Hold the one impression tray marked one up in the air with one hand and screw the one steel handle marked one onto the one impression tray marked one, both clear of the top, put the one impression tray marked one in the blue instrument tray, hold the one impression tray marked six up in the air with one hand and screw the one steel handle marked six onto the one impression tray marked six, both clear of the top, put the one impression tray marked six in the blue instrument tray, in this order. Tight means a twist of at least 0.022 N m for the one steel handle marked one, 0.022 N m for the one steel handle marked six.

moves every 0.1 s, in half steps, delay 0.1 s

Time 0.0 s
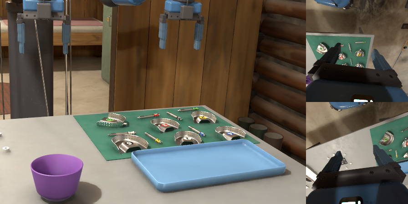C517 R435560531500600500597500524094e380518587 L523560576500600500597500525094e469526629

hold
B501500501
B505501502
R500500500 B510502504
B515503505
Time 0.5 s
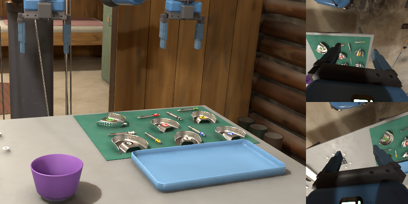C517 R436559531500600500597500525094e381518586 L524559575500600500597500525094e470526628

B520503507
B524504509
B527505511
B530506512
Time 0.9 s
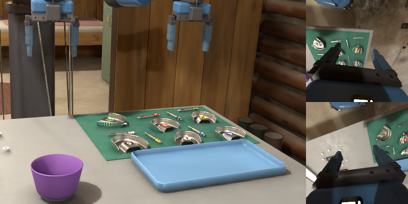C517 R443560522500600500596500527094e386518578 L530560569500600500596500527094e474526622

B532506512
B534506513
B535506513
B535506513
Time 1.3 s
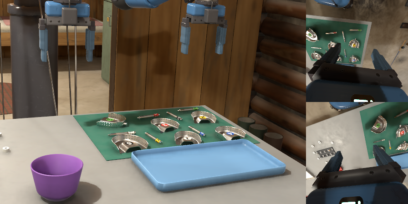C517 R454560511500600500595500531094e395518564 L539560561500600500595500531094e481526612

B534507513
B533507513
L500498503 B531506512
B529505511
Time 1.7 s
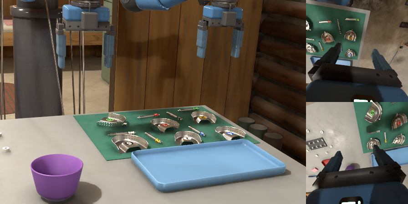C517 R467560499500600500594500535094e405518550 L549560553500600500594500535094e489526601

B525504510
B521503509
B517503507
B513502504
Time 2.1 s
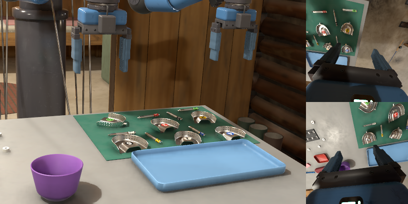C517 R475560491500600500593500537094e412518540 L556560548500600500593500538094e495526594

B508501503
hold
hold
hold
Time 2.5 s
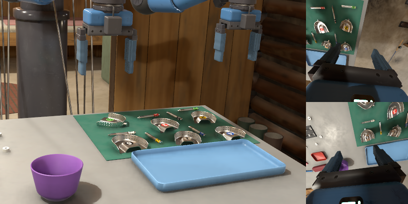C517 R478560489500600500592500538094e415518536 L558560546500600500592500538094e497526591

R498504501 L498502501
R500518500e500518500 L500516500e500518500
R502534499e500536500 L502534499e500536500
R502544499e500544500 L502546499e500544500
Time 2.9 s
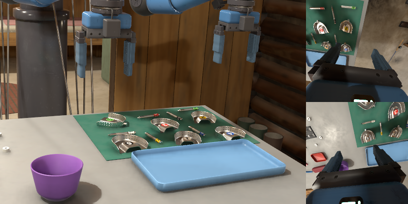C517 R477563490500600500592500538094e415519537 L558563547500600500592500538094e497527591

R502550499e498542501 L502552499e498542501
R498548501e498542501 L498550501e497542503
R498542501e500542500 L497542503e498540501
R498536501e500540500 L498536501e500540500
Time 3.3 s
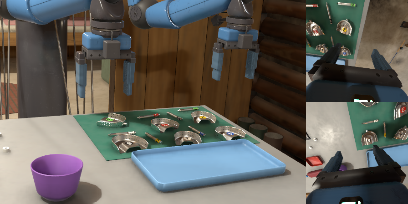C517 R478573490500600500592500538094e415529537 L558574546500600500592500538094e497537592

R500536500e500540500 L500536500e502540499
R500534500e502540499 L502534499e502540499
R500524500e502536499 L500522500e503536497
L500508500
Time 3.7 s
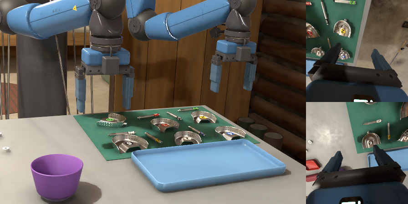C517 R477581490500600500592500538094e415538537 L558581546500600500592500538094e497546591

R500500500
hold
hold
hold
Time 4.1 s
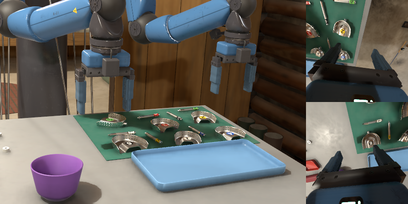C517 R477582490500600500592500538094e415540536 L558582546500600500592500538094e497548591

R494500499503480495460 L482504491500510500460
R488498502507458487460 L461510480500524500460
R480496501509440480460 L440514471500536500460
R477492500507426474460 L425516465500544500500
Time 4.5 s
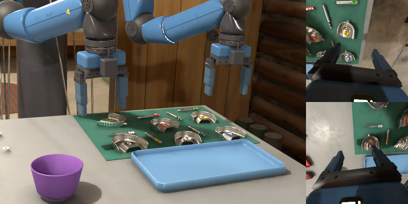C517 R476581490506600504582492557077e413541537 L553583543500600500596500527094e495549592

R474492500502420468460 L417516462500548500500
R476492499498418463472 L416516460498550501460
R477492500493420459500 L418516459498552501466
R477492500486422457500 L416514457498552501500
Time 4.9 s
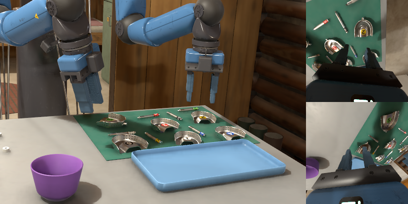C517 R471580490526595515530477593028e404544538 L534587535500600500599500489043e488550595

R479490499479426455500 L415512458498552501500
R477490498475428453500 L413510457498552501500
R475490497468432451500 L413510457500550500500
R475490497461438449500 L415510458501550502500
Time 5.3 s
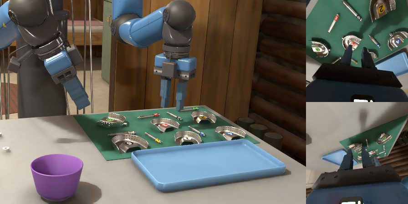C517 R466578490548585521469494595028e396547541 L515590525501600500587499451030e484550596

R476490496454442450500 L416510457500552503500
R476488496448446449500 L418510459498550501500
R476488496443450451500 L424510461498546501500
R476488496438456452500 L431508466500540503500
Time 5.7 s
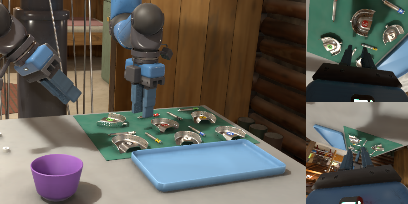C517 R460575489570569518440544567028e388549549 L497592516501600500563500422030e483550594

R478488495436464456500 L443506471498534501500
R478488495437470461500 L455504477498526501500
R481490495444478469500 L470504486500518500500
R485494494453486477500 L482502491500512500500
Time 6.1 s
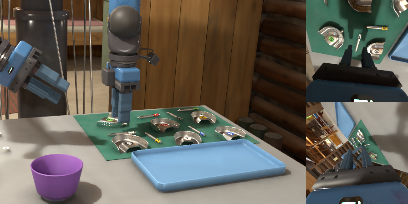C517 R455572487586551510448583520028e383550557 L485594511500600500542500409030e482549590

R490496498466490484500 L492500496
R494496499478494489500
R497498500489498496500
L500500500
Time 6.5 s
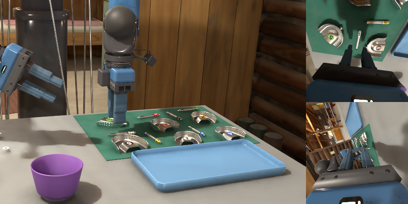C517 R453571487590543505457590497028e381550562 L484594510500600500539500408030e481549588

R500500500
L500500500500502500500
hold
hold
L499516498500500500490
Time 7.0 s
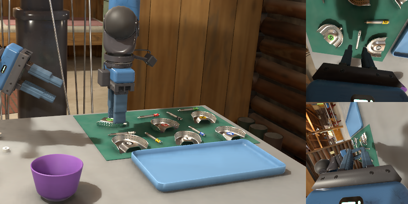C517 R453571487590543504457590497028e381550562 L484594510500600500538500408030e481549588

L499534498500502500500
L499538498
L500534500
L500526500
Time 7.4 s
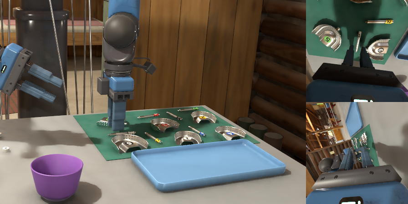C517 R453571487590543504457590497028e381550562 L483600509500600500537500407020e481549589

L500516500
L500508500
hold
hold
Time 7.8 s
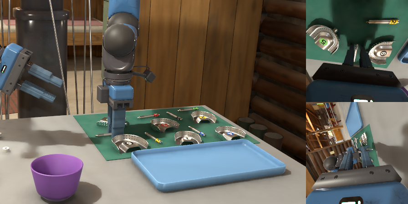C517 R453571487590543504457590497028e381550562 L484604509500600500537500407020e481549589

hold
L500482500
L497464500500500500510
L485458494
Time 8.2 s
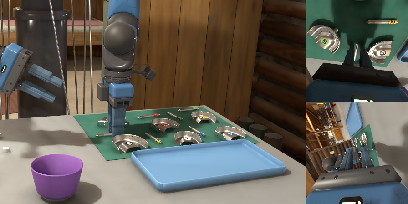C517 R453571487590543504457590497028e381551562 L483601510500600500537500407020e481549589

L472464491500496500500
L468488490500494500500
L468516490501496502500
L479532494
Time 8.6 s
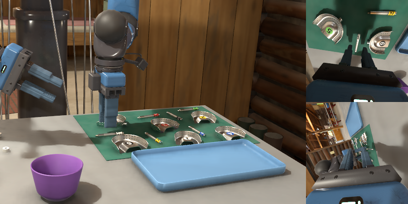C517 R453571487590543504457590497028e381550562 L478597508500600500540500408030e481549587

L492534496
L500526500
L501516502
L500508500
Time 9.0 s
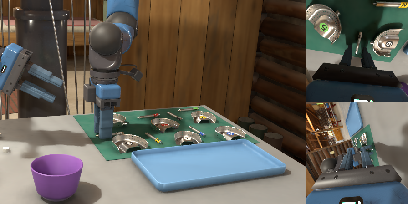C517 R453571487590543504457590497028e381550562 L476603507500600501540501408030e480549586

L500504500
hold
hold
L500500500500500500470
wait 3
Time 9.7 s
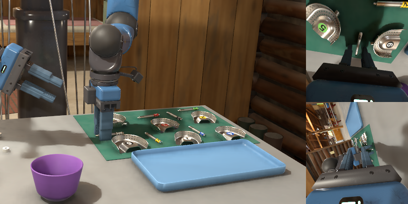C517 R453571487590543504457590497028e381550562 L476604507500600500540500408030e480549586

hold
hold
hold
hold
L500490500500498500500
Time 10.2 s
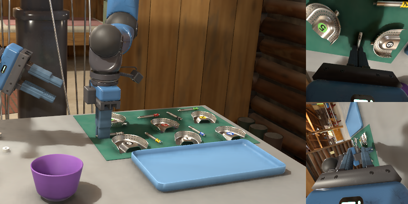C517 R453571487590543504457590497028e381550562 L476604507500600500540500408007e480549586

L500472500498494501500
L499462498495478507500
L497466497490454513500
L495472494490438519500
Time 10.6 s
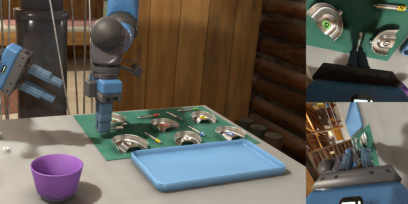C517 R453571487590543504457590497028e381550562 L476599507497600498547500412007e480549587

L494474489492432522500
L493474485496432524500
L492474481497430525500
L491476479500430526500
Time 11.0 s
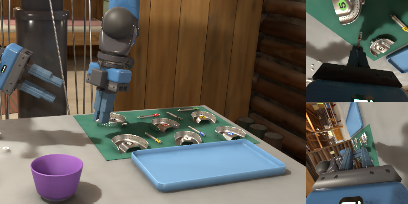C517 R453571487590543504457590497028e381550562 L474593505485598488584506445007e481550590

L492480478503432526500
L493480475504432527500
L493480475507432528500
L493482475510432528500
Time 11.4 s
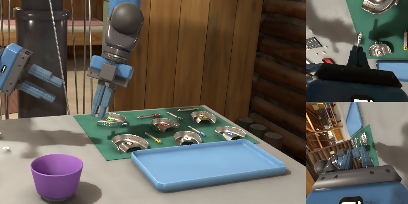C517 R453571487590543504457590497028e381550562 L473588499475594479597525495007e482550590

L493482475513432528500
L491482474516434529500
L491482476517434530500
L490482478518434529500
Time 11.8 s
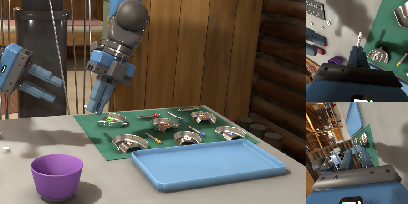C517 R453571487590543504457590497028e381550562 L471584494467590472578542546007e483549587

L488480479520434528500
L485480481523436528500
L480482485524436530500
L477484488524438527500
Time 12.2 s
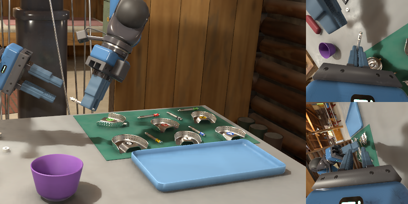C517 R453571487590543504457590497028e381550562 L468580489463587469535545582007e483549584

L478484492525442524500
L473484496521454519500
L468482498513470513500
L466484499505484506500
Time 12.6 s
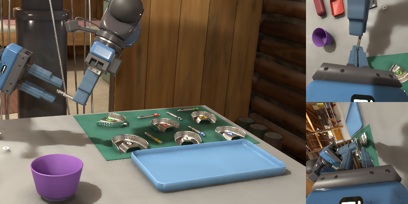C517 R453571487590543504457590497028e381550562 L463577487461586468490531595007e482548583

L470486498
R500500500500500500472 L482490500
L493496501
hold
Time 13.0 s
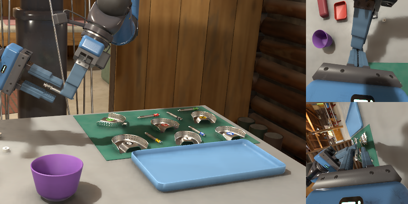C517 R453571487590543504457590497028e381550562 L457574487461586467482528594007e481548582

hold
hold
hold
R498500501
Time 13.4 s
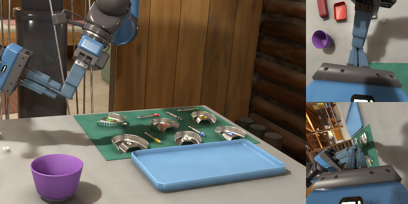C517 R453571487590543504457590497007e381550562 L456574487461586467483528594007e481548582

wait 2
L500498500502500499513
hold
R500500500500500500500
R500500500
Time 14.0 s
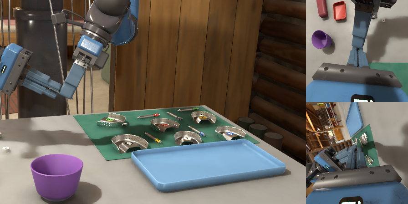C517 R453571487590542504458591497007e381550562 L456574487461586468483528594008e481548582

hold
hold
L514506501500500500540
L538518503500500500540
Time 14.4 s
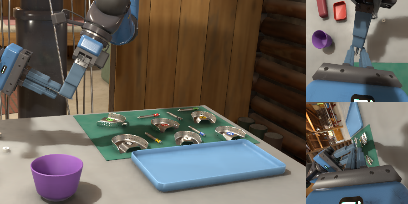C517 R453571487590543504458590497007e381550562 L457574487462586467483528594026e481548582

L561526505496512495540
L576530511487534484529
L582530516484550477500
L586526520483556473500
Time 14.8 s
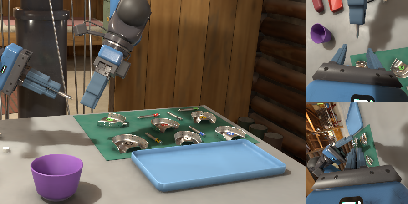C517 R453571487590543504458591497007e381550562 L471580488463587469501534594068e483548583

L589522523486558470500
L588522526489558468500
L588520526492560468500
L588522526496560467500
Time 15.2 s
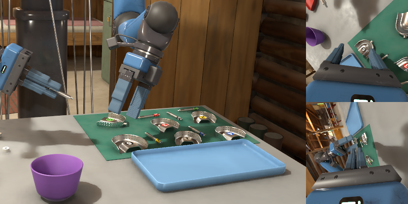C517 R453571487590542504458591497007e381550562 L491585493470592475549538579077e486548583

L588522526500560469500
L587520528505560468500
L583518526506560469500
L579518524509558472500
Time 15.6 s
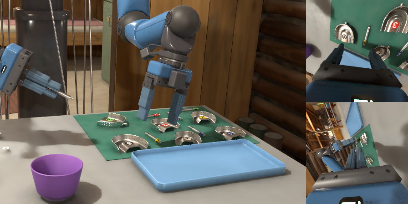C517 R453571487590543504458590497007e381550562 L510590499483598486586521547077e490547581

L572516522511550476500
L556512519512540480500
L541508513509528485500
L526504507505518491500
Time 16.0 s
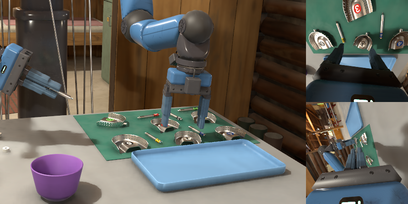C517 R453571487590543504458590497007e381550562 L524593504496600498599504515077e493546577

L514502504503510495500
L507500502502506496500
hold
hold
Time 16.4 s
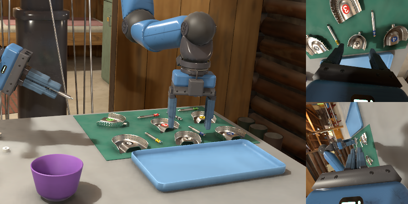C517 R453571487590543504458591497007e381550562 L527594505500600500600500507077e494546576

hold
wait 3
L498518501500502500500
L498534501500504500500
L498536501
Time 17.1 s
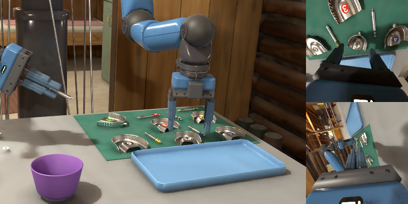C517 R453571487590543504458591497007e381550562 L527596505500600500600500506077e493546576

L498532501500502500500
L500526500
L500516500
L500508500
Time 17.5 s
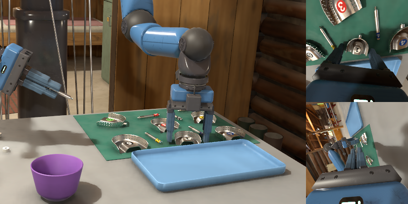C517 R453571487590543504458590497007e381550562 L527603505500600500600500505077e493546577

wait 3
L500500500500500500460
L500500500500500500460
L500500500500500500460
hold
hold
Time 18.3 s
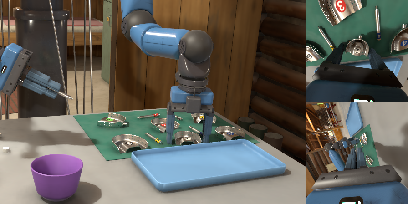C517 R453571487590543504458591497007e381550562 L527604505500600500600500505077e493546577

L500498500500500500460
L500498500500500500490
L500500500500500500490
L498488501498498501490
L498468501497496503500
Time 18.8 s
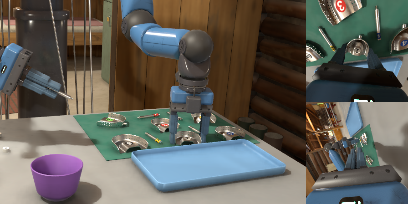C517 R453571487590543504458591497007e381550562 L527604505500600500600500505062e493546577

L490454498495482509500
L477448490488460520500
L458454483486446527500
L438470478487442531500
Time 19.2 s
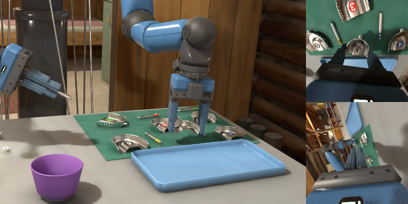C517 R453571487590542504458591497007e381550562 L524595504493600494597509521062e493546578

L426480472491438533500
L423486472496438534500
L423486472499438534500
L423488472504438533500
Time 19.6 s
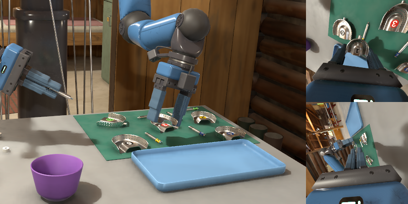C517 R453571487590543504458590497007e381550562 L509590498475595480573532560062e491547581

L423486472508440532500
L422486473511440532500
L423488475514440530500
L430488477516444526500
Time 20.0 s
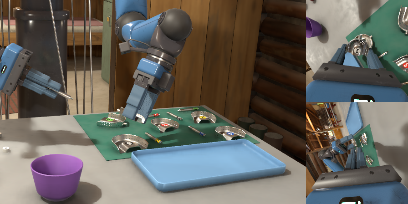C517 R453571487590543504458590497007e381550562 L492587492465589471528540587062e488548584

L439488482516452523500
L450488486515462519500
L462488492512474511500
L473488496504488505500
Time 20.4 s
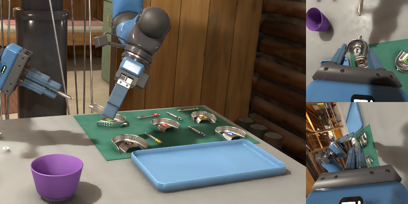C517 R453571487590543504458591497007e381550562 L478584488461586468488530595062e485548584

L484492500
L493496501
L497498500
hold
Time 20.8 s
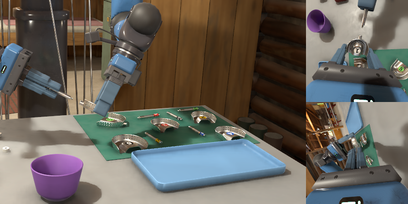C517 R453571487590543504458591497007e381550562 L474583487461586467482528594062e484548584

hold
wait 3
L496498501
L488496502
L486494501
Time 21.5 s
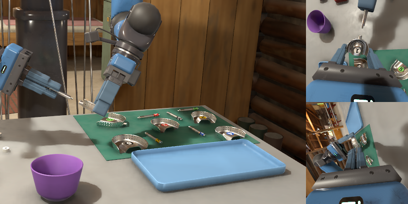C517 R453571487590543504458591497007e381550562 L474582487461586467483528594062e484548584

L487494500
L489494499
L492496499
L494496499
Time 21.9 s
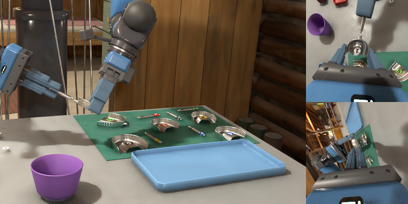C517 R453571487590543504458591497007e381550562 L471581487461586467483528594062e484548584

R500500500507504499500 L496496501
R500498500545522502500
R500500500585540506500 L497498500501498502500
R500500500602548505500
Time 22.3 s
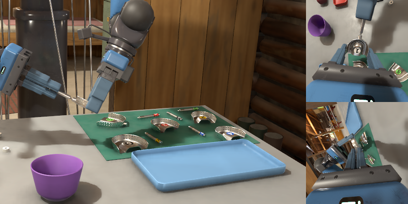C517 R453571487591542504458590514007e381550562 L470581487462586467483528594062e483548584

R501500502605550505500 L500500500500500500500
R501500502606550507500
R501500502606550507500
R500500500607550506500
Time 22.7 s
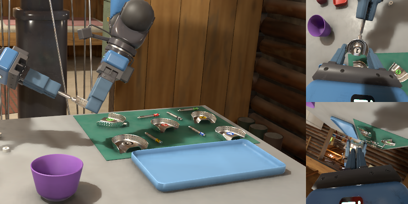C517 R453571487590542504474546585007e381550562 L470581487461586467482528594062e483548584

R500500500607550506500
R500500500606550507500
R500500500605550505500
R501500502605550505500 L498498501
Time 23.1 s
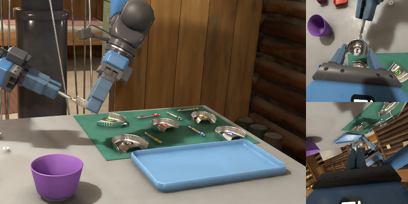C517 R453571487590543504511468594007e381550562 L470581487461586467482528594062e483548584

R500498500607548506500
R502500499607548506500
R502500499606550507500
R501500502606550507500
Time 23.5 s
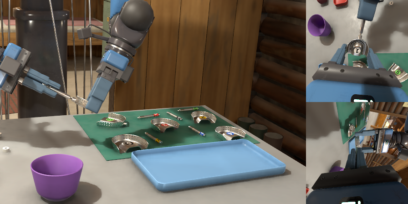C517 R453571487590542505539414532007e381550562 L470581487462586467482528594062e483548584

R501500502606550504500
R501500502606550504500
R502500499606550507500
R502500499606550507500
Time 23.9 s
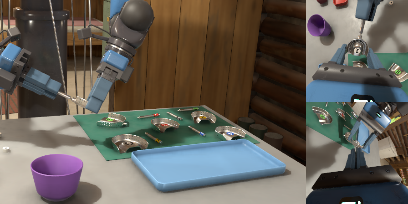C517 R453571487591542504538425446007e381550562 L470581487462586467482528594062e483548584

R502500499606550504500
R503500500606550504500
R501500502606550507500
R501500502606550507500
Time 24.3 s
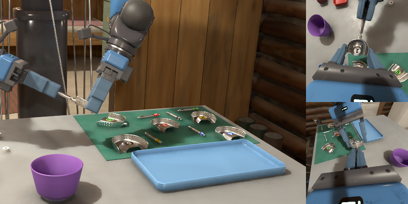C517 R453571487591542505508493401007e381550562 L470581487462586467482528594062e483548584

R501500502605550505500
R503500500605550505500 L502500499
R502500499599546505500 L503500500
R500500500562530504500 L504502499
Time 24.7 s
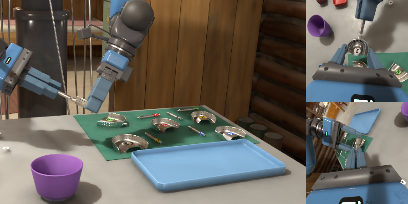C517 R453571487590542504473566430007e381550562 L470581487461586467483528594062e483548584

L504502499
R498498501503502500500
R498498501 L504500502
hold
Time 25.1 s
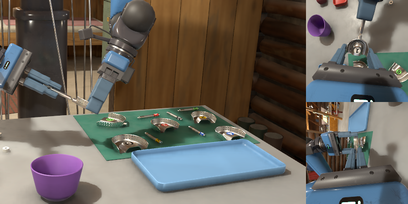C517 R453572487590543504464582455007e381550562 L471581487461586467483528594062e484548584

hold
hold
R497498500499500498510
R497498500499500498507
hold
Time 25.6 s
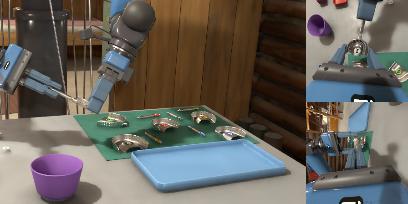C517 R453572487591542504464582456007e381550562 L471581487461586467483528594062e483548584

hold
hold
hold
R500500500474488500500
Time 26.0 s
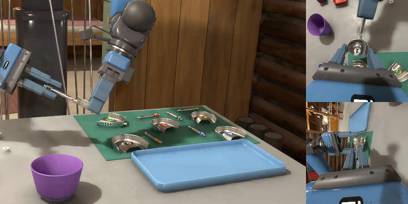C517 R453571487591542504464582455014e381550562 L471581487461586467482528594062e484548584

R500500500431468497500
R500498500404454496500
R500498500395452495500
R500498500394450493500
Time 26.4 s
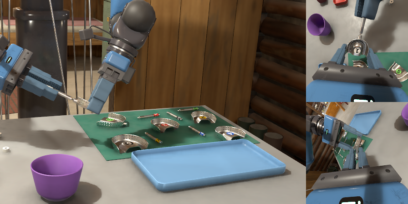C517 R453571487590543504483545413014e381550562 L471581487461586467482528594062e484548584

R500500503394450493500
R500500500394450493500
R500500500394450496500
R500500500394450496500
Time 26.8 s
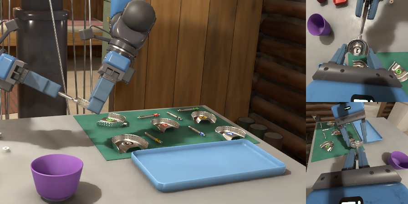C517 R453571487591542504520467408014e381550562 L471581487461586467482528594062e484548584

R501500502394450493500
R500498500394450493500
R498500501395450495500
R500500500393450494500
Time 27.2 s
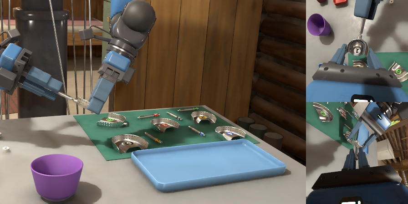C517 R453571487591542504542413473014e381550562 L471581487461586467482528594062e484548584

R500500500393450494500
R500500500395450495500
R500498500395450495500
R500498500394450493500
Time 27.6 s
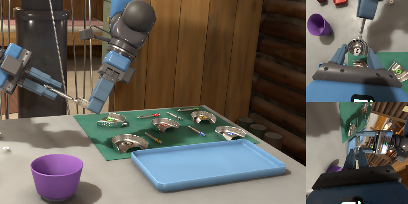C517 R453571487590542505532425558014e381550562 L471581487461586467482528594062e484548584

R500500500394450493500
R500500500394452493500
R498500501393452494500
R498500501393450494500
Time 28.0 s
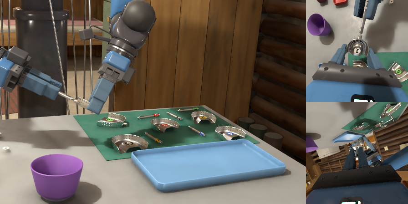C517 R453571487591542504498494600014e381550562 L471581487461586467482528594062e484548584

R500498500393450494500
R500498500393450494500
R501500502395452495500
R501500502395452495500
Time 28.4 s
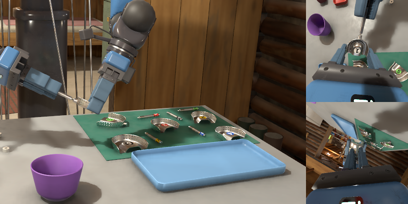C517 R453571487590542504465567565014e381550562 L471581487461586467482528594062e484548584

R500500500394450493500
R500500500417460496492
R500500500460482499500
hold
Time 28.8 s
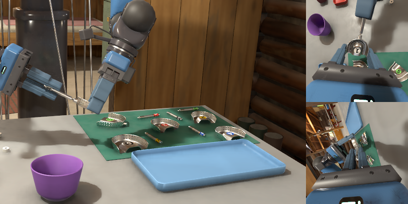C517 R453571487590542505458591498014e381550562 L471581487461586467482528594062e484548584

hold
hold
hold
R500498500524512501497
R500498500568532504500
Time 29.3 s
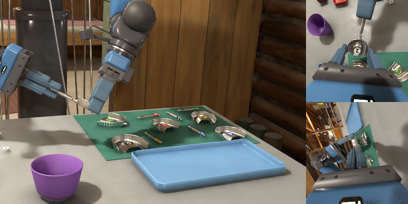C517 R453571487590542504458591497007e381550562 L471581487461586467482528594062e484548584

R500498500596544504500
R500500500605548505500
R500500500607550506500
R498498501607550506500
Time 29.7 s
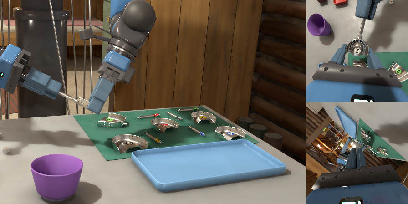C517 R453571487590542505464569562007e381550562 L471581487461586467482528594062e484548584

R498498501606550507500
R500498500605550505500
R500500500606550504500
R500500500607550506500
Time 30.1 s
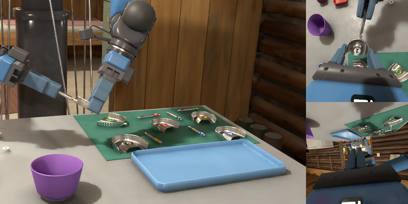C517 R453571487590543504496498600007e381550562 L471581487461586467482528594062e484548584

R500498500606550507500
R500498500605550505500
R500500500606550504500
R500500500606550504500
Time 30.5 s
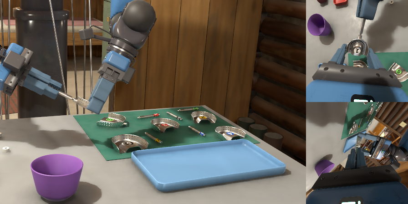C517 R453571487590543504531428562007e381550562 L471581487461586467482528594062e484548584

R500498500605550505500
R500498500606550507500
R500498500607550506500
R500500500606550504500
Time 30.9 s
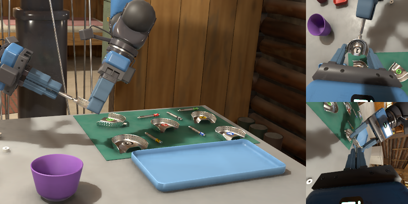C517 R453571487590543504543413477007e381550562 L471581487461586467482528594062e484548584

R500500500605550505500
R500500500606550507500
R500498500607550506500
R500500500606550504500
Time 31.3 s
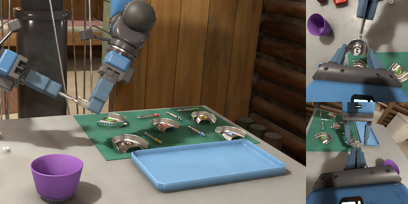C517 R453571487590543505522463410007e381550562 L471581487461586467482528594062e484548584

R500500500605550505500
R498498501606550507500
R500498500606550507500
R500500500605550505500
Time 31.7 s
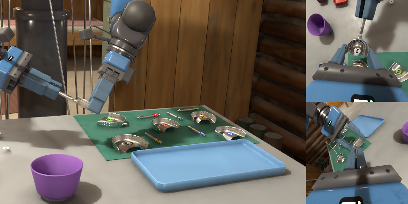C517 R453571487590542504485542411007e381550562 L471581487461586467482528594062e484548584

R500500500581538504507
R500500500540518501500
hold
hold
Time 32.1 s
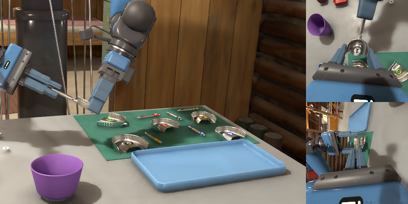C517 R453572487591542505464582455007e381550562 L471581487461586467482528594062e484548584

hold
hold
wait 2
R498498501455480498500
R498498501409458496500
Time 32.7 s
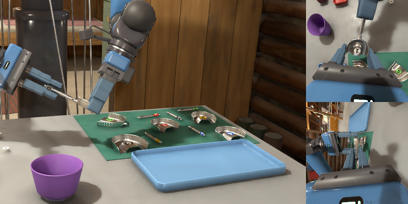C517 R453572487591542504466580450014e381550562 L471581487461586467482528594062e484548584

R500500500395450495500
R500500500394450493500
R500500500394450493500
R500500500393450494500
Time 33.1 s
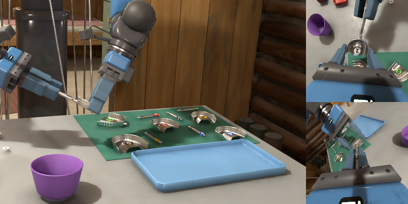C517 R453571487591542505497517401014e381550562 L471581487461586467482528594062e484548584

R500500500394452496500
R501498502395452495500
R501498502394450493500
R500500500394448493500
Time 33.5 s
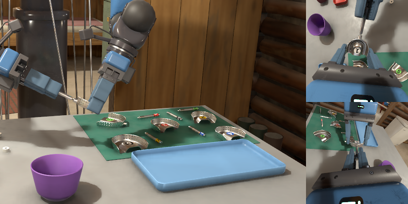C517 R453571487590542504531441425014e381550562 L471581487461586467482528594062e484548584

R499500498393450494500
R500500500394452496500
R498500501395450495500
R498498501394450493500
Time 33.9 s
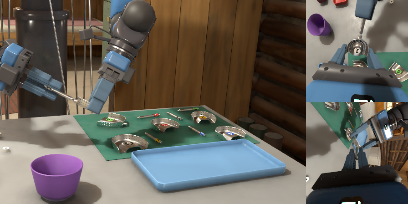C517 R453572487590543504542410506014e381550562 L471581487461586467482528594062e484548584

R500498500393450494500
R501500502394450496500
R500500500395450495500
R500500500394450493500
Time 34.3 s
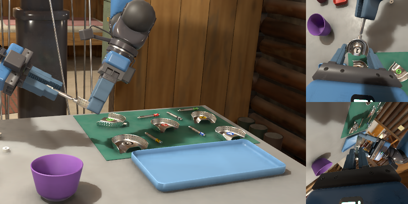C517 R453571487590543505521446582014e381550562 L471581487461586467482528594062e484548584

R500500500393450494500
R500500500393450494500
R500498500394452493500
R500498500394452493500
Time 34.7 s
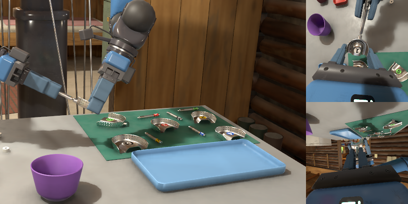C517 R453571487591542505484524596014e381550562 L471581487461586467482528594062e484548584

R498500501394450496500
R498500501394450496500
R500500500394450493500
R500500500401454493492
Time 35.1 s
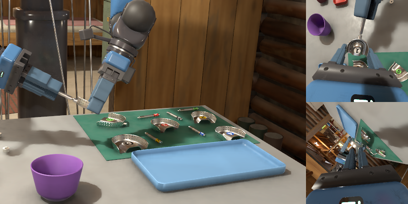C517 R453571487590543504459583537014e381550562 L471581487461586467482528594062e484548584

R500498500438472496500
hold
R501500502
R501500502500500500500
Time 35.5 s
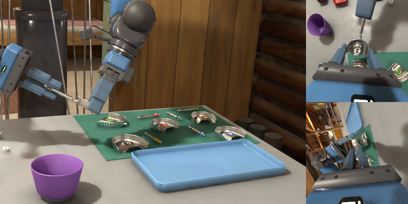C517 R453571487591542504458591497008e381550562 L471581487461586467482528594062e484548584

hold
R500500500508502501500
R500500500545520502497
R500500500585540503500
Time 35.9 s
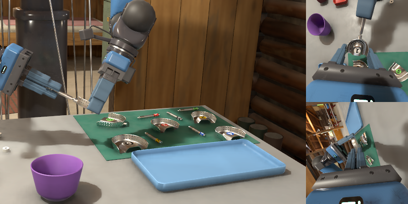C517 R453571487590543505457590504007e381550562 L471581487461586467482528594062e484548584

R501500502603548506500
R501498502606550507500
R500498500606550504500
R500500500606550504500
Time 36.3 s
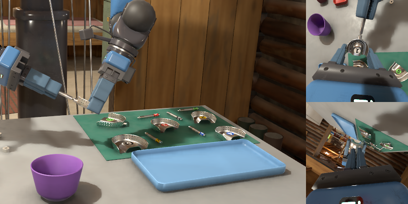C517 R453571487590543504471555578007e381550562 L471581487461586467482528594062e484548584

R500500500607550506500
R500498500607550506500
R500498500605548505500
R503500500605548505500
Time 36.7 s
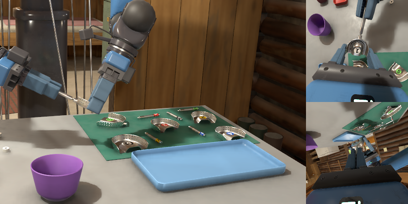C517 R453571487590543504506477597007e381550562 L471581487461586467482528594062e484548584

R503500500607550506500
R500498500607550506500
R500498500605550505500
R500500500605550505500
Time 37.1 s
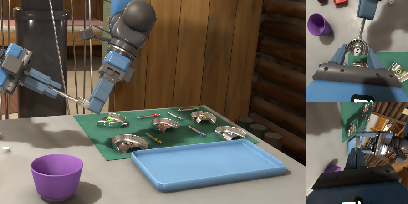C517 R453571487590543505537417542007e381550562 L471581487461586467482528594062e484548584

R500500500605550505500
R500500500607550506500
R500500500607550506500
R500500500605550505500
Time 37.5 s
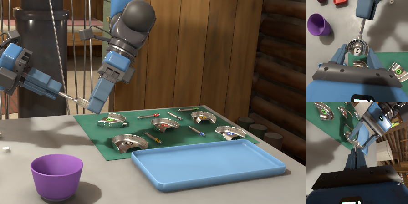C517 R453571487590542505540420456007e381550562 L471581487461586467482528594062e484548584

R500500500605550505500
R500500500606550507500
R500500500606550507500
R500500500606550507500
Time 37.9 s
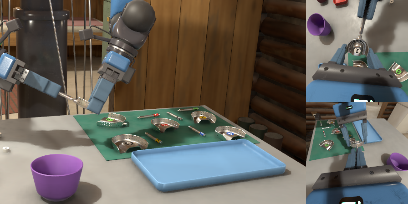C517 R453571487590542505513483402007e381550562 L471582487461586467482528594062e483548584

R500500500606550507500
R500500500606550507500
R500500500606550507500
R501500502599548505507
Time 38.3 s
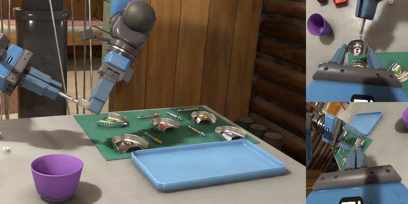C517 R453572487590542505477559423007e381550562 L471582487461586467482528594062e484548584

R501500502562530504500
hold
hold
R500500500500500500500
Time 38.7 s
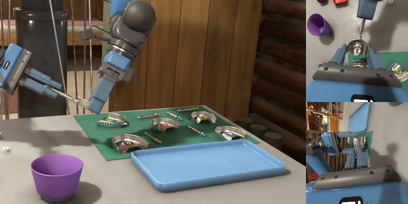C517 R453572487591542504464582455014e381550562 L471581487461586467482528594062e484548584

hold
hold
hold
R500498500455478498500
R500498500409458496500
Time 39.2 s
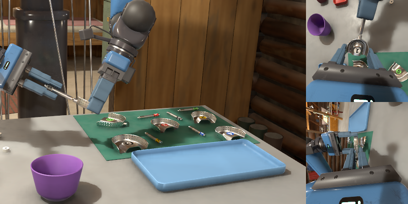C517 R453572487591542504465580451014e381550562 L471581487461586467482528594062e484548584

R500500500394452493500
R501500502394450493500
R500500500395450495500
R500498500393450494500
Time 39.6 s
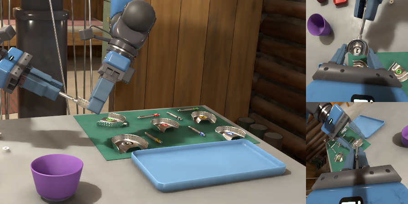C517 R453572487591542504497517402014e381550562 L471581487461586467482528594062e484548584

R498500501393450494500
R498500501395450495500
R500500500395450495500
R500498500394450493500
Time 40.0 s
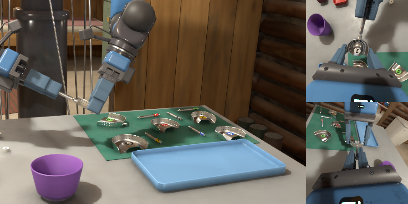C517 R453572487590543505531441426014e381550562 L471581487461586467482528594062e484548584

R500498500394450493500
R500500500393450494500
R500500500393450494500
R501500502395450495500
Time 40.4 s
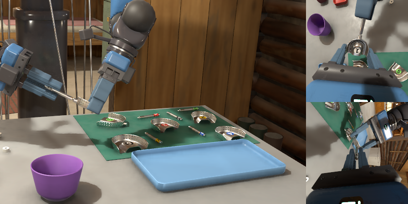C517 R453572487590542504542409506014e381550562 L471581487461586467482528594062e484548584

R500500500395452495500
R500500500393450494500
R498498501393450494500
R500498500394450493500
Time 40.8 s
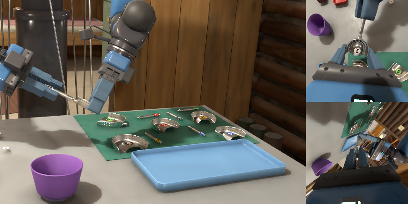C517 R453572487590543504521447582014e381550562 L471581487461586467482528594062e484548584

R500500500394450493500
R500500500393450494500
R500500500394452496500
R501500502395452495500
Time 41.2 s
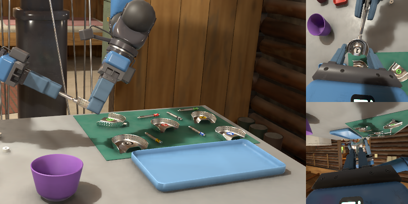C517 R453572487590542504484524596014e381550562 L471581487461586467482528594062e484548584

R500500503394450493500
R498498501393450494500
R500498500394450496500
R500500500401454495492
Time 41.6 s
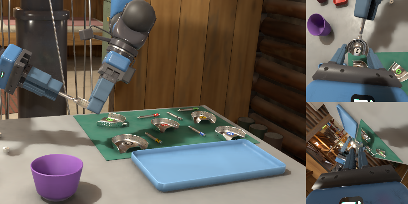C517 R453571487590543504459583537014e381550562 L471581487461586467482528594062e484548584

R500500500439472495500
R500500500480490498500
hold
R500500500500500500500
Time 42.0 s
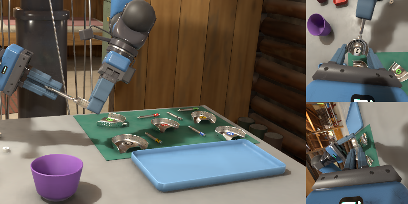C517 R453572487590542505458591497008e381550562 L471581487461586467482528594062e484548584

hold
R500498500508504501500
R500498500545522502500
R500500500583540504500
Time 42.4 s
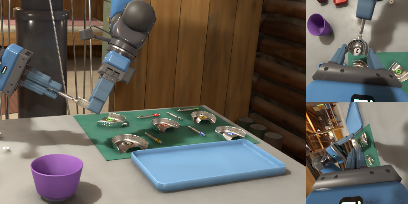C517 R453571487590542504457590505007e381550562 L471581487461586467482528594062e484548584

R500500500602548505500
R500500500606550507500
R500498500607550506500
R500498500607550506500
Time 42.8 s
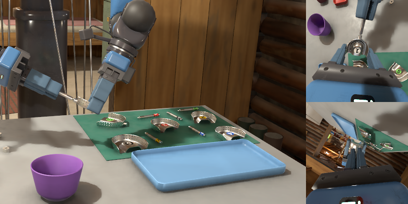C517 R453572487590543504471555578007e381550562 L471581487461586467482528594062e484548584

R500500500605550505500
R500500500605550505500
R500498500607550506500
R500498500607550506500
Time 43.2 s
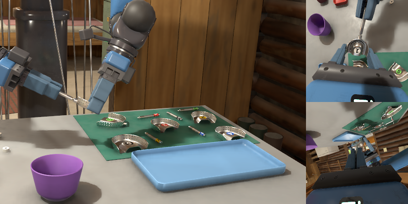C517 R453572487590542504506477597007e381550562 L471581487461586467482528594062e484548584

R500500500605550505500
R500500500605550505500
R500498500606550504500
R500498500606550504500
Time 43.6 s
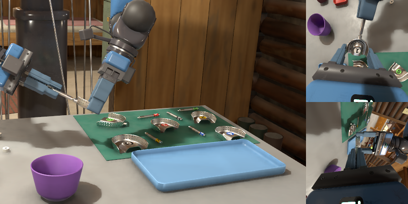C517 R453572487590543504537417543007e381550562 L471581487461586467482528594062e484548584

R500500500605550505500
R500500500606550507500
R500500500607550506500
R500498500606550504500
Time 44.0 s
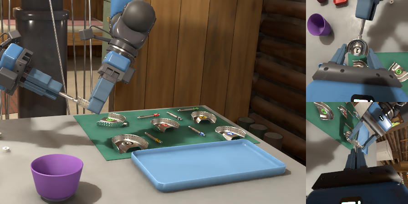C517 R453572487590543504540420456007e381550562 L471581487461586467482528594062e484548584

R500498500605550505500
R500500500606550507500
R500500500607550506500
R500500500606550504500
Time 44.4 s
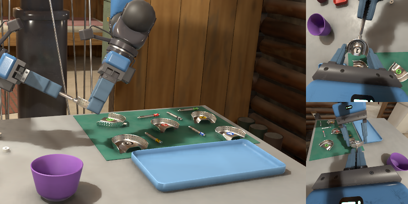C517 R453572487590543505513483402007e381550562 L471581487461586467482528594062e484548584

R500498500605550505500
R500498500606550507500
R500500500606550507500
R500500500599546505507
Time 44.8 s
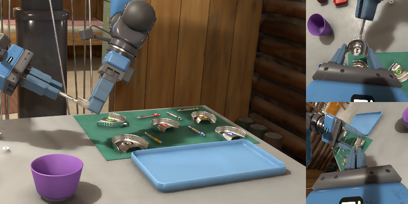C517 R453572487590543505476559423007e381550562 L471581487461586467482528594062e484548584

R500500500561530502500
hold
R498498501503502500500
hold
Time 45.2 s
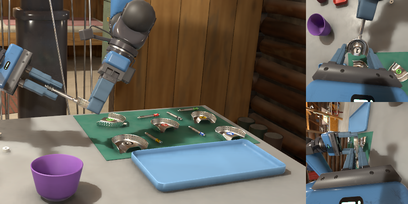C517 R453572487591542504464582455014e381550562 L471581487461586467482528594062e484548584

hold
hold
R500500500455478498500
R500500500409458496500
R501500502395450495500
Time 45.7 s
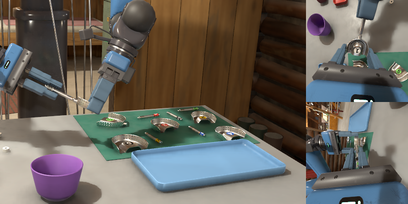C517 R453572487590542504468575442014e381550562 L471581487461586467482528594062e484548584

R501500502394450493500
R500500500394450493500
R500500500393450494500
R500498500393450494500
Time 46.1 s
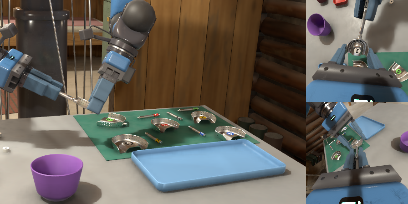C517 R453572487591542504502507400014e381550562 L471581487461586467482528594062e484548584

R500498500394450493500
R498500501395450495500
R500500500395452495500
R500500500393450494500
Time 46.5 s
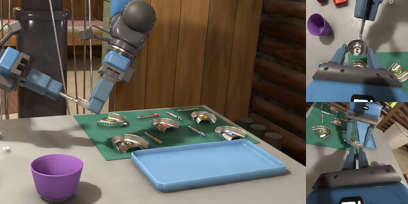C517 R453572487590542505534434434014e381550562 L471581487461586467482528594062e484548584

R500500500393450494500
R500498500394450493500
R498498501395450495500
R500500500394450496500
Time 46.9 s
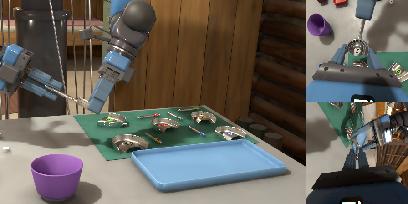C517 R453572487591542504541410517014e381550562 L471581487461586467482528594062e484548584

R500500500393450494500
R500500500394450493500
R500500500394450493500
R500498500394452493500
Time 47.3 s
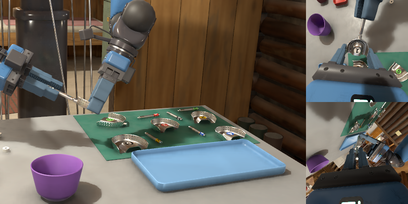C517 R453572487591542505516455588014e381550562 L471581487461586467482528594062e484548584

R500498500393452494500
R500500503394450496500
R500500503394450496500
R500500500394450493500
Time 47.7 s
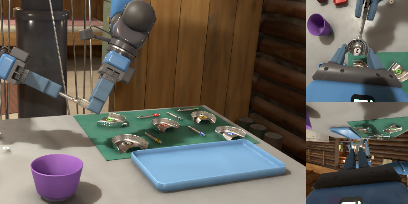C517 R453572487590542504480534592014e381550562 L471581487461586467482528594062e484548584

R500500500394450493500
R500500500394452493500
R500500500401454495492
R500498500439472498500
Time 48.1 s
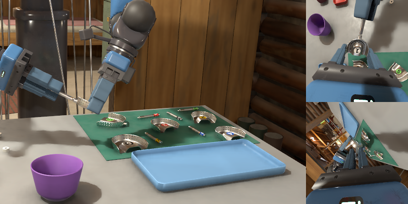C517 R453572487591542504458587527014e381550562 L471581487461586467482528594062e484548584

R500498500479490499500
hold
hold
hold
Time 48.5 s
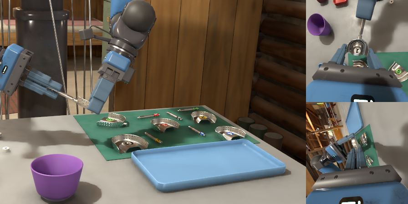C517 R453572487590543504458590496007e381550562 L471581487461586467482528594062e484548584

R500500500507504499497
R500500500545522502500
R500498500586540505500
R500498500603548506500
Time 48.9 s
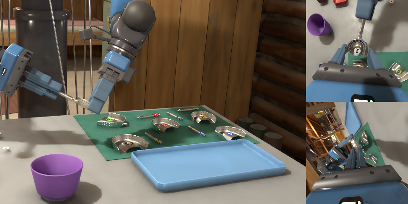C517 R453572487590542504458588523007e381550562 L471581487461586467482528594062e484548584

R500500500605550505500
R500500500605550505500
R500500500607550506500
R500498500607550506500
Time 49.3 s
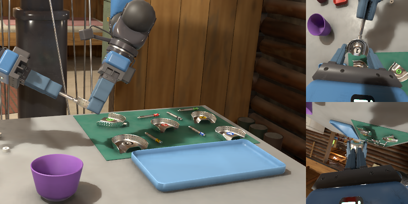C517 R453572487590543504478537590007e381550562 L471581487461586467482528594062e484548584

R500498500605550505500
R500498500605550505500
R500500500607550506500
R500500500606550504500
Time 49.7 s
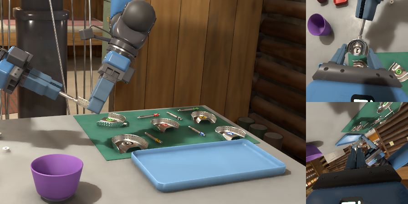C517 R453572487590543504515459590007e381550562 L471581487461586467482528594062e484548584

R500500500606550504500
R500498500606550507500
R500498500606550507500
R500500500605550505500
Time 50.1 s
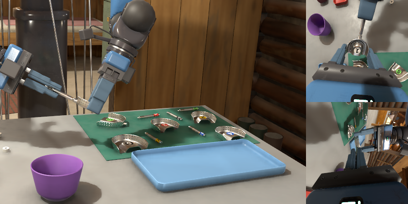C517 R453572487590543505541411521007e381550562 L471581487461586467482528594062e484548584

R500500500606550504500
R500500500607550506500
R500498500606550507500
R500498500605550505500
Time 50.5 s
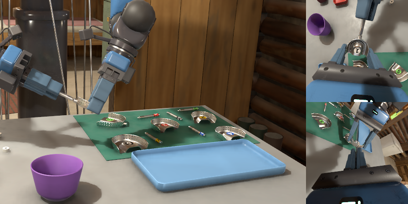C517 R453572487590542505536431437007e381550562 L471581487461586467482528594062e484548584

R500500500605550505500
R500500500606550507500
R500500500606550507500
R500500500607550506500
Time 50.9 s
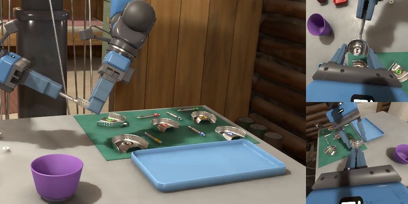C517 R453572487590543505504503400007e381550562 L471581487461586467482528594062e484548584

R500500500607550506500
R500500500606550507500
R500498500597546506507
R500498500559530503500
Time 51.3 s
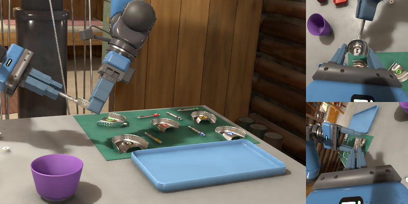C517 R453572487591542505469572438007e381550562 L471581487461586467482528594062e484548584

R501500502521510501500
hold
R500500500
hold
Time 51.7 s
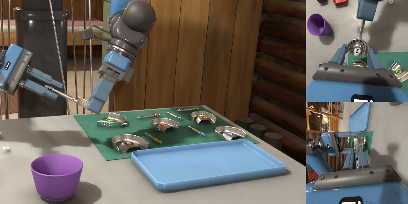C517 R454572487591542505464582455014e381550562 L471581487461586467482528594062e484548584

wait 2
R498498501455480498500
R498498501409458496500
R500500500395452495500
R500500500394450493500
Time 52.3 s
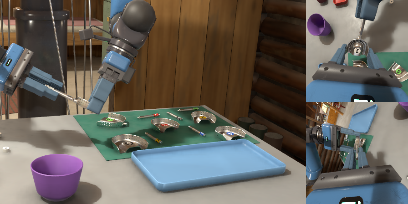C517 R453572487590543504475562425014e381550562 L471581487461586467482528594062e484548584

R501500502394450493500
R500498500393450494500
R500500500394450496500
R500500500395450495500
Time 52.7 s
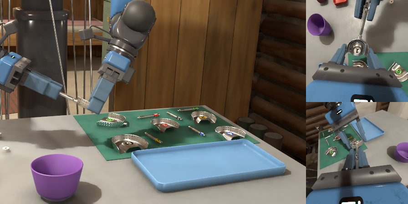C517 R453572487591542504511486402014e381550562 L471581487461586467482528594062e484548584

R500500500394450493500
R500500500394450493500
R498500501394450493500
R500498500393450494500
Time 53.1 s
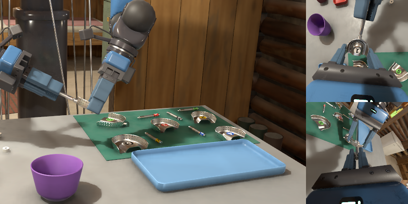C517 R454572487591542504539422452014e381550562 L471581487461586467482528594062e484548584

R500498500394452496500
R501500502395450495500
R500500503394450493500
R500498500393450494500
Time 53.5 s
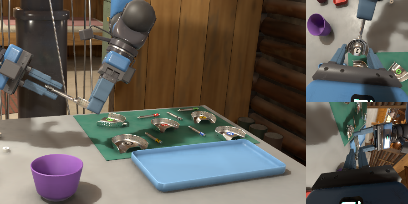C517 R454572487590542505538416538014e381550562 L471581487461586467482528594062e484548584

R500500500393450494500
R500500500394450493500
R500500500395452495500
R500498500394452496500
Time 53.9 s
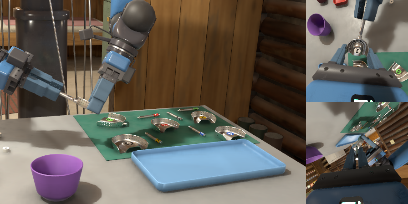C517 R454572487591542505507474596014e381550562 L471581487461586467482528594062e484548584

R498500501393450494500
R498500501394450493500
R500500500395450495500
R500500500394450496500
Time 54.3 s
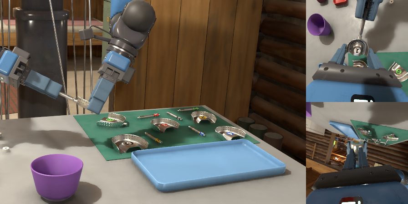C517 R453572487591542504472552581014e381550562 L471581487461586467482528594062e484548584

R500498500393450494500
R500498500401454493492
R500500500439472495500
hold
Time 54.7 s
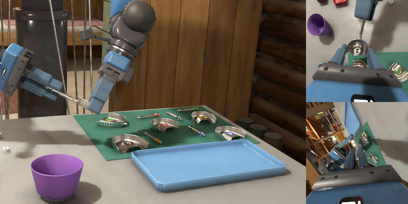C517 R453572487591542505458590507014e381550562 L471581487461586467482528594062e484548584

hold
R501500502500500500500
hold
R500498500507504502500
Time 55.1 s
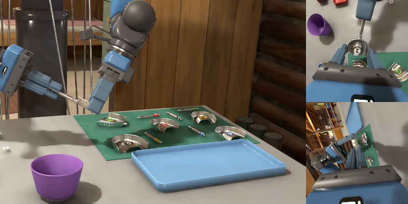C517 R453572487591542504458591497007e381550562 L471581487461586467482528594062e484548584

R500498500545520502500
R500500500585540503500
R500500500603548506500
R500498500606548507500
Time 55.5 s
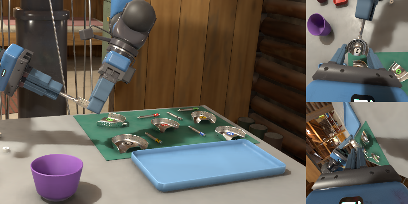C517 R453572487591542504459585534007e381550562 L471581487461586467482528594062e484548584

R501498502606550507500
R501500502607550506500
R500500500606550504500
R500498500605550505500
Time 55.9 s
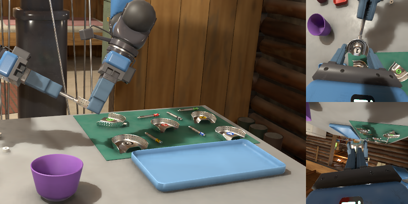C517 R454572487590543504482527595007e381550562 L471581487461586467482528594062e484548584

R500498500606550507500
R500500500606550504500
R500500500606550504500
R500498500607550506500
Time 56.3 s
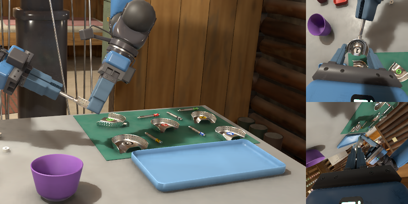C517 R453572487590542504520450584007e381550562 L471581487461586467482528594062e484548584

R500498500606550507500
R500500500605550505500
R500500500605550505500
R500500500606550504500
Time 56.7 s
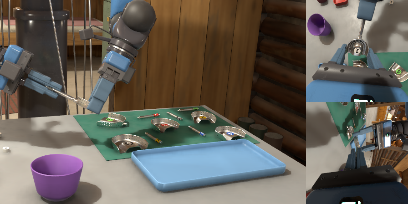C517 R454572487590543504542410510007e381550562 L471581487461586467482528594062e484548584

R500498500606550504500
R500500500606550507500
R500500500606550507500
R500500500606550507500
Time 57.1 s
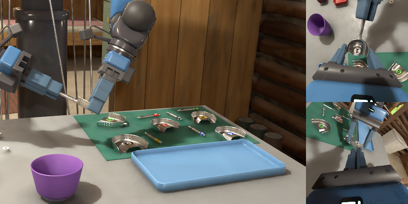C517 R454572487590542505533438429007e381550562 L471581487461586467482528594062e484548584

R500500500606550507500
R500500500605550505500
R500500500605550505500
R500498500606550507500
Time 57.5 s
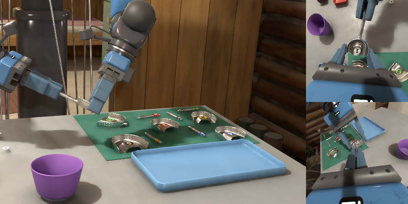C517 R454572487590542505499513401007e381550562 L471582487461586467482528594062e484548584

R500498500607550506500
R500500500599548505507
R500500500561530505500
R500500500520510502500
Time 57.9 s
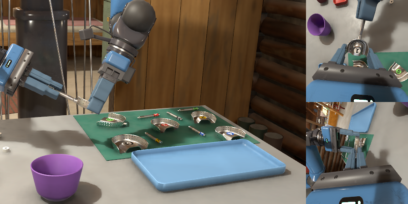C517 R454572487591542504467577446007e381550562 L471581487461586467482528594062e484548584

hold
R500500500500500500500
hold
hold
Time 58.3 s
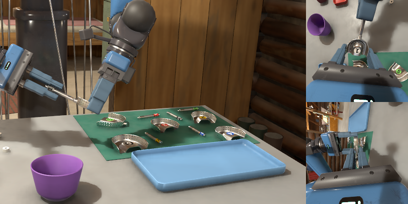C517 R454572487590543504464582455014e381550562 L471581487461586467482528594062e484548584

hold
R500498503455478498500
R500498503408458495500
R500500500394450493500
R500500500395450495500
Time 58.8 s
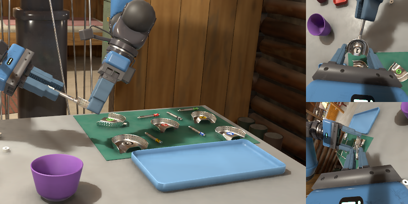C517 R454572487590542504479553418014e381550562 L471581487461586467482528594062e484548584

R500498500395450495500
R500500500394450493500
R500500500394450493500
R500500500394450493500
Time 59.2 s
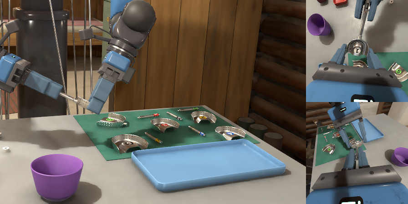C517 R454572487591542505516476404014e381550562 L471581487461586467482528594062e484548584

R500498500393450494500
R500498500393452494500
R498500501395452495500
R498500501395450495500
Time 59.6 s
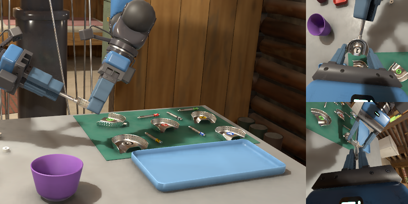C517 R454572487591542504540417462014e381550562 L471581487461586467482528594062e484548584

R500500500393450494500
R500500500393450494500
R501500502395450495500
R500498500395450495500
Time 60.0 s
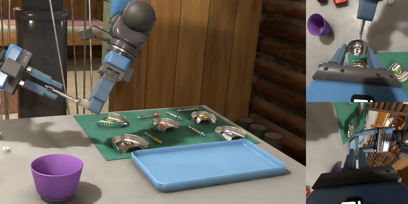C517 R454572487591542504535420549014e381550562 L471581487461586467482528594062e484548584

R500498500393450494500
R500500500393450494500
R500500500395450495500
R500500500395452495500
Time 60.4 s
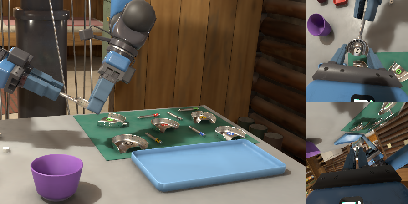C517 R454572487590542505503484599014e381550562 L471581487461586467482528594062e484548584

R500500500393452494500
R500500503393450494500
R498498501394450493500
R500498500394450493500
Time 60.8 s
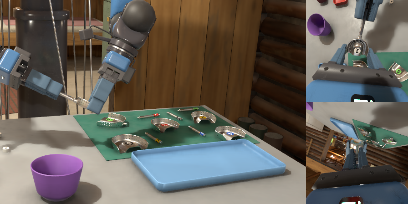C517 R454572487590542504469560574014e381550562 L471581487461586467482528594062e484548584

R500500500393450494500
R500500500401454495492
R500500500439472498500
R500500500479490499500
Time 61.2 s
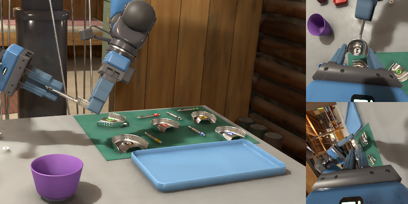C517 R454572487590542504457591501012e381550562 L471581487461586467482528594062e484548584

hold
R500500500508504501500
R500498500547522503497
R500498500586540505500
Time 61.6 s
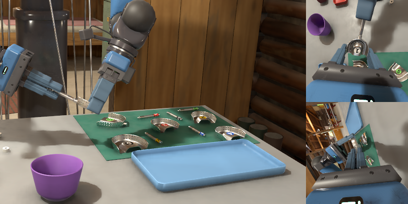C517 R454572487590543504457590504007e381550562 L471581487461586467482528594062e484548584

R501500502602548505500
R501500502605550505500
R500498500607550506500
R500498500607550506500
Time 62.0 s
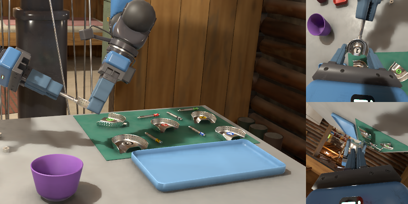C517 R454572487590543504471555578007e381550562 L471581487461586467482528594062e484548584

R500500500605550505500
R500500500605550505500
R500500500607550506500
R500498500607550506500
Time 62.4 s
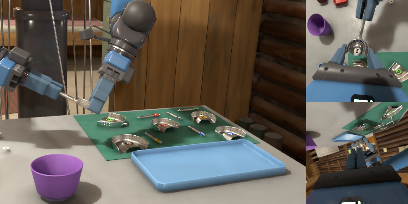C517 R454572487590543504506478597007e381550562 L471581487461586467482528594062e484548584

R500498500605550505500
R500498500605550505500
R500500500606550504500
R500500500606550504500
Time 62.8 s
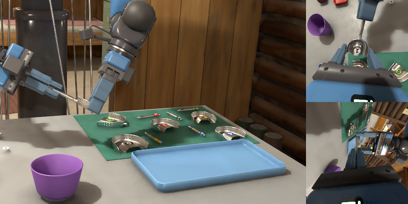C517 R454572487590543504537417543007e381550562 L471581487461586467482528594062e484548584

R500500500606550507500
R500498500606550507500
R500498500606550504500
R500500500605550505500
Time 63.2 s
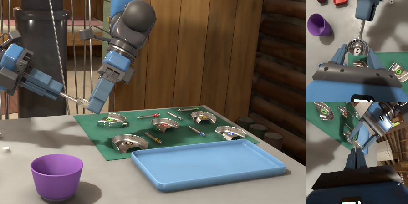C517 R454572487590543505540420456007e381550562 L471581487461586467482528594062e484548584

R500500500606550507500
R500500500606550507500
R500500500607550506500
R500500500607550506500
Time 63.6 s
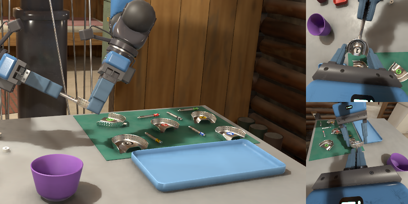C517 R454572487590542505513483402007e381550562 L471582487461586467482528594062e484548584

R500500500606550507500
R500498500606550507500
R500500500606550507500
R500500500597546506507
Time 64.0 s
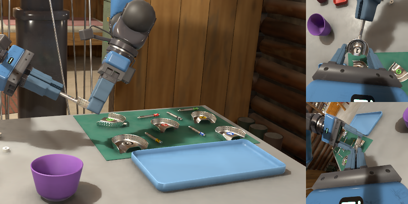C517 R454572487591542505476559423007e381550562 L471581487461586467482528594062e484548584

R500500500559530503500
R500500500521510501500
hold
hold
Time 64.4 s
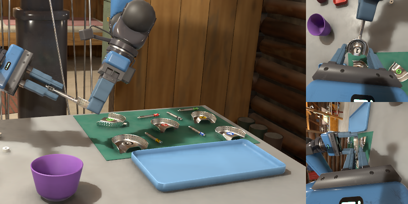C517 R454572487591542505464582455014e381550562 L471581487461586467482528594062e484548584

hold
R500498503455480498500
R500498503409458496500
R500500500395450495500
R500500500394450493500
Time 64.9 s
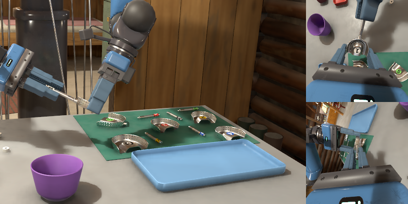C517 R454572487590543504475562425014e381550562 L471581487461586467482528594062e484548584

R500500500394450493500
R500498500393450494500
R500498500393450494500
R500500500394450493500
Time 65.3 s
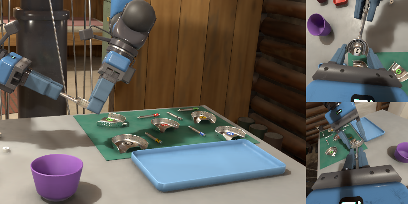C517 R454572487590542504511486402014e381550562 L471581487461586467482528594062e484548584

R500500500394450493500
R500500500395452495500
R500500500394452496500
R498500501393450494500
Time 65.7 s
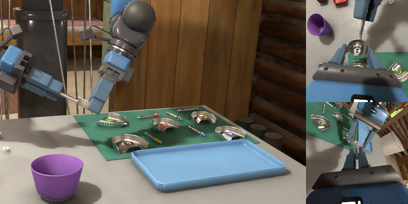C517 R454572487591542504539422452014e381550562 L471581487461586467482528594062e484548584

R498498501394450493500
R500498500395450495500
R501500502394450496500
R501500502393450494500
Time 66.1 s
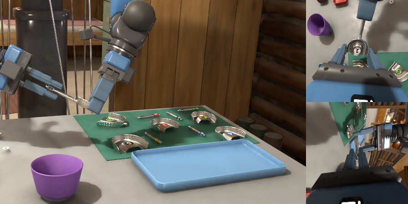C517 R454572487591542504538416538014e381550562 L471581487461586467482528594062e484548584

R500500500394450493500
R500500500395450495500
R500500500394450496500
R500498500393450494500
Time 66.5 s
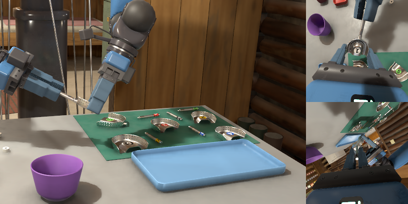C517 R454572487591542505507474596014e381550562 L471581487461586467482528594062e484548584

R500498500394450493500
R500500500394452493500
R498500501394452493500
R498500501393450494500
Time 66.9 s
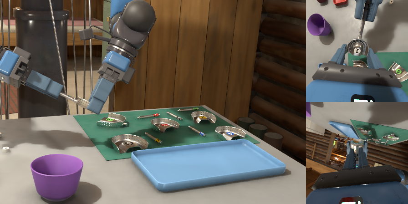C517 R454572487591542504472552581014e381550562 L471581487461586467482528594062e484548584

R500500500394450496500
R500498500401454495492
R500498500439472495500
R500500500480490498500
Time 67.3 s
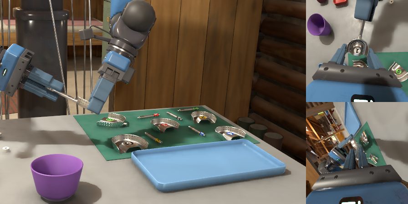C517 R454572487590543504457590507014e381550562 L471581487461586467482528594062e484548584

hold
hold
hold
R500500500508504501500
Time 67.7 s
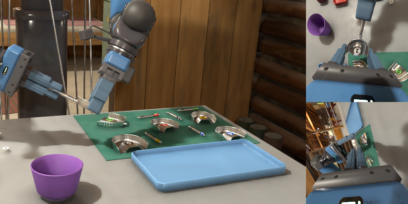C517 R454572487591542505458591497007e381550562 L471581487461586467482528594062e484548584

R500500500544522503497
R500500500583540504500
R501498502602548505500
R501498502606550507500
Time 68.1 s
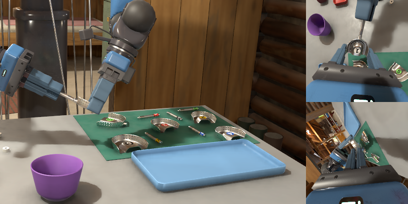C517 R454572487591542504459585533007e381550562 L471581487461586467482528594062e484548584

R500498500607550506500
R500500500607550506500
R500500500607550506500
R500500500605550505500
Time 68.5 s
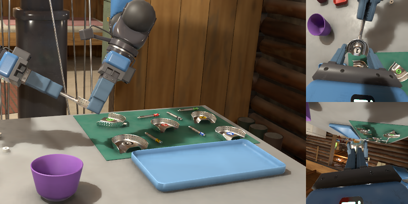C517 R454572487590543504483527595007e381550562 L471581487461586467482528594062e484548584

R500500500605550505500
R500498500605550505500
R500498500607550506500
R500498500607550506500
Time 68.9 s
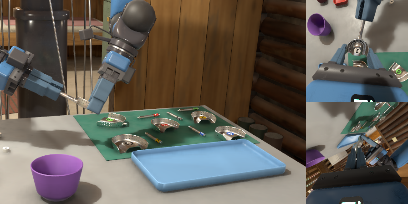C517 R454572487590543504520450584007e381550562 L471581487461586467482528594062e484548584

R500500500605550505500
R500500500605550505500
R500500500606550504500
R500498500606550504500
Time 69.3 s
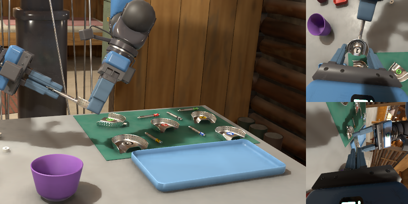C517 R454572487590543504542410511007e381550562 L471581487461586467482528594062e484548584

R500498500606550507500
R500500500606550507500
R500500500606550504500
R500500500607550506500
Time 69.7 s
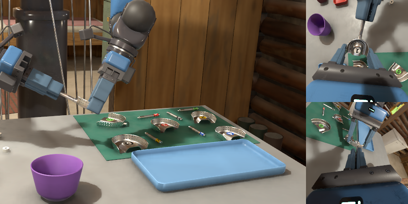C517 R454572487590543505533438429007e381550562 L471581487461586467482528594062e484548584

R500500500606550507500
R500500500606550507500
R500500500605550505500
R500500500605550505500
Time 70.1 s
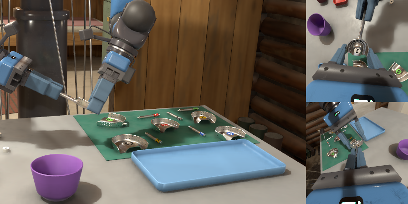C517 R454572487590542505499513401007e381550562 L471582487461586467482528594062e484548584

R500500500606550507500
R500498500600546506507
R500498500562530504500
hold
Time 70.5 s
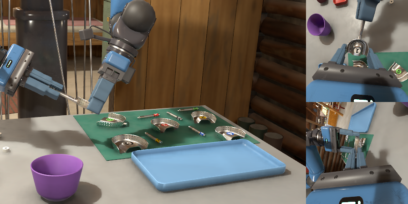C517 R454572487590542505467577446007e381550561 L471581487461586467482528594062e484548584

hold
hold
hold
hold
hold
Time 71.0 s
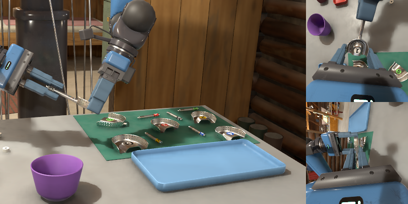C517 R454572487590542504464582455014e381550562 L471581487461586467482528594062e484548584

R500500500455478498500
R500500500411458495500
R501500502397452494500
R500500503394450493500
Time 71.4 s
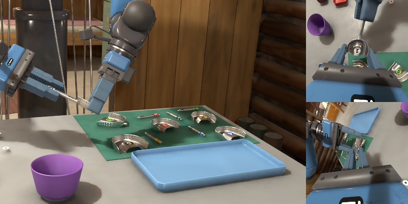C517 R454572487591542504479554419014e381550562 L471581487461586467482528594062e484548584

R498500501393450494500
R499500498393450494500
R500498500395450495500
R500498500395450495500
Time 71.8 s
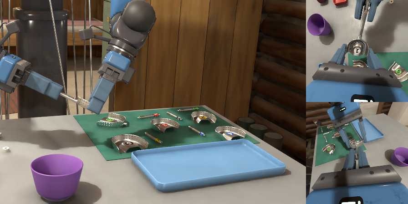C517 R454572487590542504516476404014e381550562 L471581487461586467482528594062e484548584

R500500500394450493500
R500500500394450493500
R500500500393452494500
R500498500393452494500
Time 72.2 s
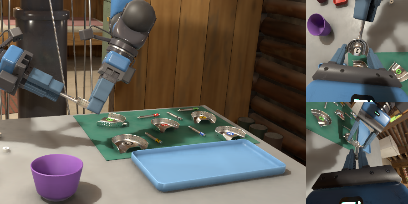C517 R454572487591542504541417462014e381550561 L471581487461586467482528594062e484548584

R500498503395450495500
R500500500395450495500
R500500500393450494500
R500500500393450494500
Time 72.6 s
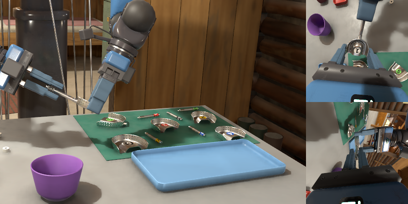C517 R454572487591542504535420548014e381550562 L471581487461586467482528594062e484548584

R500500500395450495500
R500500500395450495500
R498498501393450494500
R498498501394452493500
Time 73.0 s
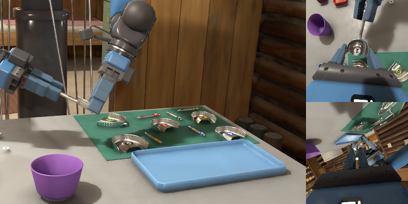C517 R454572487590542505503483599014e381550561 L471581487461586467482528594062e484548584

R500500500394452493500
R501500502401454495486
R501500502439472498500
R500500500479490499500
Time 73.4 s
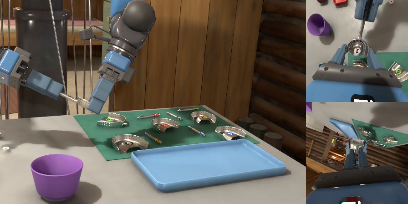C517 R454572487591542504471554579014e381550562 L471581487461586467482528594062e484548584

hold
R500498500508504501500
R500498500547522503500
R500500500586540505500
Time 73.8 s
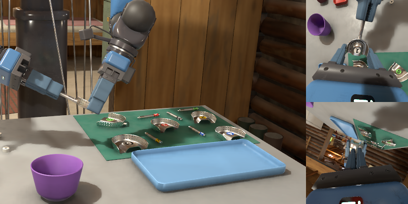C517 R454572487590543504472551581007e381550562 L471581487461586467482528594062e484548584

R500500500602548505500
R500500500605550505500
R500498500606550507500
R500498500607550506500
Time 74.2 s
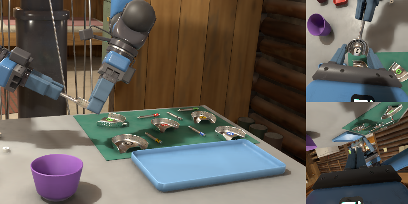C517 R454572487590543504506477597007e381550562 L471581487461586467482528594062e484548584

R500500500606550504500
R500500500605550505500
R500500500605550505500
R500498500606550507500
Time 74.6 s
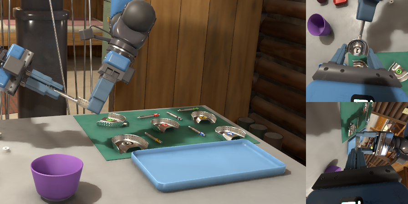C517 R454572487590543504537417542007e381550562 L471581487461586467482528594062e484548584

R500498500607550506500
R500500500606550504500
R500500500605550505500
R498498501606550507500
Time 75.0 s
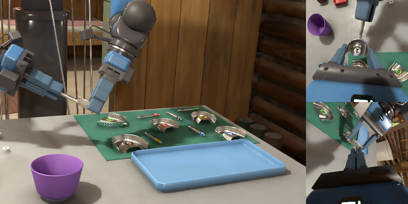C517 R454572487591542505540420455007e381550561 L471581487461586467482528594062e484548584

R500498500606550507500
R500500500605550505500
R500500500606550504500
R500500500607550506500
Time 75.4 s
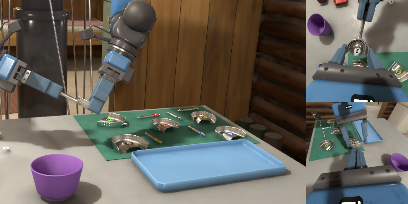C517 R454572487591542505513483402007e381550561 L471581487461586467482528594062e484548584

R500498500606550507500
R500498500603550506500
R500500500589542505500
R498500501569532503500
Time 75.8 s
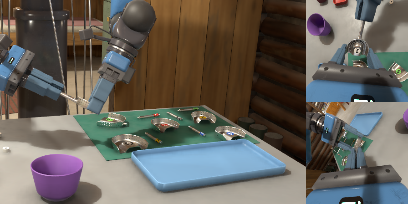C517 R454572487591542504477557421007e381550562 L471581487461586468482528594062e484548584

R498500501549524504500
R500500500535516502500
R500498500524510501500
R500498500516508500510
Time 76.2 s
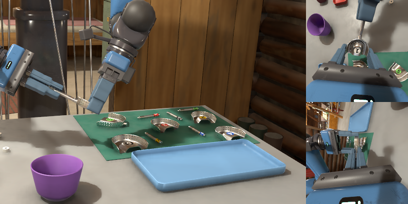C517 R454572487591542505466579450007e381550562 L471581487461586467482528594062e484548584

R500500500508504501507
hold
hold
hold
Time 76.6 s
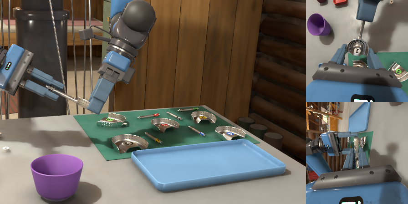C517 R454572487590542504464582455017e381550562 L471581487461586467482528594062e484548584

hold
hold
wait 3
R496496501455480498514 L513504500
R490494500408458495500 L527512501
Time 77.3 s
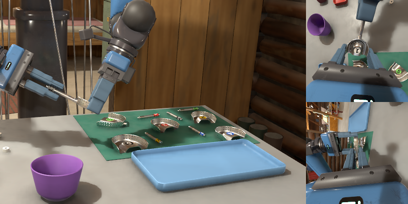C517 R454572487590543504465579450014e381550562 L471582487461586467482528594062e484548584

R493496501395450495500 L535516502
R498500501395450495500 L542518502502500499500
R500500500394450493500 L553518498505502493500
R500500500394450493500 L562520494508504488500
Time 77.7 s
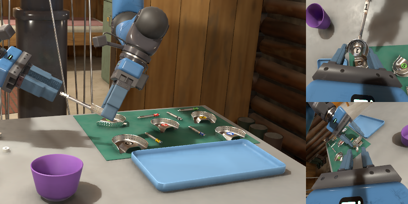C517 R453571487590543504497517401028e381550562 L480585487462587468483527595062e485548583

R502500499393450494500 L569516483510504484500
R502500499393450494500 L574510476510504481500
R500500500395450495500 L575506472512506480500
R498500501395450495500 L574506471513506481500
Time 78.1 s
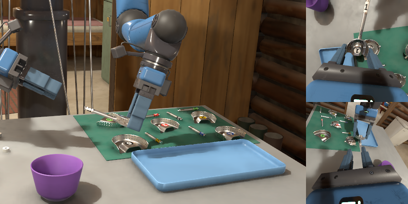C517 R453571487590542504531440426028e381550562 L496589483472593476489522597062e489546575

R500498500394450493500 L574504471512506483500
R500498500394450493500 L573504472512506483500
R500500500393450494500 L571504473512504483500
R498500501393452494500 L567504474510504484500
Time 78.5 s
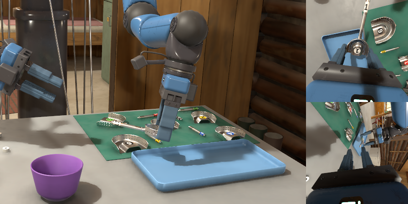C517 R453571487591542505542409506028e381550562 L512590477483598487496513599062e495539562

R500500503395452495500 L561502476509506485500
R500500500395450495500 L555504479510504487500
R500498500393450494500 L549510481508504488500
R500498500393450494500 L541518484507504489500
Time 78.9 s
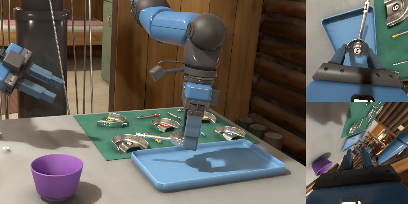C517 R453571487591542504521446582028e381550562 L525592472494600495501505600062e500531551

R500500500394450496500 L528526490508504491500
R500500500395450495500 L515530496507502492500
R500500503394450493500 L504528499
R498498501394450493500 L500526500
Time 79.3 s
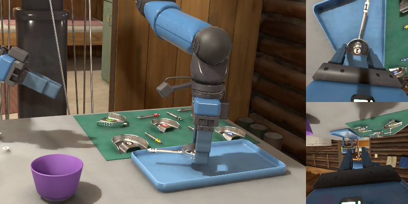C517 R453571487590542505484524596028e381550562 L530598470500600500504500600062e503525543

R498498501393450494500 L500522500
R500500500393452494500 L500516500
R501500502394452493500 L500512500
R500500500403454494500 L500508500
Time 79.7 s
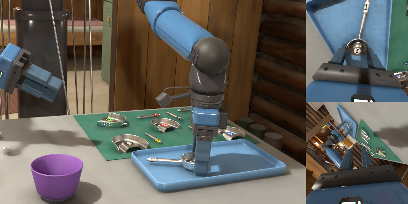C517 R453571487590542504459583537028e381550562 L531602470500600500503500600062e504523542

R500500500439470498500
R500498500479490499500
hold
hold
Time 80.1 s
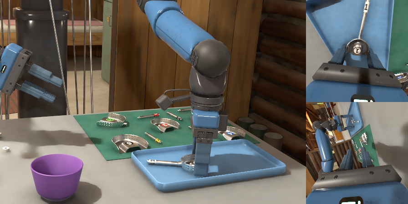C517 R453571487590542505458591496028e381550562 L531603470500600500503500600062e504523542

L498500501500500500512
hold
hold
hold
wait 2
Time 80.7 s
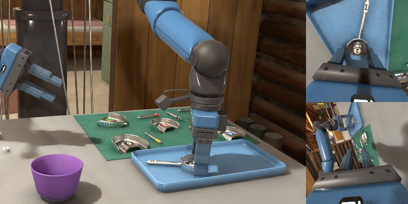C517 R453571487591542504458591497028e381550562 L530603470500600500503500600072e504523542

L500496500
L500474500500502500500
L499452506500504500500
L495450532500514500500
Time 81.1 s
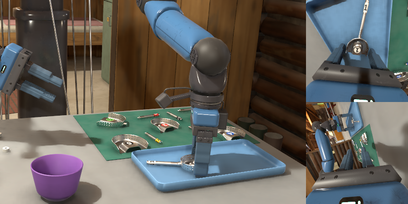C517 R453571487591542504458591497028e381550562 L530601470500600500504500600074e503524542

L492458563500524500460
L489474588500530500460
L485490608500534500460
L483502619503538500500
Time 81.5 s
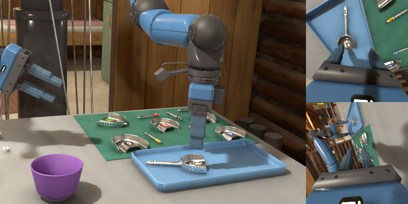C517 R453571487591542504458591497028e381551562 L529592481500600499520501598074e499535556

L484504623503538500460
L483504622501538502474
L483506622503538500500
L483506622502536499500
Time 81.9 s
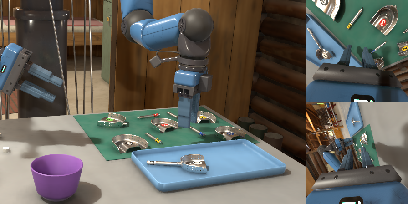C517 R453571487591542505458591497028e381550562 L526592508500600499546501589034e492547579

L481504623500536500500
L483504619503536500500
L485504612503534500500
L486504597500530500500
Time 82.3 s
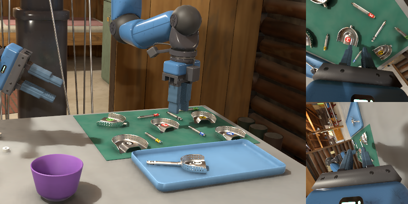C517 R453571487591542504458591497028e381550562 L522593534500600499569500573030e482550601

L489502578500524500500
L493502558503518500500
L493502536503512500500
L496502521502506499500
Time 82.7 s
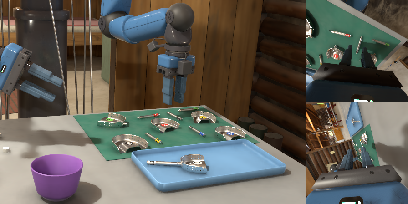C517 R453571487591542504458591497028e381550562 L520593552500600499581501558030e472549614

hold
L500500503500502500500
hold
hold
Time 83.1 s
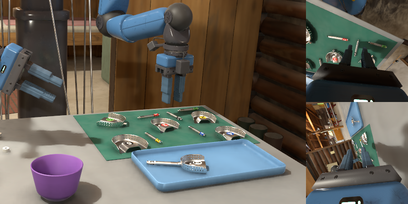C517 R453571487591542504458591497028e381550562 L519594554500600500583500556030e471549616

hold
hold
L501518502500500500494
L503534500
L502538499500502500500
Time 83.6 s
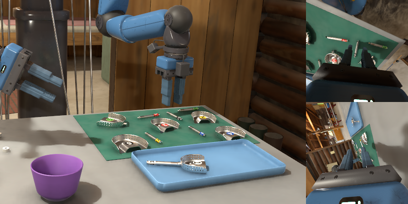C517 R453571487591542504458591497028e381550562 L519596555500600500583500555029e470549617

R500500500 L500534500
L500526500
L500516500
L500508500
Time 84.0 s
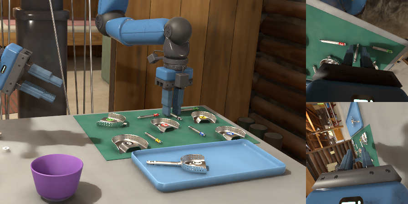C517 R453571487591542504458591497028e381550562 L520603554500600500584500555024e470549617

hold
hold
hold
L500500500500500500476
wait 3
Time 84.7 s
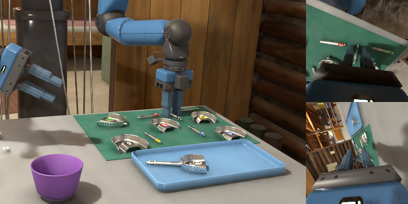C517 R453571487591542504458591497028e381550562 L519604555500600500584500555024e470549617

hold
hold
hold
hold
L500486500500502500500
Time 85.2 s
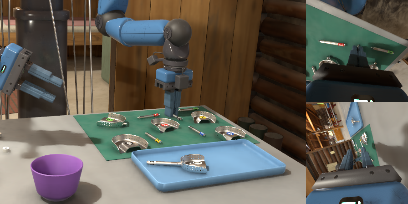C517 R453571487591542504458591497028e381550562 L520604554500600500584500555007e470549617

L500464500498506501500
L490450488493520508500
L472444466486540514500
L456452443480554516500
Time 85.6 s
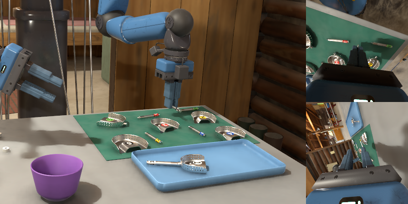C517 R453571487591542504458591497028e381550562 L518596552496600496589505545007e470549616

L444470427477560516500
L439480418474562513500
L438484417472562510500
L438484417469560507500
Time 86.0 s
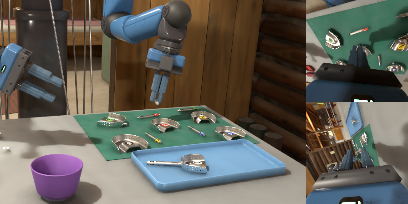C517 R453571487590542504458591497028e381551562 L506589536481597484598519498007e475550612

L438484417470560504500
L436482415470560501500
L436482415469560497500
L436484415469558494500
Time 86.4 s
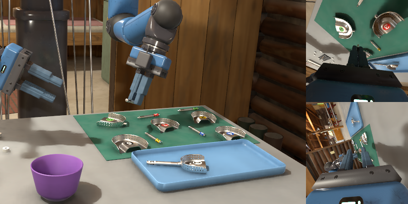C517 R453571487590542504458591497028e381550562 L492585518470592474586515451007e480550606

L438484417471558493500
L438484417470558491500
L439484415469558487500
L437480422470556486500
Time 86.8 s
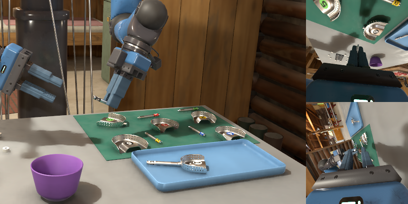C517 R453571487590542504458591497028e381550562 L478582499463588469556495417007e483550595

L433476436473552483500
L433476456479542486500
L438474478485528491500
L448476493493514495500
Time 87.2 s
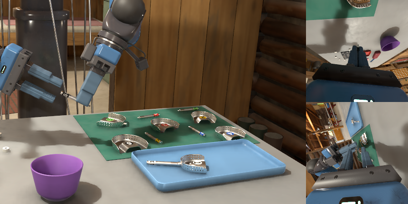C517 R453571487590542504458591497028e381550562 L464577487461586468522474406007e482548584

L463482499497506497500
R500500500500500500472 L479490499
R500500500
hold
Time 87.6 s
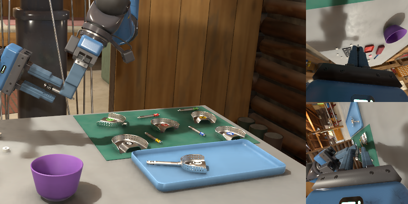C517 R453571487591542504458591497028e381550562 L456574487462587467517472406007e481548582

hold
hold
hold
hold
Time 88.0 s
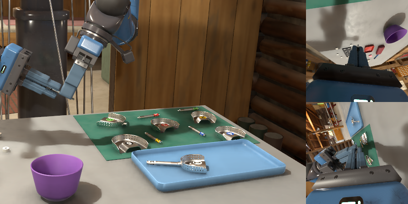C517 R453571487591542504458591497007e381550562 L456574487462586468517472405007e481548582

L500498500
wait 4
L502496499
hold
hold
hold
L501498502498500501513
hold
hold
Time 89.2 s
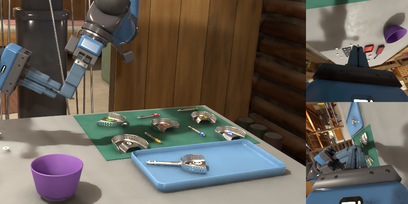C517 R453571487591542504458591497007e381550562 L457574487461586467517472406007e481548582

hold
hold
L500500500
L513506500500500500540
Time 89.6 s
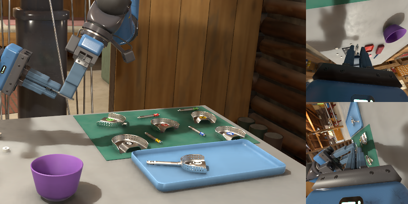C517 R453571487590542504458591497007e381550562 L457574487461586467517472406020e481548582

L535516502500500500540
L547522503507486505540
L545522505517462512540
L539520504527446514530
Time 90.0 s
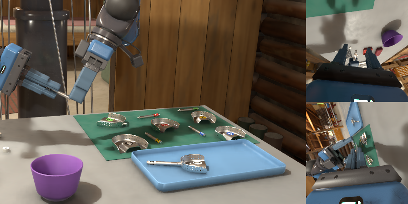C517 R453571487591542504458591497007e381551562 L463576487461586467522474406062e482548583

L535520505533440515500
L534518504531438513500
L534520504532438510500
L535520505532436508500
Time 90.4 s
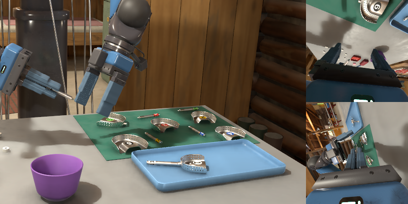C517 R453571487590542504458591497007e381550562 L471581488466589470562498422092e483548582

L536520507532436505500
L535520505532436502500
L535520505530434499500
L536520507529434494500
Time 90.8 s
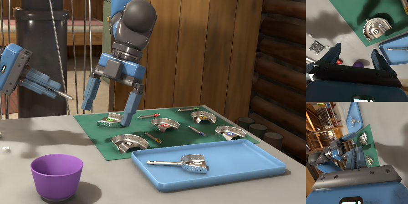C517 R453571487590542504458591497007e381550562 L479586489475594479591516463092e484547579

L535520508528434493500
L533518506525436490500
L531516506522440490500
L528514506518448488500
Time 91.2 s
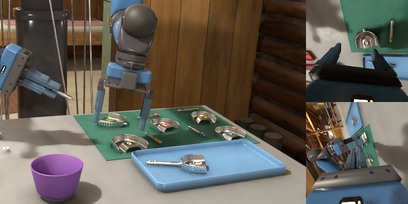C517 R453571487590542504458591497007e381551562 L487590490488599489598514515092e484546575

L523512507514458489500
L515508503510468490500
L510504502507480492500
L507502502503490497500
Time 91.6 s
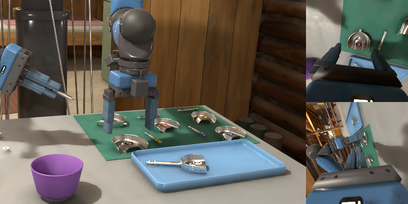C517 R453571487590542504458591497007e381550562 L492593491498600498588502548092e484545571

L503500500502496499500
L500500500500498500500
hold
L501500502500500500500
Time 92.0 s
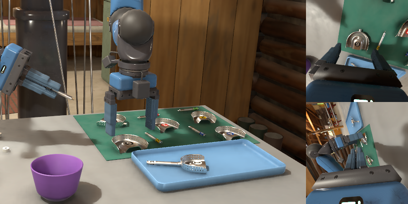C517 R453571487590542504458591497007e381550562 L493593491500600500585500553092e484544570

hold
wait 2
L500516500
L501532502
L501538502
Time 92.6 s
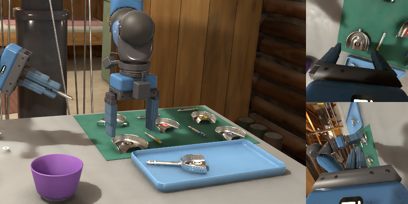C517 R453571487591542504458591497007e381550562 L493595491500600500585500553092e485544570

L500534500
L500526500
L500516500
L500508500
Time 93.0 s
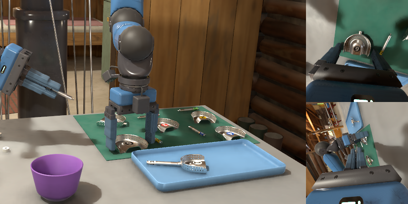C517 R453571487590542504458591497007e381550562 L493602492500600500585500553092e485545571

hold
L500500500
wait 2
L500500500500500500460
L500500500500500500460
L500498500500500500460
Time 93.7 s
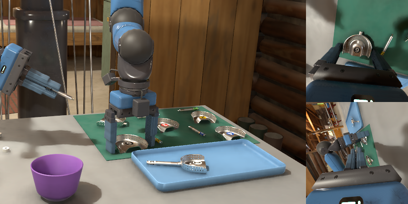C517 R453571487590542504458591497007e381550562 L493604491500600500585500553092e485545571

hold
L501500502500500500460
L501500502500500500490
L498490501498498501490
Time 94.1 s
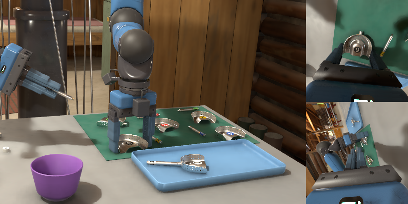C517 R453571487591542504458591497007e381550562 L493604491500600500585500553077e485545571

L498472501497496503490
L496460498492484512500
L491462495485464525500
L487466493481448536500
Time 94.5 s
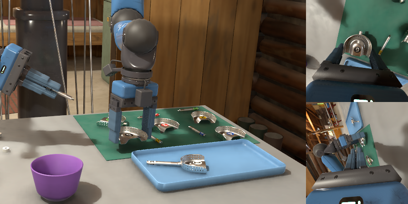C517 R453571487591542504458591497007e381550562 L493597491493600495579509560077e485545573

L481464492483442539500
L474464490489440540500
L467468491494438541500
L464474491502440537500
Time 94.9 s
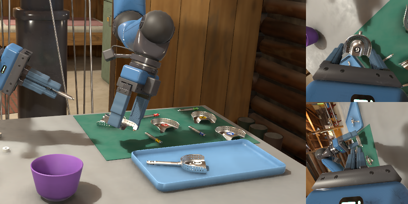C517 R453571487590542504458591497007e381550562 L488590489471593476538535586077e486547580

L464478493509444534500
L468480495513450528500
L475484497512458521500
L479488496510472512500
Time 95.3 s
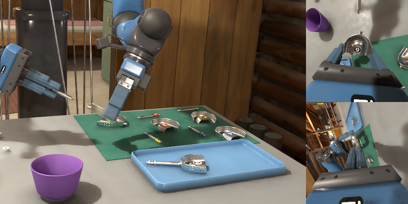C517 R453571487591542504458591497007e381550562 L480585488462587468492532594077e486548583

L480490498505488506500
L484492500
L493496501
L497498500500500500500
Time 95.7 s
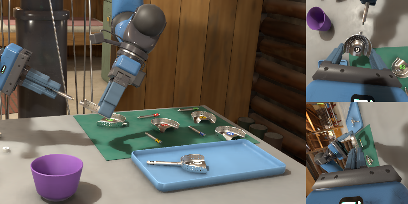C517 R453571487591542504458591497007e381550562 L477583488461586467483528594077e485548584

hold
hold
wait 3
L496498501
L491498502
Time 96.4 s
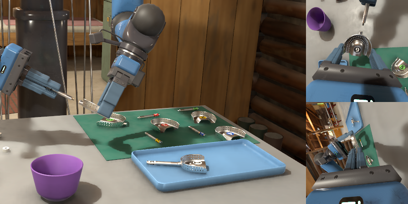C517 R453571487591542504458591497007e381550562 L476583487461586467483528594077e485548584

L488496502
L490494500
L492496499
L493496501
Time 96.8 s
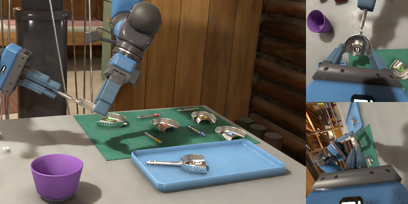C517 R453571487591542504458591497007e381550562 L474582488461586467483528594077e484548584

L494496499
R500500500506504501500 L496498501
R501500502544522503500 L497498500500500500500
R501500502586540505500 L497498500
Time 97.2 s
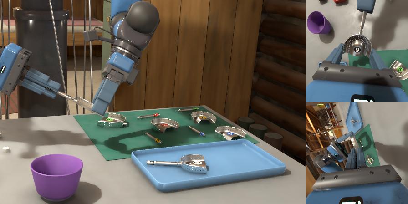C517 R452571487590542505457590504007e381550562 L473582488461586467483528594077e484548584

R501500502603548506500
R503500500606550507500
R503500500607550506500
R503500500607550506500
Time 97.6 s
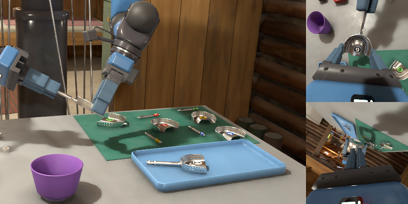C517 R453571487590543505470555578007e381550562 L473582488462586467483528594077e484548584

R501500502607550506500
R501500502607550506500
R503500500607550506500
R503500500607550506500
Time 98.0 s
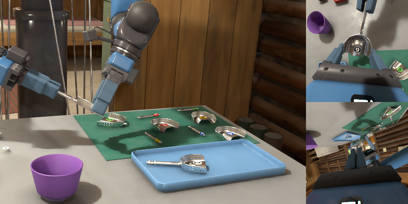C517 R452571487591542505506478597007e381550562 L473582488462586467483528594077e484548584

R503500500607550506500
R501500502606550507500
R501500502606550507500
R503500500607550506500
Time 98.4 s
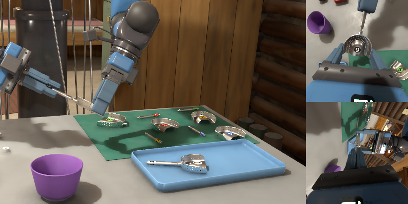C517 R453571487590543504537418543007e381550562 L473582487462586467483528594077e484548584

R503500500607550506500
R503500500605550505500
R501500502605550505500
R501500502607550506500
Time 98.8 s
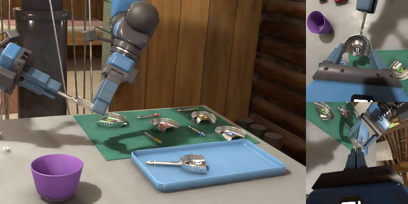C517 R453571487590543504540420456007e381550562 L473582487462586467483528594077e484548584

R503500500607550506500
R503500500605550505500
R503500500605550505500
R503500500607550506500
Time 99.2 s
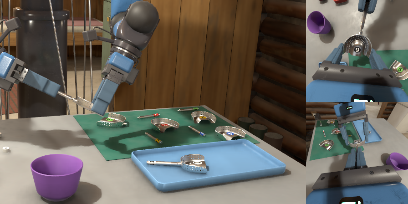C517 R453571487590543504513482402007e381550562 L473582488462586467483528594077e484548584

R501500502607550506500
R501500502605550505500
R501500502605550505500 L500498500
R503500500599546505500 L501500502
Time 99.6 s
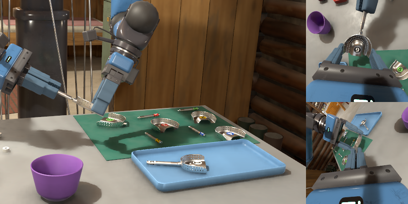C517 R453571487590542504476559422007e381550562 L473582488462586467483528594077e484548584

R503500500562528504500 L503500500
R500500500521510501500 L503502500
L503500500
L503500500
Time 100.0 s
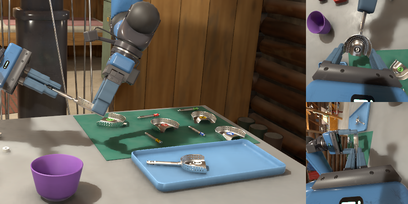C517 R453571487590542504464582455007e381550562 L474582488461586467483528594077e484548584

hold
hold
R498498501500500500510
R498498501500500500507
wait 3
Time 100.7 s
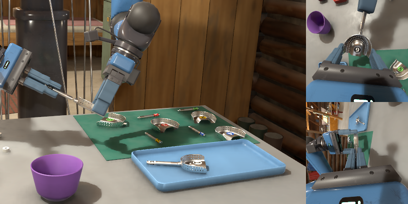C517 R453571487590542504464582455014e381550562 L474582488461586467483528594077e484548584

hold
R500500500475488497500
R500500500432468496500
R500500500404456496500
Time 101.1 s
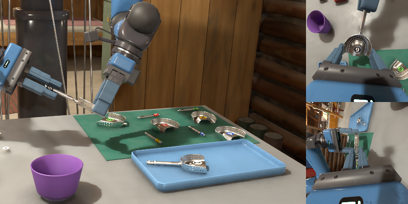C517 R453571487591542504469574441014e381550562 L474582488461586467483528594077e484548584

R500500500395452495500
R500500500393450494500
R500498500393450494500
R500498500394450493500
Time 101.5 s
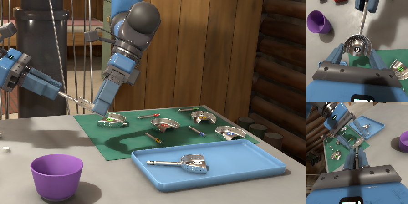C517 R453571487591542504501506400014e381550562 L474582488461586467483528594077e484548584

R500500500395450495500
R500500500394450496500
R500500500393450494500
R500500500394450493500
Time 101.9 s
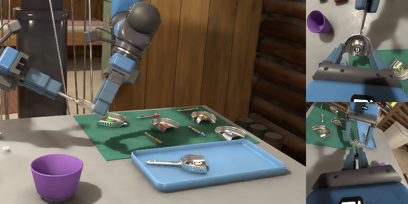C517 R453571487590543504535433434014e381550562 L474582488461586467483528594077e484548584

R498500501394450493500
R498498501393450494500
R501498502394450496500
R501500502395450495500
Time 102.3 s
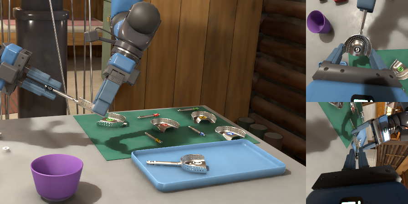C517 R453571487591542504541411518014e381550562 L474582488461586467483528594077e484548584

R500500500394450493500
R500500500394452493500
R500500500393452494500
R500498500393450494500
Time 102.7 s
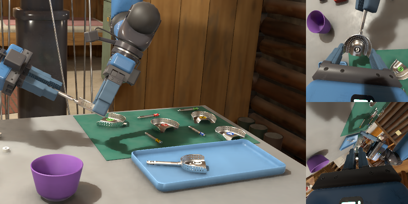C517 R453571487591542504517455588014e381550562 L474582488461586467483528594077e484548584

R500498500395450495500
R500500500395450495500
R500500500393450494500
R500500500393452494500
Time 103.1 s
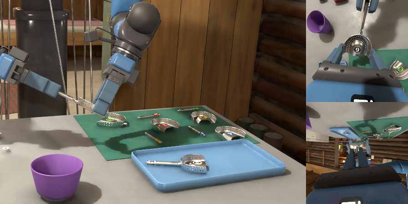C517 R453571487591542505479534592014e381550562 L474582488461586467483528594077e484548584

R498500501394452493500
R498500501394450493500
R500498500394450496500
R500498500418462497492
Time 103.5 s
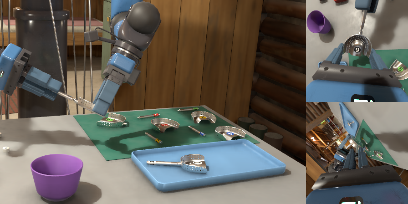C517 R453571487591542505458587527014e381550562 L474582488461586467483528594077e484548584

R500500500462482497500
R500500500490496498500
hold
hold
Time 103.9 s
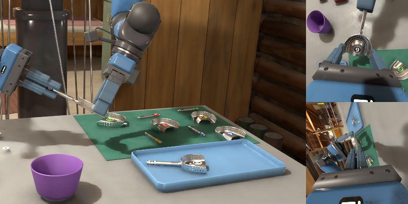C517 R453571487591542504458591496007e381550562 L474582488461586467483528594077e484548584

hold
R501500502525512503500
R501500502568532504497
R500500500596544504500
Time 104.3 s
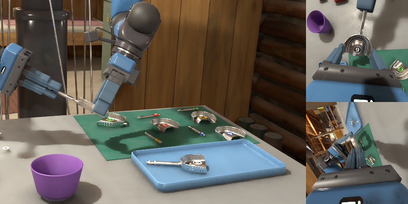C517 R453571487590542504457589513007e381550562 L474582488461586467483528594077e484548584

R500500500605548505500
R500498500606550507500
R501498502607550506500
R501500502606550504500
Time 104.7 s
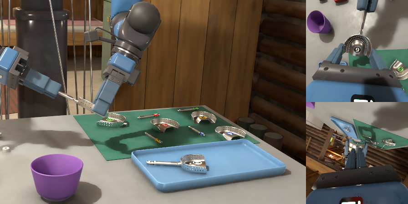C517 R453571487590543504474546585007e381550562 L474582488461586467483528594077e484548584

R500500500606550504500
R500498500606548507500
R500498500606548507500
R500500500606550504500
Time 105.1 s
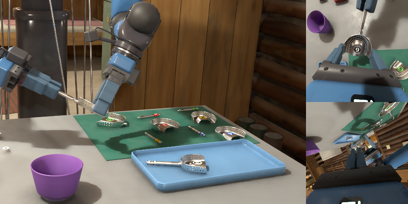C517 R453571487590543505510468594007e381550562 L474582488461586467482528594077e484548584

R500500500606550504500
R500498500606550507500
R500498500606550507500
R500500500605550505500
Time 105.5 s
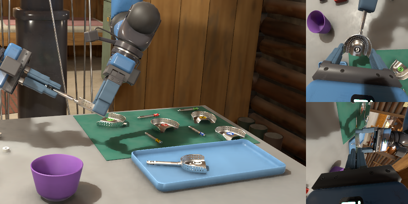C517 R453571487590543505539414532007e381550562 L474582487461586467483528594077e484548584

R500500500606550504500
R500500500606550504500
R500500500606550507500
R500498500606550507500
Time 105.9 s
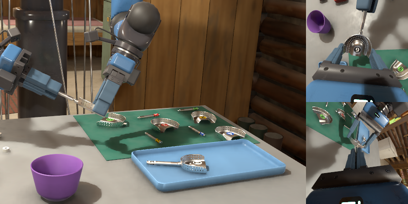C517 R453571487591542505538425446007e381550562 L474582488462586467483528594077e484548584

R500498500606550507500
R500500500606550507500
R500500500605550505500
R500500500605552505500
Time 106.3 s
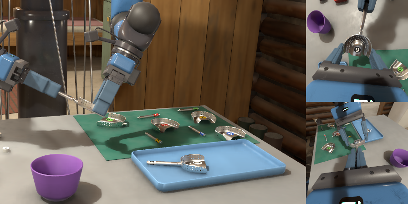C517 R453571487590542505509493401007e381550562 L474582488461586467483528594077e484548584

R500500500607550506500
R500500500607550506500
R501500502606550507500
R501498502582538506507
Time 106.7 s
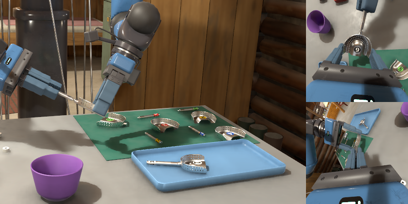C517 R453572487591542504473566431007e381550562 L474582488462586467483528594077e484548584

R500498500538518503500
hold
hold
R500500503500500500500
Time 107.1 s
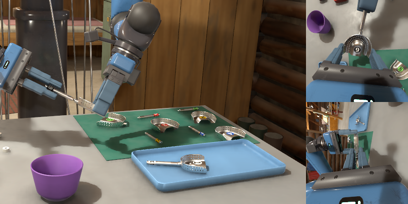C517 R453571487590542504464582455014e381550562 L474582488461586467483528594077e484548584

hold
R500500500
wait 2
R500500500455478498500
R500500500409458496500
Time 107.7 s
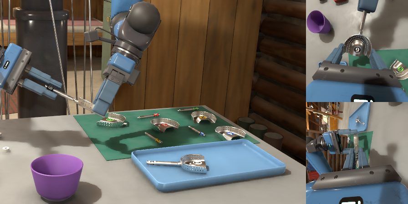C517 R453571487590542504464582455014e381550562 L474582488461586467483528594077e484548584

R500498500395452495500
R500498503394450493500
R500500503394450493500
R500500500394450493500
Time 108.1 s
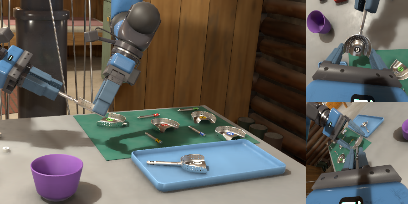C517 R453571487590543504492526404014e381550562 L474582488461586467483528594077e484548584

R500500500394450493500
R500500500394450496500
R500500500394450496500
R500498500394450493500
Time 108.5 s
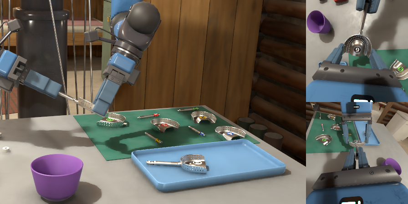C517 R453572487590542504528449419014e381550562 L474582488461586467483528594077e484548584

R500498500394450493500
R500500500393450494500
R500500500394450496500
R500500500395450495500
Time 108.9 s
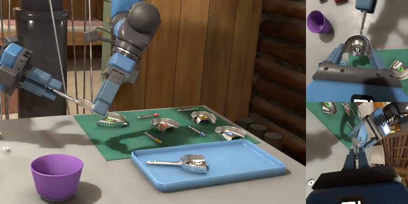C517 R453571487591542504542410495014e381550562 L474582488461586467483528594077e484548584

R500498500394450493500
R498500501394450493500
R498500501393452494500
R500500500393452494500
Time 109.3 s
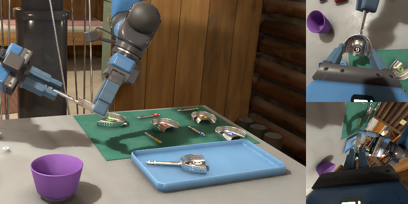C517 R453571487591542505525439575014e381550562 L474582488461586467483528594077e484548584

R501498502395450495500
R500498500395450495500
R500500500393450494500
R500500500393450494500
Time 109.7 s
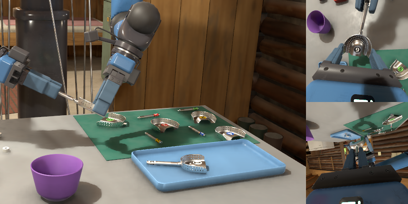C517 R453571487591542505489514598014e381550562 L474582488461586467483528594077e484548584

R500500500394450493500
R500500500394450493500
R498500501393452494500
R498498501401456495492
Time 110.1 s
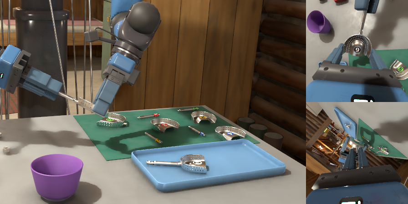C517 R453572487591542505461579547014e381550562 L474582488461586467483528594077e484548584

R500498500439472498500
R500500500479490499500
hold
hold
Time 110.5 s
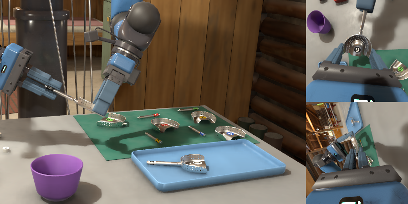C517 R453571487590543504457590496014e381550562 L474582488461586467483528594077e484548584

hold
R501500502508504501500
R501498502545520502497
R500498500585540503500
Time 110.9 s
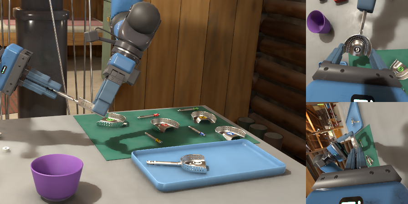C517 R453572487590543504457590499007e381550562 L474582488461586467483528594077e484548584

R500500500603548506500
R500500500606548507500
R500500500606550504500
R501500502606550504500
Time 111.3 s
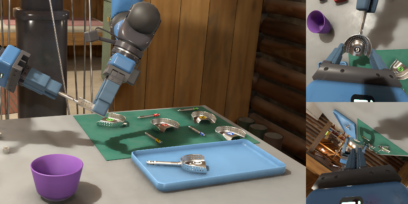C517 R453571487590543504467563571007e381550562 L474582488461586467483528594077e484548584

R501498502606550507500
R500498500607550506500
R500500500606550504500
R500500500605550505500
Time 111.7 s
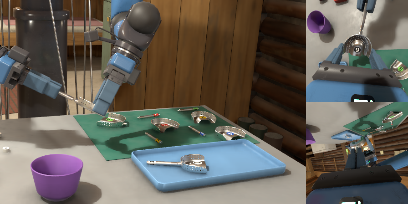C517 R453571487590543504501487599007e381550562 L474582488461586467483528594077e484548584

R500498500605548505500
R500500500607550506500
R501500502607550506500
R501500502605550505500
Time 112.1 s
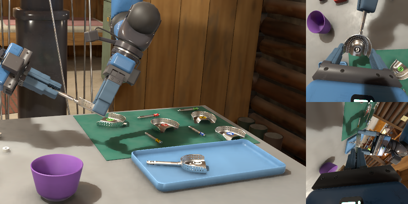C517 R453571487590543505534422552007e381550562 L474582488461586467483528594077e484548584

R500500500605550505500
R500498500607550506500
R500500500607550506500
R500500500605550505500
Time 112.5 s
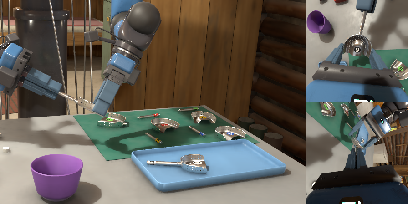C517 R453571487590542505541416466007e381550562 L474582488461586467483528594077e484548584

R500500500606550507500
R500498500606550507500
R501500502606550507500
R501500502606550507500
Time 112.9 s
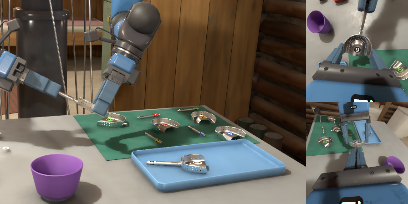C517 R453571487590542505518473405007e381550562 L474582488461586467483528594077e484548584

R500500500606550507500
R500500500606550507500
R500500500605550505500
R500500500599546505507
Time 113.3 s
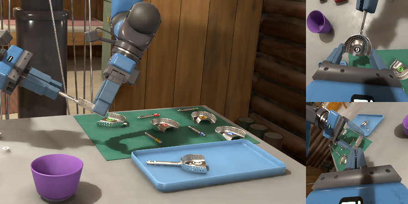C517 R453571487590542505480551416007e381550562 L474582488461586467483528594077e484548584

R500500500562530504500
hold
hold
hold
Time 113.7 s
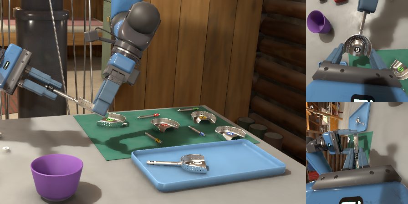C517 R453572487591542504464582455014e381550562 L474582488462586467483528594077e484548584

hold
R501498502455478498500
R501498502411458495500
R500500500395450495500
R498500501395450495500
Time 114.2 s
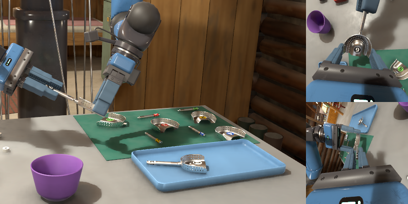C517 R453571487591542504475562425014e381550562 L474582488461586467483528594077e484548584

R500500500394450493500
R500500500394450493500
R500498500393450494500
R500498500393450494500
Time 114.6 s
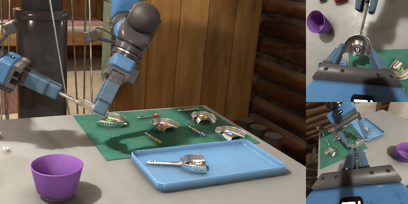C517 R453572487591542505511487402014e381550562 L474582488461586467483528594077e484548584

R498500501394450493500
R498500501395450495500
R500500500395452495500
R500500500394450493500
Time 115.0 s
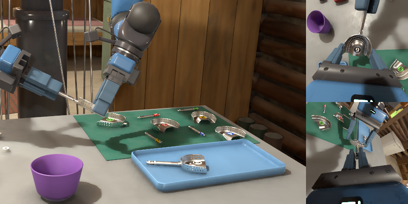C517 R453572487590542505539422452014e381550562 L474582488461586467483528594077e484548584

R500500500393450494500
R500498500393450494500
R501498502394450493500
R500500500394450493500
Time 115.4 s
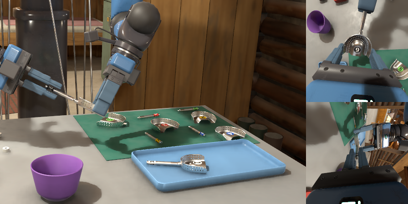C517 R453572487590542504538416539014e381550562 L474582488461586467483528594077e484548584

R500500500394452496500
R500500500394452496500
R498500501394450493500
R498498501394450493500
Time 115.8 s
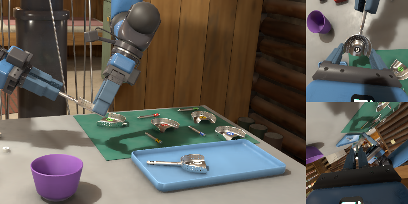C517 R453572487590543504508474596014e381550562 L474582488461586467483528594077e484548584

R500498500393450494500
R500500500394450496500
R500500500395450495500
R500500500394450493500
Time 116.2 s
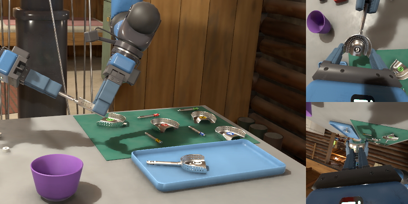C517 R453572487590543505472551581014e381550562 L474582488461586467483528594077e484548584

R500500500393452494500
R500500500400454494492
R501498502438470496500
hold
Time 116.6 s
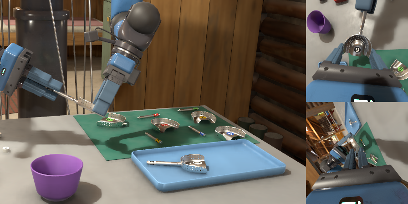C517 R453572487590542504457590507014e381550562 L474582488461586467483528594077e484548584

hold
hold
hold
R498500501507504499500
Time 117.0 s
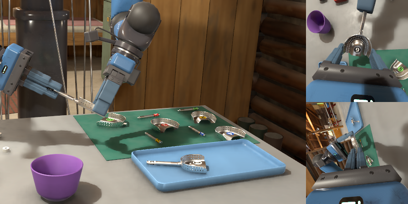C517 R453571487590543505458590497007e381550562 L474582488461586467483528594077e484548584

R498500501545522502497
R500500500586540505500
R500500500602548505500
R500500500605550505500
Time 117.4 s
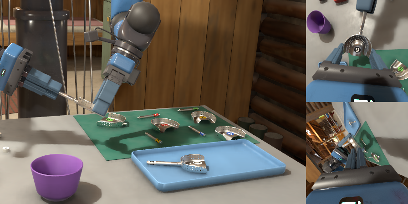C517 R453572487591542504459585534007e381550562 L474582488461586467483528594077e484548584

R500498500606550507500
R500498500606548507500
R500500500605548505500
R500500500607550506500
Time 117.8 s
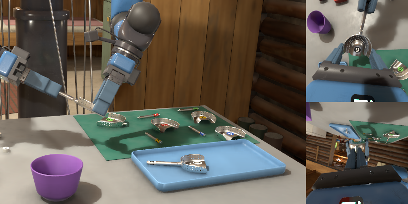C517 R453571487590543504482528594007e381550562 L474582488461586467483528594077e484548584

R500500500607550506500
R500498500606550507500
R498498501606550507500
R500500500606550504500
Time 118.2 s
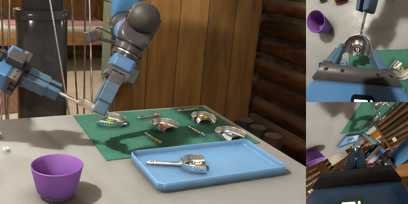C517 R453572487590543504520450584007e381550562 L474582487462586467483528594077e484548584

R500500500606550504500
R500498500606550507500
R500498500606550507500
R500500500606550504500
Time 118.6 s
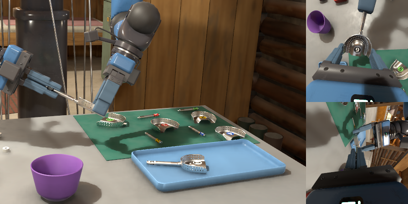C517 R453572487590543504542410510007e381550562 L474582487461586467483528594077e484548584

R500500500606550504500
R500500500606550507500
R500498500606550507500
R500498500606550504500
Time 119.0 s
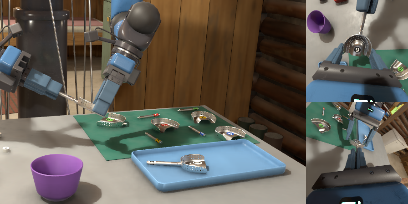C517 R453572487590543505533438429007e381550562 L474582488462586467483528594077e484548584

R500500500605550505500
R500500500606550507500
R498498501606550507500
R500500500605550505500
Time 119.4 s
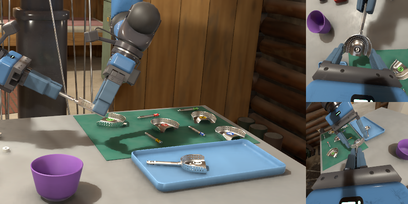C517 R453572487590543505499513401007e381550562 L474582488461586467483528594077e484548584

R500500500605550505500
R500500500599548505507
R500498500562530504500
hold
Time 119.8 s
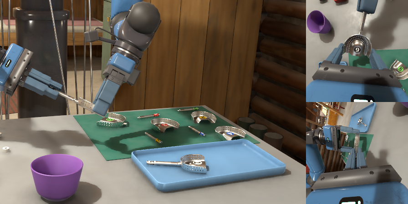C517 R453572487591542504467577446007e381550562 L474582488461586467483528594077e484548584

hold
R500500503500500500500
hold
R500500500
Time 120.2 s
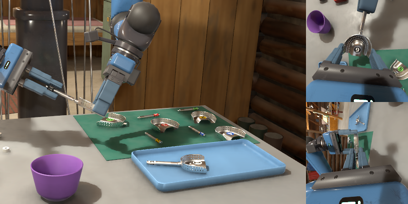C517 R453572487590542504464582455014e381550562 L474582488461586467483528594077e484548584

hold
hold
R500500500455478498500
R500500500408458495500
R500498500394452493500
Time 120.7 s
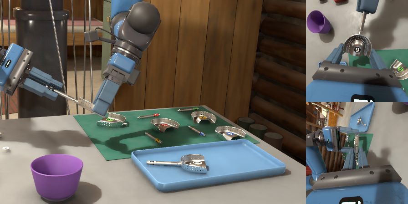C517 R453572487590543505471568433014e381550562 L474582488461586467483528594077e484548584

R498498501395450495500
R498500501395450495500
R500500500394450493500
R501500502394450493500
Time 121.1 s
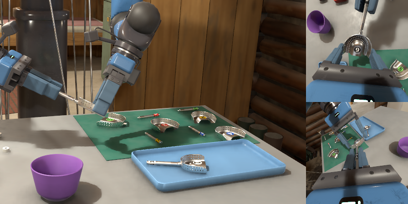C517 R453572487590542504506497400014e381550562 L474582488461586467483528594077e484548584

R500500500393450494500
R500500500393450494500
R500498500393450494500
R500498500395450495500
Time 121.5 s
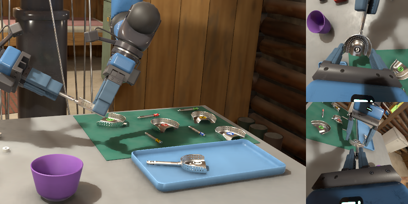C517 R453572487591542504537427443014e381550562 L474582488461586467483528594077e484548584

R500500500395450495500
R500500500394450493500
R498500501394450493500
R498500501393452494500
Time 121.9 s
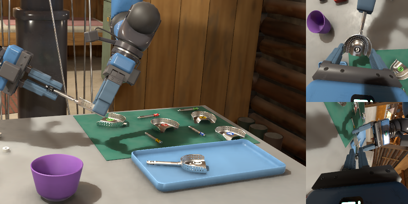C517 R453572487591542505539412528014e381550562 L474582488461586467483528594077e484548584

R501498502393452494500
R501498502394450496500
R500500500395450495500
R500500500394450493500
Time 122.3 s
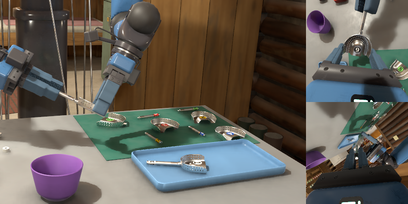C517 R453571487590543504512465593014e381550562 L474582488461586467483528594077e484548584

R500500500393450494500
R500500500393450494500
R500498500395450495500
R498498501395452495500
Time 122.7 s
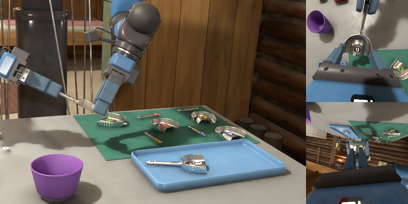C517 R453572487590542505475543587014e381550562 L474582488461586467483528594077e484548584

R498500501394452493500
R500500500393450494500
R500500500401454495492
R500500500438472496500
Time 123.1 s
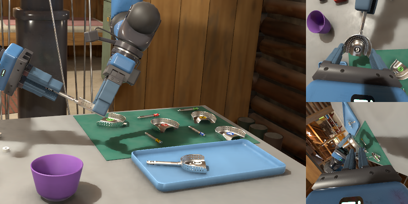C517 R453572487590543504457589516014e381550562 L474582488461586467483528594077e484548584

hold
R500498500497498500500
hold
hold
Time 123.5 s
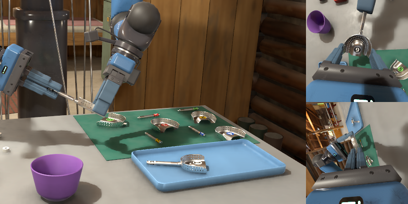C517 R453572487590542504458591496007e381550562 L474582488461586467483528594077e484548584

R501500502508504501497
R501500502545522502500
R498500501585540503500
R500500500605548505500
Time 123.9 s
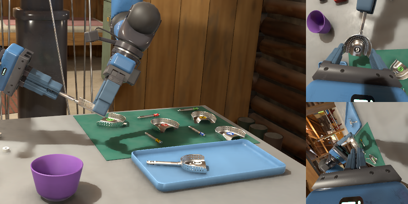C517 R453572487591542504458588523007e381550562 L474582488461586467483528594077e484548584

R500498500607548506500
R500498500605548505500
R500500500605550505500
R501500502607550506500
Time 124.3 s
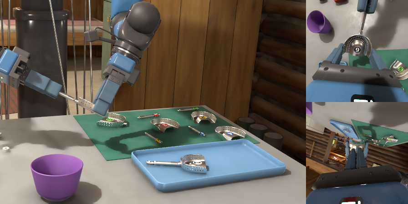C517 R453572487590542504478538590007e381550562 L474582487461586467483528594077e484548584

R501498502607550506500
R500498500607550506500
R500500500606550504500
R500500500605550505500
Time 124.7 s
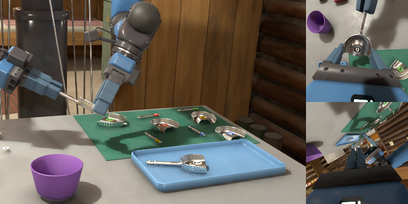C517 R453572487590543504515458590007e381550562 L474582488461586467483528594077e484548584

R500498500605550505500
R500498500606550504500
R500500500607550506500
R500500500606550507500
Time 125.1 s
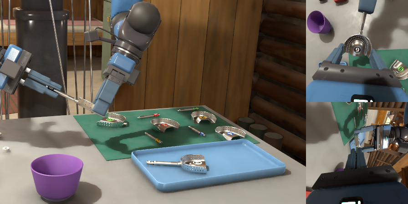C517 R453572487591542505540411521007e381550562 L474582488461586467483528594077e484548584

R500500500605550505500
R500500500606550504500
R500500500607550506500
R500498500606550507500
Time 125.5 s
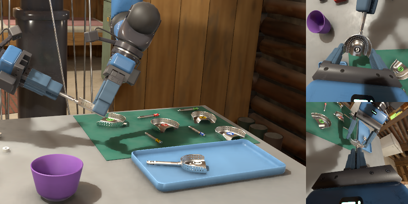C517 R453572487591542505535431437007e381550562 L474582488462586467483528594077e484548584

R500498500606550507500
R500500500606550507500
R500500500606550507500
R500500500606550507500
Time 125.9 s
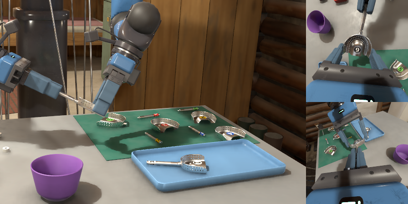C517 R453572487590542505504503400007e381550562 L474582488461586467483528594077e484548584

R500500500606550507500
R500500500605550505500
R501500502597548506507
R500498503562530504500
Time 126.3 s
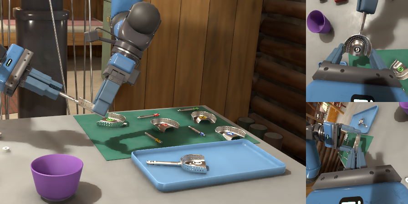C517 R454572487591542504469572438007e381550562 L474582487462586467483528594077e484548584

hold
R500500500503500500500
hold
hold
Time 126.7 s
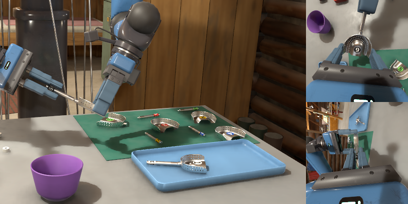C517 R454572487590542504464582455014e381550562 L474582488461586467483528594077e484548584

hold
R500498500455480498500
R500498500408458495500
R501500502395450495500
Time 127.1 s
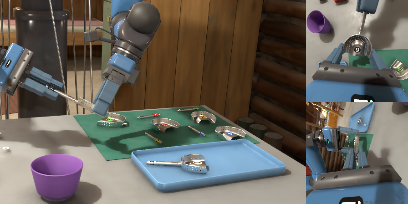C517 R454572487590543504471568433014e381550562 L474582488461586467483528594077e484548584

R500500500395450495500
R500500500394450493500
R498500501394450493500
R498500501393450494500
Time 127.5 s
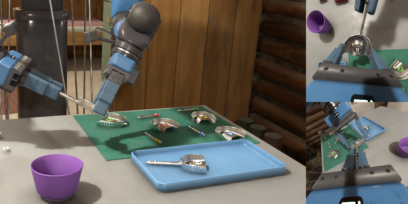C517 R454572487591542504507496400014e381550562 L474582488461586467483528594077e484548584

R500498500393450494500
R500498500395450495500
R500500500395450495500
R500500500394450493500
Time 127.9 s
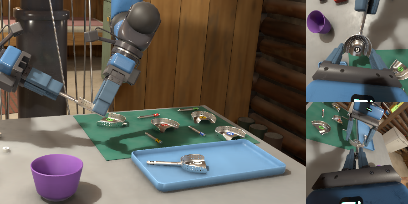C517 R453572487590543505537427442014e381550562 L474582488461586467483528594077e484548584

R500500500394450493500
R500500500394452493500
R500500500393452494500
R500498503394450496500
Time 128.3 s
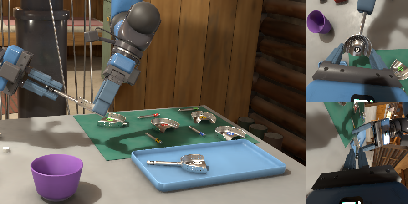C517 R454572487591542504539412528014e381550562 L474582488461586467483528594077e484548584

R500498503394450496500
R500500500394450493500
R500500500394450493500
R500500500394450496500
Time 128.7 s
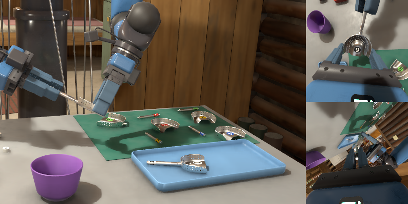C517 R454572487591542505512464593014e381550562 L474582488461586467483528594077e484548584

R500500500394450496500
R500498500394450493500
R500498500394450493500
R500500500394452493500
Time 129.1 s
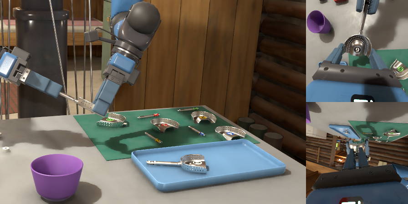C517 R454572487590542505475543587014e381550562 L474582488461586467483528594077e484548584

R500500500394452493500
R498500501393450494500
R498500501401454495492
R500500500439472498500
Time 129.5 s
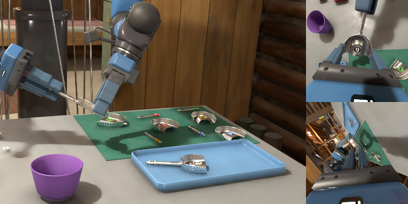C517 R453572487590542504458589516014e381550562 L474582488461586467483528594077e484548584

R500498500479490499500
R500498500
R500500500507504499500
R500500500545522502500
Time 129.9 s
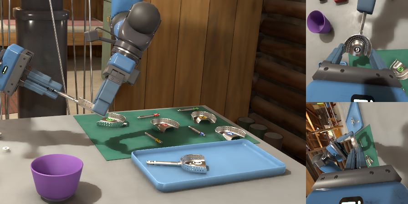C517 R453572487590542504458591497007e381550562 L474582488461586467483528594077e484548584

R500498500586540505500
R500498500605548505500
R500500500606550507500
R500500500606550507500
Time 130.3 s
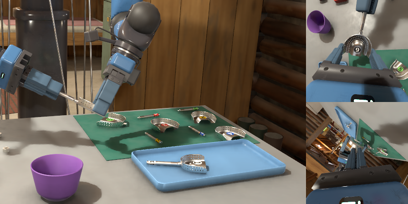C517 R453572487590542505464569563007e381550562 L474582488461586467483528594077e484548584

R500500500605550505500
R501498502606550504500
R501498502607550506500
R500498500606550507500
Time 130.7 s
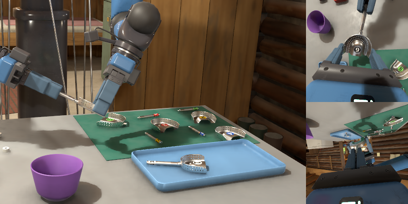C517 R454572487591542504496497600007e381550562 L474582488461586467483528594077e484548584

R500500500605550505500
R500500500606550504500
R500500500606550504500
R500498500605550505500
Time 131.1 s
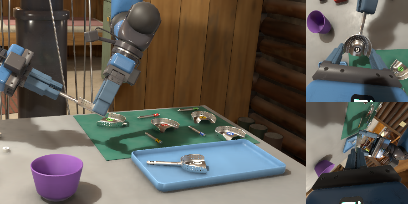C517 R454572487591542504531427561007e381550562 L474582488461586467483528594077e484548584

R500500500606550507500
R500500500607550506500
R500500500606550504500
R500498500605550505500
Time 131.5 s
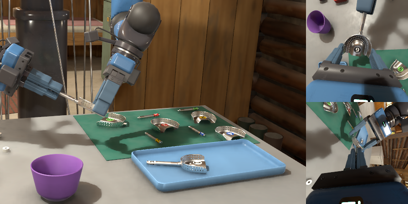C517 R454572487590542505542412477007e381550562 L474582488461586467483528594077e484548584

R500498500606550507500
R500500500607550506500
R501500502606550504500
R500500500605550505500
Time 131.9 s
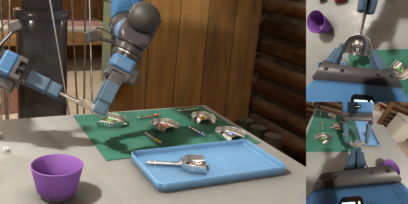C517 R454572487590542505522464409007e381550561 L474582488461586467483528594077e484548584

R500498500606550507500
R500498500606550507500
R500500500605550505500
R500500500606550504500
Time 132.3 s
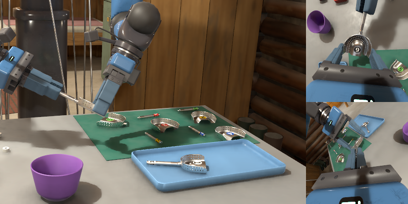C517 R454572487590543505485542410007e381550562 L474582488461586467483528594077e484548584

R500500500599546505507
R500498500561528505500
R500498500520510502500
R501500502503502500500
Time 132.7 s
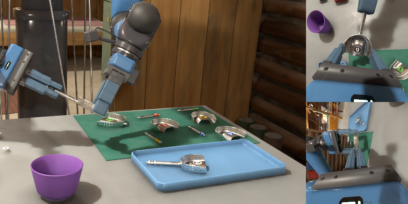C517 R454572487590543505464581454007e381550561 L474582487461586467482528594077e484548584

hold
hold
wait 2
R500498500455480498500
R500498500410458493500
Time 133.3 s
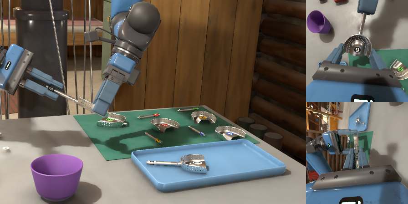C517 R454572487590543505464582455014e381550562 L474582488461586467483528594077e484548584

R498500501395450495500
R498500501395450495500
R500500500394450493500
R500500500394450493500
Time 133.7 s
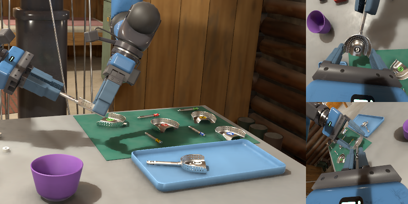C517 R454572487590543505492527404014e381550562 L474582488461586467483528594077e484548584

R500498500393450494500
R500498500393450494500
R500500500394450493500
R500500500395450495500
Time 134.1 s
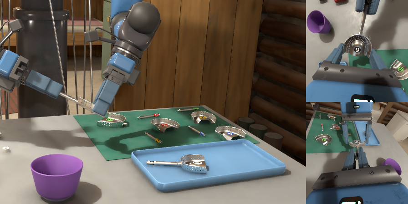C517 R454572487590542504528449419014e381550562 L474582488461586467483528594077e484548584

R500500500393452494500
R500500500393450494500
R498500501395450495500
R500498500395450495500
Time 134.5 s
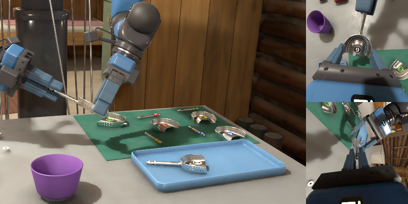C517 R454572487590542504543410495014e381551562 L474582488461586467483528594077e484548584

R501498502394450493500
R500500500393450494500
R498500501393450494500
R500498500394450493500
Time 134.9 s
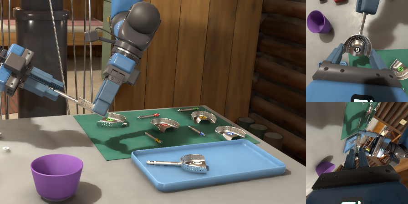C517 R454572487591542504525439575014e381550562 L474582488461586467483528594077e484548584

R500500500395452495500
R500500500394452496500
R501500502393450494500
R500500500394450493500
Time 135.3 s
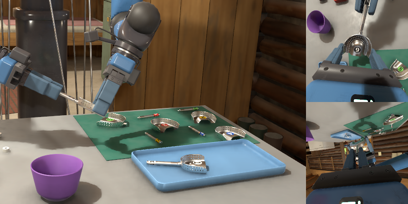C517 R454572487590543504489514598014e381550562 L474582488461586467483528594077e484548584

R500500500394450493500
R498498501393450494500
R498498501393450494500
R500500500401454495492
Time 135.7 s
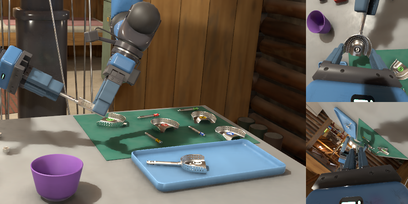C517 R454572487591542505461579547014e381550562 L474582488461586467483528594077e484548584

R500500500441472497500
R500500500480492498500
R500500500497500500500
hold
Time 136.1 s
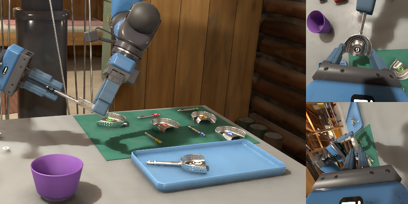C517 R454572487591542504458591497009e381550562 L474582488461586467483528594077e484548584

hold
R500498500507504499500
R500498500545520502497
R500500500586540505500
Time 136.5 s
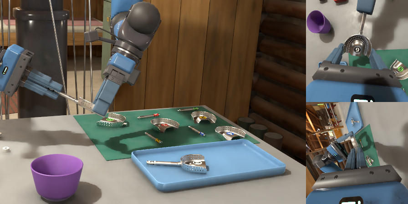C517 R454572487591542504458591499007e381550562 L474582488461586467483528594077e484548584

R500500500603548506500
R501500502605548505500
R501498502605550505500
R500498500606550507500
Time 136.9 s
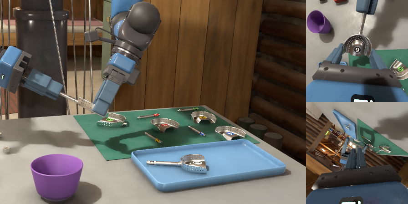C517 R454572487591542504467563571007e381550562 L474582488461586467483528594077e484548584

R500498500607550506500
R500500500606550504500
R500500500606550504500
R500500500607550506500
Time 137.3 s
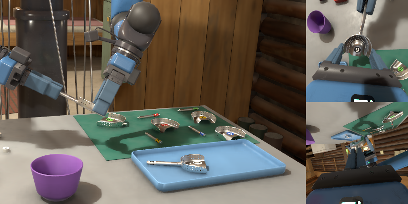C517 R454572487590543504501488599007e381550562 L474582488461586467483528594077e484548584

R500498500605550505500
R500498500605550505500
R500500500606550504500
R500500500606550504500
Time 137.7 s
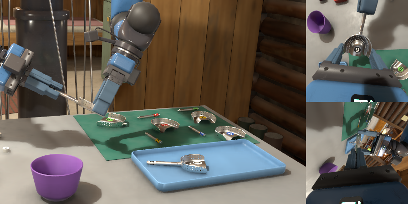C517 R454572487590543504534422553007e381550562 L474582487461586467483528594077e484548584

R500498500606550507500
R500498500606550507500
R500500500606550504500
R500500500605550505500
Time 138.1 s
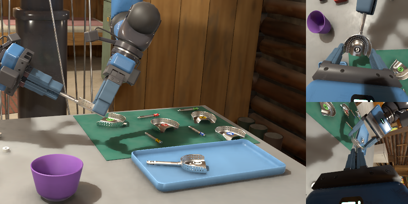C517 R454572487590543505542416466007e381550562 L474582487461586467483528594077e484548584

R500500500606550507500
R500500500606550507500
R500500500606550507500
R500500500606550507500
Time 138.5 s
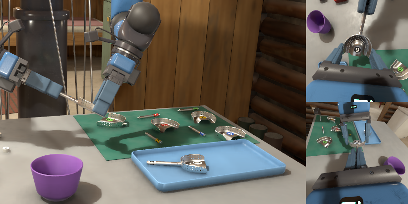C517 R454572487590542505518473405007e381550561 L474582488461586467483528594077e484548584

R500500500605550505500
R500500500605550505500
R500498500606550507500
R500498500600546506507
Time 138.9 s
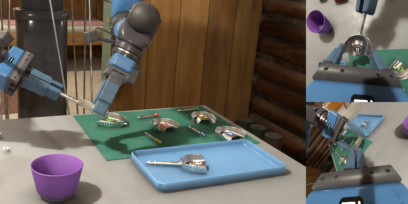C517 R454572487591542505481551416007e381550562 L474582488462586467483528594077e484548584

R501500502562530504500
hold
hold
hold
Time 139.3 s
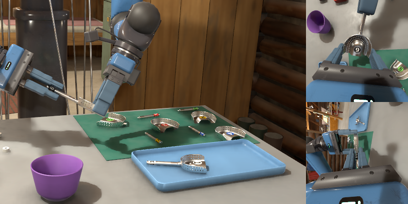C517 R454572487590542504464582455014e381550562 L474582488461586467483528594077e484548584

R498498501500500500500
hold
R500500500
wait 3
R500498500455478498500
R500498500409458496500
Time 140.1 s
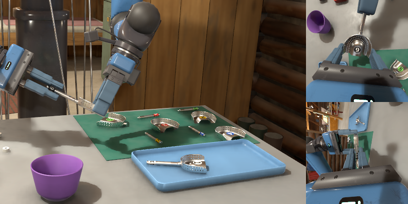C517 R454572487590542504464582455014e381550562 L474582488461586467483528594077e484548584

R500500500395450495500
R498500501394450493500
R500500500394450493500
R500500500394450493500
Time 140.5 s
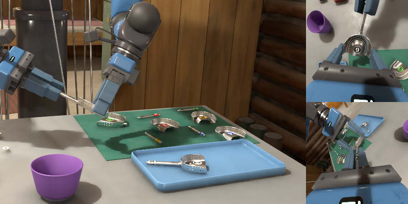C517 R454572487590542504492527404014e381550562 L474582488461586467483528594077e484548584

R500500500393450494500
R498500501393450494500
R498498501395450495500
R500498500395450495500
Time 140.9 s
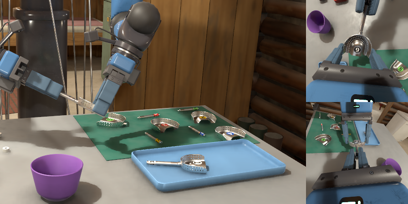C517 R454572487590542504528449419014e381550562 L474582488461586467483528594077e484548584

R500500500393450494500
R500500500393450494500
R500500500394450493500
R501498502394450493500
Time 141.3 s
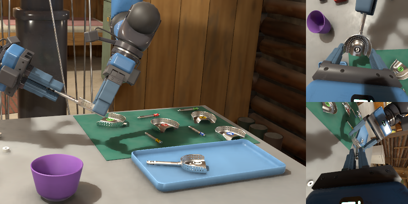C517 R454572487590543504543410495014e381550562 L474582488461586467483528594077e484548584

R500500500395452495500
R500500500394452496500
R500500500393450494500
R500498500394450493500
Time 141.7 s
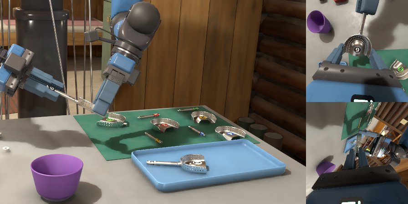C517 R454572487590542504525439575014e381550562 L474582488461586467483528594077e484548584

R500498500395450495500
R498500501394450496500
R498500501393450494500
R500500500394450493500
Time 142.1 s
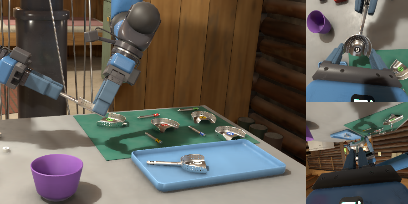C517 R454572487590543505488514598014e381550562 L474582488461586467483528594077e484548584

R501500502394450493500
R501500502393452494500
R500500500393452494500
R500498500401454495492
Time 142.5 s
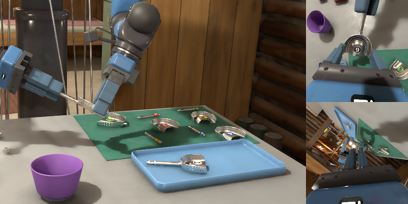C517 R454572487591542504461579547014e381550562 L474582488461586467483528594077e484548584

R500498500441472497500
R500500500479490499500
R500500500497498500500
R498500501508504501500
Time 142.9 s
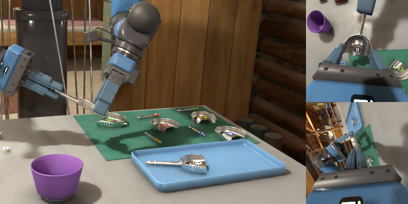C517 R454572487590542504458591496007e381550562 L474582488462586467483528594077e484548584

R498500501545522502500
R500498500585540503500
R500498500603548506500
R500498500606550507500
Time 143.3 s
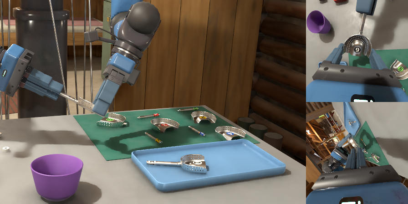C517 R454572487591542504459585533007e381550562 L474582488462586467483528594077e484548584

R500500500606550504500
R500500500606550504500
R500498500607550506500
R500498500606550507500
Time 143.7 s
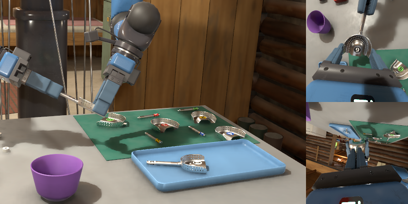C517 R454572487591542504483528594007e381550562 L474582488461586467483528594077e484548584

R500500500605550505500
R500500500606550504500
R500500500607550506500
R500498500606550507500
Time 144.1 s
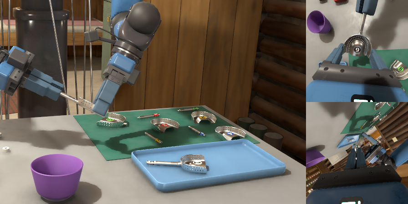C517 R454572487590542504520450584007e381550562 L474582488461586467483528594077e484548584

R500498500605550505500
R500500500606550504500
R500500500606550504500
R500498500605550505500
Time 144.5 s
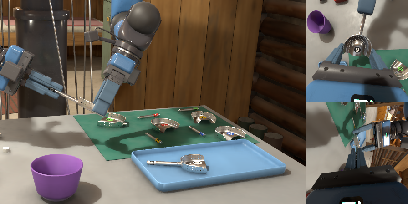C517 R454572487590542504542410510007e381550562 L474582488461586467483528594077e484548584

R500498500606550507500
R500500500607550506500
R500500500606550504500
R498500501605550505500
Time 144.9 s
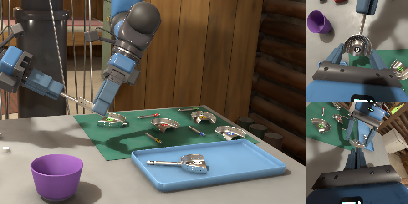C517 R454572487590543505533438428007e381550561 L474582488461586467483528594077e484548584

R498498501606550507500
R500498500606550507500
R500500500605550505500
R500500500606550504500
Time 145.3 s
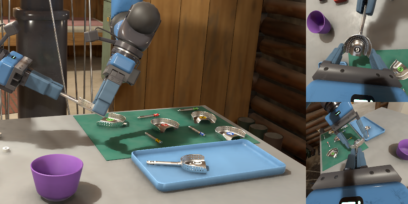C517 R454572487590543505499513401007e381550562 L474582488461586467483528594077e484548584

R500500500607550506500
R500498500600546506507
R500498500561528505500
R500500500520510502500
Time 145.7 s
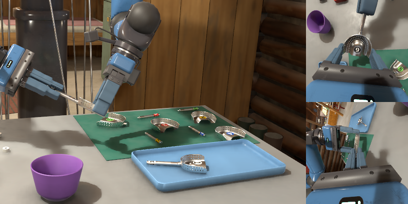C517 R454572487590542505467577446007e381550561 L474582488461586467483528594077e484548584

hold
hold
hold
hold
hold
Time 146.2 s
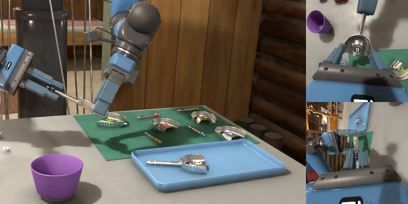C517 R454572487590543504464581455014e381550562 L474582488461586467483528594077e484548584

R498498501456480497500
R498498501411458495500
R500500500395450495500
R501500502394450493500
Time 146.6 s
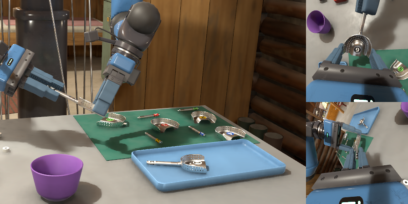C517 R454572487590543504478554419014e381550562 L474582488461586467483528594077e484548584

R501500502394450493500
R500500500393450494500
R500498500393450494500
R500498500394450493500
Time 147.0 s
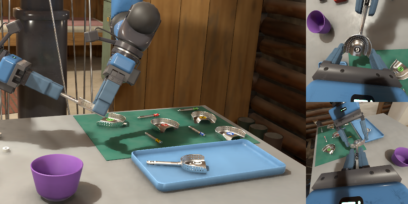C517 R454572487590542504516476404014e381550562 L474582488461586467483528594077e484548584

R500500500395450495500
R500500500395452495500
R500498500394450493500
R498500501393450494500
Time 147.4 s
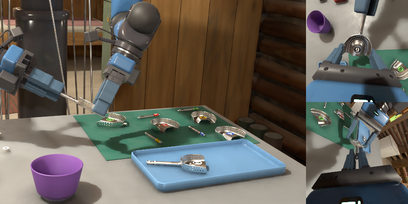C517 R454572487591542504541417461014e381550562 L474582488461586467483528594077e484548584

R498500501393450494500
R500500500395450495500
R500498500395450495500
R500500500393450494500
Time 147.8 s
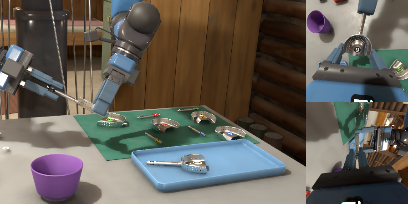C517 R454572487590542505535420548014e381550562 L474582488461586467483528594077e484548584

R500500500394450493500
R500500500395452495500
R500498500393452494500
R500498503393450494500
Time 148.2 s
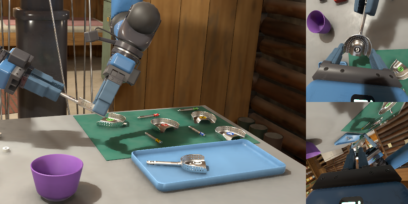C517 R454572487590542504503483599014e381550562 L474582488461586467483528594077e484548584

R500500503395450495500
R500500500403454494486
R500500500438472496500
R500500500
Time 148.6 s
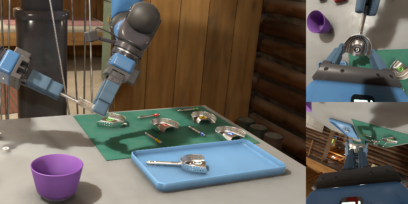C517 R454572487591542504471554579014e381550562 L474582488461586467483528594077e484548584

R500500500497498500500
hold
hold
R500498500508504501500
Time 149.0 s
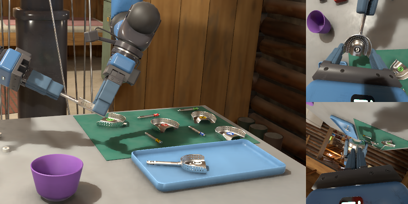C517 R454572487591542505470557576007e381550562 L474582488462586467483528594077e484548584

R500498500545522502500
R500498500585540506500
R500500500602548505500
R500500500605550505500
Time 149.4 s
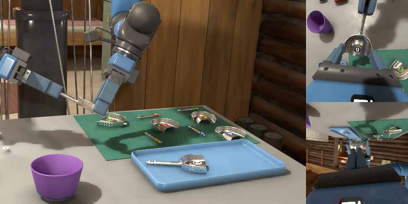C517 R454572487590543504487517598007e381550562 L474582487461586467483528594077e484548584

R500500500607550506500
R500498500606550507500
R500500500605550505500
R500500500605550505500
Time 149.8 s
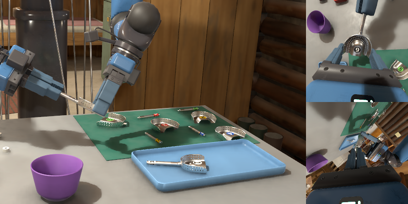C517 R454572487590543504524441577007e381550562 L474582487461586467483528594077e484548584

R498500501607550506500
R500498500607550506500
R500498500605550505500
R500498500605550505500
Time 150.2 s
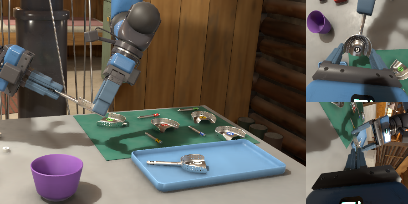C517 R454572487590543505543410498007e381550562 L474582488461586467483528594077e484548584

R500500500607550506500
R500500500606550504500
R500500500605550505500
R498498501606550507500
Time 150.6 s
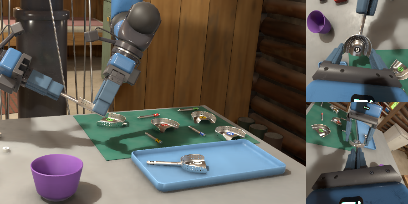C517 R454572487591542505529446421007e381550562 L474582488461586467483528594077e484548584

R500498500606550507500
R500500500605550505500
R500500500607550506500
R500500500605550505500
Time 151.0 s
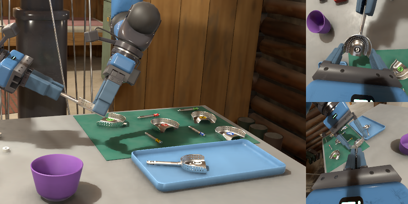C517 R454572487590542505494523403007e381550562 L474582488461586467483528594077e484548584

R500498500586542505500
R498498501568532504500
R498500501551524502500
R500500500537518501500
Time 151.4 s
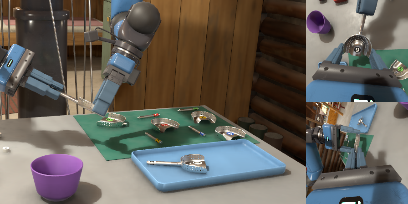C517 R454572487590542504469573439007e381550562 L474582488461586467483528594077e484548584

R500500500524512501500
R500498500514506501510
R500498500508502501507
hold
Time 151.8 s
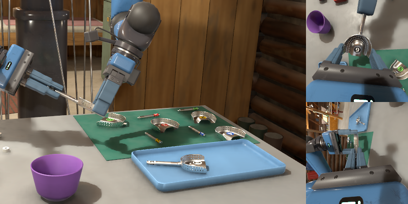C517 R454572487590542504464581454007e381550562 L474582488461586467483528594077e484548584

hold
hold
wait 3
R498500501500500500514 L520508502
L541516503
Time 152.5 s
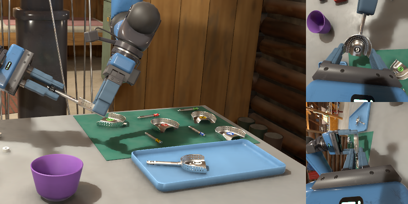C517 R454572487590542505464582455014e381550561 L474582488461586467483528594077e484548584

R501500502 L558522502502502496500
L574524502504502492500
L590520499508502488500
L604514495512504483500
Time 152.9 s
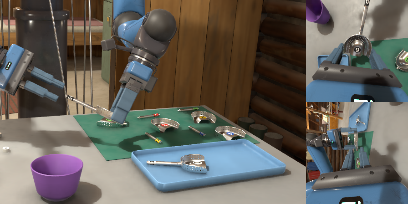C517 R454572487590542505464582455026e381550562 L486587488463588469485527595077e487548582

L609506491513506481500
L612504492513506481500
L613504490513506481500
L613502490513506481500
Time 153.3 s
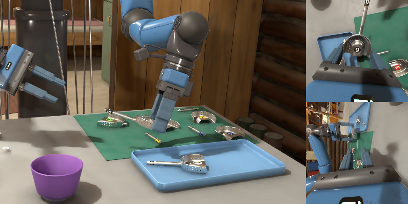C517 R454572487590542505464582455028e381550562 L510589486474594478492520598077e494544572

L612502492512506480500
L609502491512506480500
L602500492512504483500
L595502493513504484500
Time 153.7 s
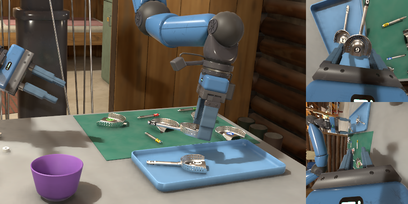C517 R454572487590542505464582455028e381551562 L535591484486598489499511599077e504537561

L583508494511504486500
L567514494508504488500
L546528496507504489500
L524538498504502492500
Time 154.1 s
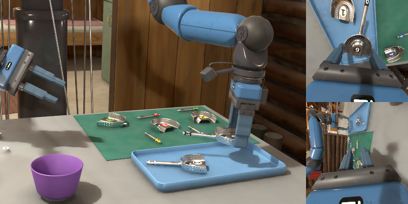C517 R454572487590542505464582455028e381550562 L553593483496600498502502600077e513527552

L509538498
L500532500
L497522500
L499514498500500500500
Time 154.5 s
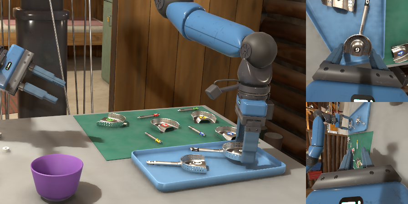C517 R454572487590542505464582455028e381550562 L557601483500600500503500600077e515524549

L500506500
hold
hold
hold
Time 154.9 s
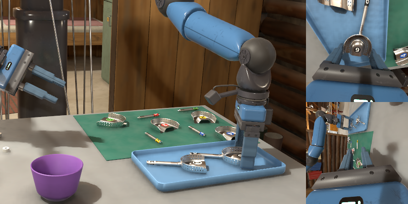C517 R454572487590542505464582455028e381550562 L557603483500600500503500600077e516523548

L500500500500500500512
hold
hold
hold
hold
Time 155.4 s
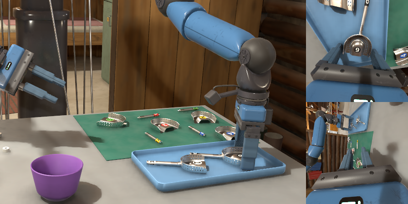C517 R454572487590542505464582455028e381550562 L557603483500600500503500600089e516523548

hold
L498486501
L498466501
L497446505500500500505
L494430515
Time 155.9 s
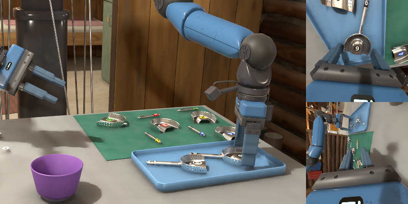C517 R454572487590542505464582455028e381550562 L556600483500600500503500600089e515525549

L487430531
L479442550
L477458557
L478468552
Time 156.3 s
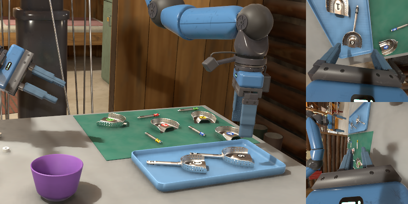C517 R454572487591542505464582455028e381550562 L554585489500600499503501600094e511532557

L483476539
L489484527
L494492515
hold
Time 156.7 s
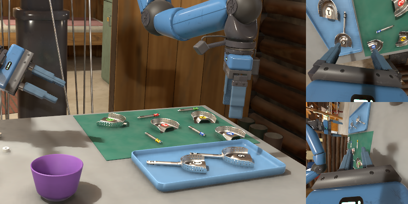C517 R454572487591542505464582455028e381550562 L550579498500600499503501600094e507537564

hold
hold
hold
hold
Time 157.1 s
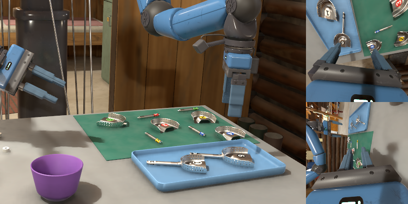C517 R454572487590542505464582455028e381550562 L550579499500600500503500600094e507538564

hold
hold
hold
hold
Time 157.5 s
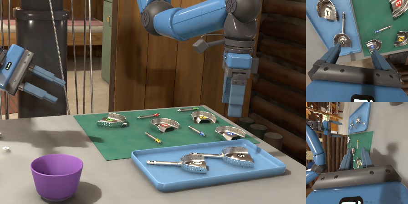C517 R454572487590542505464582455028e381550562 L550579499500600500503500600094e507537564

hold
hold
hold
hold
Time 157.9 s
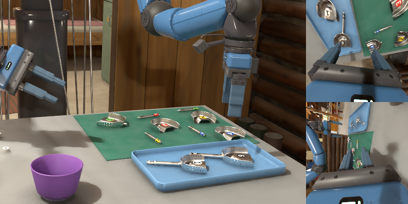C517 R454572487590542505464582455028e381550562 L550579499500600500503500600094e507537564

done
